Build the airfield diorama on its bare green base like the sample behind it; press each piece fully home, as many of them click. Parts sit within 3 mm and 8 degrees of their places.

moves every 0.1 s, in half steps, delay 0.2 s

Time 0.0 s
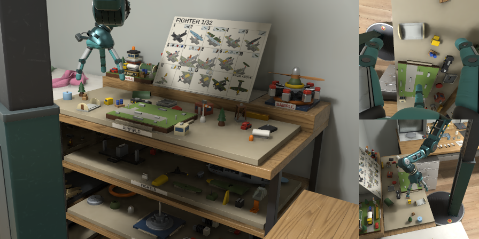C518 R433576612500600500582500558148t500416653i573542653m427542653e450516557

hold
R483506500t500506500i495497500m505497500
R460514501500498500500t500512500i490494500m510494500
R438520501500496500500t500511500i490494500m510494500
R425524503500496500500t500509500i491495500m509495500
R439518503t500506500i491495500m509495500
R470510499t500505500i491495500m509495500
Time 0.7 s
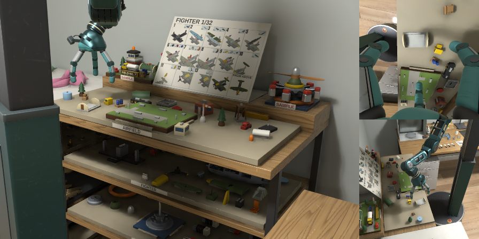C518 R424579613500600500581500559128t500428653i562536653m438536653e447515557

R494502500t500505500i491495500m509495500
Rt500507500i491495500m509495500
Rt500508500i491495500m509495500
Rt500508500i490494500m510494500
Rt500508500i496498500m504498500
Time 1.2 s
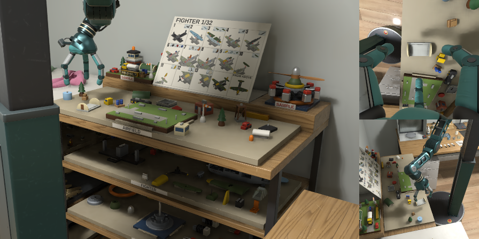C518 R418581613500600500581500559101t500437653i549529653m451529653e443514559

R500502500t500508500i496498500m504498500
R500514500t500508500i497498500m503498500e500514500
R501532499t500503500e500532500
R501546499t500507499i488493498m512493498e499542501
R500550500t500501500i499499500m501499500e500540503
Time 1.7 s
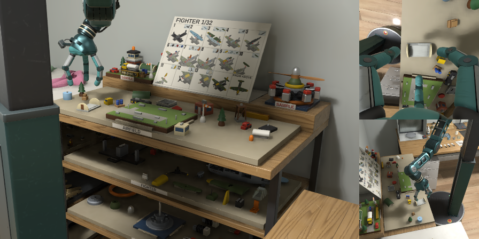C518 R418583613500600500581500559081t500450653i542524653m458524653e443514559

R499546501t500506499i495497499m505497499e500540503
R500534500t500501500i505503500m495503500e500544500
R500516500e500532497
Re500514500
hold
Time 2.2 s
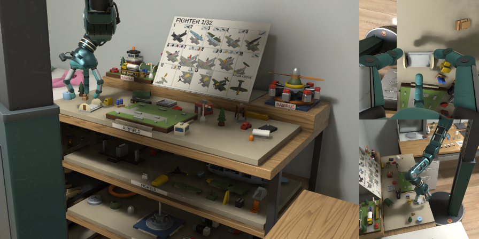C518 R418594613500600500580500559071t500455652i537522652m463522652e443525559

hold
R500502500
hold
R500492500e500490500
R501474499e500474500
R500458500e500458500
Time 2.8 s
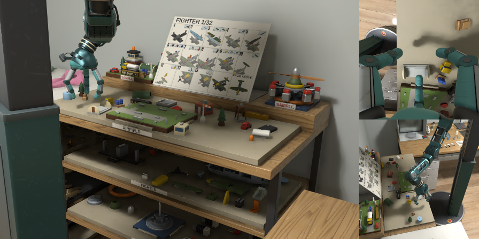C518 R418594613500600500581500559076t500454652i540523652m460523652e443527559

R500454500e500454500
R500460500e499458501
R501472499e500470500
Re500486500
hold
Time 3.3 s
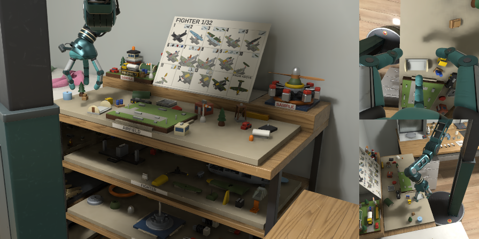C518 R418585613500600500581500559076t500454652i540523652m460523652e443518559

R500502500
hold
hold
R520512485
R539526474
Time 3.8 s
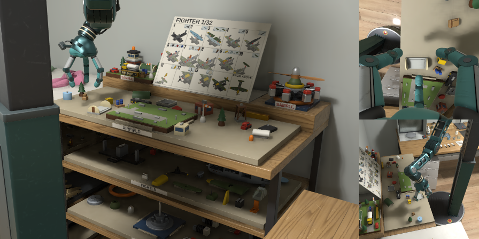C518 R418584613500600500581500559076t500454652i540523652m460523652e443516559

R550534465
R546532469
R532534478
R517534488
R506524497
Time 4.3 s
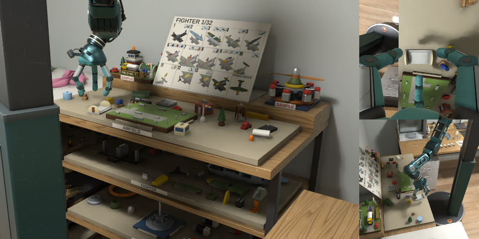C518 R428590606500600500581500559076t500454652i540523652m460523652e448522552

R501510499
hold
hold
hold
hold
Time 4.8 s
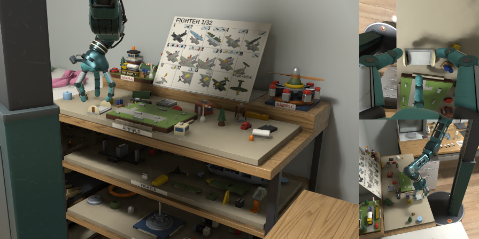C518 R429594606500600500581500559076t500454652i540523652m460523652e449523551

R499522501
R499542501
R500548500
R501538501
R501522499
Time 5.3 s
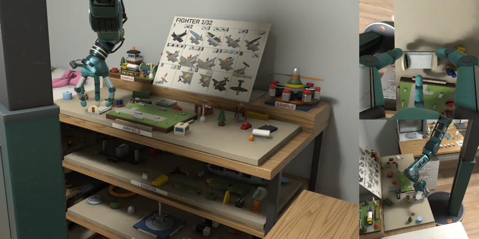C518 R429600605500600500581500559076t500454652i540523652m460523652e448522553

hold
hold
Rt500503500i498499500m502499500
Rt500508500i493496500m507496500
Rt500512500i490494500m510494500
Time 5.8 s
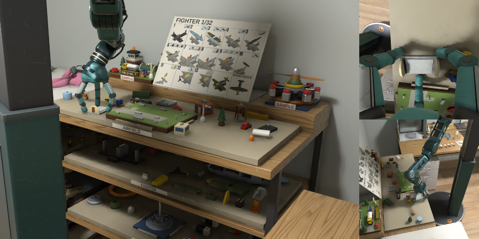C518 R429604605500600500581500559076t500454652i540523652m460523652e448519556

Rt500512500i490494500m510494500
Rt500505500i490494500m499500500
Rt500506500i496498500
Rt500506500i495497500
Ri495497500
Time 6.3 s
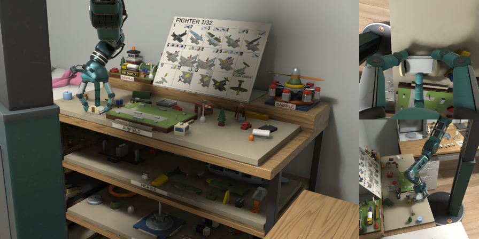C518 R429603606500600500581500559058t500465653i531518653m464521653e448519556

Rt500503498i495497498m506497499
Rt500505497i493496497m509495498
Rt500504498
Rt500505499i492495498m510494499
Rt500505499i491495498m510494499
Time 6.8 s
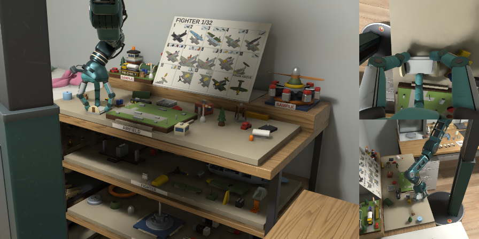C518 R429603606500600500580500559052t500471651i528516652m464521652e448520556

Rt500506498i491495497m510494498
Rt500506498i491495496m512493497
R503500500500500500500t500506498i490494496m513492497
R504480498500502500500t500506498m514492496
R510456498500508500500
R531442497501532501500
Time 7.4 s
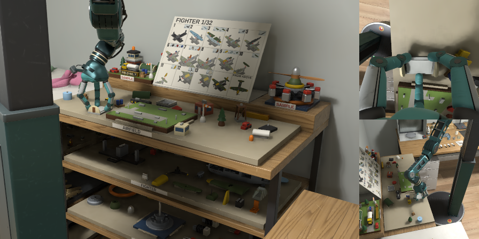C518 R429603606500600500581500559047t500474651i525514651m465520652e448519556

R556446493501556501500
R582462490500572500500
R597478491500578500500
R603488491500580500500
R603490491500580500500
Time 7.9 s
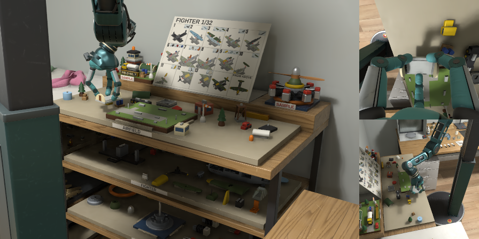C518 R440591604500600500596500529044t500476650i522513651m464521653e454528544

R600488491501580499500
R602488489501580499500
R602488489501578499500
R602492489500578500500
R592500491499574499500
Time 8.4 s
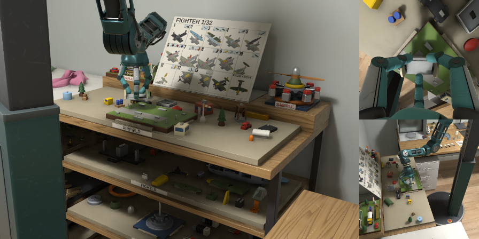C518 R466588602500600501591500458044t500476650i522513651m464521653e463534531

R580514491499568499500
R552532495500550497500
R525542497501530499500
R507532498501512499500
hold
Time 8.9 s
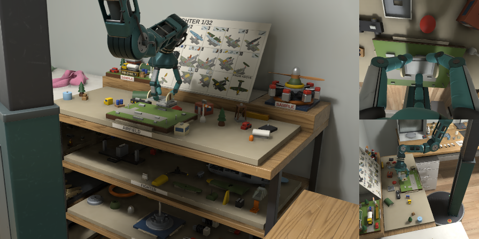C518 R488590600500600500550500413044t500476650i522513651m464521653e467535526

hold
hold
R500506503497498503500
R502514504496498504500
R503518503
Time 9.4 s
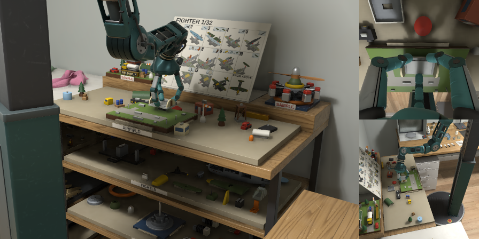C518 R489594600500600501545500411044t500476650i522513651m464521653e466536525

R501518501
R500518500
R500516500
R499512499
hold
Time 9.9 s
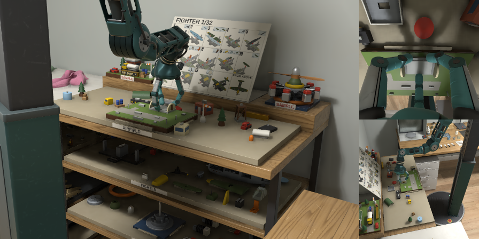C518 R489598601499600499546500411044t500476650i522513651m464521652e468535527

hold
R499506499t500501500i495497498m514492497
R499500499t500496501i500500499m511493499
R497498500t500486502i511506502m503498500
Rt500478502i518511502m496502500
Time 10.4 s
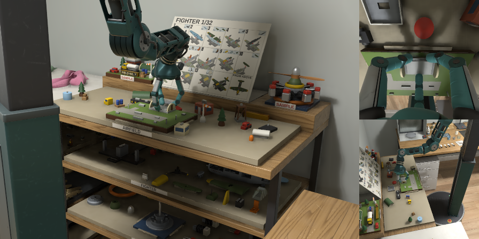C518 R489598601498600499546499411044t500476650i522513651m463521652e468535528

Rt500481501i519511502m494503500
Rt500490501i511506501m494504500
Rt500497500i504502500m497501500
hold
R501500499m501500500
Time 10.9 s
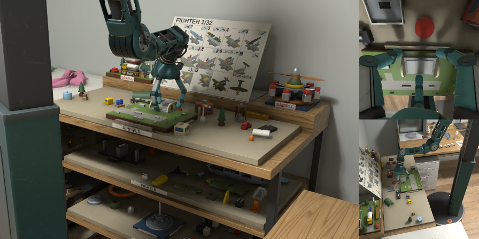C518 R489598601499600499546500411077t500454653i541523653m459524653e468535527

hold
hold
hold
R500476500
R506452497500502500500t500503500i497499500m502499500
R528444485500510500500t500508500i493496500m507496500
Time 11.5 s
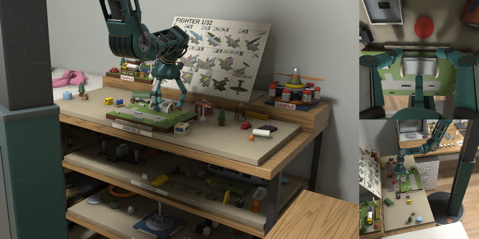C518 R489598601499600499546500411077t500454652i540523653m459523653e468535527

R553454468500520500500t500512500i489494500m510494500
R574468455500526500500t500512500i489494500m511494500
R588478446499528499500t500512500i489494500m511494500
R595484444499530499500t500502500i498499500m502499500
R595486444500532497500t500505499i494496498m506496498
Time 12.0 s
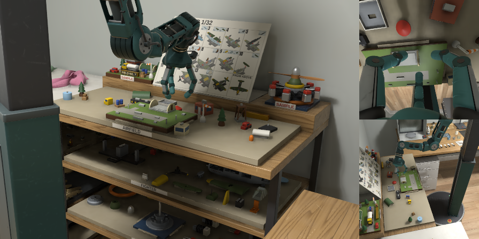C518 R501587594499600500533500406052t500467652i530517653m470518653e469536524

R594486446500532497500t500502500i497498500m502499500
R592486444499530499500t500505500i496498500m504498500
R585488449500528500500i498499501m503498501
R575494456501524499500t500503499i496497498m505497498
R552514469500518497500t500501500i499499500m501499500
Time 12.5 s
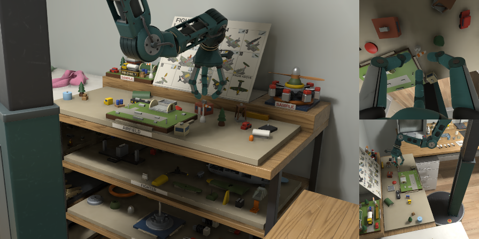C518 R525583579499600500506500400038t500473652i524514652m475514652e476535520

R529530481499512499500
R513524493t500499501
R503510500
hold
hold
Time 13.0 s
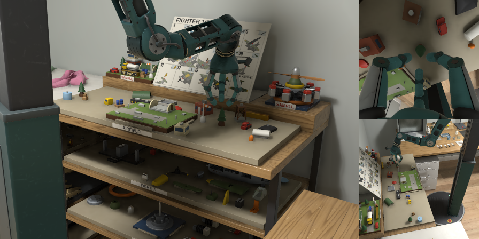C518 R535587573499600500494500400035t500474652i522513652m477513652e480534518

R503516497
R506534494
R506546494
R504544498
R501538501
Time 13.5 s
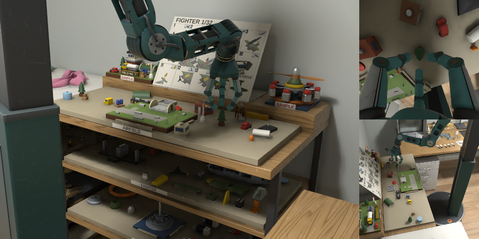C518 R536591573500600500494500400035t500474653i522513652m477513652e480534518

R499530501
R500518500
R500508500
R500500500
Rt500503500i498499500m502499500
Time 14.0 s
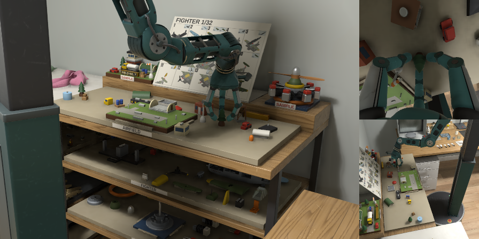C518 R536599573500600500494500400035t500474653i522513652m477513652e481534518

Rt500506500i496497500m504498500
hold
Rt500506500i495497500m504498500
Rt500506500i495497500m504498500
Rt500506500m504498500
Rt500506500i495497500m504498500
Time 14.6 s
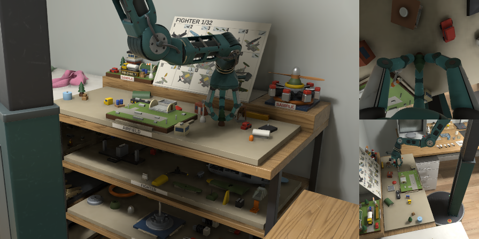C518 R536599573500600500494500400025t500480653i518511653m481511652e481534518

Rt500502499i497498499m503499499
Rt500505497i492496496m507496496
Rt500509495i488493493m512493493
Rt500510495i488493493m513493493
hold
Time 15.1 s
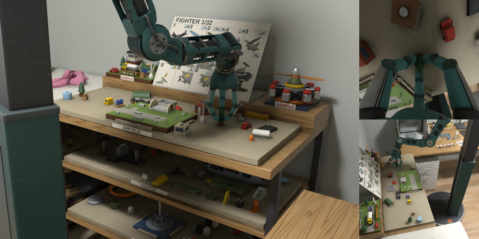C518 R536599573500600500494500400018t500485653i515509653m483510653e481534518

hold
R499478499t500508496
R493454499
R473442499500496497500
R448446500500492500500
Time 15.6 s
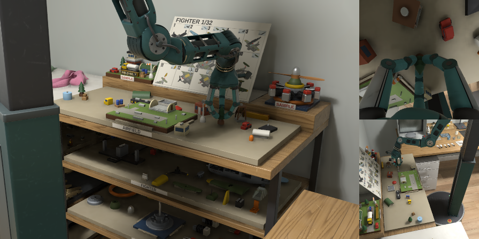C518 R536596573500600500494500400016t500486652i514508652m484509652e481534518

R421460499500490500500
R407470499500488500500
R398478499500488500500
R401482499500488500500
R408492498500488500500
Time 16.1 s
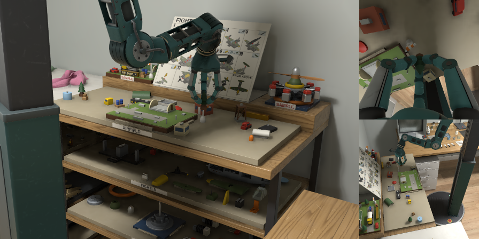C518 R519585573501600500502500400016t500486652i514508652m484509652e470538513

R424504499500490500500
R450524500499494501500
R477536500499496501500
R493530499
hold
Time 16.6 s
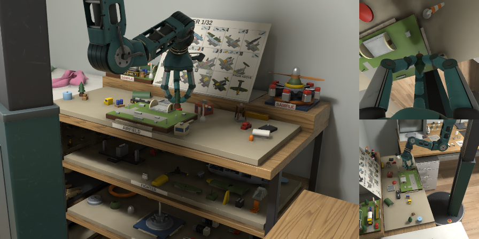C518 R500586572502600500510500401016t500486652i514508652m484509652e459541505

hold
hold
hold
R501504501
R501510501
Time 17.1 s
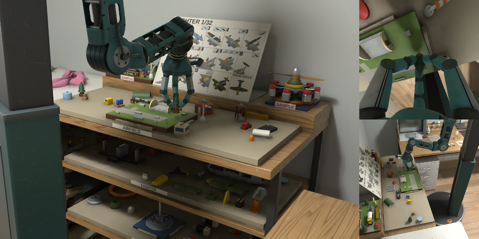C518 R499589572501600500511500401016t500486652i514508652m484509652e458541505

R501512501
R500512500i488494493
R500512500i488494493
R500512500i488495494
R500512500i488495494
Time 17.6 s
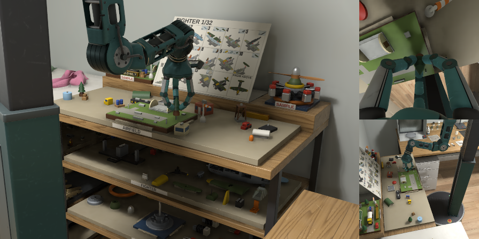C518 R499591572501600500511500401016t500486652i514508652m484509652e458541505

R500512500i488495494
R500512500i488495494
R500512500i488495494
R500510500i488495494
R500506500i488495494
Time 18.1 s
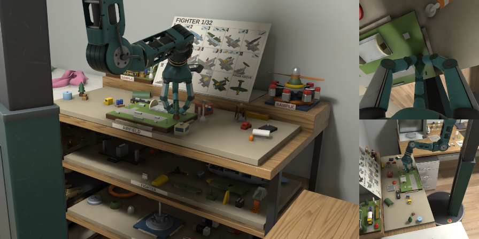C518 R499594572501600500511500401016t500486652i514508652m484509652e458541504

Ri488495494
Ri488495494
Ri488495494
R500502500t500505497i492497496m508496496
R500500500t500501499i498499499m502499499
Rt500499500i501500500m499500500
Rt500499500i501501500m499501500
R500498500t500498500i502501500m499501500
Rt500497500i502501500m498501500
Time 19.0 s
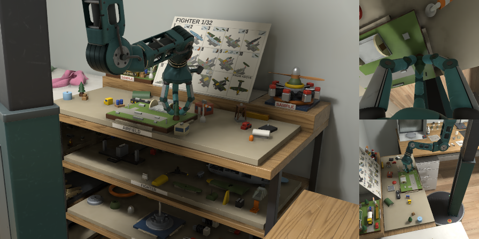C518 R499595572501600500511500401018t500484652i515509652m483510652e458541504

Rt500493500i505503500m495503500
Rt500493500
Rm498501500
hold
hold
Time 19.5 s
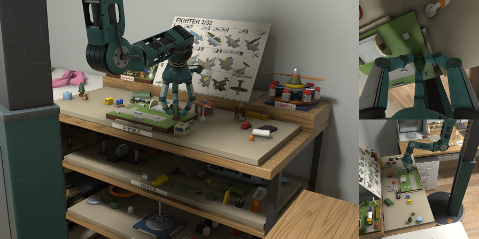C518 R499595572501600500511500401031t500477652i520511652m478513652e458541504

hold
R500476500
R503452500
R514432500501506499500
R530432498500514500500
R559458496499526501500
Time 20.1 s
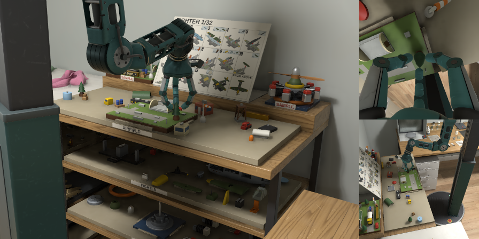C518 R500588572501600500510500401032t500476652i521512652m479512652e458541505

R589490494499536501500
R605514495501540501500
R607524495500540500500
R606528494500540500500
R603528494500540500500
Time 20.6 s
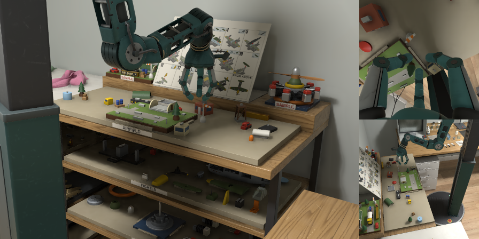C518 R519583571500600501483501401032t500476652i521512652m479512652e466539510

R602526492501538499500
R602526492500538497500
R595524494500536500500
R582524495500532500500
R558530497500524497500
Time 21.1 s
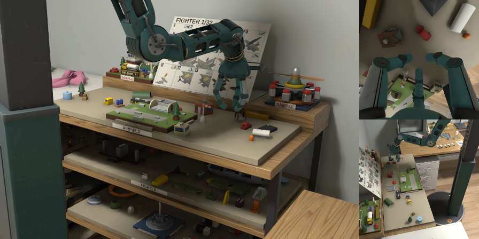C518 R546590569500600500450500413032t500476652i521512652m479512652e480534517

R534534499500516497500
R513524498
hold
R499500501501502499500
hold
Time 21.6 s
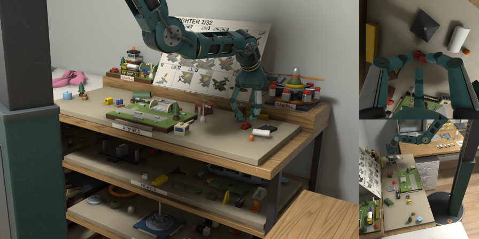C518 R557597569500600500437500422032t500476652i521512652m479512652e490529521

R500500500500500500500
hold
R500500500
R499502501
R500516500
R500532500
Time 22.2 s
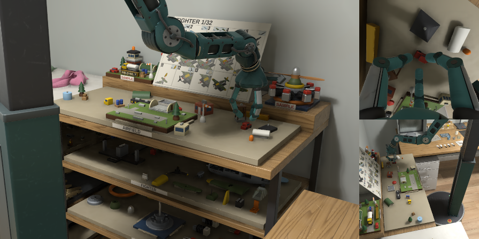C518 R557597569500600500437500422032t500476652i521512652m479512652e489530521

R500536500
R500528500
R500516500
hold
hold
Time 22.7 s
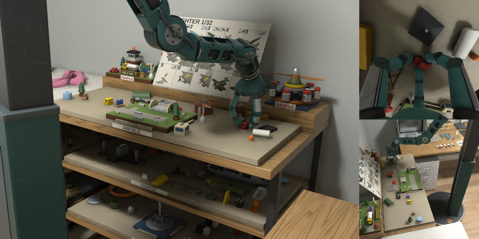C518 R557603569500600500437500422032t500476652i521512652m479512652e491529522

Rt500501500i498499500m501499500
Rt500504500i496498500m503498500
hold
Rt500504500i496498500m503498500
Rt500504500i496498500m503498500
Ri496498500m503498500
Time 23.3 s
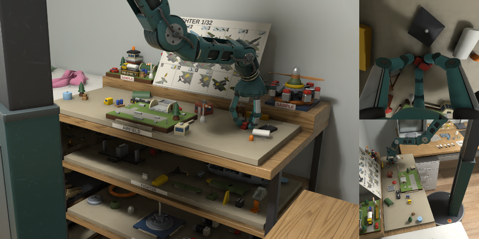C518 R557604569500600500437500422025t500479652i518510652m481511652e491529522

Rt500504500i496498500m503498500
Rt500501500i498499499m502499499
Rt500504498i493496496m506496497
Rt500507496i489494493m511494494
Rt500508496i488493493m512493494
Ri489494494
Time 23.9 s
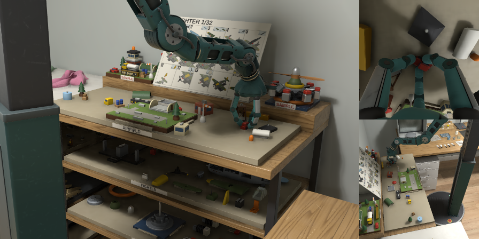C518 R557604569500600500437500422018t500483652i514508652m484509652e491529522

hold
hold
R497476500
R493452502500498500500
R482430505500490500500
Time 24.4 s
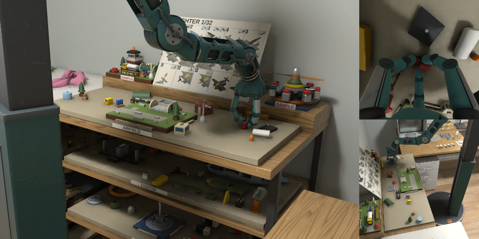C518 R557603569500600500437500422016t500484651i514508651m484509652e491529522

R465424505499478501500
R438430510499466501500
R417444514499458501500
R401466516499456501500
R394482518499454501500
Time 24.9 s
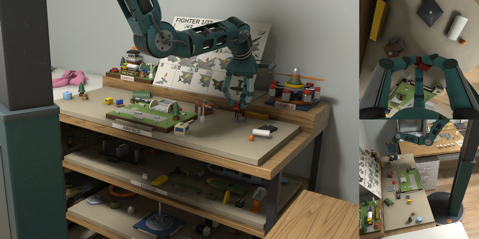C518 R547586571500600500452500412016t500484651i514508651m484509652e485532519

R391492518499454501500
R391492518500456503500
R391492518500456503500
R391494518500456503500
R391494518500456503500
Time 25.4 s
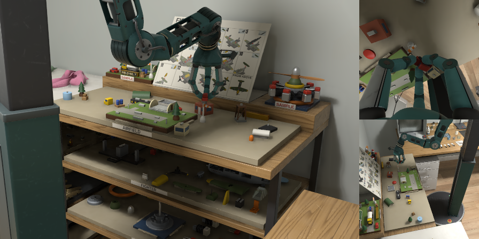C518 R520582575500600499490499401016t500484651i514508651m484509652e471537515

R391494518500456503500
R393492519500456500500
R391492518500456503500
R391492518500456503500
R393494516500456503500
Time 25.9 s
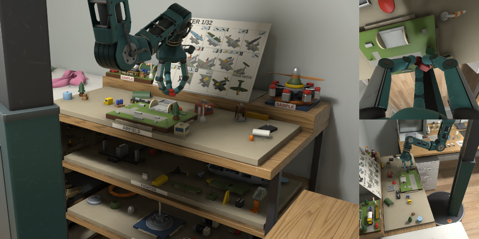C518 R491580579501600499529499404016t500484651i514508651m484509652e461540511

R394494518500456503500
R394496518500456503500
R396510519500456503500
R401528516500456503500
R424550513500460503500
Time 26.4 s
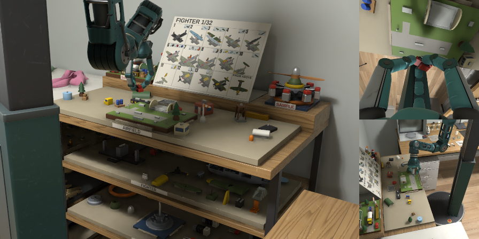C518 R464579584500600499564499423016t500484651i514508651m484509652e457540510

R449564510500468503500
R473564505501480501500
R489554500
R496532499
R500512500
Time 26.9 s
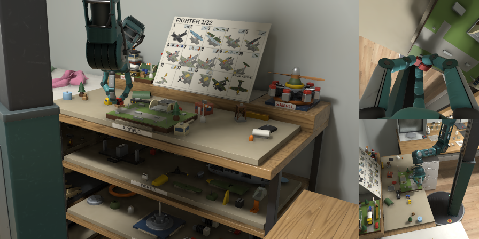C518 R448592586500600498583499444016t500484651i514508651m484509652e455540512

hold
hold
R500506500i490495495m511494494
R500514500499500501500
R500518500
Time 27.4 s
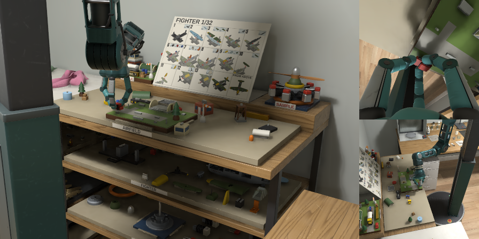C518 R448595586499600499583500444016t500484651i514508651m484509652e455540511

R501516501
R500516500
R500516500
R500510500
hold
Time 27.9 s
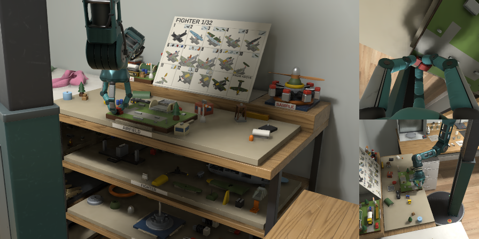C518 R448599586498600498583500444016t500484651i514508651m485509651e455540512

hold
R500502500t500503499i495497498m506497498
R500500500t500499500i499500500m501500500
R500500500i501500500m499500500
Rt500498500i501501500m499501500
Rt500498500i502501500m498501500
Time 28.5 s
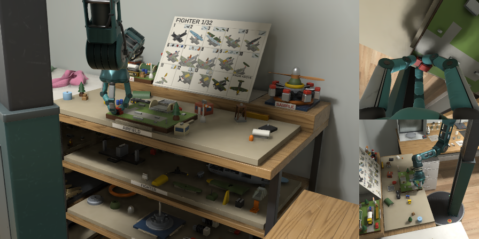C518 R448599586499600498583500444018t500484651i514508652m484509652e455540512

Rt500497500
Rt500498500i502501500
hold
Ri502501500m501500500
Ri501500500
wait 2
R504476498500502500500t500494500i506503500m496503500
R514454500500506500500t500488501i510506501m491505501
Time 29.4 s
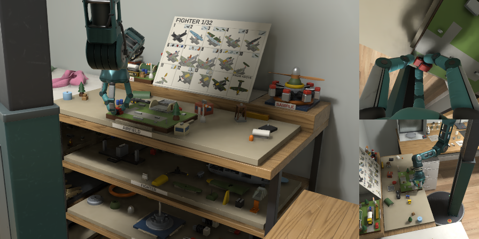C518 R448599586499600498583500444024t500480651i517510652m482510652e455540512

R541454501500522500500m491505501
R571468499500538500500t500493501i507504501
R593476495500548500500i503502500m497502500
R605478495500552497500m498501500
R609480496500554497500
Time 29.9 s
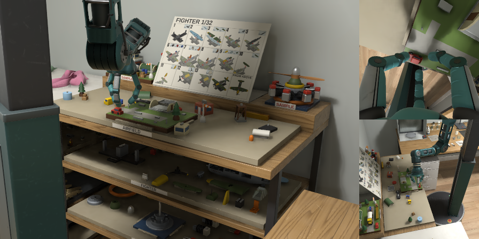C518 R456591586498600499574500433045t500469652i527515653m474515653e456540511

R609480496500556497500
R609480496500556497500
R609480496500556497500
R609482496500554497500
R609482496500554497500
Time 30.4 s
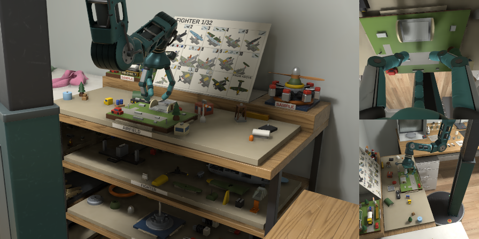C518 R484586585498600500534500406048t500468652i528516652m472516653e460540511

R609480496499554499500
R602480498500552497500
R565488499500534497500
R524496498
hold
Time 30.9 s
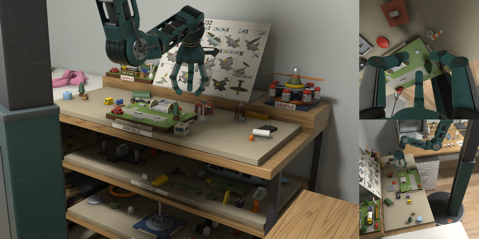C518 R512581584499600500486500401048t500468652i528516652m472516653e468538517

hold
hold
hold
B499500497
B495500489
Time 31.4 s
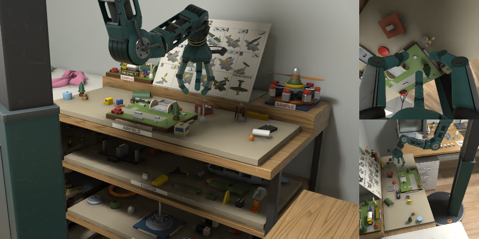C518 R515580584500600500480500402048t500468652i528516652m472516653e469537518

B490500476
B484501463
B479501451
R498498496 B475501441
B472502433
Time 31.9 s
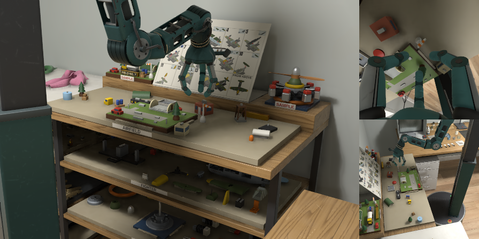C518 R518581578500600500474500403048t500468652i528516652m472516653e468537514

R501500499 B469502425
B467502422
B466503420
B466503419
B466503422
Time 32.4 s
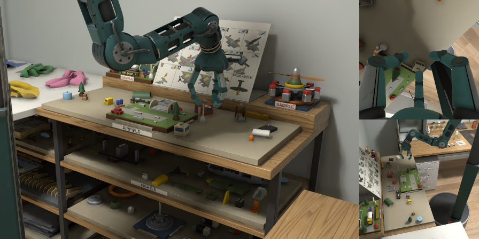C518 R524581548500600500452500412048t500468652i528516652m472516653e461537498

B468502428
B471502433
B475502440
B479501449
R501500501 B483501461
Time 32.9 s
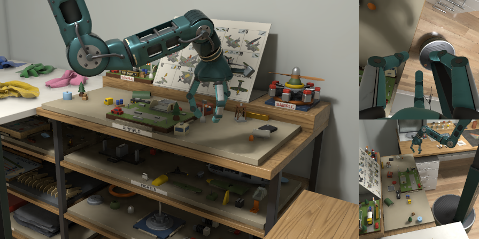C518 R522580514500600500430500429048t500468652i528516652m472516653e448537484

B489501473
R500502503 B494501486
R502502504 B499501500
B500501514
B500501529
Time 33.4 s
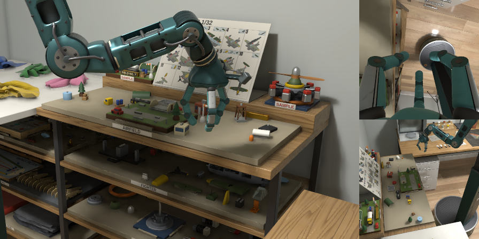C518 R518580499500600500421500438048t500468652i528516652m472516653e440537478

B500501544
R497498503 B500501557
B500501567
B500501574
B500501577
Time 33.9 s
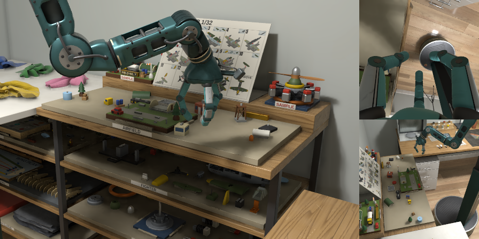C518 R515580513500600500429500430048t500468652i528516652m472516653e440537484

B500501576
R500500500 B499501574
B499501569
B499501560
B500501548
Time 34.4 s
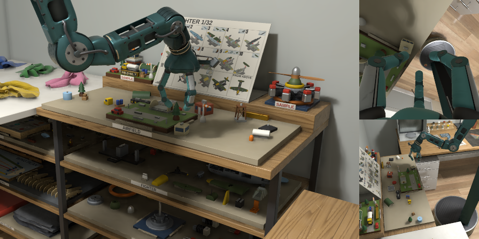C518 R501580544500600500450500413048t500468652i528516652m472516653e437537495

B500501535
B500501520
R503500497 B501501509
R501500496 B504501512
B510501525
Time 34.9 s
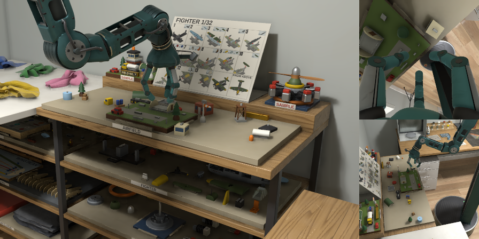C518 R488580560500600500465500406048t500468652i528516652m472516653e433537502

B517501540
R503502506 B524502550
B528502558
B531502564
R499502501 B531502568
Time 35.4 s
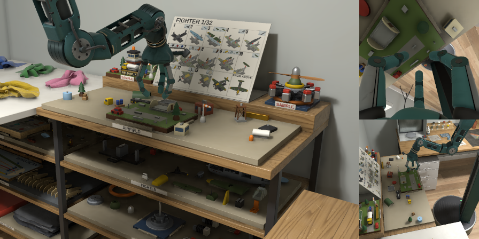C518 R483580573500600500476500403048t500468652i528516652m472516653e435537509

B532502571
B530502568
B528502562
B524501553
B519501541
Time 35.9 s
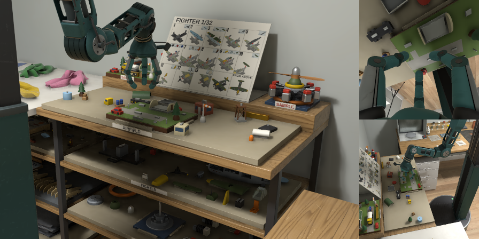C518 R469580602500600500502500400048t500468652i528516652m472516653e439537527

R501498499 B513501528
B506500516
R501496496
R500498494
hold
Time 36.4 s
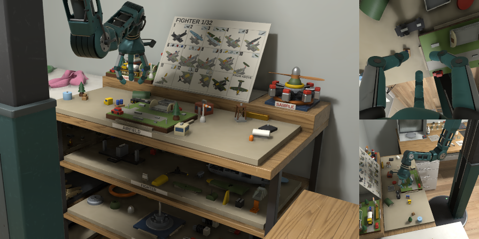C518 R459581616500600500516500401048t500468652i528516652m472516653e440537538

hold
hold
hold
hold
hold
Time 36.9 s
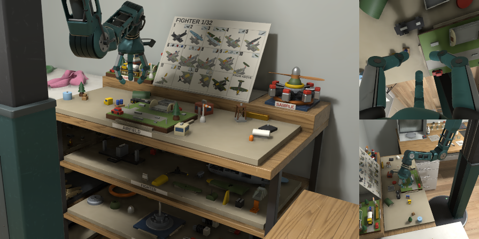C518 R459580615500600500516500401048t500468652i528516652m472516653e439537537

R500502503500496500500
R505514521500474500500
R507528542500448500500
R510536554500434500500
R510538556501432501500
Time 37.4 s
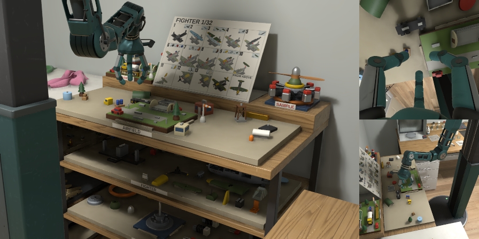C518 R459582617500600500523500403048t500468652i528516652m472516653e440537539

R510536554501434501500
R508536549501436501500
R505538535501450499500
R502538518501466499500
R500526506500482500500
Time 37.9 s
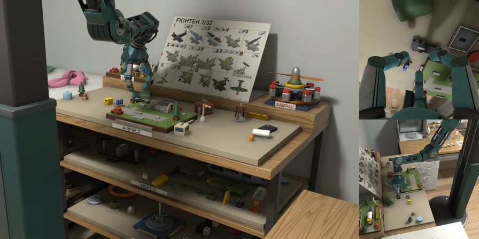C518 R461591630500600500573500432048t500468652i528516652m472516653e449527558

hold
hold
hold
hold
R501518499
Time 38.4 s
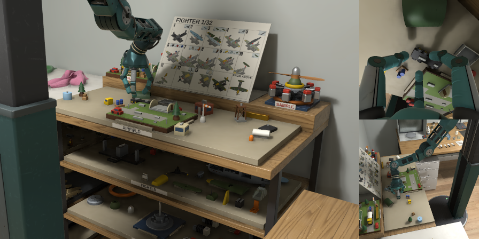C518 R461596633500600500583500444048t500468652i528516652m472516653e452522564

R500534500
R501538501
R501530501
R501516501
hold
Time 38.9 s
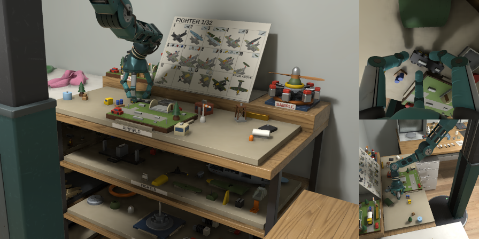C518 R461602633500600500583500444048t500468652i528516652m472516653e453519566

hold
Rt500503500i498499500m503498500
Rt500508500i493496500m508496500
Rt500512500i490494500m511494500
Rt500512500i490494500m511494500
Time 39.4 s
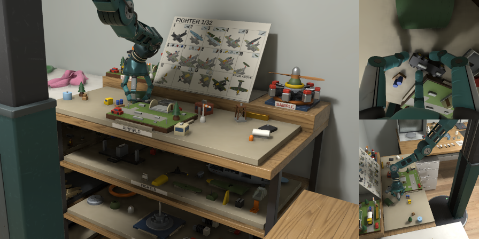C518 R461604633500600500583500444045t500469652i527516652m473516653e453518568

Rt500501499i498499499m502499499
Rt500503497i494497496m507496496
Rt500507495i489494493m512493493
Rt500510496i487493494m514492493
R500500500m513493494
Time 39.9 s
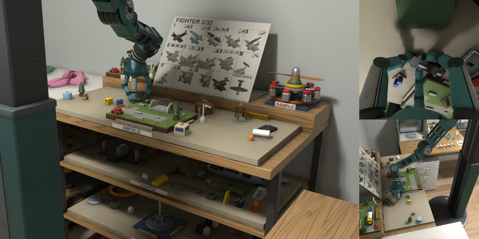C518 R461604633500600500583500444034t500475652i523513652m478513653e453518568

hold
Rt500508497
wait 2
R500476500500498500500
R501454496500492500500
R503446486500466500500
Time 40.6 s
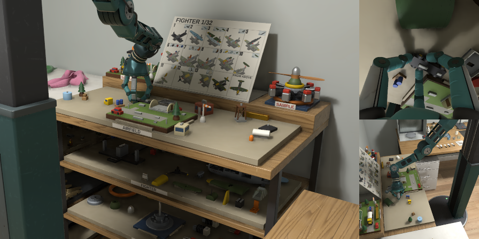C518 R461603633500600500583500444033t500476652i522513652m479512652e453518568

R505454474500438500500
R508466466500424500500
R511478460500420500500
R512486459501420499500
R516492463504422496500
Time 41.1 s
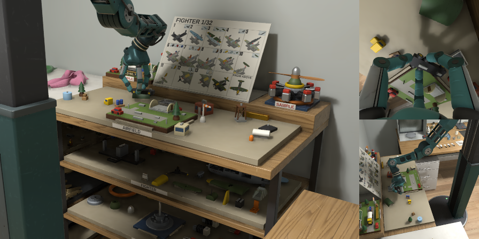C518 R462592627500600501599500485033t500476652i522513652m479512652e454520565

R522498477510424490500
R530502495517426483500
R531504508521428478500
R531504514524428475500
R530500509519428474500
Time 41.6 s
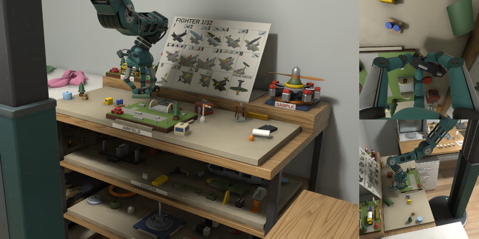C518 R469591622506599512586488550033t500476652i522513652m479512652e454520565

R527496504515428473500
R523494494509426473500
R522494485504426473500
R519492474497426475500
R516492466491426475500
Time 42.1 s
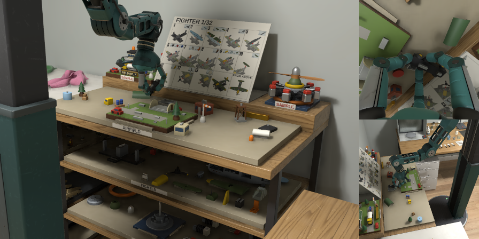C518 R476591623513594533533465587033t500476652i522513652m479512652e450525560

R510490452484426476500m514494494
R506488442480426478500
R501488426473428482500
R495488412469430486500i487494495m514494494
R485494403466438492500i487494495m514494494
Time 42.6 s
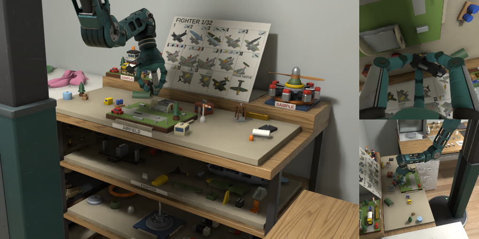C518 R479588612511595530465475590033t500476652i522513652m479512652e445532550

R478504401466446501500i487494495m514494494
R473514410469456506500i487494495m514494494
R472524423473464508500i487494495m514494494
R479536450482470507500i487494495m514494494
R490540473490478504500i487494495m514494494
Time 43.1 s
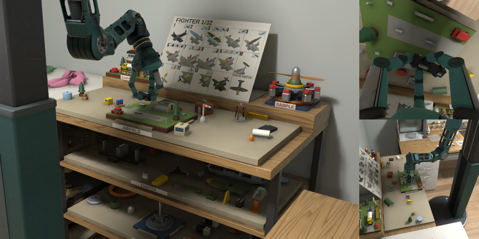C518 R475589587503600506425498566033t500476652i522513652m479512652e438538535

R497528492497488503500i487494495m514494494
R499512499i487494495m514494494
Ri487494495m514494494
Ri487494495m514494494
R500500500i487494495m514494494
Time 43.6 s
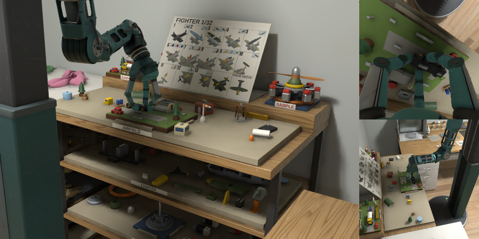C518 R472595582500600500417500556033t500476652i522513652m479512652e436539529

R500506500501500499500i487494495m514494494
R500512500i487494495m514494494
R500516500501500499500i487494495m514494493
R500518500i487494495m514494493
R500518500i487494495m514494494
R500516500i487494495m514494494
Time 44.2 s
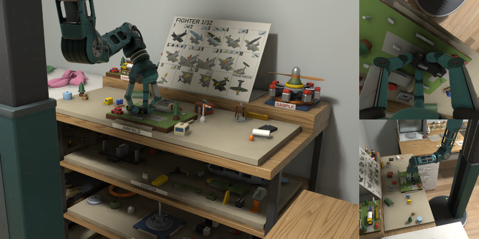C518 R472598582501600501417500556033t500476652i522513652m479512652e436540529

R500510500i487494495m514494494
Ri488494495m514495494
Ri488495495m514495494
Ri488495495m514495494
Ri488495496m514495494
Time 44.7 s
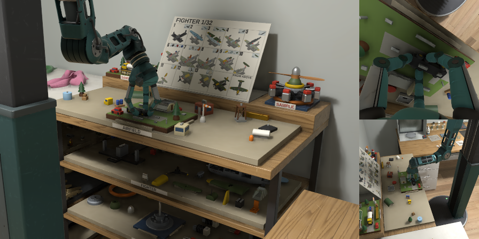C518 R473600582501600501417500556032t500476652i522513651m479512652e436539529

Ri488495496m514495494
Ri488495496m514495495
Ri488495496m514495495
Ri488495496m514495495
Ri488495496m514495494
Ri487495496m514495494
Ri487495496m514495495
Ri488495496m514495495
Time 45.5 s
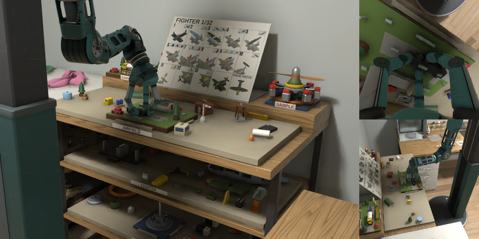C518 R473600582501600501417500556032t500477652i522513651m479512652e436539529

Ri488495496m514495495
Ri488495496m514495494
Ri487495496m514495495
R499506499t500504498i493497498m508497497
R499502499500500500500t500501500i499500500m501500500
R500500500t500499500i501500500m499500500
R500500500t500498500i501501500m499501500
Rt500498500i502501500m499501500
Rt500497500i502501500m498501500
Ri503501500m498501500
Ri501501500
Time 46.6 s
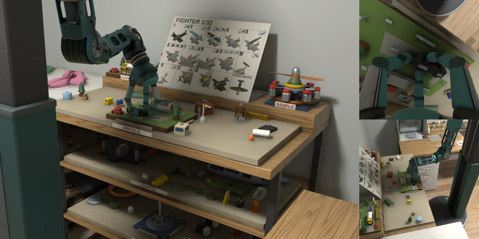C518 R473599582501600501417500556038t500474652i524514652m476514652e436540529

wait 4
R497476503500498500500i499499500
R490456510500494500500t500499500
R472460535500480500500i500500501
R453478558499464499500
R439492578499454499500
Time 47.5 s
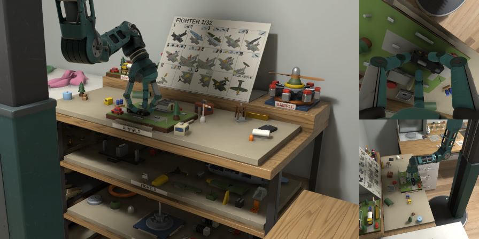C518 R472595583501600501416500554041t500472652i525515652m475515652e436540529

R431498586500450500500t500499501
R428500589499448501500
R428498586499448501500
R430498588501448501500
R431500586501450501500
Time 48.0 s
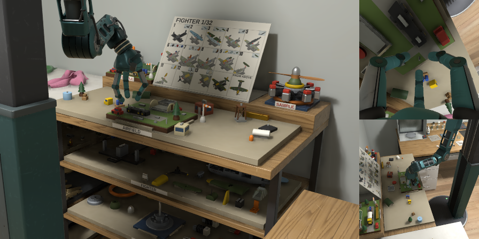C518 R456592601501600500402501518042t500470653i526515653m475515652e433537539

R435500579500454500500
R443500570500458500500
R459512552501468501500
R475524532501478501500
R488522513
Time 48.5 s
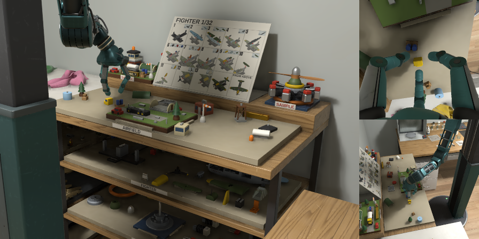C518 R439592622501600500403501475043t500470653i526515653m475515652e427532553

R497508503501496501500
hold
R501500499
R500504500
R500518500
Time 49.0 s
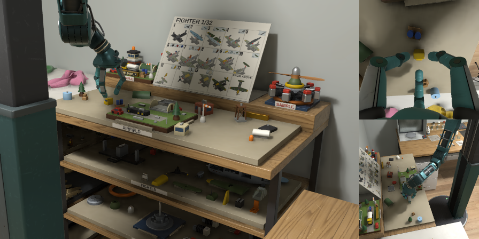C518 R436596627500600500406500465043t500470653i526515653m475515652e426530555

R503534500
R503538500
R501532499
R500518500500500500500
hold
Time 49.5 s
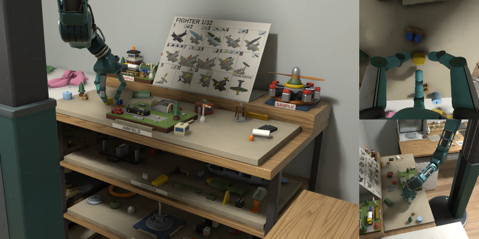C518 R436601627500600500406500465043t500470653i526515653m475515652e426530556

hold
Rt500504500i497498500m502499501
Rt500509500i492495500m507496501
Rt500513500i489494500m510494500
Rt500513500i489494500m511493500
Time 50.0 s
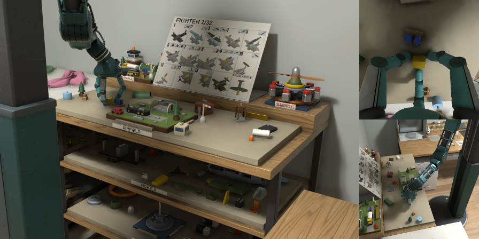C518 R436603627500600500406500465040t500472653i525514653m475514653e426529557

Rt500502498i497498498m503498498
Rt500504496i492495495m508496495
Rt500508494i487493492m512493492
Rt500510495
hold
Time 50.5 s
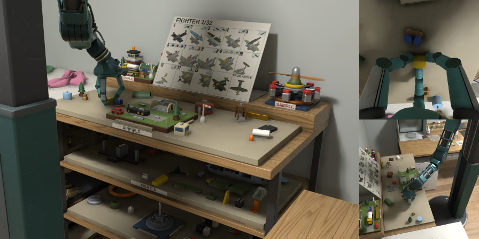C518 R436603627500600500406500465028t500478653i520511653m481511653e426529557

hold
R504476496
R510456487500498500500
R525454463500496500500
R543466435499496499500
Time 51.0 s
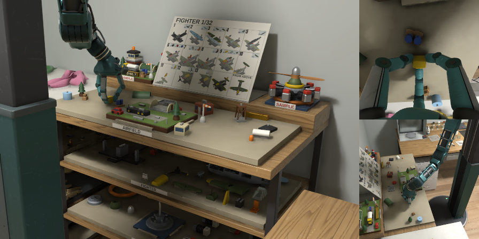C518 R436600626500600500406500465027t500479652i519511652m481511652e426530556

R556474415497494500500
R562476410497494500500
R563478408499492499500
R560478411499492499500
R556480418499494499500
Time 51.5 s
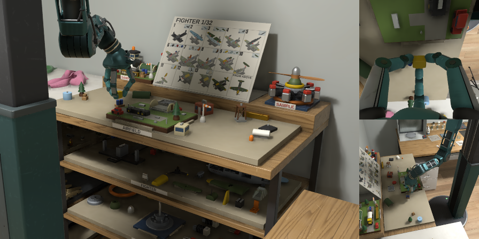C518 R449592608500600499408500461027t500479652i519511652m481511652e431537538

R549484428499496499500
R537502447499496499500
R525518466
R511518483500498500500
hold
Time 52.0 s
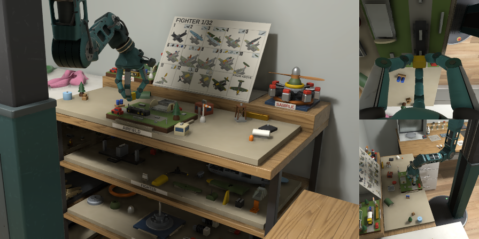C518 R461590590501600499410501456027t500479652i519511652m481511652e432541520

Ri488492493m510494495
hold
hold
R501506501i489492494
R501514501i489492494
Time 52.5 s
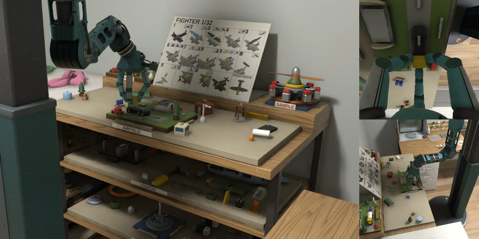C518 R462591589501600499410501456027t500479652i519511652m481511652e432541517

R501518501i489492494
R501518501i489492494
R500518500i489492494
R500518500i489492494
Ri489492495m510494496
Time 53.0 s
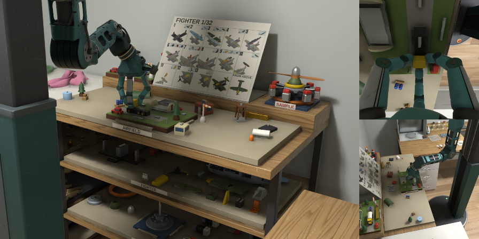C518 R462595589501600499410501456027t500479652i519511652m481511652e432541517

R500508500t500508497i489492495
Ri489492495
Ri489492495
Rt500506498i491494496m508495497
R500504500t500502499i497498499m503498499
R500500500t500499500i501500500m499500500
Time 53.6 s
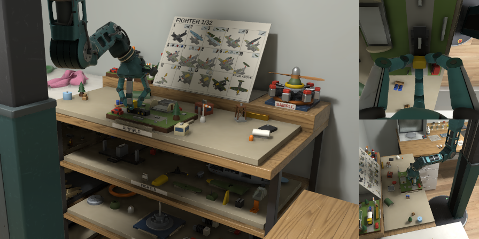C518 R462596589501600499410501456027t500479652i519511651m481511652e432541517

R500500500500500500500t500499500m499501500
Rt500498500i501501500m498501500
Rt500498500i502501500m498501500
R500500500t500497500i502501500m497501500
Ri502501500
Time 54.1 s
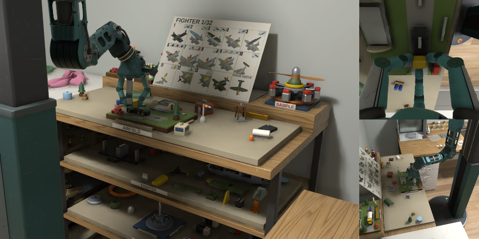C518 R462596589502600499410501456031t500477652i521512652m480512652e432541517

Rt500498500m498501500
Rt500498500
Rm499501500
Ri501501501
hold
Rt500499501
hold
R500498500
R500486500m499500501
R500472500
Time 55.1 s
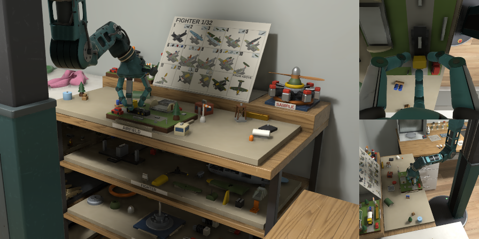C518 R462596589502600499410501456039t500472653i525514653m476514652e432541517

R500462500501500501500
R500464500502500504500t500504500i497498500m503499500
R503480497t500509500i492495500m508496500
R504496496t500513500i489494500m511494500
R504502496t500511500i490494500m511494500
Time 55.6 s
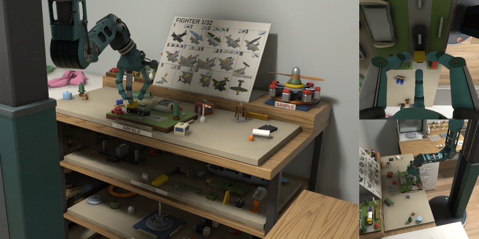C518 R462589589500600500410500456039t500472653i524514653m476514653e432541517

Rt500505498i495497498m506497498
Rt500503499i498499499m502499499
Rt500503499i497498499m503498499
Rt500506498i493496497m507496497
Rt500503501i497498501m503498501
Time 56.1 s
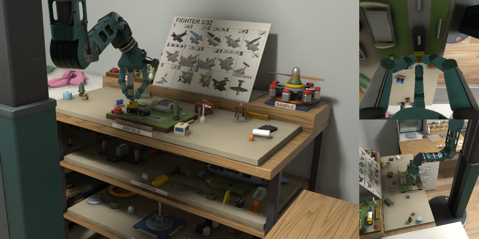C518 R463588588500600500410500455013t500485652i513508652m487507652e432541517

Rt500499500i501500500m500500501
Rt500502499i497498498m503498498
Rt500499500i501500500m501500500
Rt500504499i496498499m504497498
Rt500506498i493496497m507496497
Rt500508496i490494494m510494494
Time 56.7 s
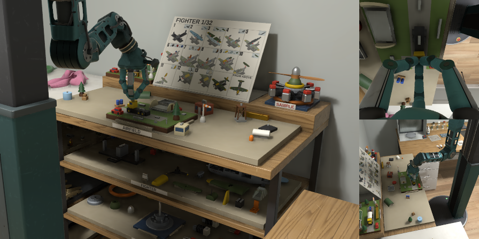C518 R463588589500600500410500456003t500490651i509505651m492505651e432541517

Rt500498502i502501502m498501502
Rt500499500i500500501m501500500
Rt500501500i499499500
Rt500499501i501500501m499501501
Rt500499501
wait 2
R500504500
R500510500
R500516497
R500518497
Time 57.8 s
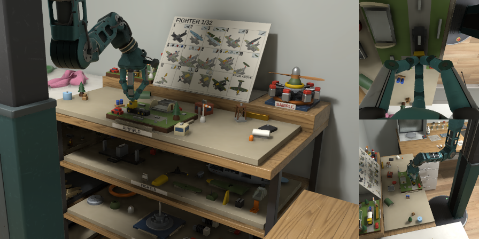C518 R463589589500600500410500456003t500490652i509505653m492505653e432541517

R500524497
R499528499
R500528500497500500500
hold
R499526499t500498502i502501502
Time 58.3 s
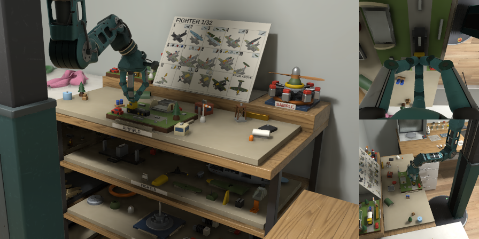C518 R463590589501600501410501455002t500491651i508505651m492505653e432541517

hold
hold
R499508499t500493503i505503503m497502500
R496492499t500492503i506504503
R493474504499498501500t500486502i512507502m492504500
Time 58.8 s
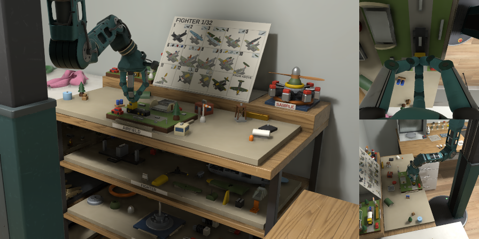C518 R463590589501600501410502456002t500491651i508505651m491505653e432541517

R485462516500494500500t500483500i515508500m489506500
R468466536500488500500t500490499i510506499m489506500
R452480553500484500500t500496499i505503499
R439488569499478501500
R434490578499476501500
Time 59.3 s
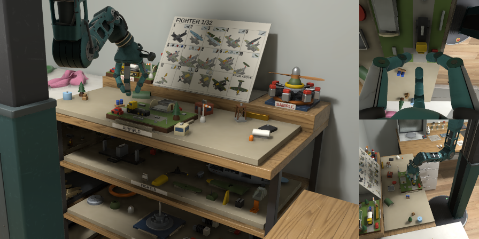C518 R458584593501600500413501450034t500473653i523513653m480512652e432541520

R432488582501476501500
R432488579501476501500
R432486576501476501500
R431486578500476500500
R432486579500476500500
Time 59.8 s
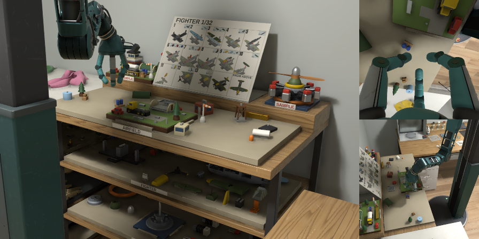C518 R441581613501600500425500433036t500474653i523513652m477513653e431538535

R432488579501476501500
R432488579501476501500
R432488579501476501500
R432486579501476501500
R432486576501478501500
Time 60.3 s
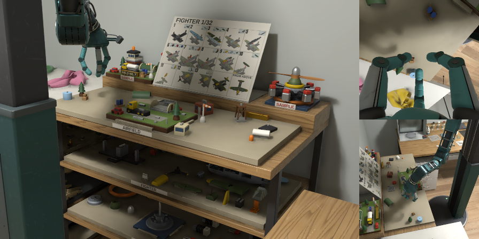C518 R423578634501600499442500419036t500474653i523513652m477513653e425531553

R432486576500478500500
R436488572500478500500
R460492547501484501500
hold
hold
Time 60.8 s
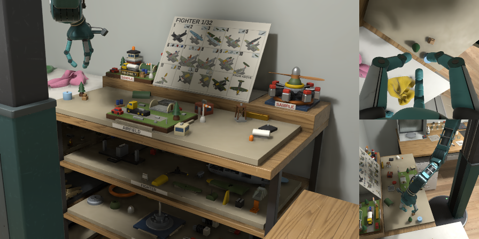C518 R406574653501600499459499409036t500474653i523513652m477513653e416517572

hold
R501500499
hold
R499512501e500510500
R500526500e500526500
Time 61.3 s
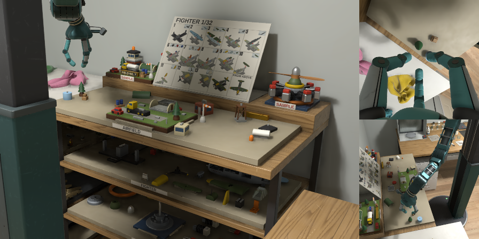C518 R406574653500600500460500408036t500474653i523513652m477513653e415515574

R501542499e500538500
R501548499e499542501
R501548501e499542501
R500536500e499544501
R500518500e500530500
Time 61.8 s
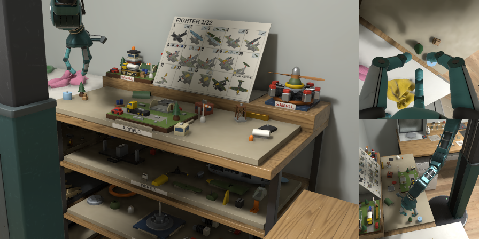C518 R405583653500600500460500408036t500474653i523513652m477513653e415521574

Re500512500
hold
hold
hold
R500520500
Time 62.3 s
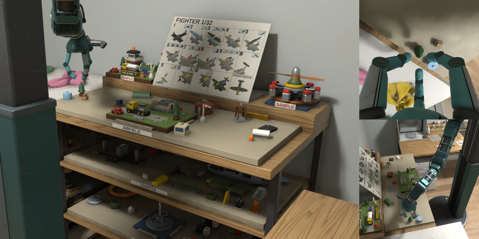C518 R405587653500600500460500408036t500474653i523513652m477513653e415527574

R499538501
R500548500
R500544500
R500538500
R501530501
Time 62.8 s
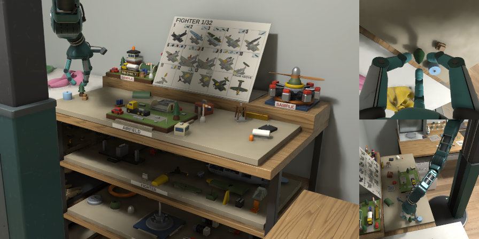C518 R405594654500600500460500408036t500474653i523513652m477513653e415526574

R500518500
hold
hold
R500500500t500504500i498499500m503499500
Rt500506500i496498500m504497500
hold
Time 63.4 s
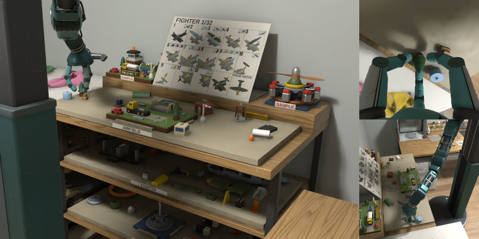C518 R405599654500600500460500408036t500474653i523513652m477513653e415525576

Rt500506500i496498500m505497500
Rt500506500i496498500m505497500
Rt500506500i496498500m505497500
Rt500506500i496498500m505497500
Rt500502499i498499499m502499499
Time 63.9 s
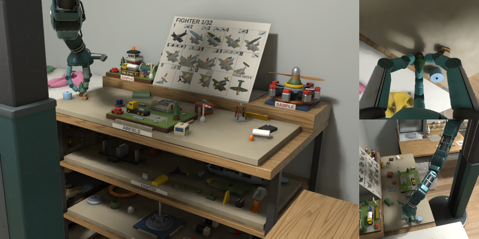C518 R405599654500600500460500408022t500482653i518510652m483510653e415525576

Rt500505497i494496497m507496496
Rt500509495i489494494m512493493
Rt500511494i487493493m514492492
Rt500510495m513493493
hold
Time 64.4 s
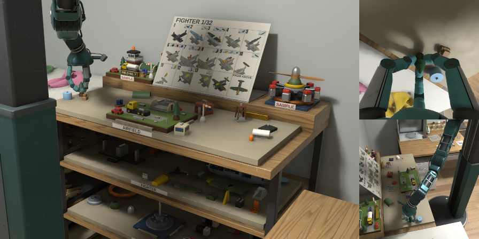C518 R405599654500600500460500408017t500485653i516509652m485509653e415525576

hold
R504478498500502500500
R508456494500506500500
R525454474500514500500
R544468451500522500500
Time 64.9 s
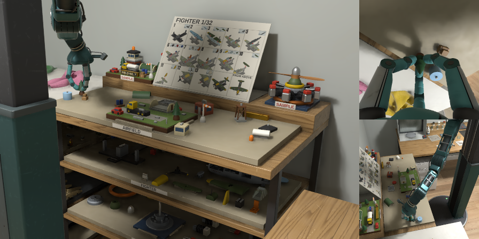C518 R406596654500600500459500409016t500485652i516509652m485508652e415525575

R562480435500530500500
R572486428500534500500
R575492425500536500500
R575494425500534500500
R575492425497534500500
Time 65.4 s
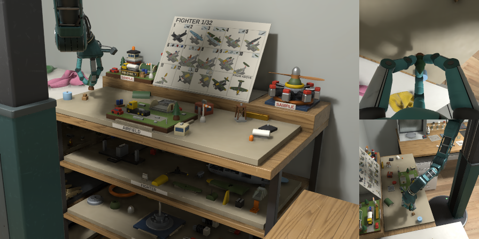C518 R419589640500600501439501421016t500485652i516509652m485508652e421538562

R575492425497536500500
R573492426499536499500
R575492425500534500500
R575492425500534500500
R571492426500534500500
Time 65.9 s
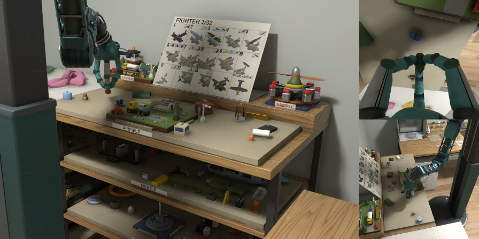C518 R439587620500600501418500443016t500485652i516509652m485508652e428546548

R564494434497530500500
R558496442497526500500
R543510458499522499500
R525522474499516499500
R511520488
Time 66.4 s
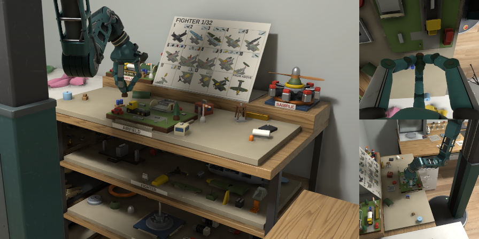C518 R456586603499600502405500468016t500485652i516509652m485508652e433550536

hold
hold
hold
R499504501
R499508501
R499510501t500509496i488494495m513493493
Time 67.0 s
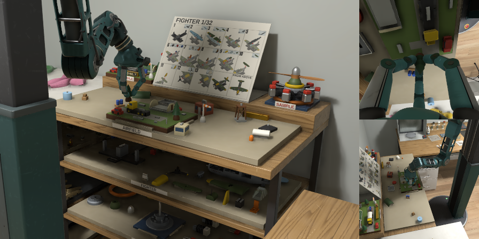C518 R458589601500600501404500472016t500485652i516509652m485508652e433551533

R500512500
R500512500
R500512500
R500512500503500500500
R500512500
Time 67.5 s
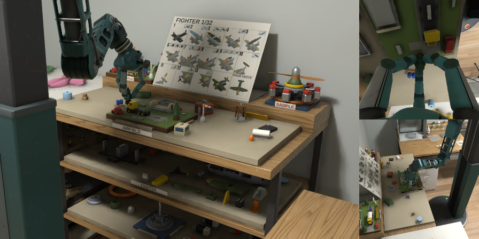C518 R458591601500600501404500472016t500485652i516509652m485508652e433551533

R499512501
R499512501i488494494
R499512501
R499510501
Rt500508497i490495495m512493494
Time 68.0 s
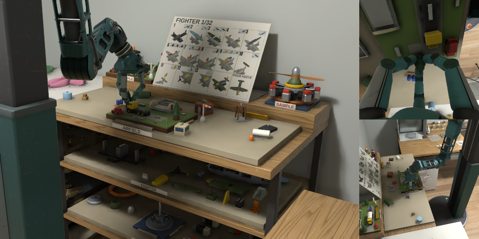C518 R458595601500600502404500472016t500485652i516509652m485508652e433551532

R500500500t500509496i488495494m513493493
Ri489495494
Ri488495494
Ri488495494
hold
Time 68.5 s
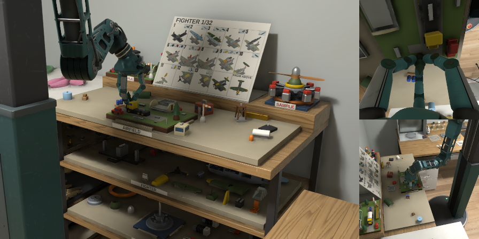C518 R458595601500600502404500472016t500485652i516509652m485508652e433552531

hold
R499500501t500505498i493497497m508495496
Rt500501500i499499500m501499500
Rt500499500i501500500m499500500
Rt500498500i501501500m499501500
Rt500498499i502501499m498501499
Rt500498500i502501500m498501500
Rt500498500i502501500m498501500
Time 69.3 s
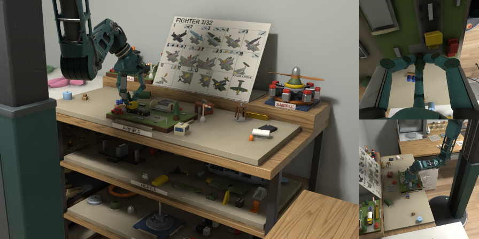C518 R458595601500600502404500472020t500483653i517510652m484509653e433551531

hold
Rt500494500i504502500m497502500
Ri503502500m497502500
Ri501501500
hold
hold
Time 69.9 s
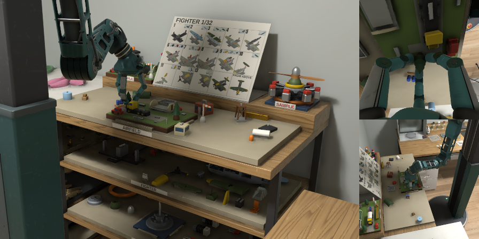C518 R458595602500600502404500472030t500477652i521512652m481511652e433551531

hold
R500476500
R500452500t500497500i503501501m497502500
R500430508500496500500t500491500i507504501m492504500
R499426521497490500500t500487500i512507500m488507500
R500446552497478500500
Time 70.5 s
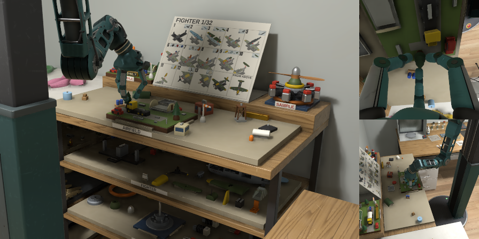C518 R458590602500600502404500472033t500475652i521512652m479512653e433551533

R499474582499468499500
R499504599499464499500
R498522603500462500500
R496532602500462500500
R498532600501464501500
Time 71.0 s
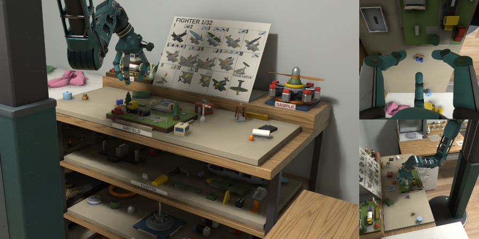C518 R457580617500600500412500453059t500462653i533519652m467519653e435547547

R498532600501464501500
R499532599503464500500
R499530591501466499500
R499528579501470499500
R500532555503478500500
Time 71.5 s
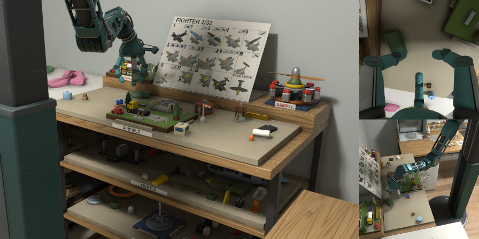C518 R457588643500600499432499427060t500462652i533519652m467519653e437536565

R501538531501484501500
R500528511
hold
R500502500503500500500
hold
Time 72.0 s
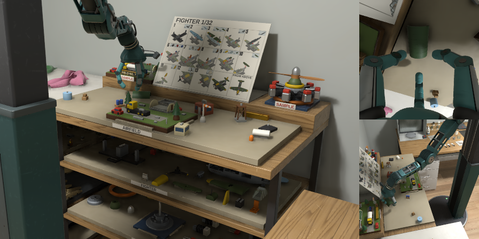C518 R456596655500600498446499416060t500462652i533519652m467519653e439525577

hold
R501520499
R503538500
R503542500
R501532501
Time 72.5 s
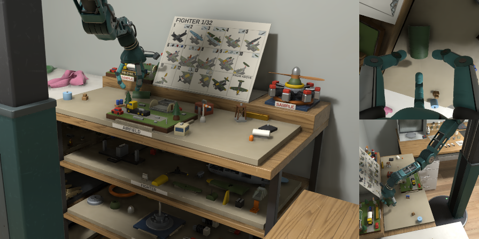C518 R456597655500600500446500416060t500462652i533519652m467519653e439526576

R500520500
hold
hold
Rt500503500i498499500m502499500
Rt500508500i493496500m507496500
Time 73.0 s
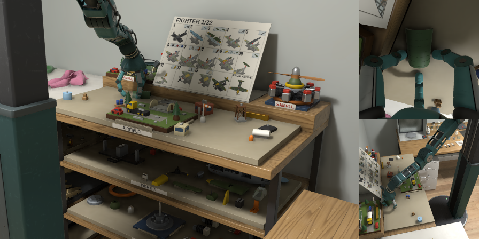C518 R457604655500600500446500416059t500462652i533519652m467519652e440522580

Rt500512500i490494500m510494500
Rt500512500i490494500m510494500
Rt500502499i499499499m501499499
R500504497t500504497i494496497m501499498
Rt500507496i489494495m504497497
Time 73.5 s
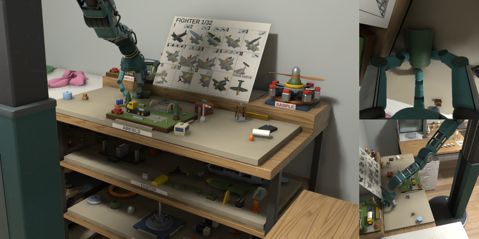C518 R457604656500600500446500416045t500469654i530517654m476514652e440522580

Rt500510497i487493496m507496497
hold
hold
R504482493500502500500
R511462480500506500500
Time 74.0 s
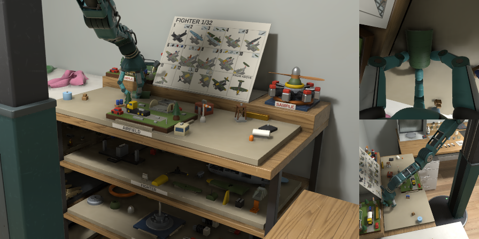C518 R457604655500600500446500416041t500469652i529517652m481511649e439522580

R522458454500514500500
R532470426499522501500
R541476406497526500500
R546476400497528500500
R547478399497530500500
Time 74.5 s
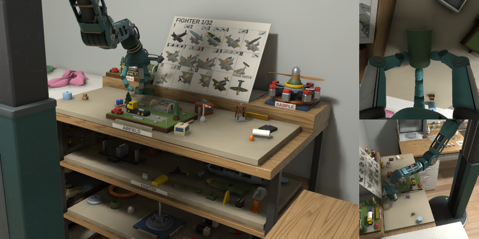C518 R462597644500600500437500422040t500469653i529517652m482510649e440534568

R546478400497530500500
R545478399497530500500
R546476400497530500500
R543478406497528500500
R538484417497524500500
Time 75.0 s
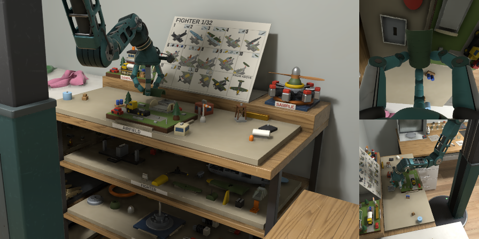C518 R473591618499600499419499441040t500469653i529517652m482510649e441546548

R528502439497518500500
R519518463499514499500
R508518483
R503508494499502499500
R500500500497500500500
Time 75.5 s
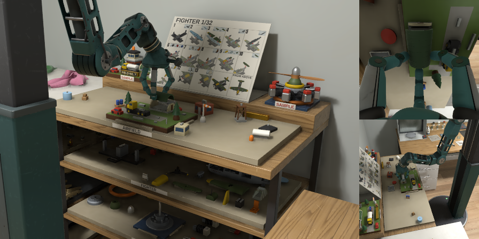C518 R481590602499600498410498456040t500469653i529517652m482510649e441550537

hold
hold
R501512499501500499500
R501522499501502496500
R501522499501502496500
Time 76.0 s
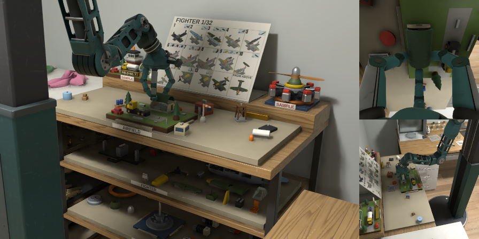C518 R481591601499600497410498457040t500469653i529517652m482510649e441550537

R500514500
R500508500
R499504501
R497500503
R496500504
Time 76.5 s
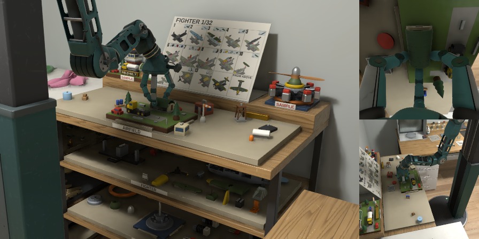C518 R481595601501600498410500457040t500469653i529517652m482510649e440550535

R497502503
R500506503
R501512501
R501514501
R500510497
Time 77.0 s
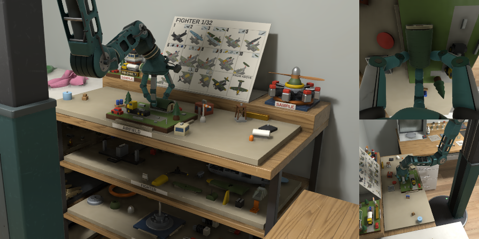C518 R481596602501600498410500457040t500469653i529517652m482510649e440550535

R500504497
R498502496
R498502496
R499506499
R500512500
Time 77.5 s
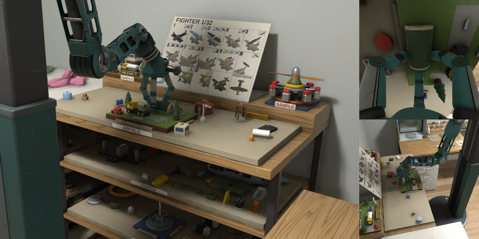C518 R481598601501600498410500457040t500469653i529517652m482510649e440550535

Ri488494496
R500510500i487494496
Ri488494496
Ri487494496
Rt500507498i490496497
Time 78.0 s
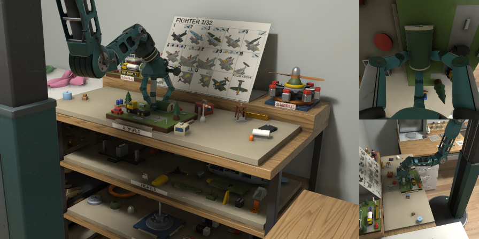C518 R481598601502600498410501457040t500469652i529517652m482510649e440550535

R500504500t500502499i497498499
R500500500500500500500t500499500i501500500m499500500
Rt500499500i501501500m498501500
Rt500498500i501501500
Rt500497500i502501500m497502500
Rt500494500i504503500m493504501
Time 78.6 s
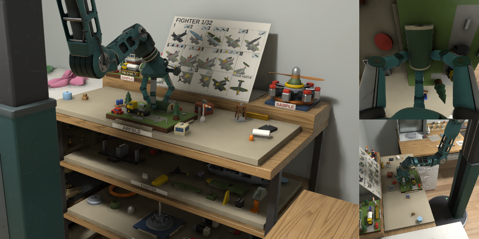C518 R481598602502600498410501457043t500468652i531518652m481511649e439550535

Rm490506502
Ri502501500m490506503
Ri499500500
Rm495503502
hold
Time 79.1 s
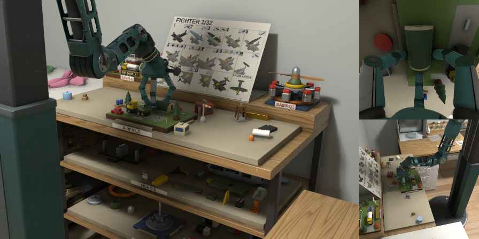C518 R481598601502600498410501457058t500461652i535520652m471517651e439550534

hold
R500484500
R500470500
R500460500503500503500
R504462496504500504500t500503500i498499500m502499500
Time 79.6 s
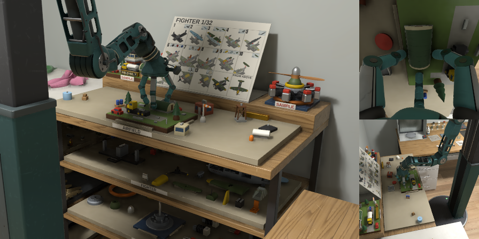C518 R481596601502600498410501457060t500461652i534519652m467519652e439550535

R525478483t500508500i493496500m507496500
R543496469t500505500i496498500m504498500
R535504475t500504499i495497499m506497499
Rt500502500i499499500m502499500
Rt500504500i497498500m504498500
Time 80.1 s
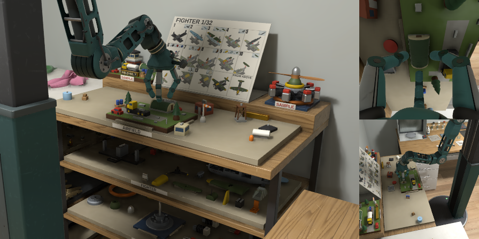C518 R487590597500600500409500458049t500467652i529517652m472516652e441550534

Ri497498501m503498501
Rt500504500m504498500
Rt500504500i496498500m504498500
Rt500504500i496497500
Rt500502500i496498499m504498499
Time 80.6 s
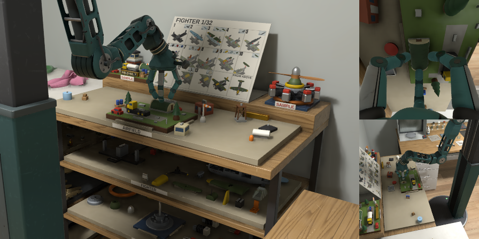C518 R487591597500600500410500457040t500472652i525515653m476514653e441550533

Rt500505498i492496497m508495497
Rt500503500i497498500m503498500
Rt500503501i498499501m503499501
Rt500502502i499499502m501499502
Rt500504501i497498501m503498501
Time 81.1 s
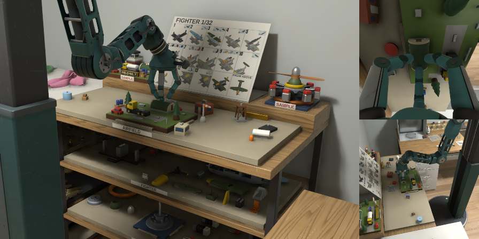C518 R487591597500600500410500457026t500478652i519511651m483510651e441550533

Rt500506500i496498500m504497500
Rt500506500i495497500m505497500
Rt500506500i495497500m505497500
Rt500506500i495497500m505497500
Ri495497500
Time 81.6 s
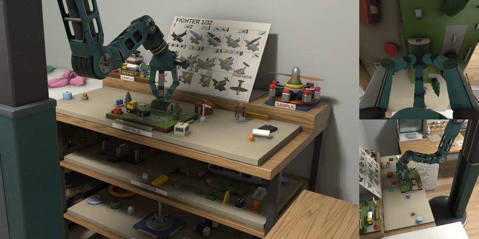C518 R487591597500600500410500457015t500485653i515508653m487507653e441550533

Rt500504498i495497497m505497497
Rt500501500i498499500m501500500
hold
Rm499501501
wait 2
R500504500
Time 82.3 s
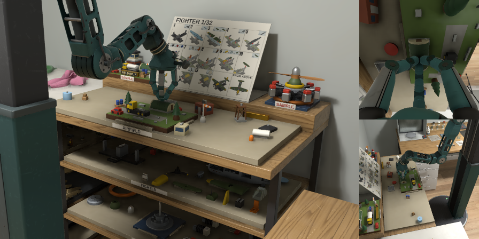C518 R487591597500600500410500457004t500490653i509505653m491505653e441550533

R500510500
R500516500
R500518500
R500522497
R500528497i499500500
R500528500m498501501
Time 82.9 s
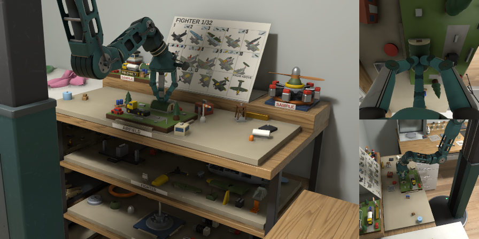C518 R487592597501600501410501457003t500490653i509505653m492505652e441550533

R500526500t500499500
Rm497502502
Rt500499500
Rm497502503
hold
R500524500t500496500i503502501m493504503
R500508500
R503492500t500495500i504502502m491505504
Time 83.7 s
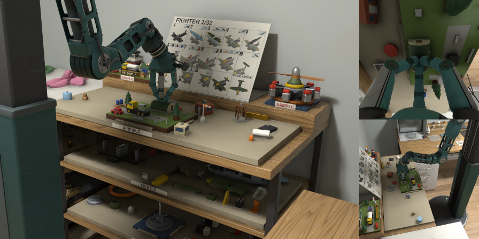C518 R487592597501600501410501457003t500490652i509505652m493504651e441551533

R511474503499502501500t500492500i510506502m485509504
R527462507500506500500t500489500i512507500m481511502
R554470510500512500500t500485500i514508499m487508499
R581486517500516500500t500484500i514508499m489507498
R601496522500520500500t500484500i514508500m490505498
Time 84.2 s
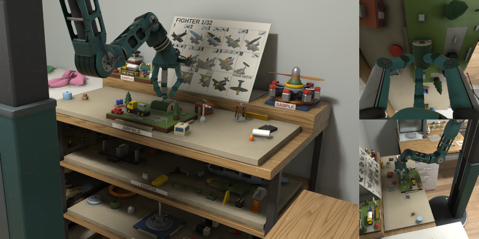C518 R491587598500600500408500460031t500478652i519511653m476514654e443550535

R607498525500522500500m493504499
R601498522500520500500
R588500518501518499500
R564512511501514499500
R540522508500510497500
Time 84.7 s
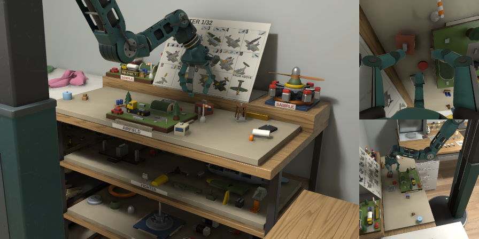C518 R516586603499600500403499477063t500460652i534520653m466520652e457542548

R518520504
hold
hold
hold
R499524499
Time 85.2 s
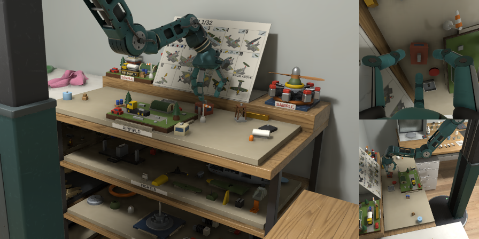C518 R524590605500600500402500482064t500459652i535520653m465520652e464537552

R500548500501502501500
R500556500
R501544501
R500526500
hold
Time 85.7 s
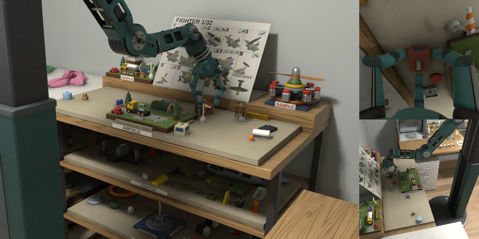C518 R524598605499600500401499483064t500459652i535520653m465520652e464537552

hold
Rt500503500i497499500m502499500
Rt500508500i493496500m507496500
Rt500512500i489494500m510494500
Rt500512500i489494500m510494500
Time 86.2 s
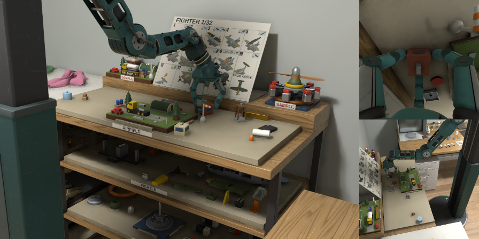C518 R524600605500600500401500483061t500461652i534519653m466520652e464537552

Rt500503500i499499500m504497500
Rt500503498i494497497m505497498
Rt500507497i489494495m510495496
Rt500510496i486492494m512493495
hold
Ri488493496
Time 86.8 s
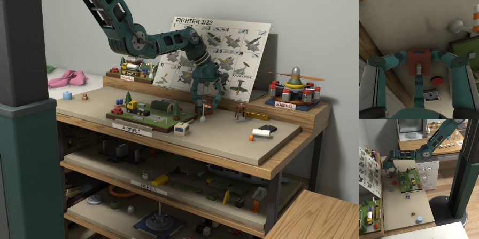C518 R524600605500600500401500483048t500467653i528516653m472516653e464537552

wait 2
R499476501
R493456502500498500500
R473446502500494500500
R449452501500490500500
R424462504500488500500
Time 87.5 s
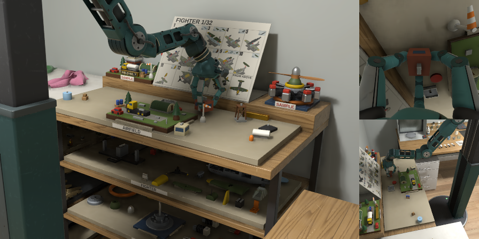C518 R523596605500600501402500483047t500468652i528516652m472516652e463538551

R408476506500488500500
R400484506499486501500
R400484506499486501500
R400484506499486501500
R400486506500486500500
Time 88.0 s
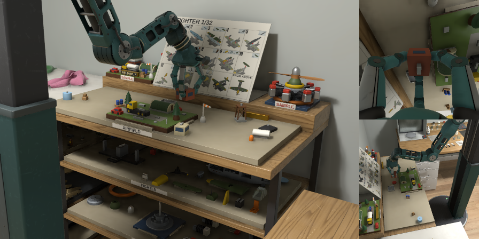C518 R504587606500600501404500473047t500468652i528516652m472516652e452544547

R400486506501486501500
R404488505500486503500
R418506505499486501500
R435528504499488501500
R460542504
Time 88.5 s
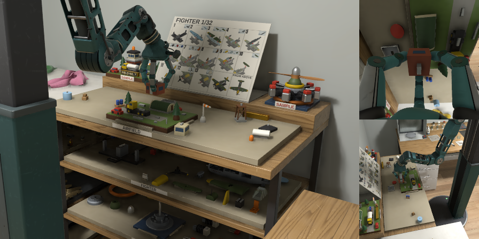C518 R478583607500600501408500461047t500468652i528516652m472516652e441548541

R483544500501496501500
R497528500
hold
hold
Ri489492496
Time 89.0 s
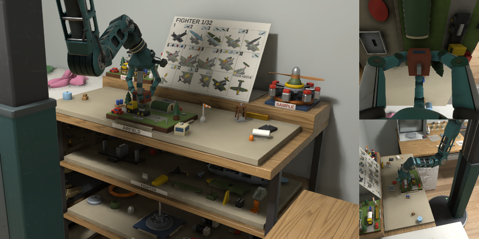C518 R469592608500600501411500455047t500468652i528516652m473516652e437550537

R500502500i489492496
R500506500i489492496
R501514499499502501500i489492496
R501516499i489492496
R501518501i489492496
R500518500i489492496
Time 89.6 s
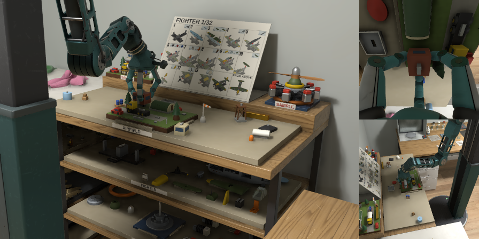C518 R469593608499600501411500455047t500468652i528516652m473516652e437550537

R500516500i489492496
R500512500i489492496
Ri489491496
Ri489491496
Ri489491496
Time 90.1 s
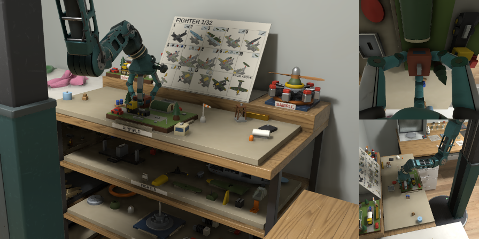C518 R469596608499600501410500456047t500468652i528516652m473516652e437550537

R500508500t500507498i491493497m508495497
R500504500t500502499i497498499m503498499
R500500500t500499500i501500500m499500500
Rt500499500m499501500
R500500500t500498500i501501500m498501500
Rt500498500i502501500m498501500
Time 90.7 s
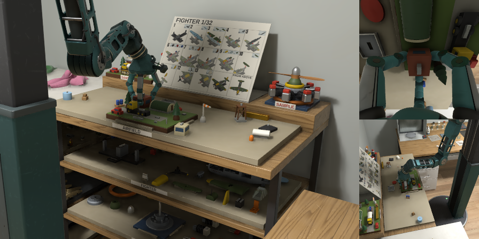C518 R469596608499600501410499456049t500467652i529517652m472516652e437550537

Rt500496500i503502500m497502500
Rt500497500
Ri502501500m497502500
Rt500499500
hold
hold
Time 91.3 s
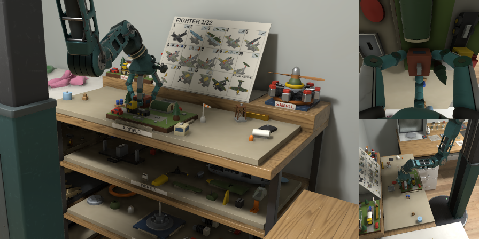C518 R469596608499600500410499456058t500462652i533519652m468519652e437550537

R500478500
R501458501t500497500i503502500m497502500
R510444510t500492500i507504500m494504500
R523446519
R543472539500498500500
R559504554499498499500
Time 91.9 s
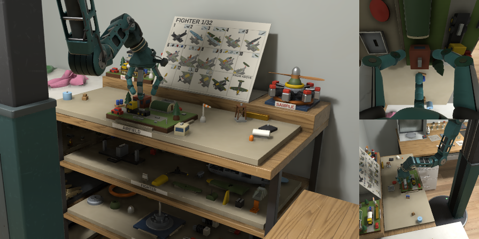C518 R470589608499600501410499456065t500459652i535520652m464521652e438549539

R566524561499498499500
R566526561
R559528554501498499500
R549530544
R530536526
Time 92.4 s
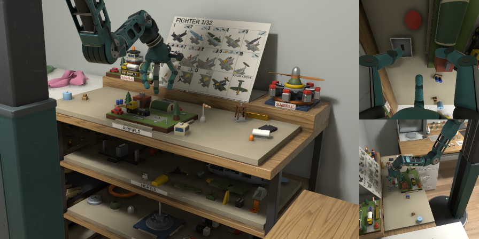C518 R484589621499600499411499454074t500454652i539523652m461523652e446543553

R514538514
R504528504
hold
hold
hold
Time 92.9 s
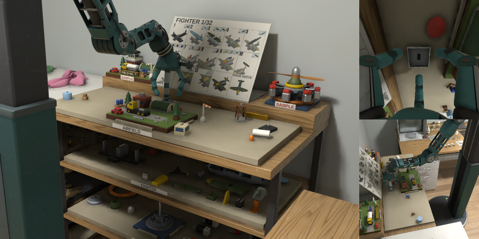C518 R491597628500600500411500454074t500454652i540523652m461523652e450538559

R500514500500498500500
R499528501
R499532501
R499524501
R500514500
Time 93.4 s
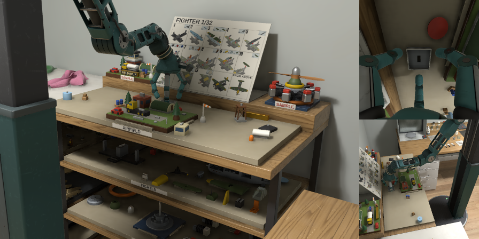C518 R491600628500600500412500453074t500454652i540523652m461523652e450538559

hold
hold
Rt500502500i498499500m502499500
Rt500508500i493496500m507496500
Rt500511500i490494500m510494500
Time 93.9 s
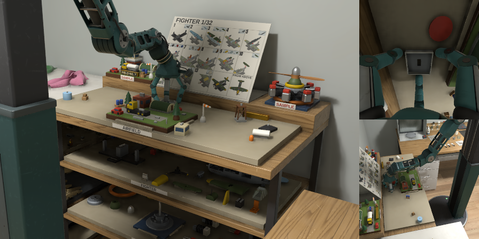C518 R491604628500600500412500453074t500454652i540523652m461523652e450538560

Rt500511500i490494500m510494500
Rt500505500i496498500m503498500
Rt500503499i495497498m504498499
Rt500506498i490494497m509495497
Rt500509497i486492495m513493496
Ri487493496
hold
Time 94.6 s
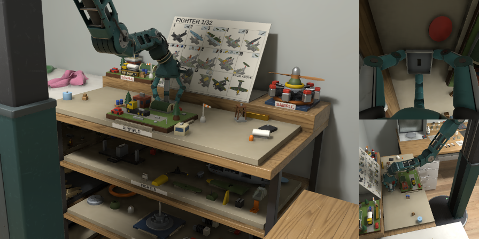C518 R491604628500600500412500453059t500462652i533519652m467519652e450538559

Rm511494497
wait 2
R497474497
R490450490
R471438475
R452440454499502499500
R438440440
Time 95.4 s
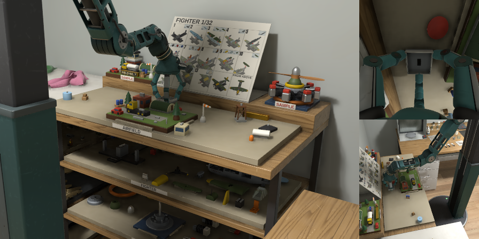C518 R490599628500600500412500453059t500462652i533519652m468519652e449539558

R432440435499502499500
R434446439499502501500
R442458445499502501500
R460492461497502500500
R475524476
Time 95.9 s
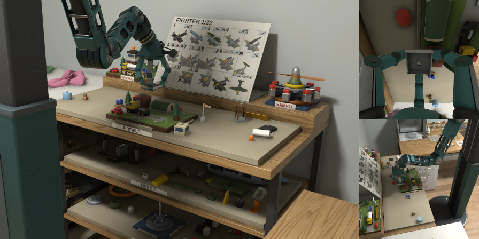C518 R475584613501600501411501455059t500462652i533519652m468519652e441547545

R490526490
hold
hold
hold
R500506500501500501500
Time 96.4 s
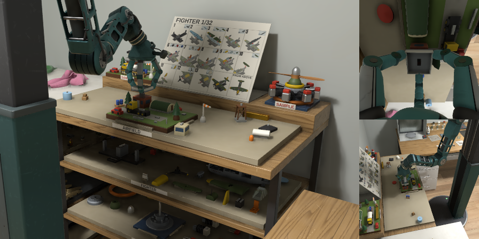C518 R469585608501600499411501455059t500462652i533519652m468519652e438549540

R500514500
R500522500500500503500
R499522501
R501524501
R500522500
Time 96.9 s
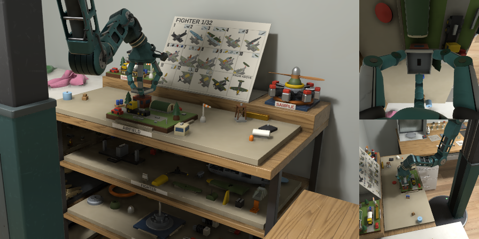C518 R469587608500600500411500455059t500462652i533519652m468519652e438549539

R500514500
hold
R500508500500500500500t500509498i488492497
Ri489492497
R500506500t500507499i491494498m508495498
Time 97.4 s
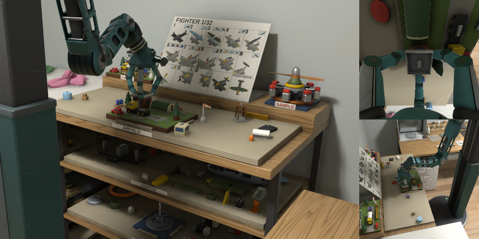C518 R469591608500600500411500455058t500462652i533519652m468518652e437550538

R500504500t500502500i497498500m503498500
R500500500t500499500i501500500m499500500
Rt500499500m499501500
Rt500498500i501501500m498501500
Rt500498500i502501500m498501500
Rt500496500i503502500m497502500
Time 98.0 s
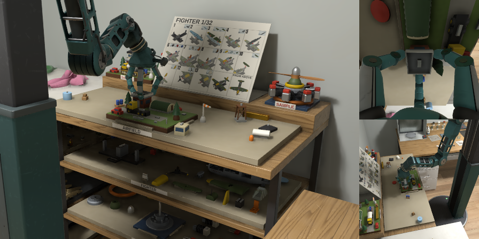C518 R469591608500600500411500455062t500461652i535520652m467519652e437550538

Ri503502500
Rm497502500
hold
Rt500499500m498501500
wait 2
R500494500
R500480500e500482500
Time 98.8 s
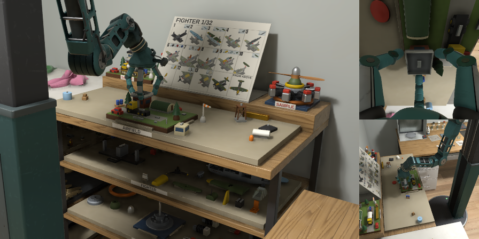C518 R469591608500600500411500455071t500456652i538522652m462522652e437550538

R501464501e500464500
R501452501e500454500
R500452500e500456500
R500458500e500458500
R500474500e500466497
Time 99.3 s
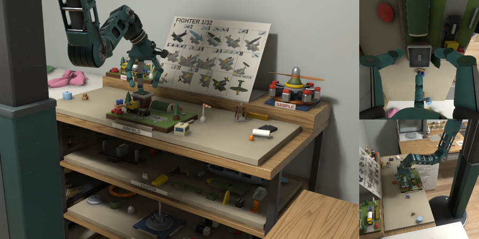C518 R469583608500600500411500455071t500456652i538522652m462522652e437544538

hold
hold
hold
hold
hold
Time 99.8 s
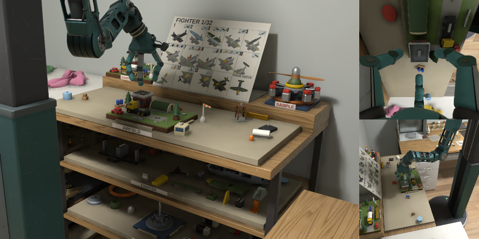C518 R469578608500600500411500455071t500456652i538522652m462522652e437537538

R469506518500488500500t500505500i496498500m504498500
R438512535500474500500t500510500i491495500m509495500
R415518548500462500500t500512500i490494500m510494500
R408520553500458500500t500512500i490494500m510494500
R404520554500458500500t500512500i490494500m510494500
R405520553501458501500t500511500i490494500m509495500
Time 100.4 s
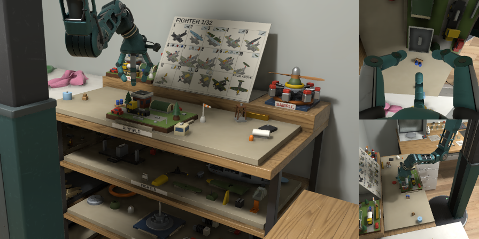C518 R459580614500600500419500442055t500465652i531518652m469518652e435537540

R406520554501458501500t500502499i496498499m503498499
R406522554501458501500t500506498i492495497m507496497
R405520556501458501500t500502500i498499500m503498500
R406520554501458501500t500502500i497498499m502499500
R412518551501462501500t500504499i494497498m505497499
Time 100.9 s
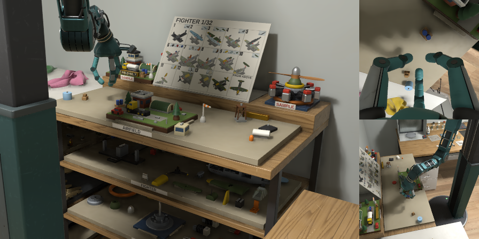C518 R434586628500600500446500416030t500477651i520512651m480512651e429534547

R423518543501466501500t500498501i501501501m498501501
R445526531501474501500t500502500i498499500m502499500
R468532516501482501500t500498501i503502502m498501502
R487524507t500502499i498499499m503498499
Rt500499501i502501501m499501501
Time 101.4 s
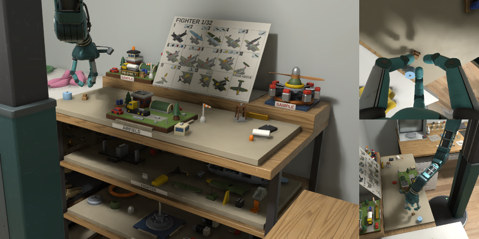C518 R413592639500600500476500403023t500479652i517510651m482510651e422528558

R500500500500500500500t500499501
hold
hold
R500514500
R500528500
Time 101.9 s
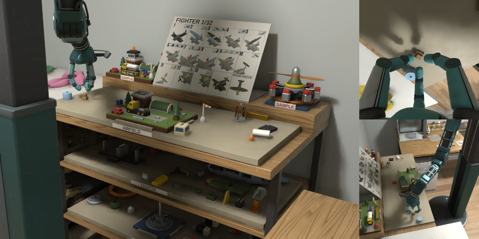C518 R411595640500600500480500402025t500479653i518510652m482510652e421527559

R500532500
R500526500
R500514500
hold
hold
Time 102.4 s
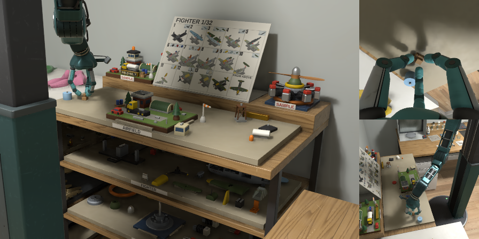C518 R411600640500600500479500402025t500479653i518510652m482510652e421527560

Rt500503500i498499500m502499500
Rt500505500i496498500m504498500
Rt500505500
Rt500505500i496498500m504497500
Rt500505500i496498500m504497500
Rt500505500i496498500m504497500
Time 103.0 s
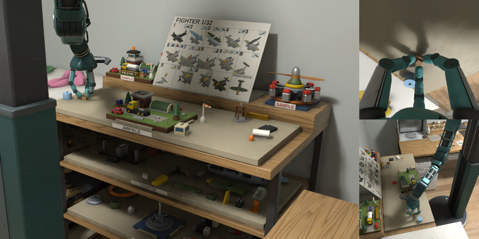C518 R411601640500600500479500402018t500483653i515509652m485509652e421527561

Rt500501500i498499500m501500500
Rt500504498i495497497m505497497
Rt500507496i491495494m510494494
Rt500510494i487493492m513492492
Rt500509495
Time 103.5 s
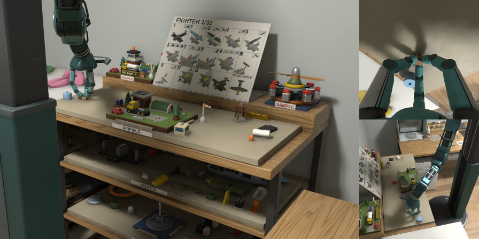C518 R411601640500600500479500402012t500487653i513507653m487507653e421527560

hold
Rt500507497
hold
hold
R503476497
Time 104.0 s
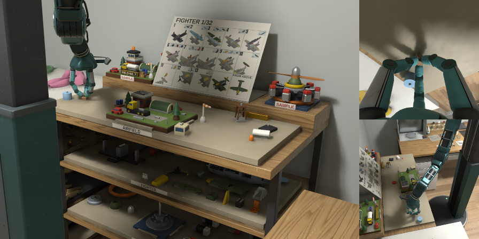C518 R411601640500600500479500402009t500489651i512507652m488507652e421527560

R508452491500504500500
R522438477501518501500
R537440458501534501500
R554454438500548503500
R568472426500556503500
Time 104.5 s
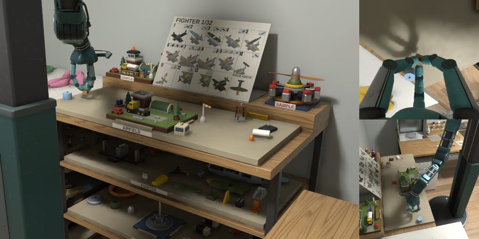C518 R413593638500600500475500403009t500489652i512507652m488507652e422529556

R575488419500558503500
R576492418500558503500
R576494418500558503500i488494494m513494493
R576494418500558503500i487494494m513494493
R576494418499558504500i487494494m513494493
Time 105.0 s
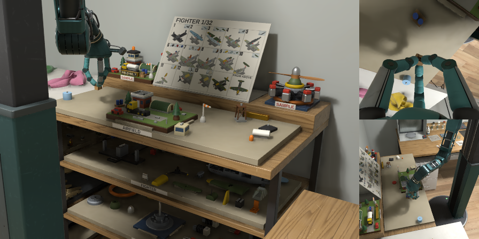C518 R430585620497600503434500425009t500489652i512507652m488507652e428537540

R576494418499556504500i488495494m513494493
R576494418499556504500i488495494m513494493
R576494418496556504500i488495494m513494493
R576494418496558504500i488495494m513494493
R576494418496558504500i488495493m514494493
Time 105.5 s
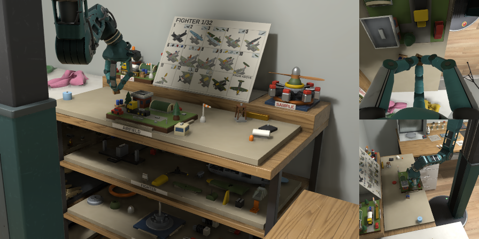C518 R449584599495600505406497467009t500489652i512507652m488507652e432540526

R575494419497556506500i488495493m514494493
R575494419497556506500i487495493m514495493
R575496419496556504500t500506497i487495493m514495493
R573502421496554504500i487495493m514495493
R562522432496552504500i487495493m514495492
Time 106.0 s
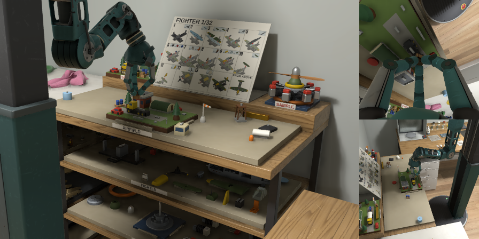C518 R469582578492599507402491517009t500489652i512507652m488507652e433541518

R548542447496544504500i487495493m514495492
R530552468497530503500i487495493m514495492
R517550486499516501500i487495494m514495493
R504532496i487495494m514495493
Ri487495494m514495493
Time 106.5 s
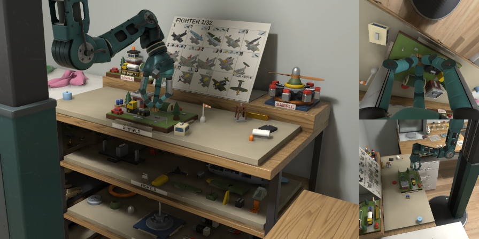C518 R483589563490599508418487555009t500489652i512507652m488507652e434541517

Ri487496493m514495492
Ri487496493m514495492
R500502500i487496493m514495492
R500506500i487496493m514495492
R501512499i487496493m514495492
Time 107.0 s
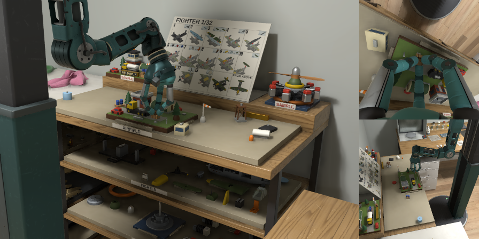C518 R484593562490599508419487557009t500489652i512507652m488507652e433541517

R501516499500498500500i487496493m514496493
R500518500i487496493m514496493
R500516500i486495493m514496493
R500518500i487496494m514496493
R500512500i487496494m514496493
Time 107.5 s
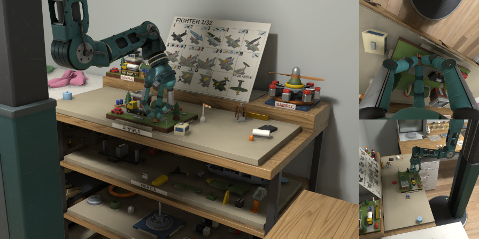C518 R484596562490599508419487557009t500489652i512507651m488507652e433541517

Ri487496494m514496493
Ri487496494m514496493
Ri487496494m514496493
Rt500504498i490497495m511497495
R500504500t500501500i496499499m504499499
R501500501t500499500i501500500m499500500
Rt500499500i501501500m499501500
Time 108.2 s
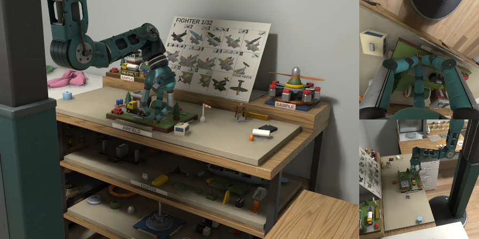C518 R484597562490599508419487557009t500489651i512507651m488507652e433541516

R501500501501500499500t500498500i501501500m499501500
Rt500497500i502501500m498501500
Rt500496500i503502500m497502500
hold
Rt500496500i501501500
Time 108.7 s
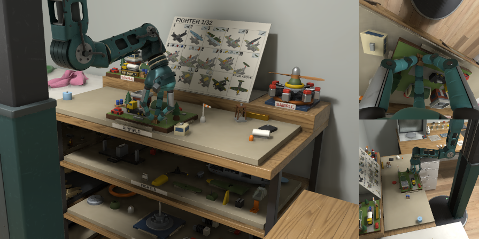C518 R484597562491599509419488557015t500486652i515509652m486508652e433541516

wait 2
Rt500498500
Rm499500500
hold
Rt500500501
R501496499t500496501i504502501m496502501
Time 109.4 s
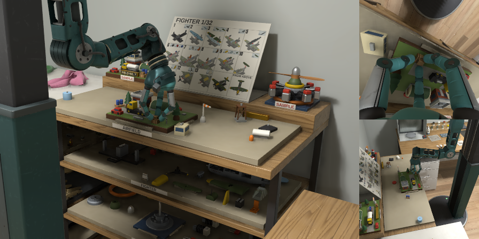C518 R484597562491599509419488557022t500480652i517510652m483510652e433541516

R507480496499502499500t500491500i508505500m492505500
R515464490496508499500t500488500i511506500m489506500
R538466478493518496500
R562480465490526493500
R573488459490530493500
R570494459490530493500
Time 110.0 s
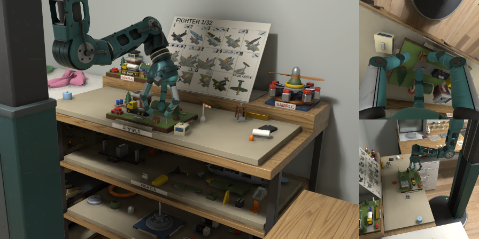C518 R488591560493600507422490562044t500469652i526515652m474515652e435541518

R552508469491524492500
R532520481493516493500
R514518491497508497500
hold
hold
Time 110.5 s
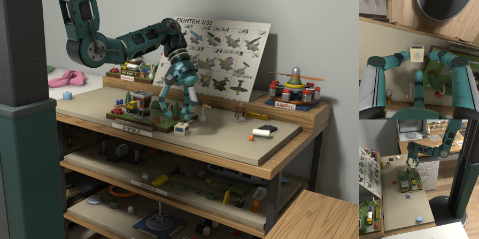C518 R503592551500600500437500578048t500468652i528516652m472516652e441540523

hold
R500518500
R499536501499502499500
R497540500
R500532500
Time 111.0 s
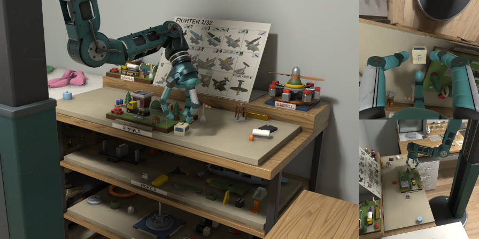C518 R504594551500600500438500579048t500468652i528516652m472516652e442540523

R500518500
R500506500
hold
Rt500503500i498499500m502499500
R500500500t500508500i493496500m507496500
Rt500512500i490494500m510494500
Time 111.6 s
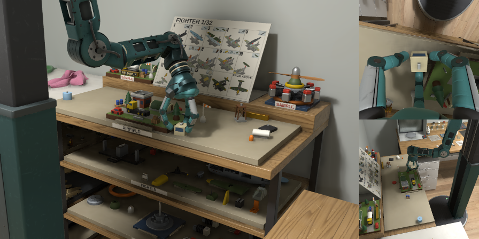C518 R503601551500600499439501579048t500468652i528516652m472516652e442540523

Rt500512500i490494500m511494500
Rt500502499i498499499m503498499
Rt500505496i493496495m508496495
Rt500509495i488493493m512493493
Rt500510495
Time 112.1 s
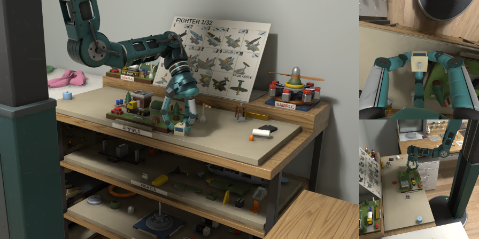C518 R503600551501600499439501579037t500474654i524514654m476514654e442540523

hold
hold
R499476501
R497450506500498500500t500509497
R492428517501484499500
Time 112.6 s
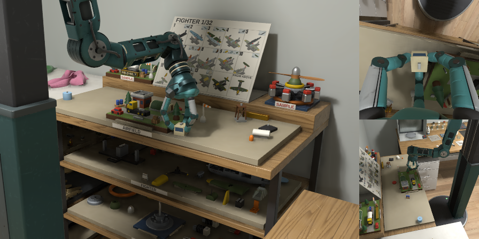C518 R503601551500600499439501579036t500474652i523513652m477513652e442540523

R482422530500470500500
R470426549500456500500
R460436567500446500500
R449454582500442500500
R447470590500442500500
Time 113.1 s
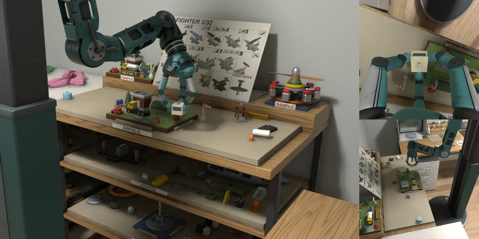C518 R500584557501600500425501566036t500474652i523513652m478513652e440540523

R447478593500442500500
R447480593501442501500
R445482594501442501500
R444484593500442500500
R445484592501442499500
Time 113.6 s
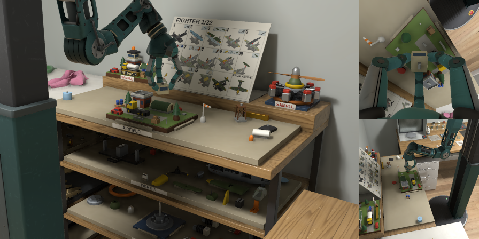C518 R486575579502600500402502520036t500474652i523513652m478513652e438540528

R447488590501444499500
R454506580500448500500
R462528563500454500500
R477544539501468501500
R488548519501484501500i489492495
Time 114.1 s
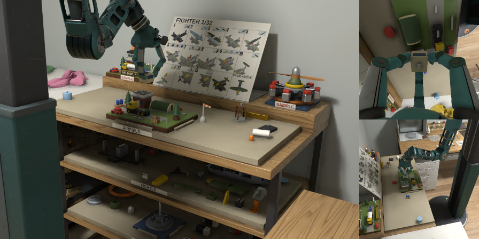C518 R472573602503600500405503470036t500474652i523513652m478513652e437538537

R497532506501494501500i489492495
R500512500i489492495
Ri489492495
Ri489492495
Ri489492495
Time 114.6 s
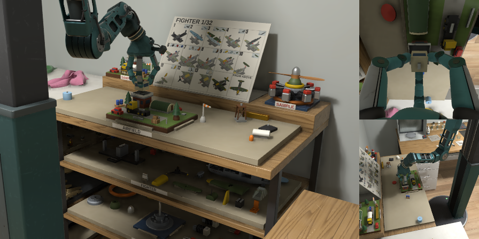C518 R469581608502600500411502455036t500474652i523513652m478513652e437538537

R501506501i490492495
R501514501501502501500i490492495
R501518501i490492495
R501520499i490492495
R500520500i490492496
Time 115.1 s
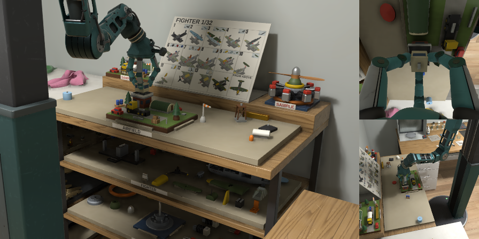C518 R469583608502600501410502456036t500474652i523513652m478513652e437538537

R500520500i490492496
R500512500i490492496
R500508500i490492496m510495496
Ri490492495
Ri490491496
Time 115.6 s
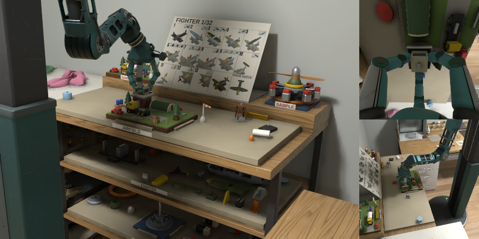C518 R469586608502600502410502456035t500474652i523513652m478513651e437538536

Rt500507498i492493497m507496498
R500502500t500502499i497498499m502499499
R500498500500500500500t500499500i501500500m499500500
Rt500499500i501501500m499501500
R500500500501500499500t500498500i501501500m498501500
Rt500498500i502501500m498501500
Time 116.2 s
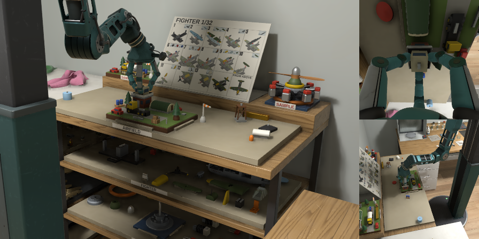C518 R469586608502600502410502456037t500473652i524514652m478513651e436538536

Rt500497500i503502500m497502500
hold
Rt500497500i501501500m497501500
hold
Rm498501501
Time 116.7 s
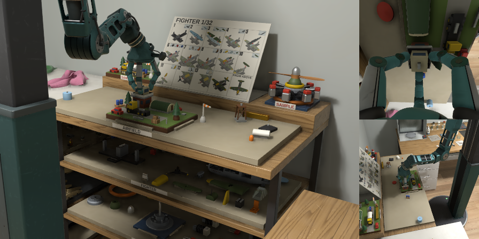C518 R469586608502600502410503456044t500470652i528516652m474515652e436538536

Ri500500501
hold
hold
R500478500
R499458501t500502500i497498500m503499500
R489444509499496501500t500508500i492496500m507496500
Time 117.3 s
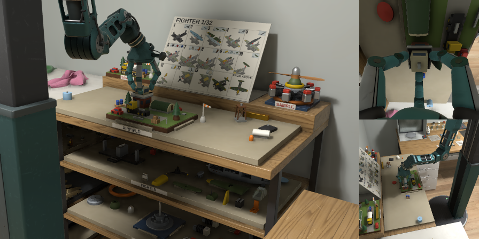C518 R469586608502600502410503456048t500468652i528516653m472516653e436538536

R474450519499492501500t500512500i489494500m511494500
R451478534499488501500t500504500i498499499m502499499
R436514544499486501500t500504498i493496497m507496497
R430538547497484503500t500502500i497498500m502499500
R437550542497484503500t500502500i498499500m502499500
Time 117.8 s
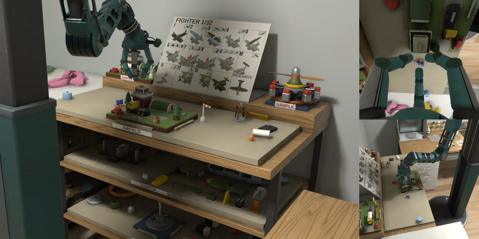C518 R462577613502600502413502450031t500476652i520512652m479512652e436537540

R453558532499486501500t500504499i495497498m504497498
R471562519501488501500t500509497i490494495m511494495
R486556509501492501500t500500501i501501501m499501501
R494546503501496501500t500500501i500500501m500500501
R499526501t500497502i505503503m496503503
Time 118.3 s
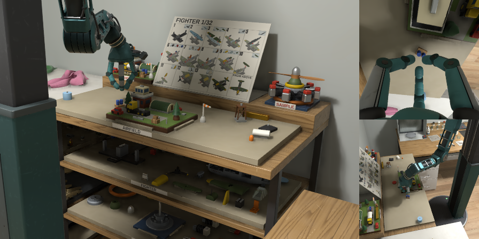C518 R449591621500600500420500440013t500484650i512507649m487507649e432535545

Rt500501500i499499500m501499500
Rt500499500i502501501m499501501
R500500500t500499500
R500502500
R500514500500498500500
R500528500
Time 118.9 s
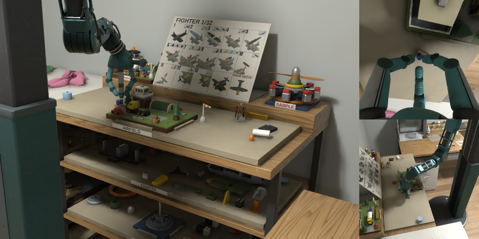C518 R449595622500600500421500439020t500481652i516509652m484509652e432535545

R500532500
R500526500
hold
R500504500
hold
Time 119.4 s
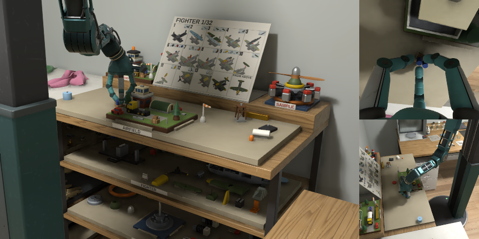C518 R449601622500600500421500438021t500481652i516509652m484509652e432535545

Rt500504500i496498500m503498500
hold
Rt500504500
Rt500504500i496498500m503498500
Rt500504500i496498500m503498500
Rt500504500i496498500m503498500
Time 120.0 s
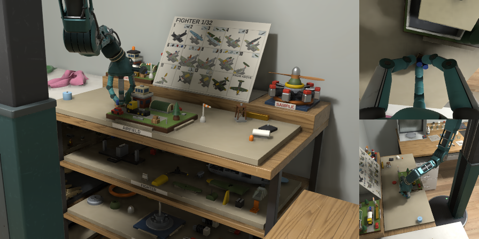C518 R449602622500600500421500439014t500484652i513508652m486508652e432535545

Rt500499500i499500500m500500501
Rt500503498i495497497m504497497
Rt500507496i491495494m509495494
Rt500510495i488493492m512493492
Ri489494493m511494494
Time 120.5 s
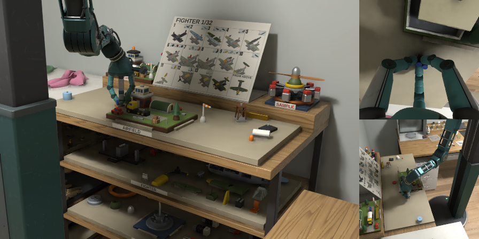C518 R449601622500600500421500439009t500487652i510506652m488507652e432535545

Rt500508496
hold
hold
R501474499i490494494
R504448496
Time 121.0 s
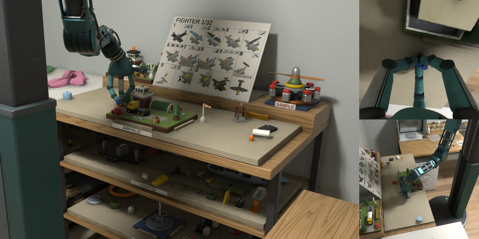C518 R449602622500600500421500439007t500488651i510506651m489506651e432535545

R510424487500512500500
R517414477497526500500
R530414460497540500500
R543422444500550500500
R555440425500556500500
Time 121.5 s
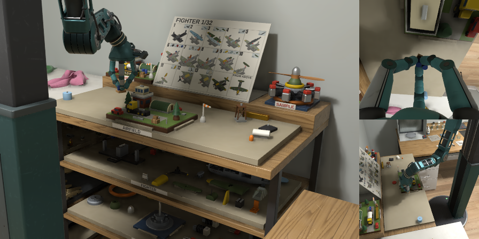C518 R451585618500600500414500448007t500488651i510506651m489506651e432536544

R563456417497558500500
R567474410497558500500
R569484408497558500500
R569494408497558500500
R569502411499556499500
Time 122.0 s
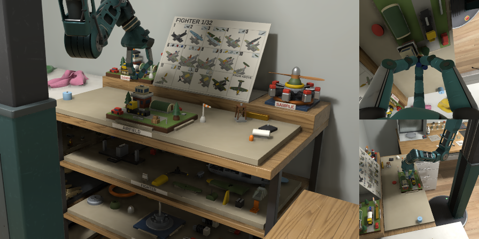C518 R466573598500600501400500495007t500488651i510506651m489506651e435538538

R566524414499556499500
R558546422499556499500
R543566441499550499500
R527576460499542499500
R514572480499526499500
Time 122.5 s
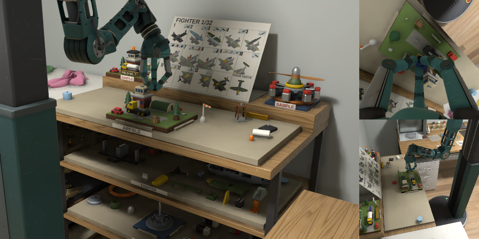C518 R483579577500600501410499544007t500488651i510506651m489506651e438539529

R507558493
R501534499
R499512499500500500500
hold
hold
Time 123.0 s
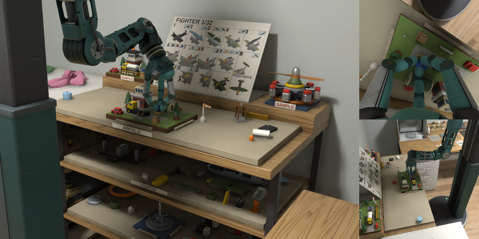C518 R485593573500600500418500557007t500488651i510506651m489506651e438540526

R500506500
R500514500i490493494m510493494
R500518500i490493494m510493494
R500516500i490493494m510493494
R500518500i490493494m509493494
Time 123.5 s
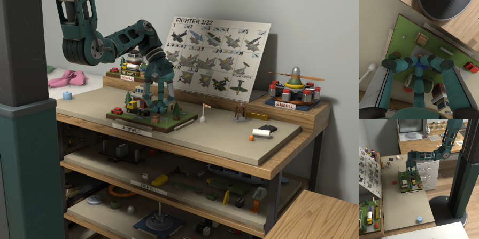C518 R485595573500600500418500557007t500488651i510506651m489506651e438540526

R500516500i490493494m509493494
R500510500i490493494m509493494
Rt500508496i490493494m509493495
Ri490493494m509493495
Ri490493494m509493495
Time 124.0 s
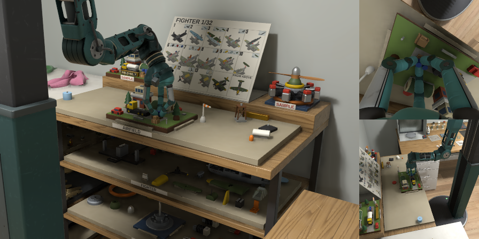C518 R485598573500600500418500557007t500488651i510506651m489506651e438540526

Rt500506497i493495496m507494496
R500502500t500502499i497498499m502498499
R500498500t500499500i501500500m499500500
Rt500499500m499501500
Rt500498500i502501500m499501500
Rm499501500
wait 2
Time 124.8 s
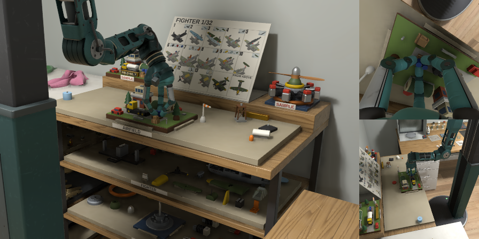C518 R485597573500600500418500557012t500486652i512507652m487507651e438540526

Rt500499500i502501500
Rt500498500i503502500m499501500
Rt500498501m498501501
Rt500498501
hold
R501496501
R503474500
R507450501500502500500t500498500i502501500m498501500
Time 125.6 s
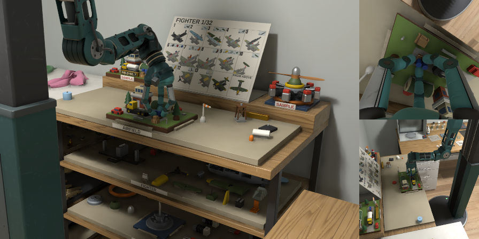C518 R485597573500600500418500557018t500483652i515509652m485509652e438540526

R521430507501510499500
R540424513501522499500t500498500
R566432521503530497500
R588450526503534494500
R604472528503540497500
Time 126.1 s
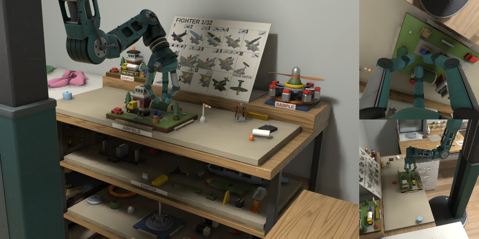C518 R490584574501600501422500563022t500481652i517510652m483510652e441539530

R609490525501546501500
R599508518499552504500
R581522511496552504500
R550538506497538503500
R523546502499522501500
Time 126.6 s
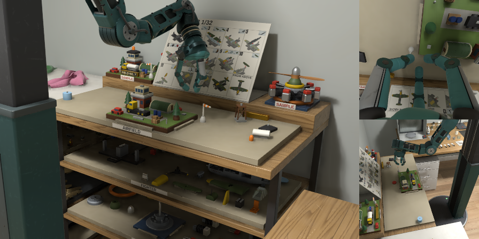C518 R515578581502600501451500587022t500480652i517510652m483510652e461529547

R504534498
hold
R497500500500500500500
hold
hold
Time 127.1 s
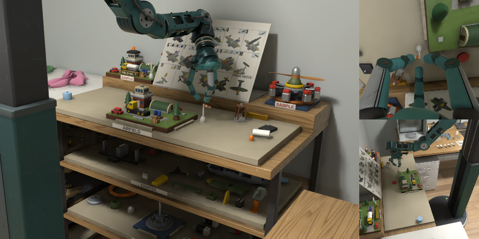C518 R522586581500600500469500595022t500480652i517510652m483510652e469522552

R500526500
R500548500
R500554500
R500544500501500499500
R500526500
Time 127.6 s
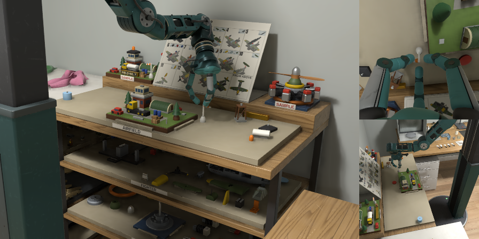C518 R521591581500600499469500595022t500480652i517510652m483510652e470521553

hold
R501500501
R500500500t500503500i499499500m502499500
Rt500505500i497498500m504498500
Rt500505500
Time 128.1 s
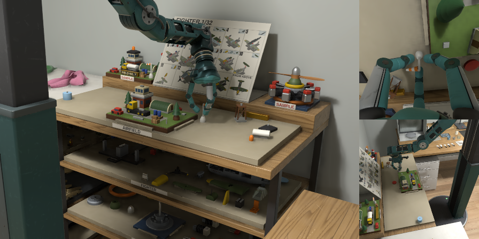C518 R522597581500600500469500595022t500480652i517510652m483510652e471520554

Rt500505500i497498500m504497500
Rt500505500i496498500m504497500
Rt500505500m504497500
Rt500505500i496498500m505497500
Rt500505500i496498500m505497500
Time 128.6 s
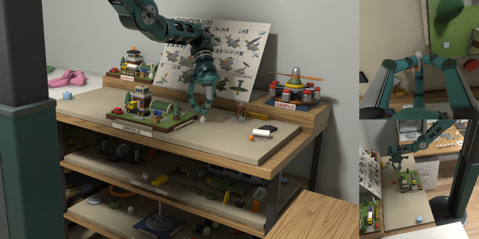C518 R521597581500600500469500595010t500488652i513507652m489507653e471520554

Rt500505500i496498500m505497500
Rt500501500i499500500m502499499
Rt500504497i495497497m506497496
Rt500507495i490494494m510494493
Rt500510494i487493492m513493491
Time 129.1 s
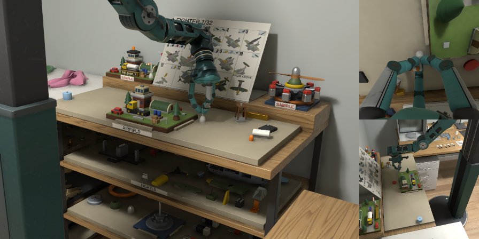C518 R522597581500600500469500595002t500492653i510506653m492504653e471520554

Rt500509495m512493492
Rt500508496
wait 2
R500476500500508500500
R501456501501520499500
R509452508508544494500
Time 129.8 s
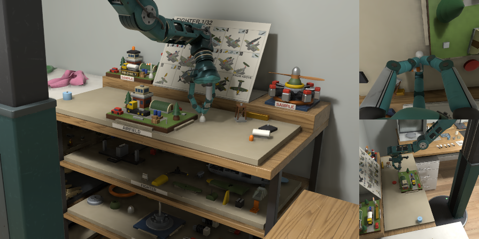C518 R521597581500600500470500595000t500494652i509505652m494504652e471520554

R517462514514564488500
R530470523524572484500
R537478528531570480500
R535484528535570481500
R529484522535570484500
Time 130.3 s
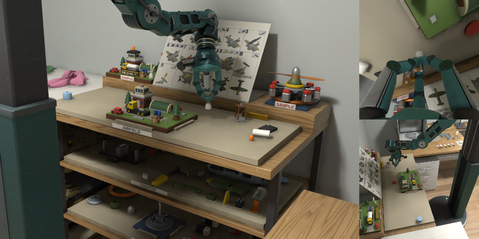C518 R526586586512599511515487598000t500494652i509505652m494504652e473519553

R522482518535572489500
R517480514537572494500
R507482510534574499500
R500480506534574505500i487493492m512494493
R490480502531574511500
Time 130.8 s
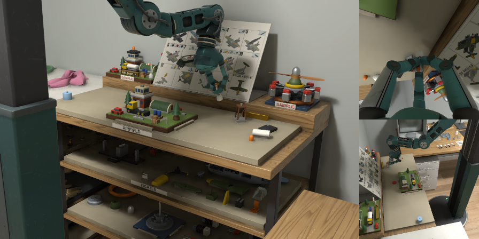C518 R533581591535590525566457562000t500494652i509505652m494504652e473522547

R483478498530574518500m512495493
R472478492527572523500
R463478487526572528500
R453478480522572532500
R444476471518570536500m512495493
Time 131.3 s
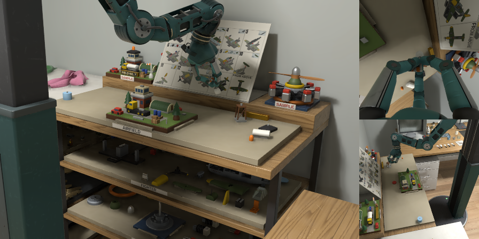C518 R529576591539589524592461496000t500494652i509505652m493504652e469527541

R431478459512568539500m512495493
R421484446506568539500m512495493
R418496435498564534500m512495493
R419508428491558530500m512495493
R423520424485554527500m512495493
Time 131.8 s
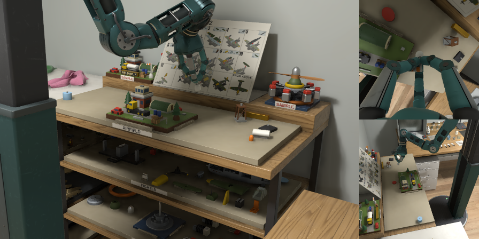C518 R512571580521597515578493438000t500494652i509505652m493504652e460534531

R428532428482552524500m512495493
R444540443483558517500m512495493
R460546461487562510500m512495493
R476550479493544504500m512495493
R489550492497520500500m512495493
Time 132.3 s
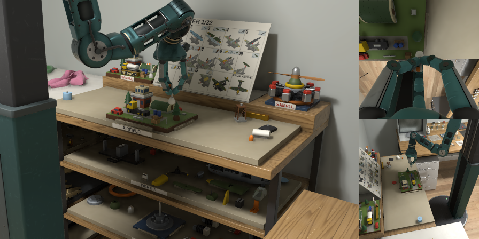C518 R494578563504600497539495408000t500494652i509505652m493504652e444540521

R497534497m512495493
Rm512495493
R503502500500500500500m512495493
Rt500507496m512495493
Rm512495493
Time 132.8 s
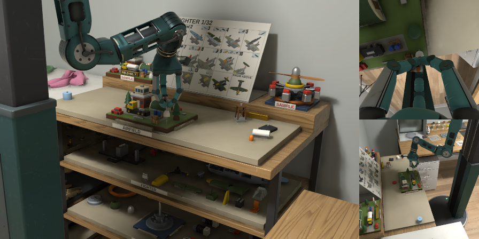C518 R491586561502600494525494403000t500494652i509505652m493504652e437541517

Rm512495493
R500504500m512496493
R500508500501500501500m512496493
R500512500m512496493
R500512500m512496493
R499512501m512496493
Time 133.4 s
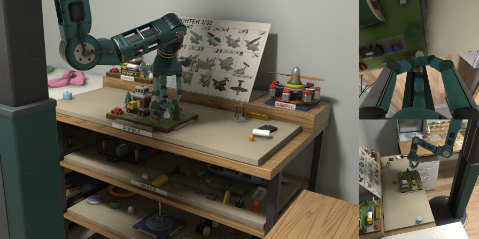C518 R491587561502600495525494403000t500494652i509505652m493504652e437541517

R499512501m512496493
R500512500i487493491m512496493
R500512500m512496493
R500512500i487493492m512496494
R500512500m512496493
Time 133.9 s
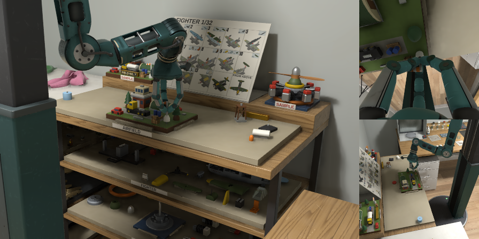C518 R491591561501600495525494403000t500494652i509505651m493504652e437541517

R500510500m512496493
R500506500m512496493
Rm512496493
Rm512496493
Rt501507497m512496494
Rt500505498i491495495m509497496
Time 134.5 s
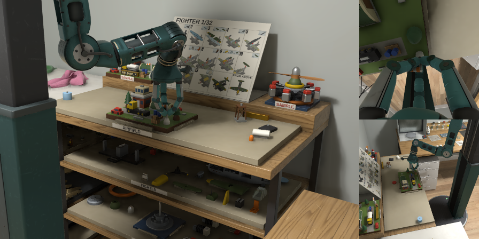C518 R491593561502600495525494403000t500494651i509505651m493504652e437541517

Rt500501499i497498499m503499499
R500500500t500499500i501500500m500500499
Rm499500500
Rt500498500i501501500m499501500
Rt500498500i502501500m498501500
Rt500492500i506503500m494503500
Rt500491500i507504500m493504500
Ri505503500
Ri501501500
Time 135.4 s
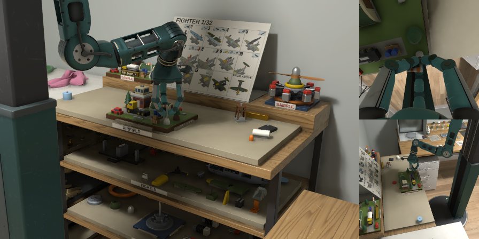C518 R491593561501600495525494403007t500490652i512507652m490506652e437541517

hold
hold
R500476500
R503448500t500499501
R510426504500506500500i500500501
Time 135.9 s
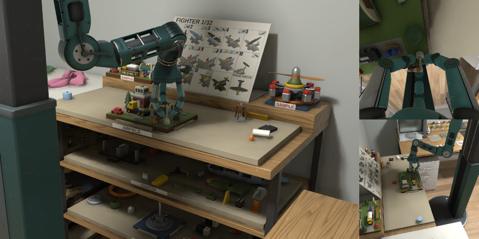C518 R491593561501600495525494403020t500482652i516509652m484509652e437541517

R521420509500512500500t500496500i503502500m497502500
R546424519501526499500t500491500i507504500m492505500
R570438528501540499500t500489500i509505500m490506500
R588466535503550500500
R597494540504552498500i505503500
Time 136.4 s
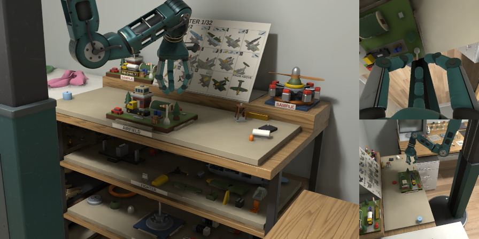C518 R498574564502600495512495401030t500476653i520512652m480512652e443540520

R600514540503550497500
R600522540503550497500
R598526539503550497500
R598528539503550497500
R598528539503548497500
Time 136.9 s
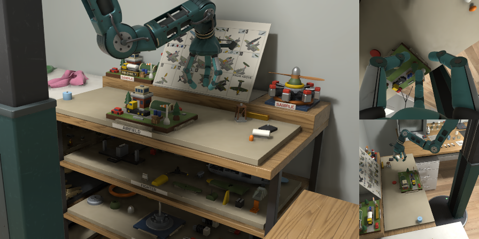C518 R523574574500600497467497405044t500470653i526515652m474515652e459535528

R598526539503548497500
R590524536503546497500
R578524531503540497500
R556532523501530499500
R533536515501522499500
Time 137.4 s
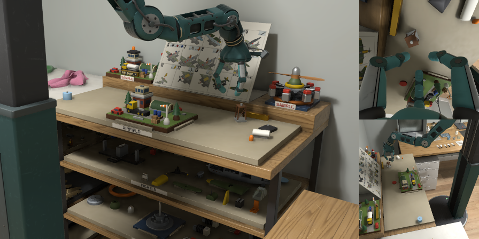C518 R547580584499600499431499427044t500470653i527515652m474515652e476524538

R511528505
R503512500
hold
hold
hold
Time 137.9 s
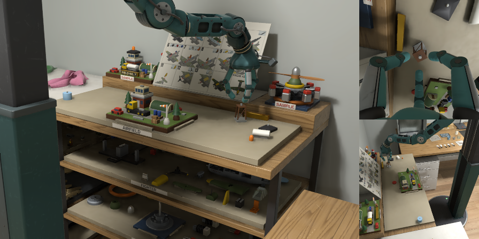C518 R553586587500600500423500437044t500470653i527515652m474515652e483517543

hold
R500516500500502500500
R500530500
R499534501
R501526501
R500516500
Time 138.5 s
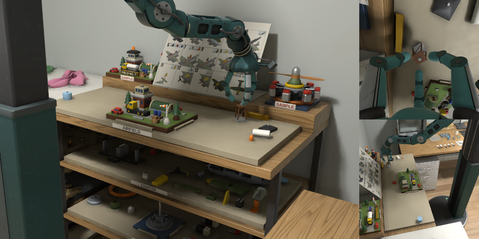C518 R553589586500600500422500437044t500470653i527515652m474515652e484516544

R500506500
hold
Rt500503500i498499500m502499500
Rt500509500i493496500m507496500
Rt500513500i490494500m510494500
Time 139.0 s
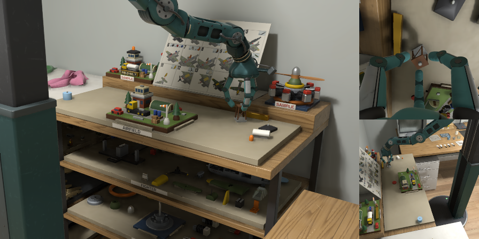C518 R553593587500600500422500437044t500470653i527515652m474515652e485515544

Rt500513500i490494500m511494500
Rt500500499m500500499
Rt500504497i496498497m507496496
Rt500509495i492495495m512493493
Ri494497496m512493495
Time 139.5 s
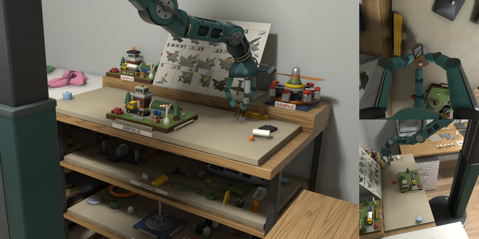C518 R553593587500600500422500437030t500477654i519511654m478513654e485515544

Rt500509497m510494496
Rm510494496
Rt500508497m510493496
hold
hold
R492480500500496500500
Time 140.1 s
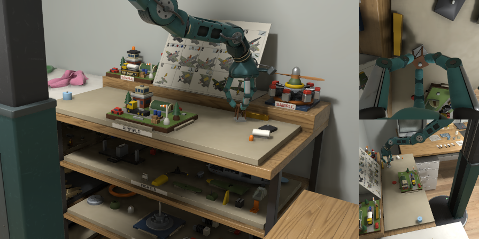C518 R553593587500600500422500437028t500478653i519511652m479512653e485515544

R477462500500488500500
R446462498500474500500
R419474497500460500500t500509496i493496497m511492495
R398482496501452501500t500510496i491496496m513491494
R391484498500448503500t500511495i490495495m514490493
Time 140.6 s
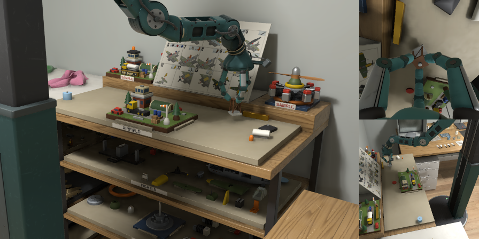C518 R546587586500600500431501428028t500478653i519511652m479512653e479521541

R388484498500446503500m514490493
R388484498501446501500i491495496m514490493
R397486498501448501500i491496496m513490493
R409490499500454503500i491496496m513490493
R434506500500466503500i491496497m513490494
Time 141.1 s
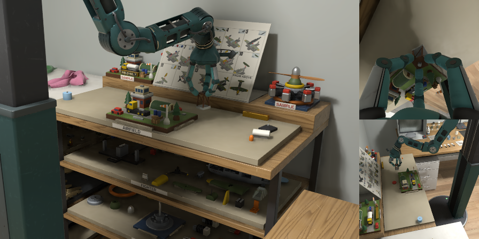C518 R518582586500600501470501405028t500479653i518511651m479512653e460534533

R456520499500476503500i491496497m513490494
R480518500t500509496i493497497m511491495
R494508500500496503500t500508497i495498498m509492496
Ri495498498m510492495
Ri495498498m510492495
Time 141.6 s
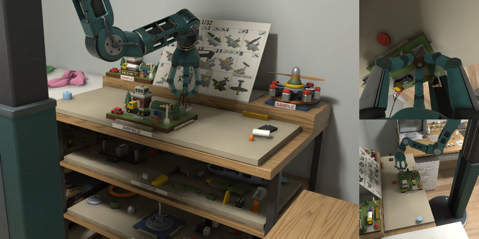C518 R506584585499600501492501400028t500479653i518511652m479512653e452537529

R500500500i495498498m510491495
R500506500i495498498m510491495
R500514500497498500500i495498498m510491495
R500516500i495498498m510491495
R501512501i495498498m510491495
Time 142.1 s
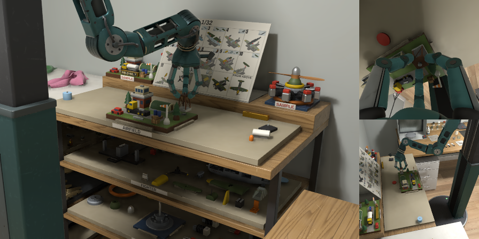C518 R506585585498600501493501400028t500478653i519511652m479512653e452537529

R499512501i495498498m510491495
R499510501i495498498m510491495
R500506500i495498498m510491495
R500502500i495498499m510491495
Ri495499499m510491495
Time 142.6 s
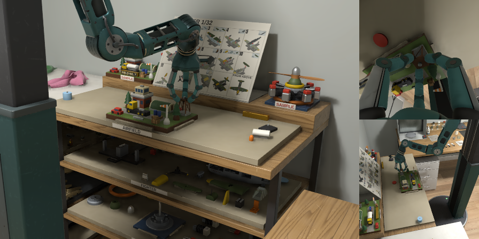C518 R506588585498600500494500400028t500478653i519511652m479512653e452537529

Ri495499498m510491494
Rt500506497i496499498m508493496
Rt500502499i499500499m503498499
R500500500t500499500i501500500m499500500
Rt500499500i501501500m499501500
Rt500498500i502501500m498501500
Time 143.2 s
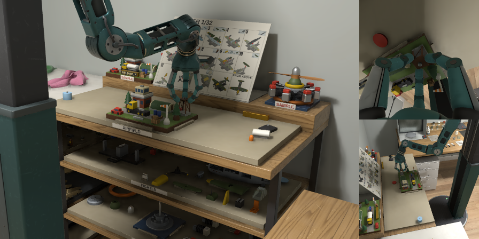C518 R506588585498600500494500400030t500478653i519511652m479512653e452537529

Rt500498500i503502500m498501500
Rt500494500i504502501m496502500
Rt500495500m497502500
Rt500497500m499500500
Ri501501500
hold
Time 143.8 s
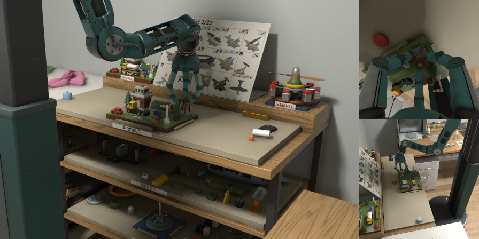C518 R506588585498600500494500400040t500472653i523514653m474515653e452537529

hold
R499474501
R492450506500498500500t500499500i501501500m499500500
R468446516500490500500
R440460528500482500500
R416476541500476500500
R405490550500474500500
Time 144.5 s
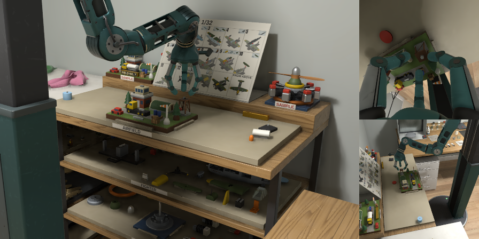C518 R503581587498600500496500400042t500470653i525515653m474515653e452537530

R398498552500474500500
R398500552501474501500
R398500552501472501500
R401500552501472501500
R401498552500474500500
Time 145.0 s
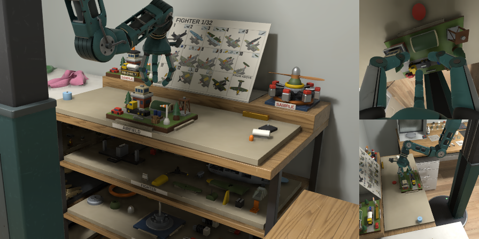C518 R479577599499600500519500402043t500470653i525515653m474515653e444538531

R399498553500474500500
R399498553501472501500
R398498552501472501500
R399498550501474501500
R399500550501474501500
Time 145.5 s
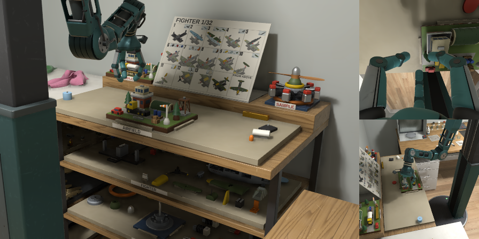C518 R453577612500600500542500409043t500470653i525515653m474515653e439538536

R401498552501474501500
R401498552500472500500
R399498553500472500500
R399498553501474501500
R399498553501474501500
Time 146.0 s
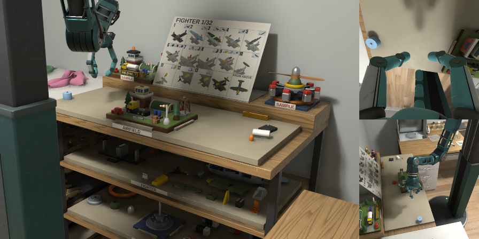C518 R426577625500600500563500422043t500470653i525515653m474515653e433534547

R402502550501474501500
R409516546501474501500
R422528538501476501500
R452522524
R483508509501494501500
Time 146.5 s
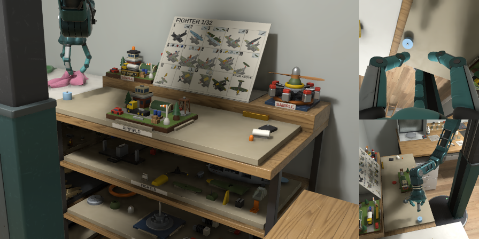C518 R401578638500600500579500439043t500470653i525515653m474515653e424526562

hold
R503500497500500500500
hold
hold
hold
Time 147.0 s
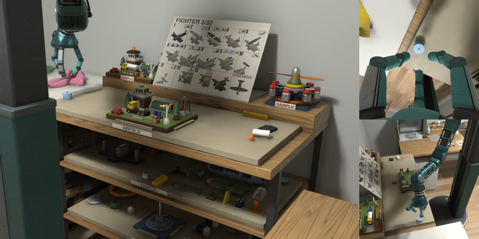C518 R395581641500600500583500445043t500470653i525515653m474515653e421522566

R500510500e501512499
R501526499e501528499
R501544499e500542500
R501550501e500546500
R500546503e500546500
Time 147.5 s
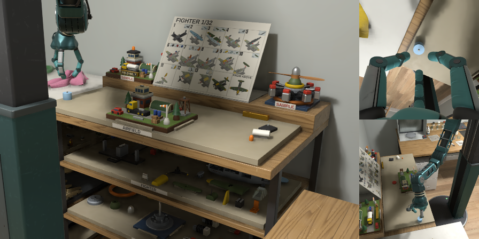C518 R395584641500600500583500445043t500470653i525515653m474515653e421525566

R500534503e500540500
R500516500
hold
hold
hold
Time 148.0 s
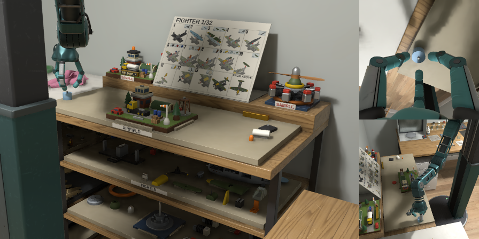C518 R395593641500600500583500444043t500470653i525515653m474515653e421535566

hold
R500522500
R500540500
R500544500
R499534501
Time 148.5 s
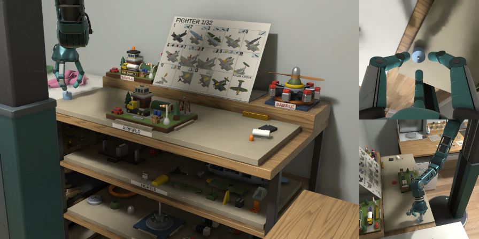C518 R395595641500600500583500444043t500470653i525515653m474515653e421535566

R499520501
hold
hold
Rt500504500i497498500m503498500
Rt500509500i492496500m508495500
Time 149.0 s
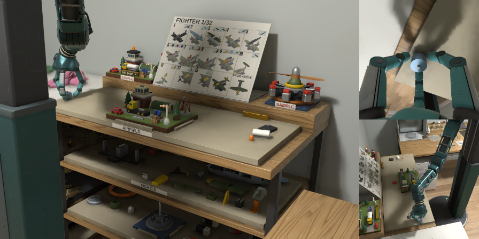C518 R395602641500600500583500445043t500470653i525515653m474515653e421534567

Rt500513500i489494500m511494500
Rt500513500i489494500m511493500
Rt500502498i497498498m504498498
Rt500505496i492496495m509495495
R501504499t500509494i488493492m513492492
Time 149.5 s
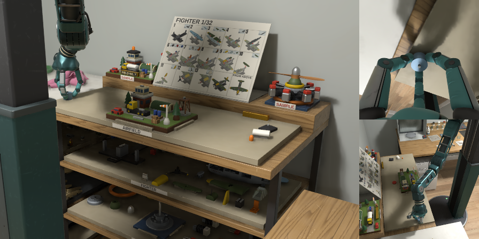C518 R395602641500600500583500444029t500478655i520512655m479512655e421534567

Rt500510495i487493493m513492492
hold
hold
Rm513493494
hold
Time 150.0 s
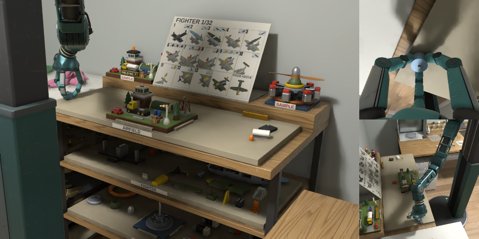C518 R395602641500600500583500444028t500478652i519511652m480512652e421534567

hold
R501476499
R507450496500502500500
R522432488501508499500
R541432478500514500500
R566444466500520500500
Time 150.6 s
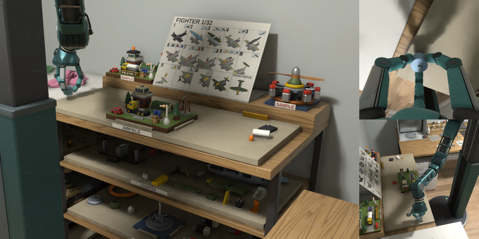C518 R396596641500600500583500444028t500478652i519511652m480512652e422535566

R583458457500524500500
R594474451499526499500
R597480451499526499500
R595482450499526499500
R595482450499524499500
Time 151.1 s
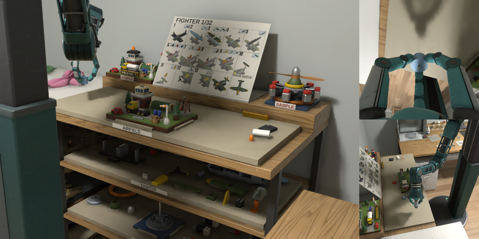C518 R415584631500600501570500429028t500478652i519511652m480512652e429543555

R595484450499524499500
R597484451499524499500
R595482453499526499500
R595482453499526499500
R595482450499524499500
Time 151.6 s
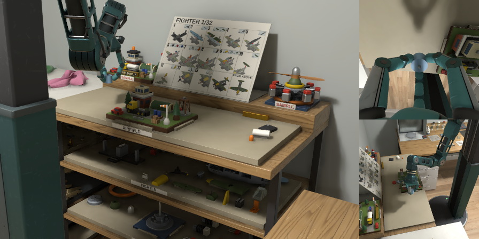C518 R440579618501600501553500415028t500478652i519511652m480512652e436548544

R595482450500524500500
R595482450500524500500
R597484451499526499500
R595482453499526499500
R595482453500524497500
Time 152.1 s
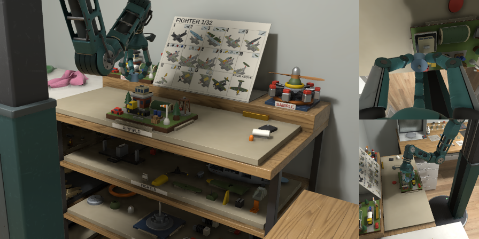C518 R464574605500600501532501405028t500478652i519511652m480512652e443549538

R595482450500524497500
R595484450499524499500
R597486451499526499500
R592494453499524499500
R578516459499522499500
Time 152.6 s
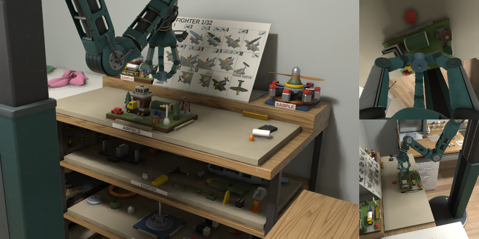C518 R489570593501600501510500401028t500478652i519511652m480512652e451548535

R560538469500520500500
R536552482500514500500
R517550491500506497500
R504530498
R500512500
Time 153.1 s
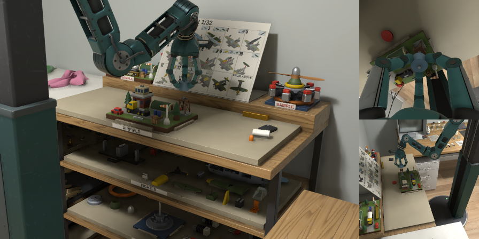C518 R505577585500600500494500400028t500478652i519511652m480512652e456548532

hold
hold
R499506501
R499512501
R499516501
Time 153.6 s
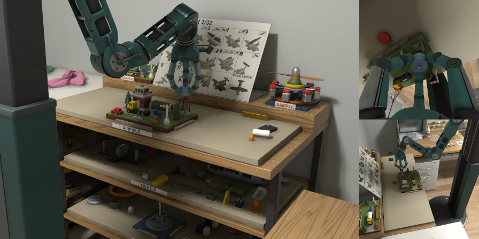C518 R506580585502600500494500400028t500478652i519511652m480512652e454548531

R500518500
R500518500
R500516500
R500510500
hold
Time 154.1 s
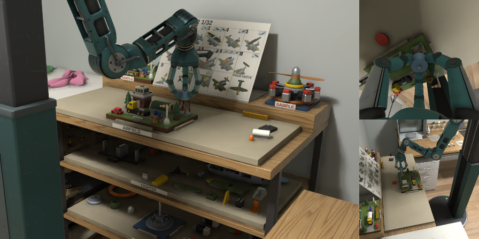C518 R506584585502600500494500400028t500478652i519511652m480512652e453549530

hold
R500504500t500507498i490495496m509495497
R499500499500500500500t500502499i497498499m503498499
R499498499t500499500i501500500m499500500
Rt500499500
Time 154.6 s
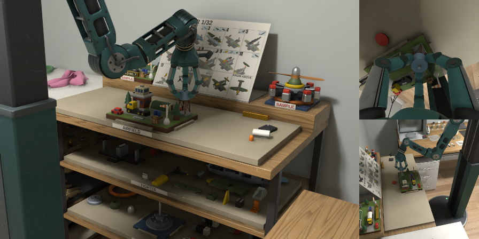C518 R506584585502600500494500400029t500478652i520511652m480512652e453549530

Rt500498500i501501500m499501500
Rt500498500i502501500m498501500
Rt500497500i503502500m497502500
Rm498501500
Rt500498500
hold
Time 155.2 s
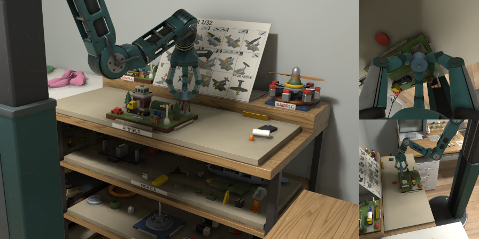C518 R505584585502600500494501400036t500474652i523513652m477514652e453549530

Rt500499500
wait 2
R500482500
R501464501t500497500i502501500m497501500
R500448506t500494500i505503500m495503500
R499440510500498503500m495503500
R496432518499496504500
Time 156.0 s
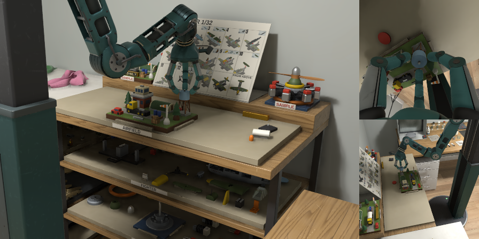C518 R506579585502600501494501400041t500471652i525514652m475514653e454548531

R495432523499496504500
R496456518
R497484509
hold
hold
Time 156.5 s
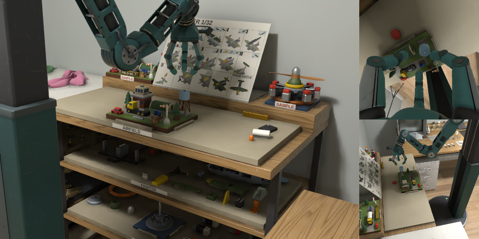C518 R505565589500600500496500400051t500466652i529517653m471517653e461545537

B500500499
B497500492
B491500479
R500500497 B484501463
R500498492 B478501449
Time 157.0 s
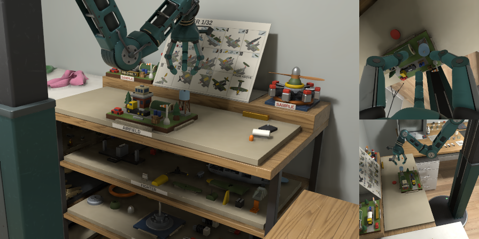C518 R505565588500600500495500400051t500466652i529517653m471517653e461545537

B474501438
B470502429
B468502423
B467503422
B467502424
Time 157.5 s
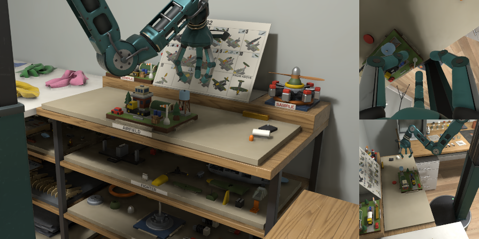C518 R514565558500600500474500403051t500466652i529517653m471517653e460545520

R500498500 B469502429
B473502437
B478502447
R502502504 B484501462
B490501478
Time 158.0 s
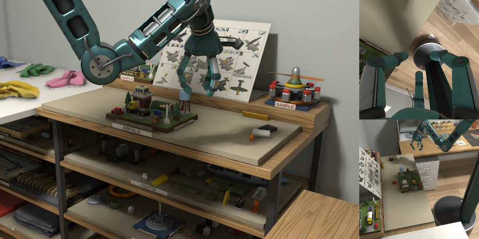C518 R516565520500600500451500413051t500466652i529517653m471517653e454544496

R502502507 B496501491
B500501490
B501501478
B500501460
R501500496 B500501445
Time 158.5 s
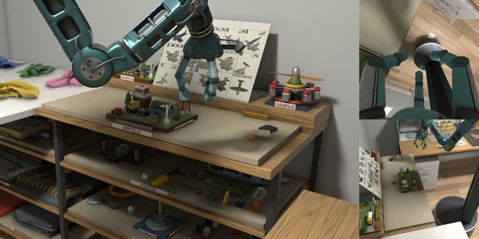C518 R515565511500600500445500417051t500466652i529517653m471517653e451545490

B500501435
B500501428
B500501424
R500500500 B500501424
B500501426
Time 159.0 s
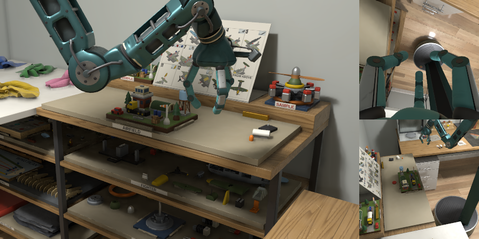C518 R520565484500600500428500430051t500466652i529517653m471517653e453545479

B500501433
B500501442
B500501455
R500500503 B501501468
B501501485
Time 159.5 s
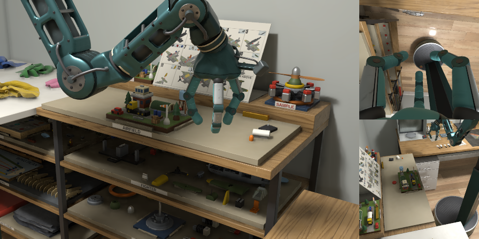C518 R518565454500600500414500450051t500466652i529517653m471517653e451545464

R502500504 B502501500
B506501514
B511501527
R503502503 B517501538
B521501547
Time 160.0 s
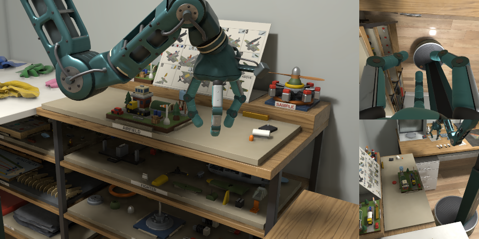C518 R519565453500600500413500451051t500466652i529517653m471517653e452545462

R504502504 B525502556
B528502564
B531502570
B532502573
B533502576
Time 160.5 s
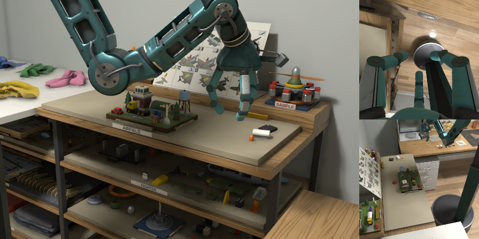C518 R534565480500600500425500433051t500466652i529517653m471517653e465545474

B532502576
R499500501500498500500 B532502575
R499500501 B529502570
B527502563
B522502554
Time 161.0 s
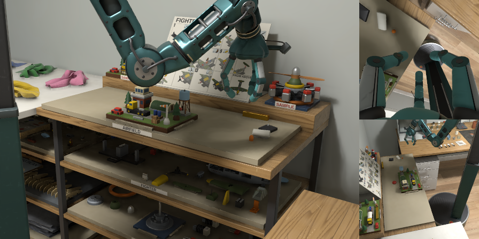C518 R544565520500600500447500415051t500466652i529517653m471517653e480545494

R499498499 B518501544
R500498497 B513501533
R498498496 B509501522
R498498496500502500500
R498498496
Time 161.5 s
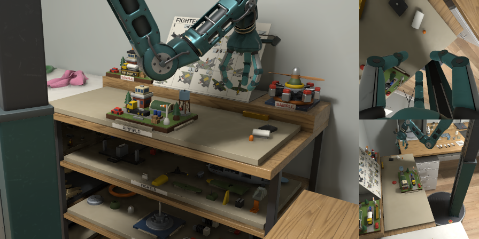C518 R545565545500600500462500407051t500466652i529517653m471517653e486544510

hold
hold
hold
R501502501
hold
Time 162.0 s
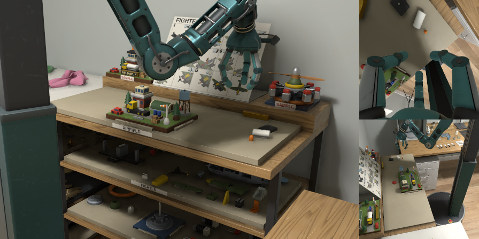C518 R545565545500600500462500407051t500466652i529517653m471517653e487544511

hold
hold
R520522514500508500500 B500500500
R543544530500516500500
R560560541500522500500
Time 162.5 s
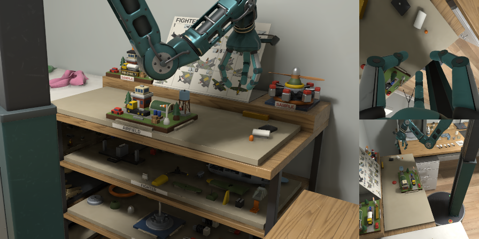C518 R545566545500600500462500407051t500466652i529517653m471517653e486545511

R567566545500524500500
R569570547501526499500
R566570547500526497500
R562564543500524497500
R553558537500520497500
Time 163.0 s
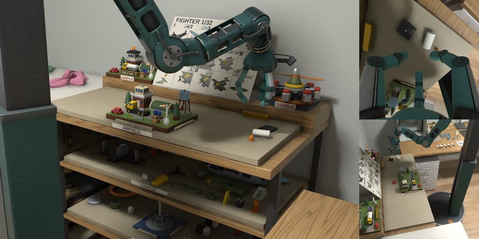C518 R561582556499600500444499417051t500466652i529517653m471517653e492541516

R539552526501516499500
R522546515501510499500
R510530507
hold
hold
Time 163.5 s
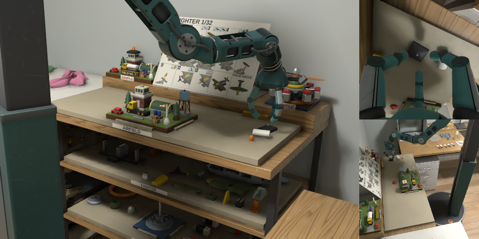C518 R571596563499600499433499426051t500466652i529517653m471517653e500534522

R497498500501502499500
hold
R500500500
R503502500
R503516500
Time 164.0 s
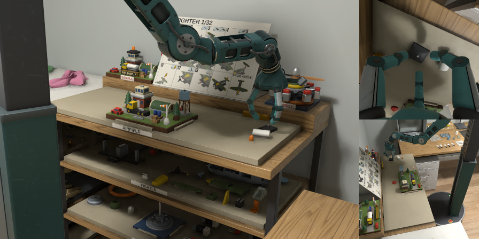C518 R571596563500600500432500426051t500466652i529517653m471517653e499534522

R501528499
R500532500
R501526501
hold
R500504500
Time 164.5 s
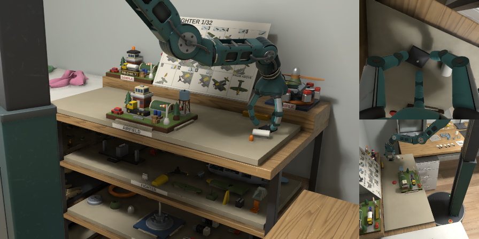C518 R571601563500600500432500426051t500466652i529517653m471517653e500534522

hold
Rt500506500i495497500m505497500
Rt500511500i490494500m510494500
Rt500512500i489494500m511494500
Rt500512500i489494500m511494500
Rt500501498i495497497m505497497
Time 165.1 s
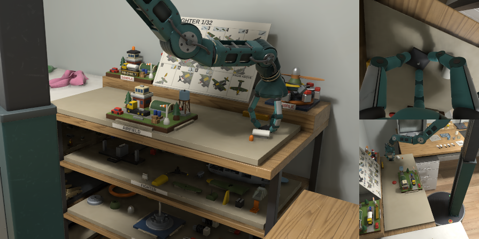C518 R572602563500600500432500426039t500473653i524514653m475514653e501533523

Rt500503496i491495494m509495494
Rt500506495i487492492m514492492
Rm514492493
hold
hold
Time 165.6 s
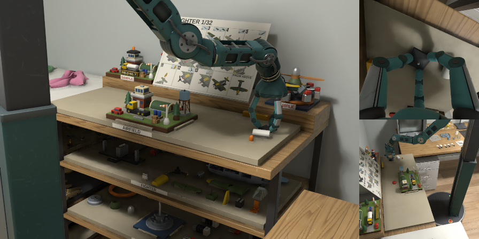C518 R572602563500600500432500426036t500477651i524514653m476514653e501533523

R499478501
R493452504500496500500
R478432512499486499500
R458430518500474500500
R435440527500462500500
R419454536500456500500
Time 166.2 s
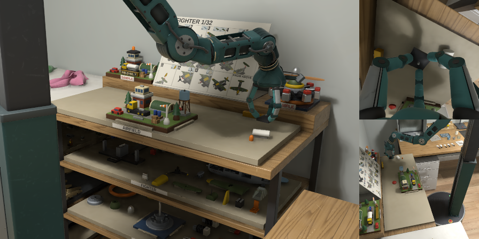C518 R568593565500600500437500422036t500477651i524514653m476514653e498535522

R407468541499454501500
R405474544499454501500
R403476543499454501500
R402476544500454503500
R403476543500456503500
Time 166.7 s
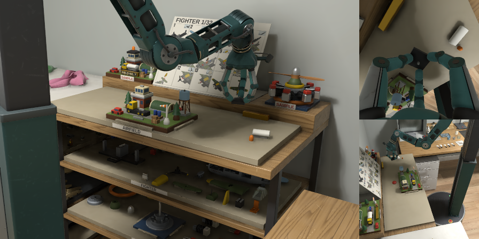C518 R546582574501600500472500404036t500477651i524514653m476514653e488541523

R403478543501456501500
R403478543500454500500
R400478543499454501500
R403476543499456501500
R403476543500456503500
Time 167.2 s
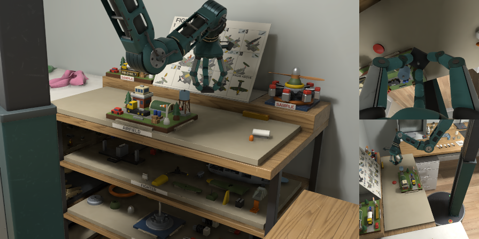C518 R521576585501600500512499401036t500477651i524514653m476514653e479544525

R403476543500454503500
R403476543501454501500
R403476543500456500500
R403476543499456501500
R403480543499456501500
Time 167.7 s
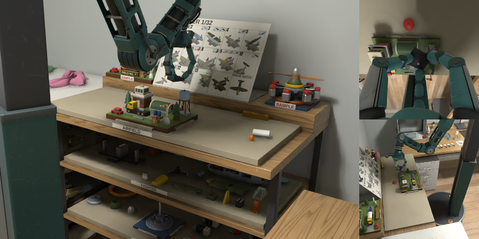C518 R496570596501600500550499414036t500477651i524514653m476514653e473544531

R407488541499456501500
R419510536500458503500
R437532528501464501500
R462548516500478500500
R482548507500490500500
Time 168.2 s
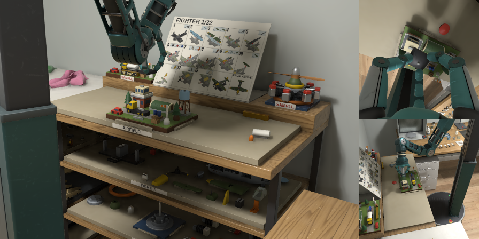C518 R472569606501600499579499439036t500477651i524514653m476514653e466541540

R496530502501496501500
R500512500
hold
hold
R500506500
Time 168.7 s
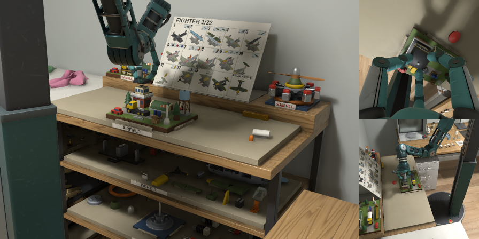C518 R469577608501600500584499446036t500477651i524514653m476514653e464542540

R503514500499502501500
R503518500
R500516500
R500516500
R500516500
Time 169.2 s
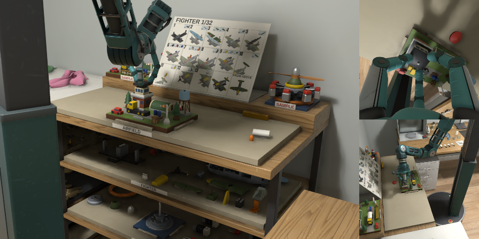C518 R469579608500600499583499445036t500477651i524514653m476514653e464542539

hold
hold
R500512500
hold
R500518497
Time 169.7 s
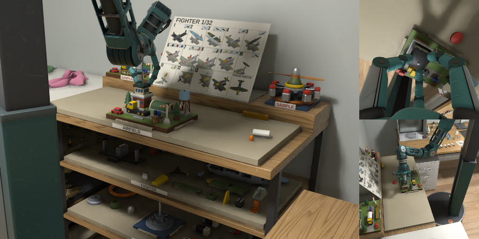C518 R469580608500600500583500445036t500477651i524514653m475514653e464543539

R500524497
R500530497
R501534499
R501534499
hold
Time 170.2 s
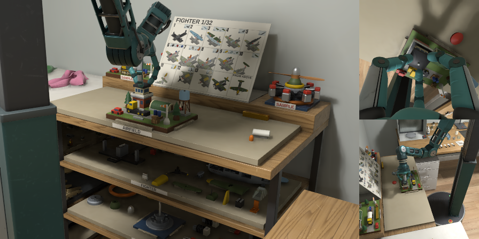C518 R469581608501600501584500445036t500477650i524514652m475514652e464543539

hold
R500516497497500500500t500505499i488493496m513493496
R500502497500500500500t500499500i494496498m507496498
R500500500t500493502i501501500m499501500
R501502499t500490502i504502500m496502500
Rt500490502
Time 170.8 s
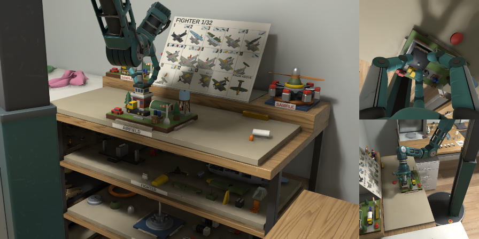C518 R469581608501600501584500445036t500477650i524514652m475514652e463543538

Rt500492502i504502501m496502501
Rt500498501
Rt500501500m499500500
hold
hold
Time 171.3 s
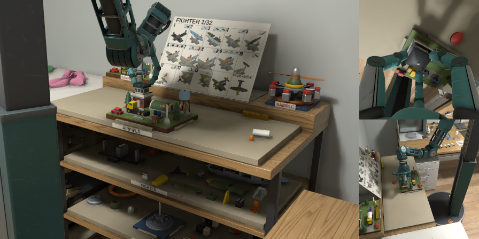C518 R469581608501600501583500445050t500465653i528516653m471517653e463543538

hold
R501474499
R508450494500502500500t500503500i497498500m502499501
R528440480500506500500t500509500i492495500m507496501
R547450462500512500500t500512500i489494500m510494500
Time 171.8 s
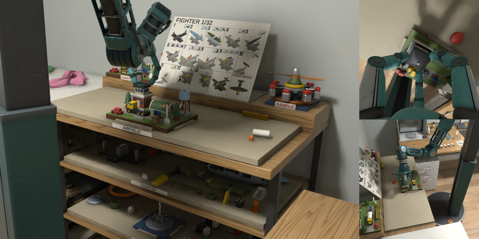C518 R469580607501600501583500445049t500467653i529517653m471517652e464543538

R567474445499516501500t500502499i497498499m503498499
R581500433499520501500t500506498i492496497m508496497
R586516430500520500500t500503500i497498500m504498500
R586520430500520500500t500504499i496497499m504498499
R586522430499520499500t500505498i493496497m506496497
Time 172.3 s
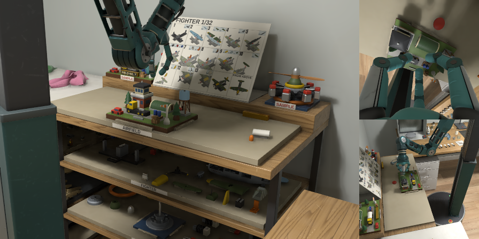C518 R482570597500600501577500436031t500476652i520512652m479512652e469544534

R586522430499520499500t500499500i500500501m499500500
R586522430497520500500t500502500i497498499m503498499
R586520430499520501500t500498502i503502502m497502502
R586520430499520499500t500501500i498499499m501500500
R586522430499520499500t500504498i494497497m505497498
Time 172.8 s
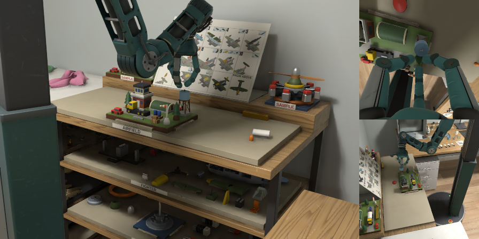C518 R505576579500600501564501423020t500481651i515509651m484509651e474547523

R586522430499520499500t500500501i502501501m499500501
R586520430499520499500
R585520432499520499500
R585520432500520500500t500499500
R586520430500520500500
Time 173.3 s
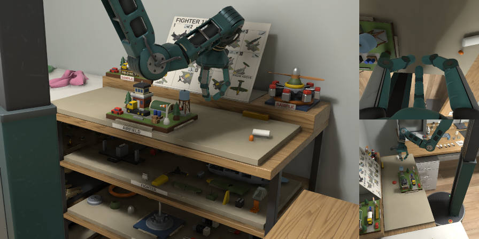C518 R527581561500600500549500413019t500481652i515508651m485509651e482546516

R585524432499518499500
R571536443499518499500
R556548456499516499500
R531554474499512499500
R513550490
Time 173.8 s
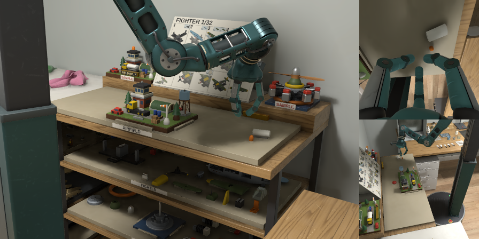C518 R549588544499600500533500406022t500480652i517510652m483510652e492542511

R503534497500502497500
hold
hold
hold
R504514498
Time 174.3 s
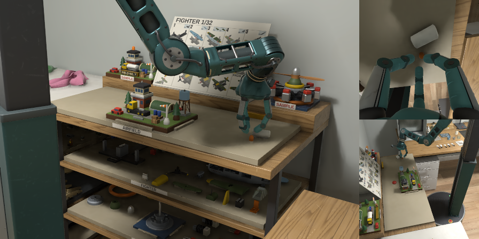C518 R553597540500600500528500404022t500480652i517510652m483510652e494541509

R510528496
R508532494
R504526498
R500514500
hold
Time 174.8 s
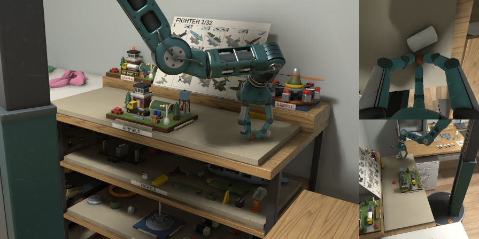C518 R555602540500600500528500404022t500480652i517510652m483510652e495540509

hold
R500500500t500502500i498499500m502499500
Rt500505500i496498500m504498500
hold
Rt500505500i496498500m504498500
Rt500505500i496498500m504498500
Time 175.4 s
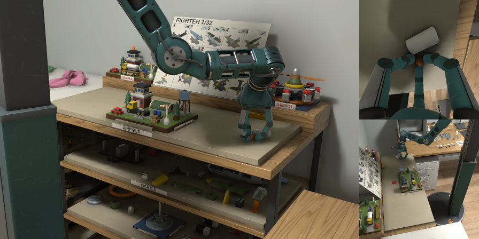C518 R555604540500600500528500404019t500482652i515509652m485509652e495540509

Rt500505500i496498500m504498500
Rt500501500i499499500m501500500
Rt500503498i495497497m505497497
Rt500507496i490494494m510495494
Rt500510495i487493492m512493493
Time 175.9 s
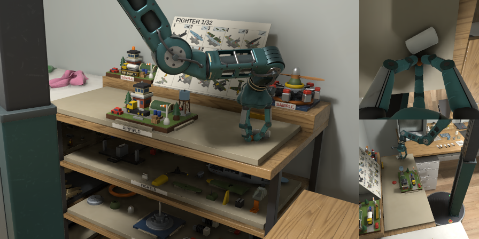C518 R555604540500600500528500404010t500488653i512507653m488507653e495540509

Rt500509495
hold
hold
R494480506500490500500
R486460512500474500500
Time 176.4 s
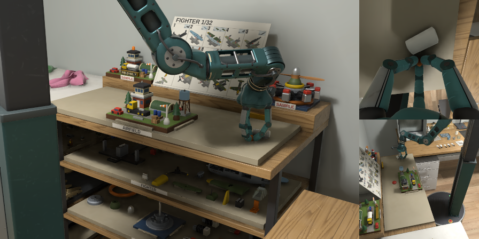C518 R555604540500600500528500404008t500489652i511506652m489506652e495540509

R475460526501452499500
R465474542501434496500
R474482561503424489500
R486484575504424479500
R496486588506426470500
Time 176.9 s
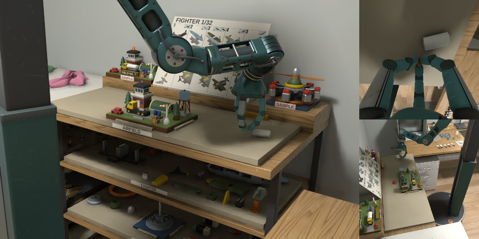C518 R550597545502600501556499417008t500489652i511506652m489506652e495540512

R499486593506428467500
R498484592505428466500
R493484588504428465500
R489484584504428465500
R485484580499428466500
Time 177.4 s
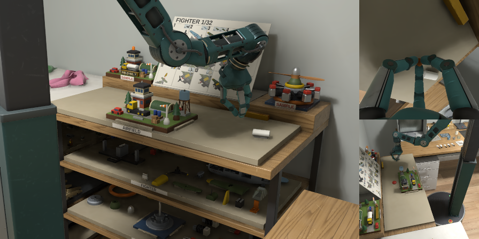C518 R549593567523596513593482469008t500489652i511506652m489506652e494538523

R480484573496428466500
R477484567494428466500
R473484560489428468500
R470484554488428469500
R467484549484428471500
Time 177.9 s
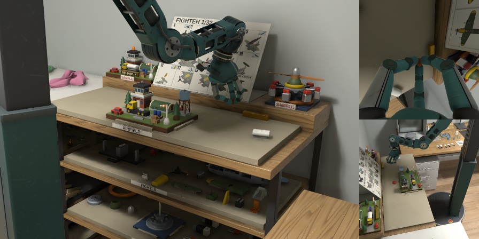C518 R545589587537587532584453529008t500489652i511506652m489506652e488538531

R464484543481428471500
R460484539478428474500
R457484533475428476500
R451484528471428478500
R447484524470428479500
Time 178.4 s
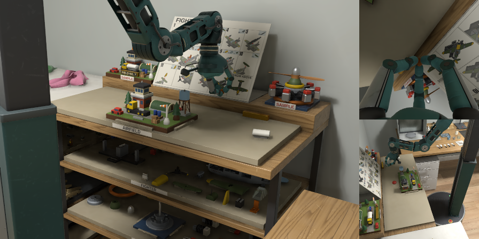C518 R536584600535583543534446577008t500489652i511506652m489506652e481538537

R441484521468430481500
R437484517467430482500
R430482513466430484500
R422480509466430487500
R414478509464428491500
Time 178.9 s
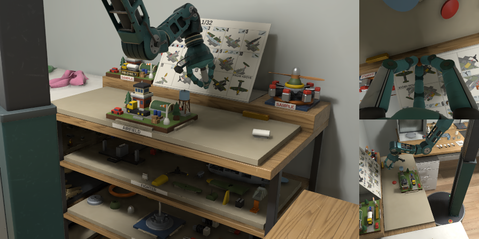C518 R521580606523589539470469590008t500489652i511506652m489506652e473538542

R407478508465428494500
R401480502465428496500
R397482498467428499500
R395482496470426505500
R399484495473426508500
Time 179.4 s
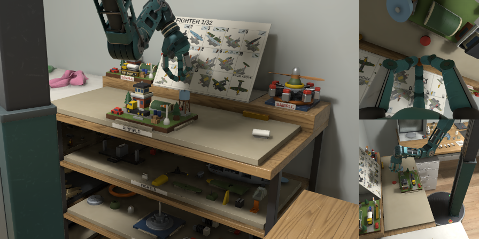C518 R499575607512597521419498558008t500489652i511506652m489506652e462540545

R409486499476424508500
R422488506482426507500
R444502512489436506500
R466516515497450503500
R486518509501472501500
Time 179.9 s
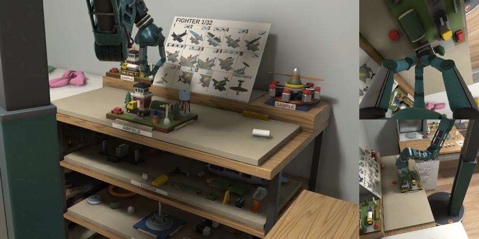C518 R474571606501600502400501496008t500489652i511506652m489506652e453541544

R497508503501490501500
R500500500
hold
R500500500
R500506500500500500500
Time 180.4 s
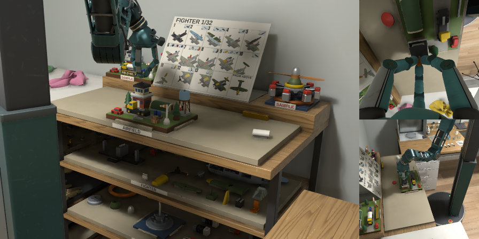C518 R469573608499600500404499472008t500489652i511506652m489506652e451542542

R500514500
R500520500
R500522500
R500522500
R500522500
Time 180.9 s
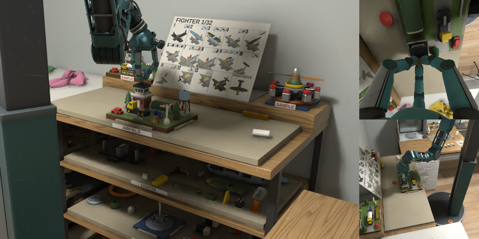C518 R469576608499600500404499472008t500489652i511506652m489506652e451542542

R500514500
hold
hold
R500506500t500506497i491496495m509495495
R500498500500500500500t500502499i497498498m503498498
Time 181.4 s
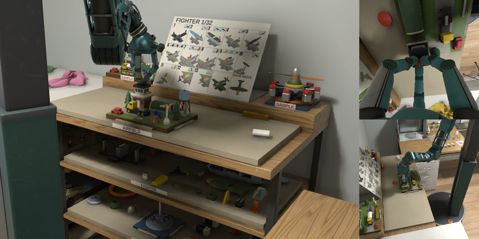C518 R469578608499600501404499472008t500489652i511506652m489506652e451543541

Rt500499500i501500500m499500500
Rt500499500m499501500
Rt500498500i501501500m498501500
Rt500498500i502501500m498501500
Rt500497500i502501500m498501500
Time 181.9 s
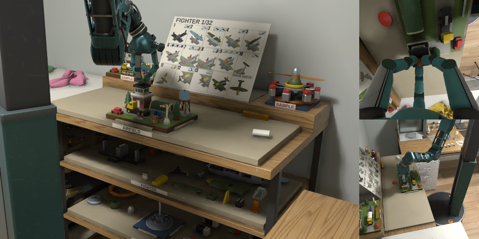C518 R469578608499600501404499472011t500487652i512507652m487507652e451543541

hold
Rt500498500i502501500
Rt500498500m499501500
hold
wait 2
R503478500t500496501i503502501m497502501
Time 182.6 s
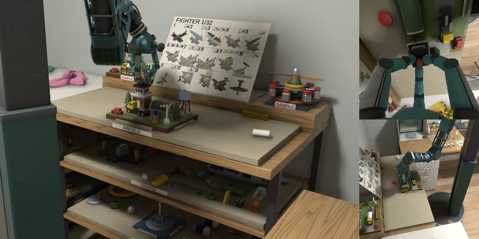C518 R469578608499600501404499472018t500482652i515509652m485509652e451543541

R507460501500496500500t500491501i508505501m492505501
R531470505500486500500t500491500i508505500m492505500
R555502506500476500500
R574530510500468500500
R581548511500464500500t500499500
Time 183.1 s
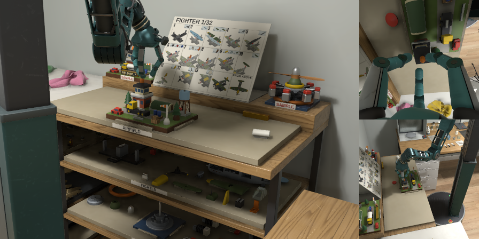C518 R473573609499600501406499466035t500474652i522513652m478513652e453542542

R584556511501462499500
R579558510501462499500
R569558508501466499500
R555556506501470499500
R533554504501478499500
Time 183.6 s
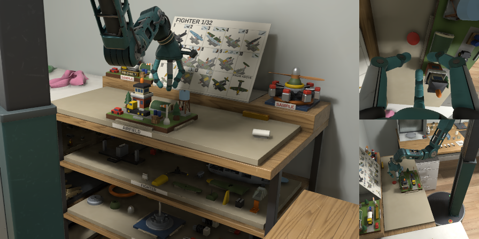C518 R493586612499600500421499438038t500472652i524514652m476514652e461543539

R514548503501486499500
R504530501
R500510500
hold
hold
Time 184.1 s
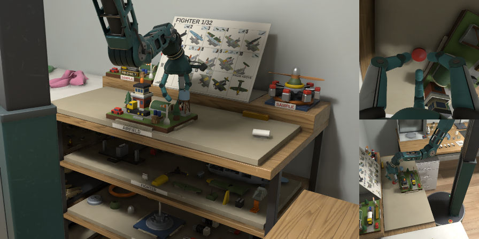C518 R500597613500600500431500428038t500472652i524514652m476514652e465543538

R500514500
R500528500
R500532500
R500526500
R500514500
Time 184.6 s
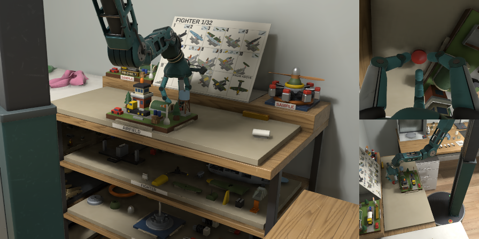C518 R499600612500600500431500428038t500472652i524514652m476514652e465543538

hold
hold
Rt500502500i498499500m502499500
Rt500508500i493496500m507496500
Rt500511500i490494500m510494500
Rt500512500i490494500m510494500
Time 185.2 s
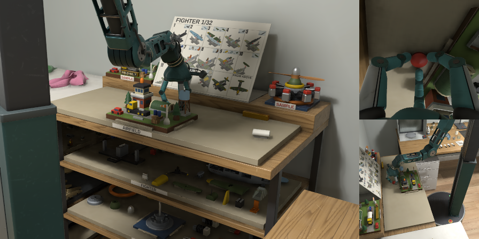C518 R499603612500600500431500428036t500473652i523513652m477513652e465543537

Rt500502500i499499500m501500500
Rt500501498i495497496m505497496
Rt500502497i494496495m506497495
R500504500i494497497m506497497
Ri493496497m506496497
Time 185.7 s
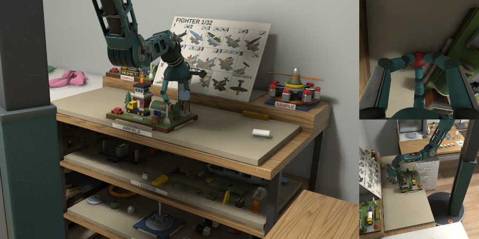C518 R499603612500600501431500428023t500481652i518510652m482510652e465543537

Rt500503498i492496496m508496496
Rt500504498i491495496m509495496
R500498500t500505498i490494495m510494495
R501478499t500506498i489494495m511494495
R501452496
R504428484499504499500
R506418470499508499500t500506497
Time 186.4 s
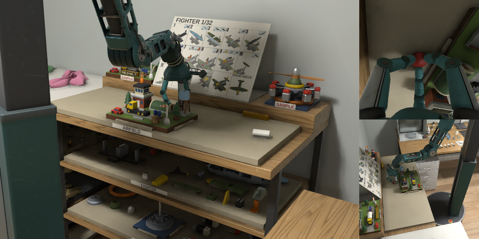C518 R499601612500600500431500428022t500482651i518510652m482510652e465543537

R510416449500512500500
R514420433499512501500
R517420425497512500500
R518426423497512500500
R515442426497512500500
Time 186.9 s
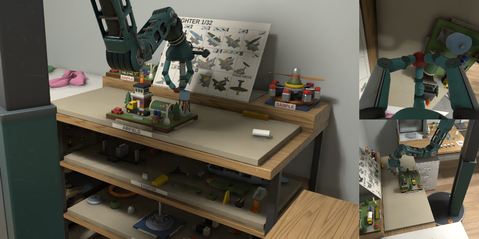C518 R502581603500600501426501433022t500482651i518510652m482510652e464545533

R514466433497510500500
R509504456497508500500
R505532477
R501530493500502500500
R500514500
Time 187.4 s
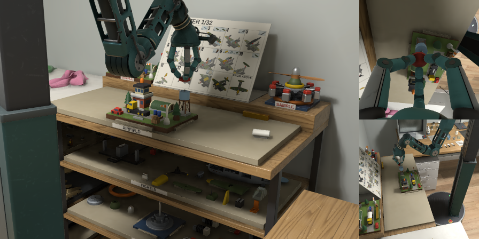C518 R505570586501600500420500440022t500482651i518510652m482510652e465548526

R500502503500500500500
hold
R500500500
R501506499
R501514499499500501500
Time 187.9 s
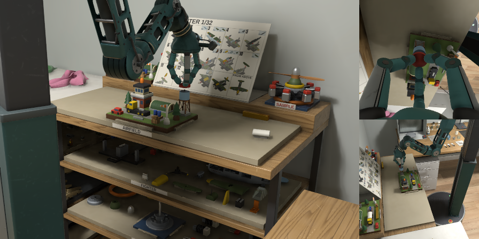C518 R505574585500600499419500441022t500482651i518510652m482510652e464549524

R500518500
R500518500
R500516500
R500516500
hold
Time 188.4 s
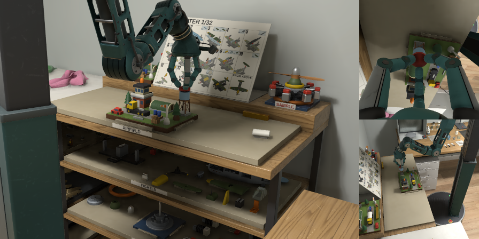C518 R506577585500600498419499441022t500482651i518510652m482510652e464549523

hold
R500510500
hold
hold
hold
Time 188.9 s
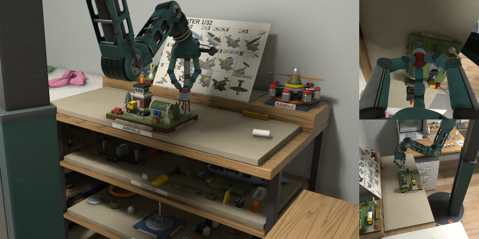C518 R506578585500600499419500441022t500482651i518510652m482510652e463549523

R500516500
R500522500
R499528499t500504499i491495496m509495496
R499532499t500501500i494497498m506497498
R499532499497500503500
R500530500
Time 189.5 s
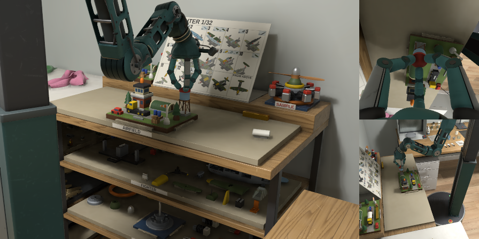C518 R506579585501600500419500441023t500482651i518511651m482510651e463549523

hold
R500530500
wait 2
R500516500499500501500i495497499m505497499
R500502500t500497501i498499500m501499500
R501500501500500500500t500493502i503502501m497502501
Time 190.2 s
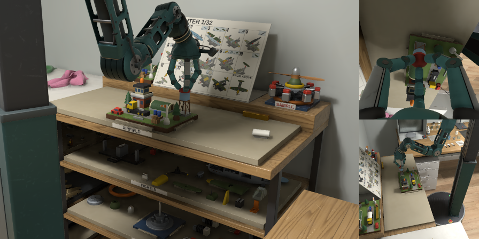C518 R506579585500600500420500441023t500482651i518511651m482510651e463549523

Rt500492502i505503501m495503501
Rt500493501m494503501
Rt500497500i504502501
Ri502501500m498501500
R500500500
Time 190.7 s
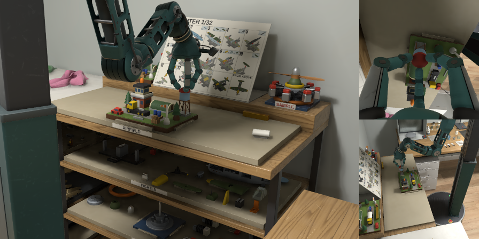C518 R506579585500600500420500441034t500475653i522513652m478512652e463549522

Ri499500500m501500500
hold
hold
R508480500500502500500t500494500i505503500m495503500
R521464501500508500500t500488500i510506500m490506500
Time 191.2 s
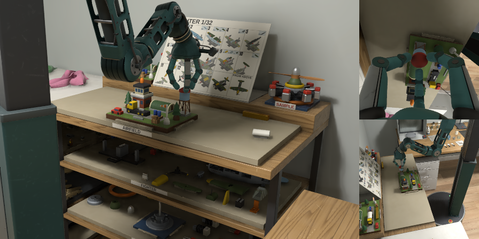C518 R506579585500600500420500441036t500474652i523513653m477513653e463549522

R551472505500518500500t500484500i514508500m486508500
R579496504500528500500t500483500i516509500m484509500
R599510504500534500500t500483500i516509500m484509500
R609512505499536499500t500482500i517510500m484509500
R612512505499538499500t500482500i516510500m484509500
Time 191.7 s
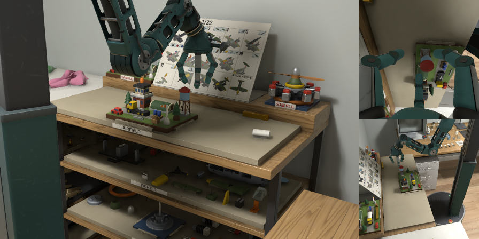C518 R518574586500600500412500453072t500455653i538522653m462522653e468547527

R612512505501538499500
R609512505501538499500
R610512506501538499500
R610512506500540497500
R605512506500538497500
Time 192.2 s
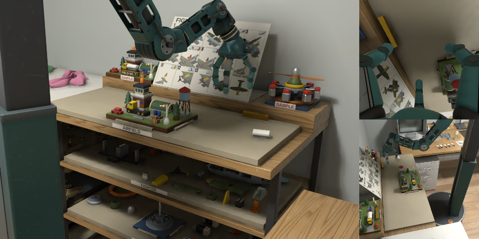C518 R546577587499600500401499485113t500434653i556532653m444532653e484537536

R567506503500524497500
R526502502
hold
hold
hold
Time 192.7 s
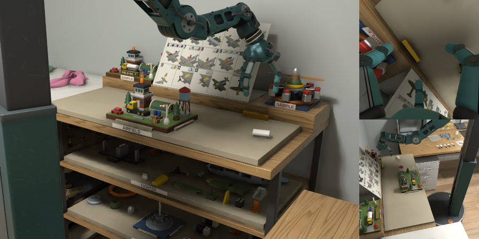C518 R564580588500600499400500507114t500434653i557533653m444532653e498523544

hold
R501506499
R501518499e501516499
R499534499e500532500
R497548500e500542500
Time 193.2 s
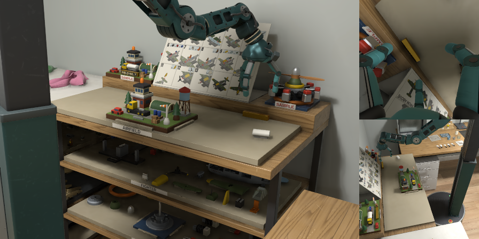C518 R564580588501600500400501506114t500434653i557533653m444533653e498524544

R499550501e500542500
R501546501e501540501
R501540501e503540500
R500538500e501542499
R499532499e500542500
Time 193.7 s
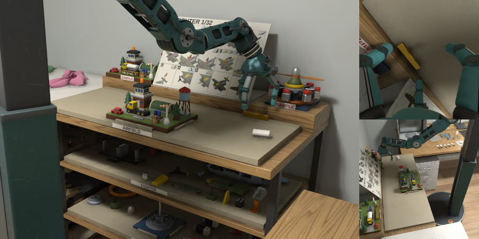C518 R563592588500600499400500506114t500434653i557533653m444533653e498533544

R499518499e501532499
Re503514500
hold
hold
hold
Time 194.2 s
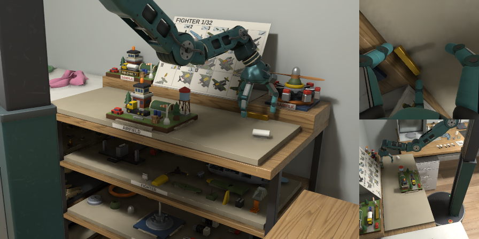C518 R563597588500600500400500506114t500434653i557533653m444533653e498542544

R500516500
R499530499
R497536497
R499530499501500501500
R500518500
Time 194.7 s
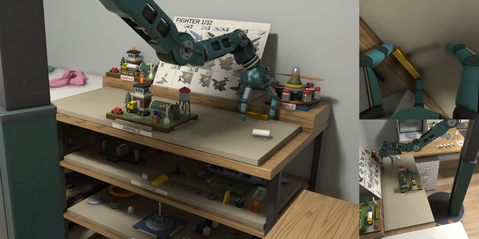C518 R563601588501600500400501506114t500434653i557533653m444533653e497542544

hold
hold
Rt500505500i499499500m502499500
Rt500510500i494497500m506496500
Rt500513500i491495500m510494500
Rt500509500i491495500m510494500
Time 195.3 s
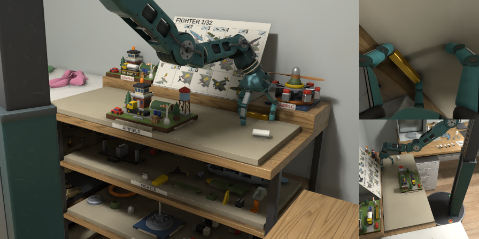C518 R563604588500600500400500506112t500437653i556532653m444532653e498542544

Rt500495500i496498500m500500499
Rt500499500i499500500m505497500
Rt500505500i497498500m510494500
Rt500510500i494497500m511492500
Ri492495500m509494500
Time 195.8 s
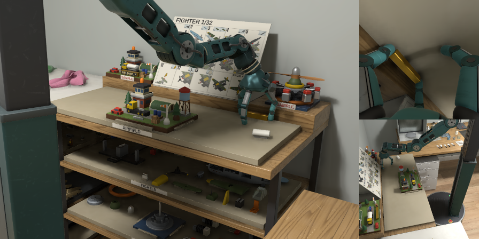C518 R563604588500600500400500506102t500438653i549528653m448530652e498541544

Rt500513499i490494499m512491499
Ri494495499m513491499
Ri494497499m513491499
Rt500511500m514490500
R497500497m514490500
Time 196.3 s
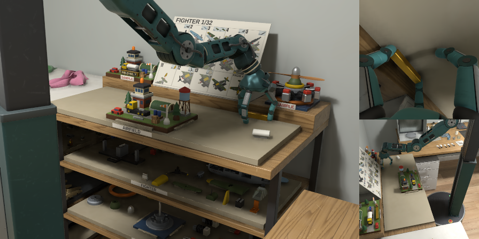C518 R563604588500600500400500506093t500441652i539522652m448530652e498541544

R491494486m513490500
R481490474m513490499
R477492467m513490499
R475498465m513490499
R480504469m513490499
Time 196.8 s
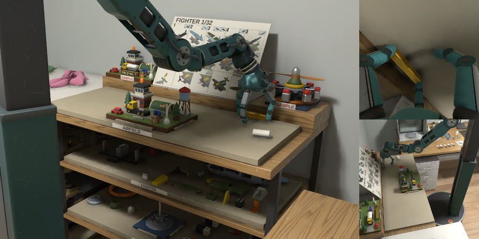C518 R561603584500600500400500506091t500441652i537521652m448530652e495545541

R484510476m513489500
R493508487m513489500
Rm513489500
Rm513489499
Rm513489499
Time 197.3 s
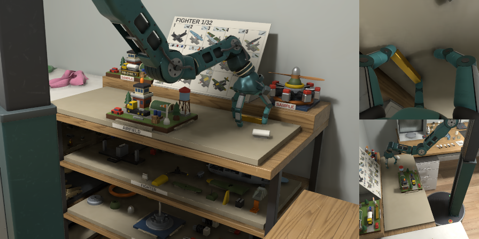C518 R557604578500600500400500506091t500441652i537521652m448530652e490552535

Rt500508500m510492500
Rt500503500m503497500
Rt500499500i501500500m499500500
Rt500499500i501501500m499501500
Rt500498500i502501500m499501500
Rt500498500i503502500m498501500
Rt500495500i507504500m495503500
Ri512507500
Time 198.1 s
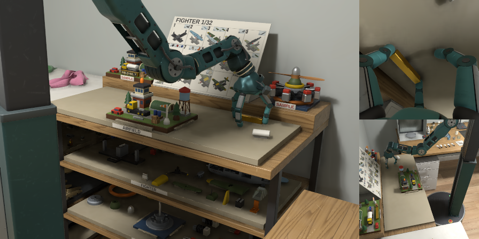C518 R557604578500600500400500506095t500438652i538522652m446531652e490552535

Rt500499500i514508501m498501500
Rt500502500m502499500
Rt500503500m503498500
Rm504498500
Rt500499500i503502500m501500500
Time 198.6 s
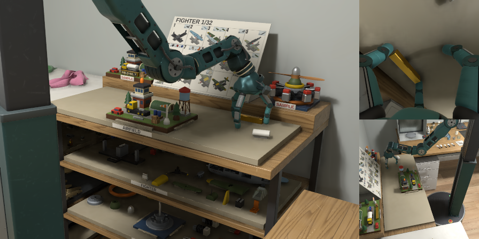C518 R557604578500600500400500506111t500436652i553530653m443533652e490552535

Rt500498500m499501500
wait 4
R500478500500504500500t500507500i496498500m505497500
R501458501500512500500t500513500i491495500m510494500
R502446507500532500500t500512500i490494500m511494500
R502446513500554500500i490494500m511494500
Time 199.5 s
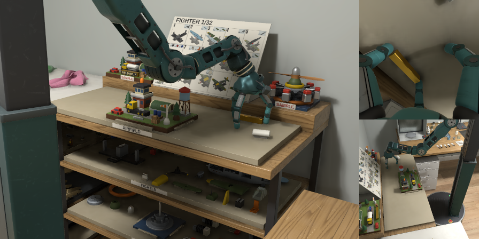C518 R557603578500600500400500507111t500436652i555532653m444532652e491552536

R503446517499566499500t500503500i490494500m511494500
R505446518497570500500t500503500i490494500m511494500
R506446517499570501500t500505500i490494500m510494500
R505446515500570500500t500510500i489494500m510494500
R503448517500570500500t500512500i489494500m510494500
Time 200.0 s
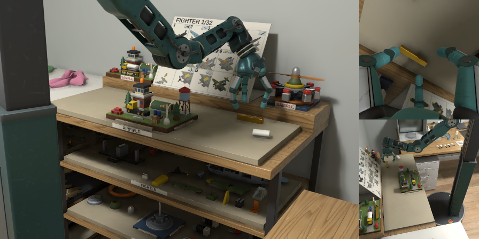C518 R557589581500600500414500551078t500449652i540523653m461523652e496542544

R503450517500566500500t500512500i489494500m510494500
R502468510500542500500t500512500i495497500m504498500
R500488503500516500500t500512500i495497500m504498500
Rt500502500i496497499m504498499
Rt500503498i490494496m510494497
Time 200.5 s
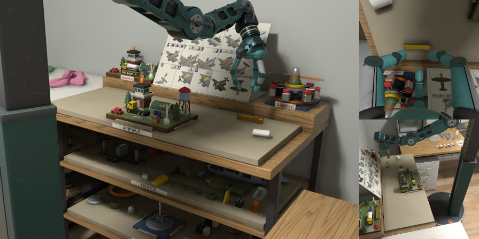C518 R558576585501600500454500589046t500465652i526515653m475515652e504524554

Rt500503500i499499500m502499500
R500510500t500505499i498499499m501499499e501506501
R500526500t500499501i504502502m497502502e501520501
R500542500t500499501i501501501m499501501e501532501
R500544500t500502499i497498499m504498499e501536501
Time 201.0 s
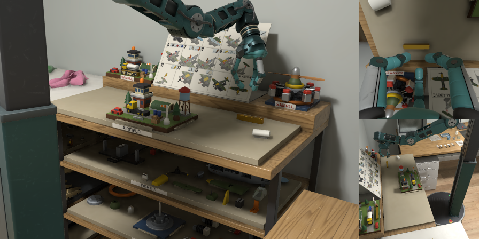C518 R558577585500600500455500589032t500473652i520512651m480512651e504524554

R500540500t500507497i491495496m509495496e501536501
R500534500500500500500t500501500i502501500m498501500e501536501
R500536500m495503502e501538501
R501538499e501540501
R501538499t500499501e500540500
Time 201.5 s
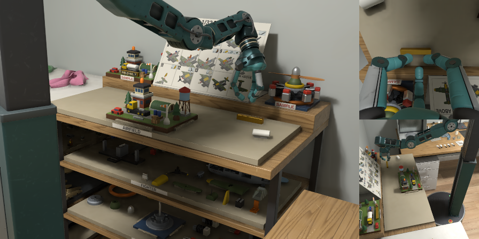C518 R558587585500600500455500589024t500477650i516509650m484509650e504533554

R500534500e501538501
R500522500e501534501
Re501520501
R500500500
hold
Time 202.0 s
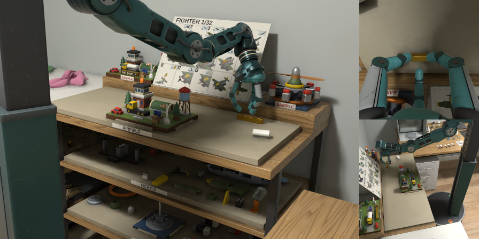C518 R558596585500600500455500589035t500474653i522513652m477513653e504543554

hold
hold
R494516503
R490528507
R492532506
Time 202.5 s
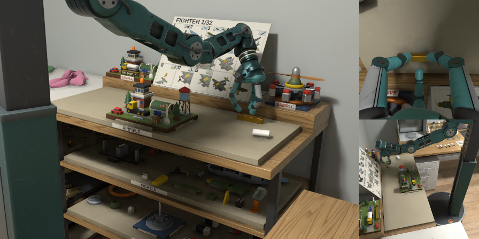C518 R558596585500600500455500589035t500474653i522513652m477513653e504544554

R497526503
R499516501
hold
R500500500
Rt500503500i499499501m503499500
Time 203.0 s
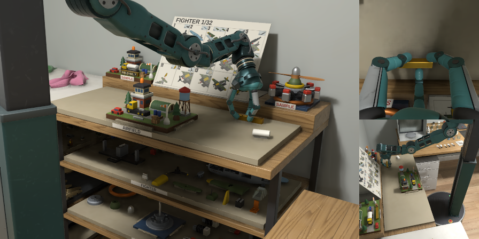C518 R557603586500600500455500589035t500474653i523513652m477513653e503545554

Rt500505500i497498501m504497500
Rt500505500i496498500
Rt500505500i495497500m505497500
Rt500505500i495497500m505497500
Rt500505500i495497500m505497500
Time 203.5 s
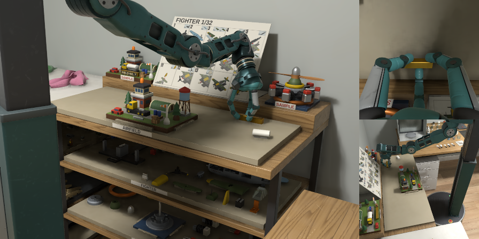C518 R557603586500600500455500589027t500479653i520511653m481511653e503545554

Rt500500499i495497500m500500499
Rt500499499i494496499m500500499
Ri493496499
Ri497499499m502499499
Rt500504499i494497497m507496497
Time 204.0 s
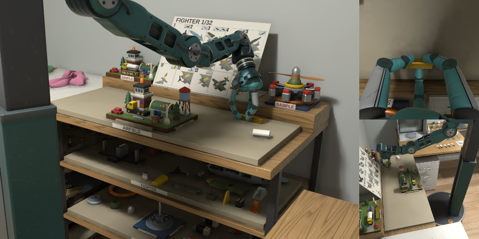C518 R557603586500600500455500589022t500480652i515508653m481511653e503545554

Rt500508497i490494494m512493495
Rt500510496i487492492m515492493
hold
hold
R500494500
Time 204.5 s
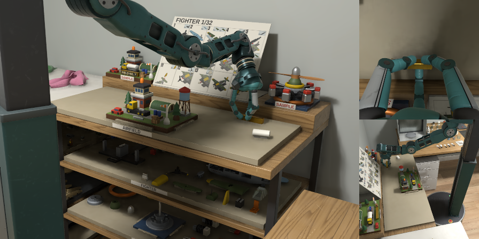C518 R557603586500600500455500589016t500485651i511507652m482510653e503545554

R500482500e501480501
R500464500e501462501
R500452500e501450501
R499452499e500452500
R500458500e500454500
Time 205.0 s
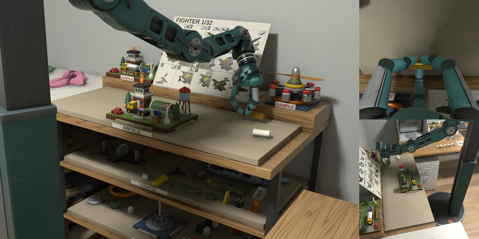C518 R557597586500600500455500589015t500486650i511506652m482510653e503541554

R500472500e500470500
hold
hold
hold
hold
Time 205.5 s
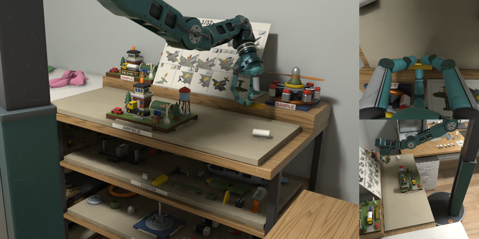C518 R557590586500600500455500589015t500486650i511506652m482510653e503532554

R503464503501498499500
R509430508506498494500
R527414523514510483500
R543420539522524471500
R552426550533536463500
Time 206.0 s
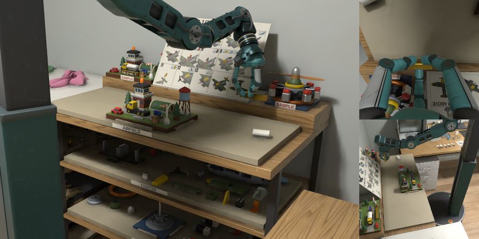C518 R558581588503600503454499589015t500486650i511506652m482510653e503532554

R546436553543542461500
R534452552553546465500
R518468551559546473500
R502482549562546485500
R490490551565546496500
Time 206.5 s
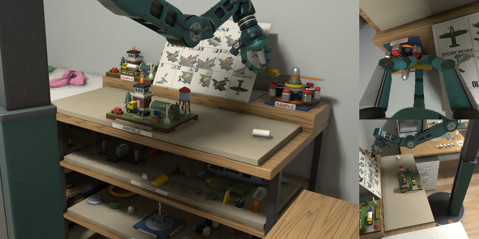C518 R570565601538587530484475595015t500486650i511506652m482510653e503531556

R480494550567548509500
R471496550565546518500
R463498545560544527500
R454498542556544537500
R446500536550544546500
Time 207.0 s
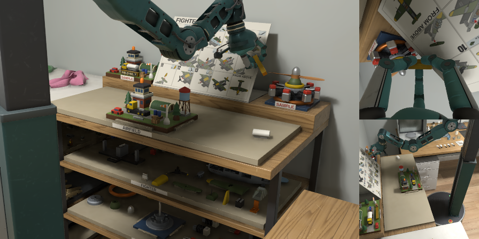C518 R566562615554565554522428566015t500486650i511506652m482510653e499540552

R440500534548542551500
R430504527541540559500
R424502521534538563500
R415502513527534567500
R407502508521532570500
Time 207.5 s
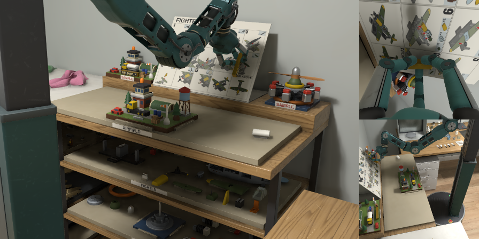C518 R550562624548564560571432516015t500486650i511506652m482510653e496545550

R398502496513530573500
R395502485506526572500
R395502474499522568500
R399502464493520562500
R404506452486520555500
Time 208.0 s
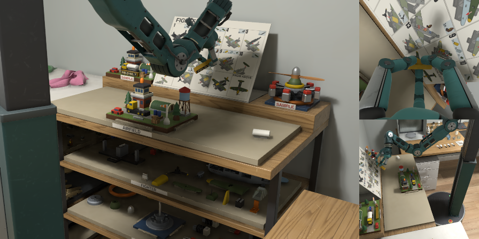C518 R524563623519578559598486486015t500486650i511506652m482510653e493550546

R408512442481520548500
R414522434478522540500
R419528428475526532500
R426534424471530525500
R431538422469534518500
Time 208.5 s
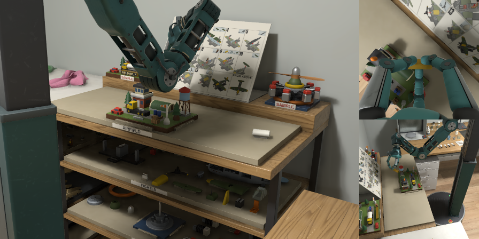C518 R499566609494589545591524466015t500486650i511506652m482510653e486560539

R433544422468540511500
R435546421468542508500
R438548421466544504500
R443552423465544502500
R458554429466538501500
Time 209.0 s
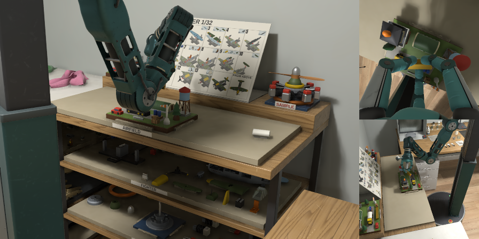C518 R482577588494597522571520432015t500486650i511506652m482510653e472571527

R472556437470530499500
R485554452477520498500
R492548468484514499500
R498528484
hold
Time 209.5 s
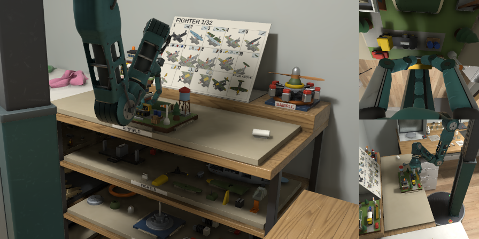C518 R473591571498600498549500413015t500486650i511506652m482510653e459577514

hold
hold
R501504501497502503500
R501508501494506506500
R501516501
R501520501
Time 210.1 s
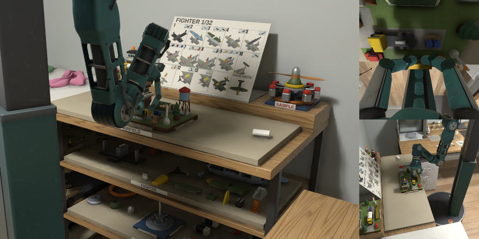C518 R473594570497600496547498412015t500486650i511506652m482510653e458577512

R501524499
R501522499
R500516500
hold
hold
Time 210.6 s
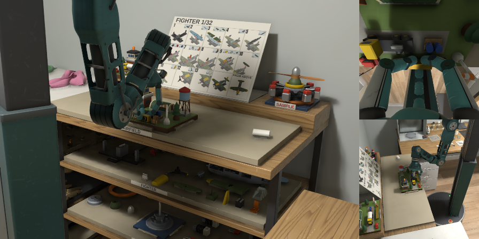C518 R474599570495600494545497411015t500487650i511506651m482511653e457578510

R500502500
R500498500t500501500i494497497m511494495
Rt500493502i504502500m503498498
Rt500489502i510506501m498501499
R500500500t500489502i511506501m497502500
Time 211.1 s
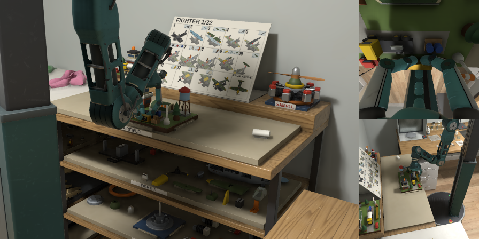C518 R474599570495600494545497411015t500487650i511506651m482511653e457578510

Ri511506501m497502500
Ri505503501
Ri501501500
hold
hold
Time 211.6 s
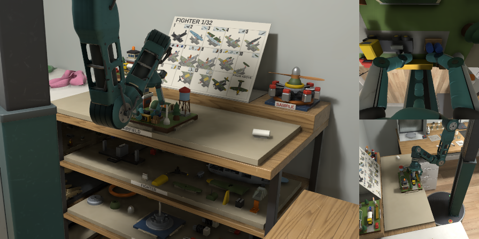C518 R473599570495600494545497411034t500475652i523513652m478513652e457578510

R500484500m501500500
R500472500
R500470500507500496500
R496478499511500491500t500503500i498499500m502499500
R480490503510500493500t500508500i493496500m507496500
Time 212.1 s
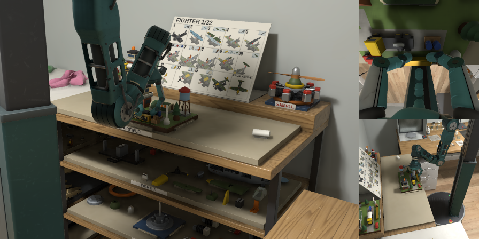C518 R474595570496600495545497411034t500475652i522513652m478513652e458577512

R468502508t500512500i490494500m510494500
R475504509t500510500i490494500m510494500
R490502504t500503499i497498499m504498499
R500500500500500500500t500506497i492496496m508495496
Rt500504500i497498500m504498500
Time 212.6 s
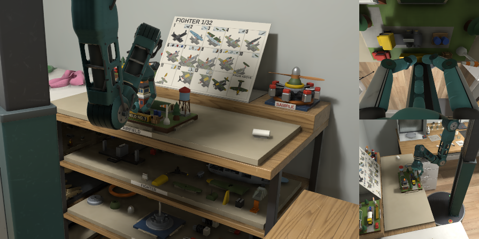C518 R469593571500600500545500411012t500486652i513507652m488507653e455578509

Rt500503501i498499501m502499501
Rt500501502i499500502m501499502
Rt500504501i497498501m503498501
Rt500505500i496498500m504498500
Rt500505500i496497500m504498500
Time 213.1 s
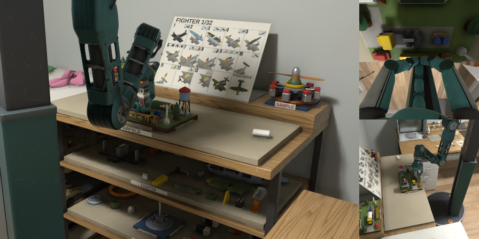C518 R469593571500600500545500411003t500490653i509505652m492505653e455578509

Rt500504498i496498498m505497498
Rt500506497i494497497m507496496
Ri494496497m507496496
Rm507496496
hold
R500502500
R500506500
R500510500
R500514500
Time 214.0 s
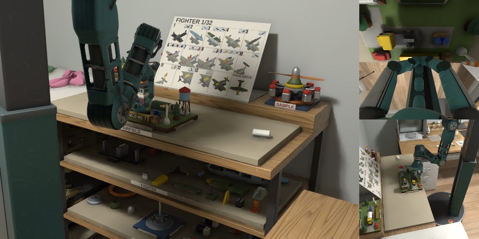C518 R469593571500600500545500411000t500493653i507504653m493504654e455578509

R501518501t500505497
R501524501t500509495i490494494m510494494
R501530501t500512494i486492491m515491491
R500530503497500500500
Rt500512494
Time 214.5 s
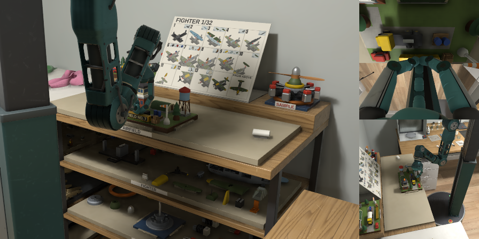C518 R469595571500600501545501411000t500493653i507504653m494504653e455578508

R501528501
hold
hold
R501510501t500510495i488493493m513492493
R501490501t500504497i494497496m506496496
R506466503t500497499i501501499m499501499
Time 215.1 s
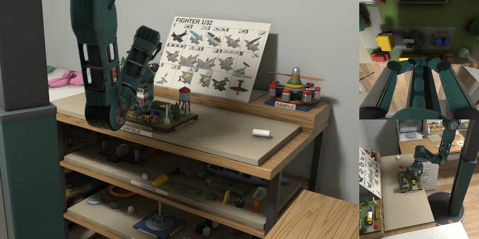C518 R469595571500600502545501411000t500493653i506504652m494504652e455578508

R511444503503502500500t500498500i501501500m498501500
R527432509511510500500t500493500i506503500m494504500
R546434516516518501500t500489500i510506500m490506500
R574454510514522500500t500484500i514508500m486508500
R597480494508524500500t500483500i516509500m484509500
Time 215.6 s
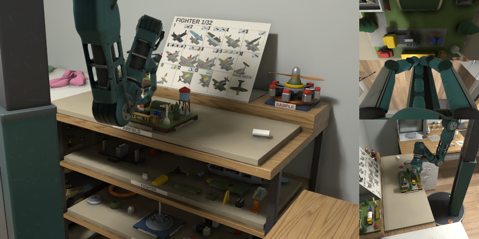C518 R472585572500600503543503410003t500490653i509505652m491505653e459577515

R607500475501524499500t500485500i514508500m486508500
R605512465497524497500
R602518460496522499500
R604520458494522500500
R604520458493522502500
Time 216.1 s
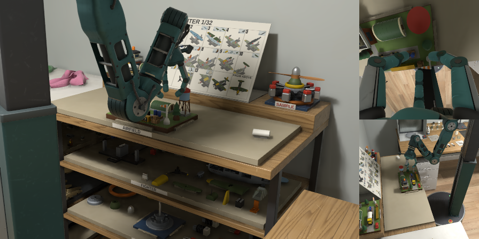C518 R495580570502600509523509403048t500467652i528516652m472516652e468575517

R602520457492522500500
R602520457493522499500
R602518457494522500500
R602518460496522502500
R604518461496522502500
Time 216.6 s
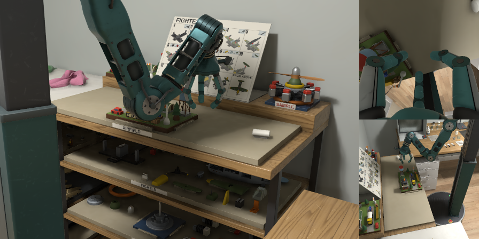C518 R522585559501600503504503400052t500466652i530517652m470517652e479572515

R605518465497522500500
R604516467497524500500
R598514470499522499500
R586514474500520497500
R560522483500516497500
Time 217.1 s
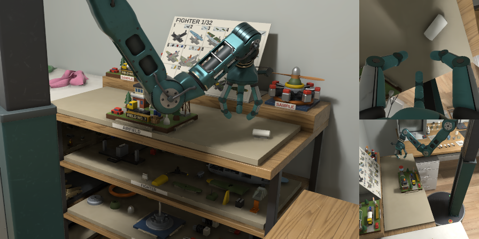C518 R549590549499600500483500401052t500466652i530517652m470517652e493566513

R537530491499510499500
R517524497
R506510500501502499500
hold
hold
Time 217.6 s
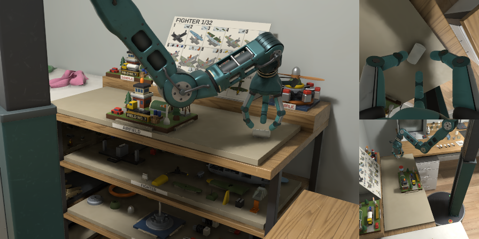C518 R563596545499600499472499404052t500466652i530517652m470517652e499562512

R497514500
R497530500
R497536500
R497530500499498499500
hold
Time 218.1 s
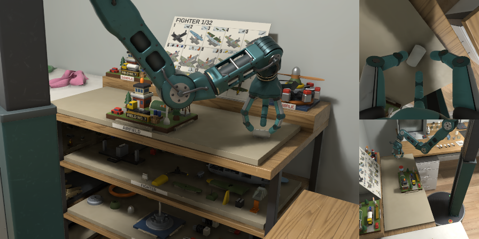C518 R563599545500600500471500404052t500466652i530517652m470517652e498563512

R497506500500500500500
R500500500
Rt500505500i496498500m505497500
Rt500511500i491495500m510494500
Rt500512500i490494500m510494500
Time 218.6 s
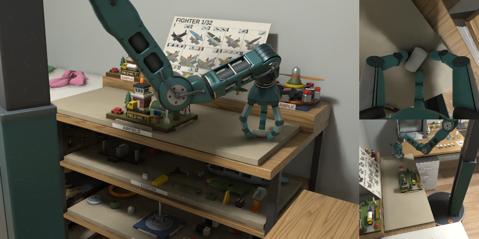C518 R562603545500600500472500404052t500466652i530517652m470517652e496564512

Rt500512500i490494500m511494500
Rt500502498i498499499m503498498
Rt500506496i494496496m508495495
Rt500510495i489494494m512493493
Rt500511496i489494495
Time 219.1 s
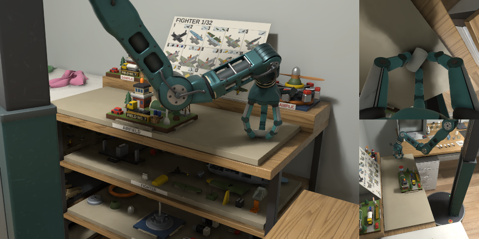C518 R563603545500600500472500404037t500473654i523513654m477513654e497564512

hold
hold
R499476501500496500500
R494452503500488500500
R487446507500464500500
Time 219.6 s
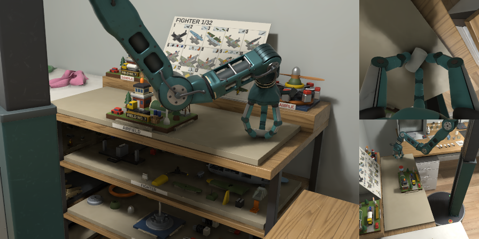C518 R563603545500600500472500404033t500472653i520512651m480511651e497564512

R480456512501438499500
R478466523503424494500
R480474536505422489500
R490476560512424479500
R500476581518428470500
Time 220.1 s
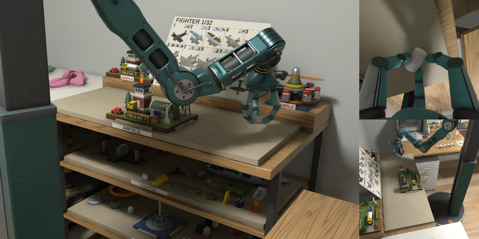C518 R559592548502600501510501400032t500472653i520511651m480511651e501561513

R505476593518432464500
R503474600516436460500
R499476599515436456500
R496476593510438452500
R497478584505440449500
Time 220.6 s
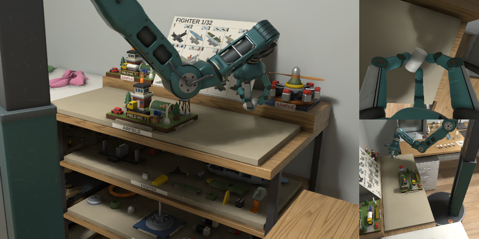C518 R559585568523595521567500426032t500472653i520511651m480511651e502558520

R499478576500442445500
R503482561495444442500
R505484547487448441500
R509484534482450441500
R510484524476450441500
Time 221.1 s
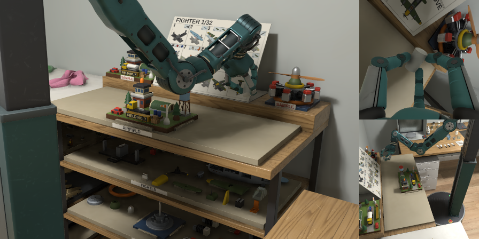C518 R559579590547578543588464470032t500472653i520511651m480511651e498558529

R512486514471450444500
R511488505465452447500
R511490497459454450500
R508492491457454453500
R505490486451456456500
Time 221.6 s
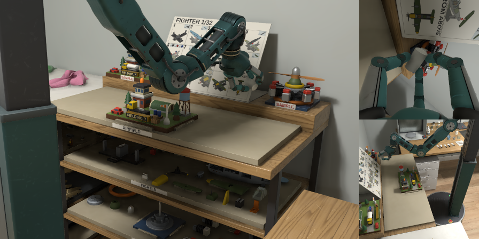C518 R562575596561560552561423518032t500472653i520511651m480511651e493559533

R501492479447456460500
R497494472441458466500
R492494468437460470500
R485494464434460476500
R478494462433462480500
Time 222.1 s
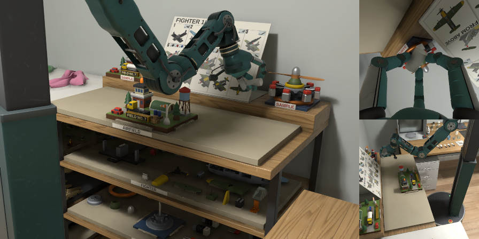C518 R563573591562560551514428568032t500472653i519511651m480511651e489560536

R467492462432462484500
R454490464430462489500
R437488470432458496500
R420488479434456500500
R405490492441452504500
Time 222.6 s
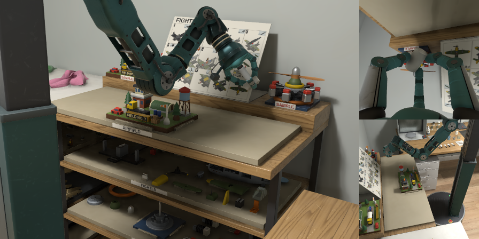C518 R556572581558575532475480595032t500472653i519511651m480511651e483562538

R395496502449450507500
R391498512461446509500
R391502518466444512500
R393504519473442513500
R394508518475442515500
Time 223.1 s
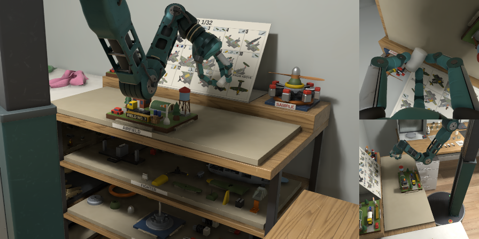C518 R532570579546587515436521574032t500472653i519511651m480511651e471566539

R391510515478438515500
R393508514479432513500
R394510509479428513500
R397510506479426513500
R404516502479424513500
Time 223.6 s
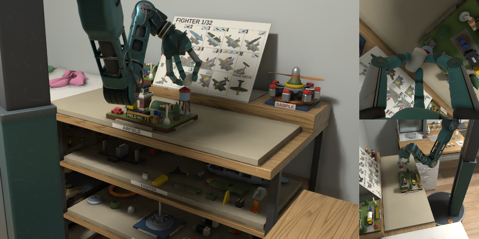C518 R503572583528595515406524524032t500472653i519511651m480511651e460570536

R411522498480422512500
R421530493480424512500
R430538489482424510500
R447544488485422507500
R466548492489426503500
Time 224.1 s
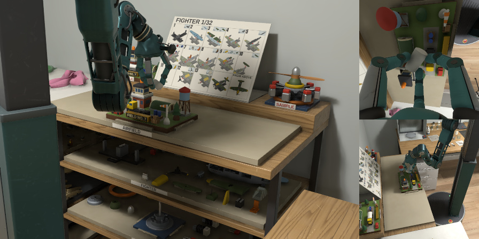C518 R478577583510599509411513455032t500472653i519511651m480511651e453573529

R480550498493450502500
R489550500499476501500
R494532500
hold
hold
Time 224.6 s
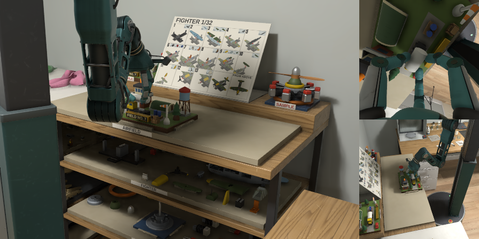C518 R469589581504600502445505417032t500472653i519511651m480511651e452577517

hold
hold
R500506500499500499500
R500514500500500497500
R500518500
R500518500
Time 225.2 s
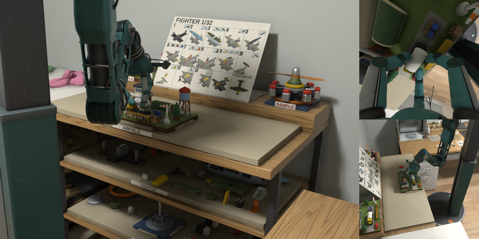C518 R469591581504600503445505417032t500472653i519511651m480511651e452577515

R500518500
R500518500
R500512500
hold
hold
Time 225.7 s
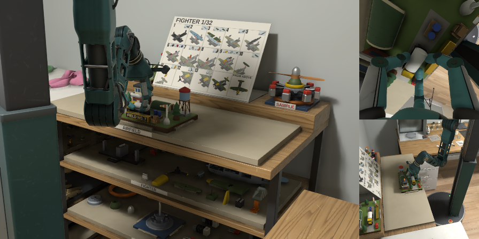C518 R469595581505600504445506417032t500472653i519511650m481511651e452578512

R500504500t500506498i497498499m504498499
R500500500500500500500t500499500i500500501m500500501
Ri501501500m499501500
Rt500499500i501501500m499501500
R501500501t500499500i502501500m498501500
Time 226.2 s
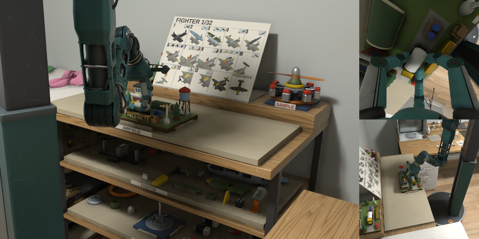C518 R469595581506600504445507417033t500470653i519511651m480511651e452578511

R501500501t500498500i503502500m497502500
Rt500496500i507504501m493504501
Rt500497499i509505501m491505501
Rt500499499i508505502m494504501
Ri504502502
Rt500501500i501500501
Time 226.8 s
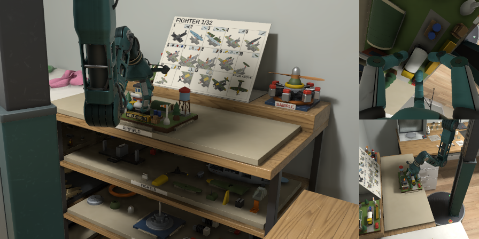C518 R469595581506600504445506417048t500466653i527516651m473516652e452578511

hold
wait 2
R500486500
R500472500499500501500
R500464500494500506500
R501470501492500511500t500502500i497498500m502499500
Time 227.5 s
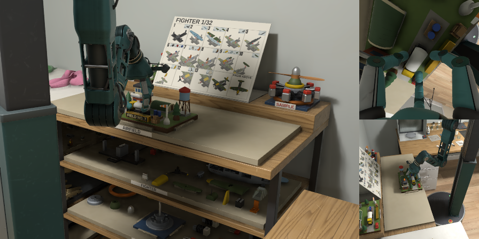C518 R469593581506600504445506417050t500467652i529517653m471517652e452578512

R502484510t500505500i495497500m503498500
R503498514
Rt500505500i495497500m503498500
R500502503t500504500m503498500
R500500500500500500500m503498500
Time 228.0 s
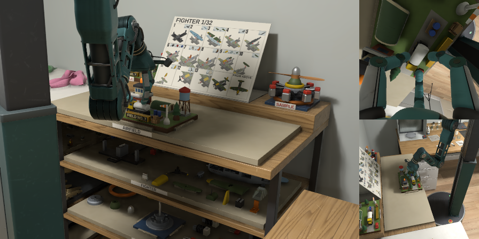C518 R469589583500600500445500417042t500471652i525514653m474515652e453576520

Rt500505500i496498500m503498500
Rm503498500
Rm503498500
Ri497499499m501499500
Rt500505498i493496497m505497498
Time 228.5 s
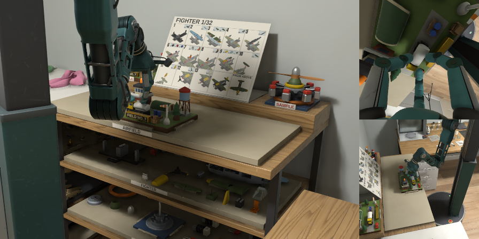C518 R469589583500600500445500417029t500478652i520511653m479512652e453576520

Rt500504500i496497500m503498500
Rt500504501
Rt500502501i498499501m502499501
Rt500504501i496498501m503498501
Rt500505500i496498500
Rt500505500i496497500m504498500
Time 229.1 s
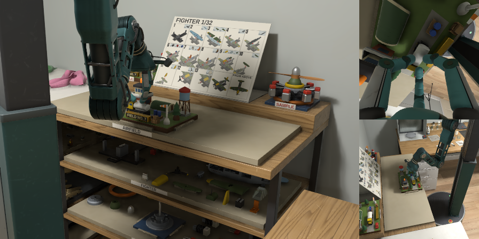C518 R469589583500600500445500417020t500483653i515509652m482510652e453576520

Rt500504500i496498500m505497500
hold
Rm504497500
Rt500504498i496498498m504498498
Rt500501500i500500499m502499500
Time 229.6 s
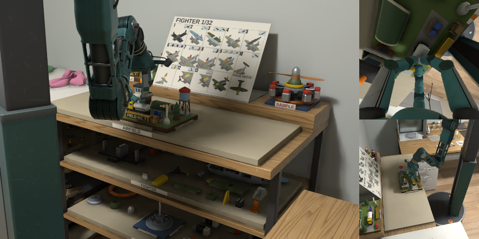C518 R469589583500600500445500417007t500489653i509505653m488507653e453576520

hold
Ri501501501
Rt500499500
R500502500
R500506500
R500512500
R500516500
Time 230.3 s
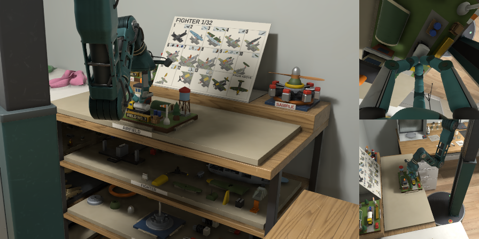C518 R469589583500600500445500417004t500490653i509505653m491505653e453576520

R500520500
R500528500
R500530500
Ri503502502
hold
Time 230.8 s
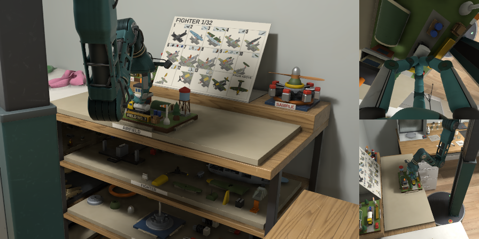C518 R469590583501600501445502416001t500489653i506504651m493504651e453576519

Ri504503503m498501503
Ri505503504m497502504
hold
Ri506503504m496502504
R500516500t500497500i509505504m492504504
R500500500i510506505m491505505
R500480500t500495500i514508505m488507505
R499460501503500500500t500491500i519511503m482510503
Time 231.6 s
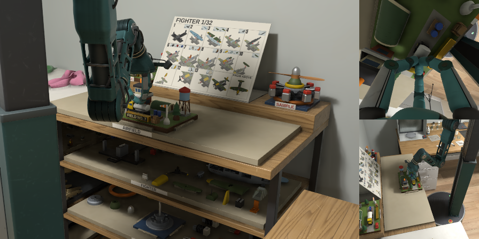C518 R469591583500600501445501416001t500489653i507504651m493504651e453576519

R500440506510500498500t500486500i514508499m485509499
R502428513517500497500t500483500i511506498m488507498
R503420520523500497500t500482500i510506498m489507498
R503418523525500497500t500482500i512507499m487507499
R503422523524500498500t500483499i514508499m485508499
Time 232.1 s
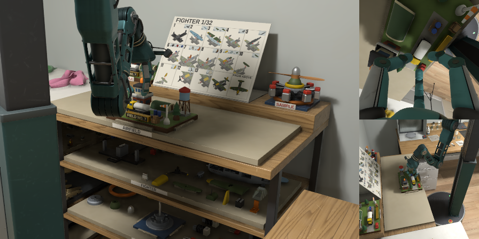C518 R469579585501600507445507417041t500473653i527515654m474515654e454574525

R503430520521500498500t500488500
R502452513516500498500
R500478506i503502500
Rt500499500
hold
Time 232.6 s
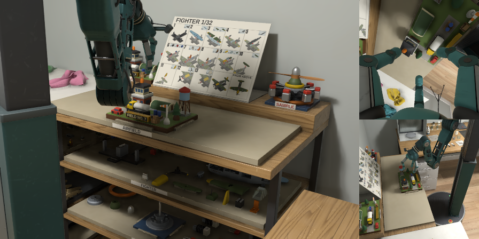C518 R470561591503596526445524420081t500451653i542524652m458525652e455570536

hold
hold
hold
hold
hold
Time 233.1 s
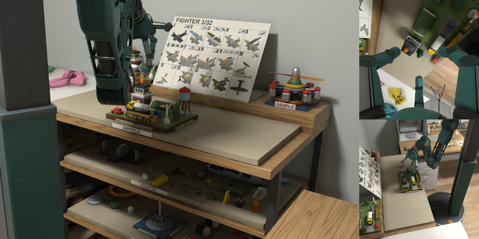C518 R470560591503596527445524420084t500450653i543525652m457525652e455570536

hold
hold
hold
hold
hold
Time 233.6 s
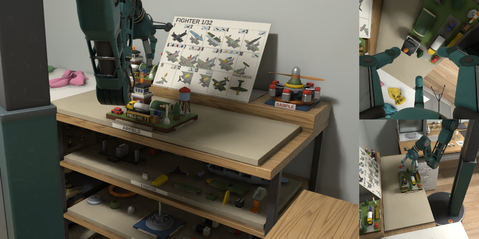C518 R470560591503596527445524420084t500450653i543525652m457525652e455570536

done
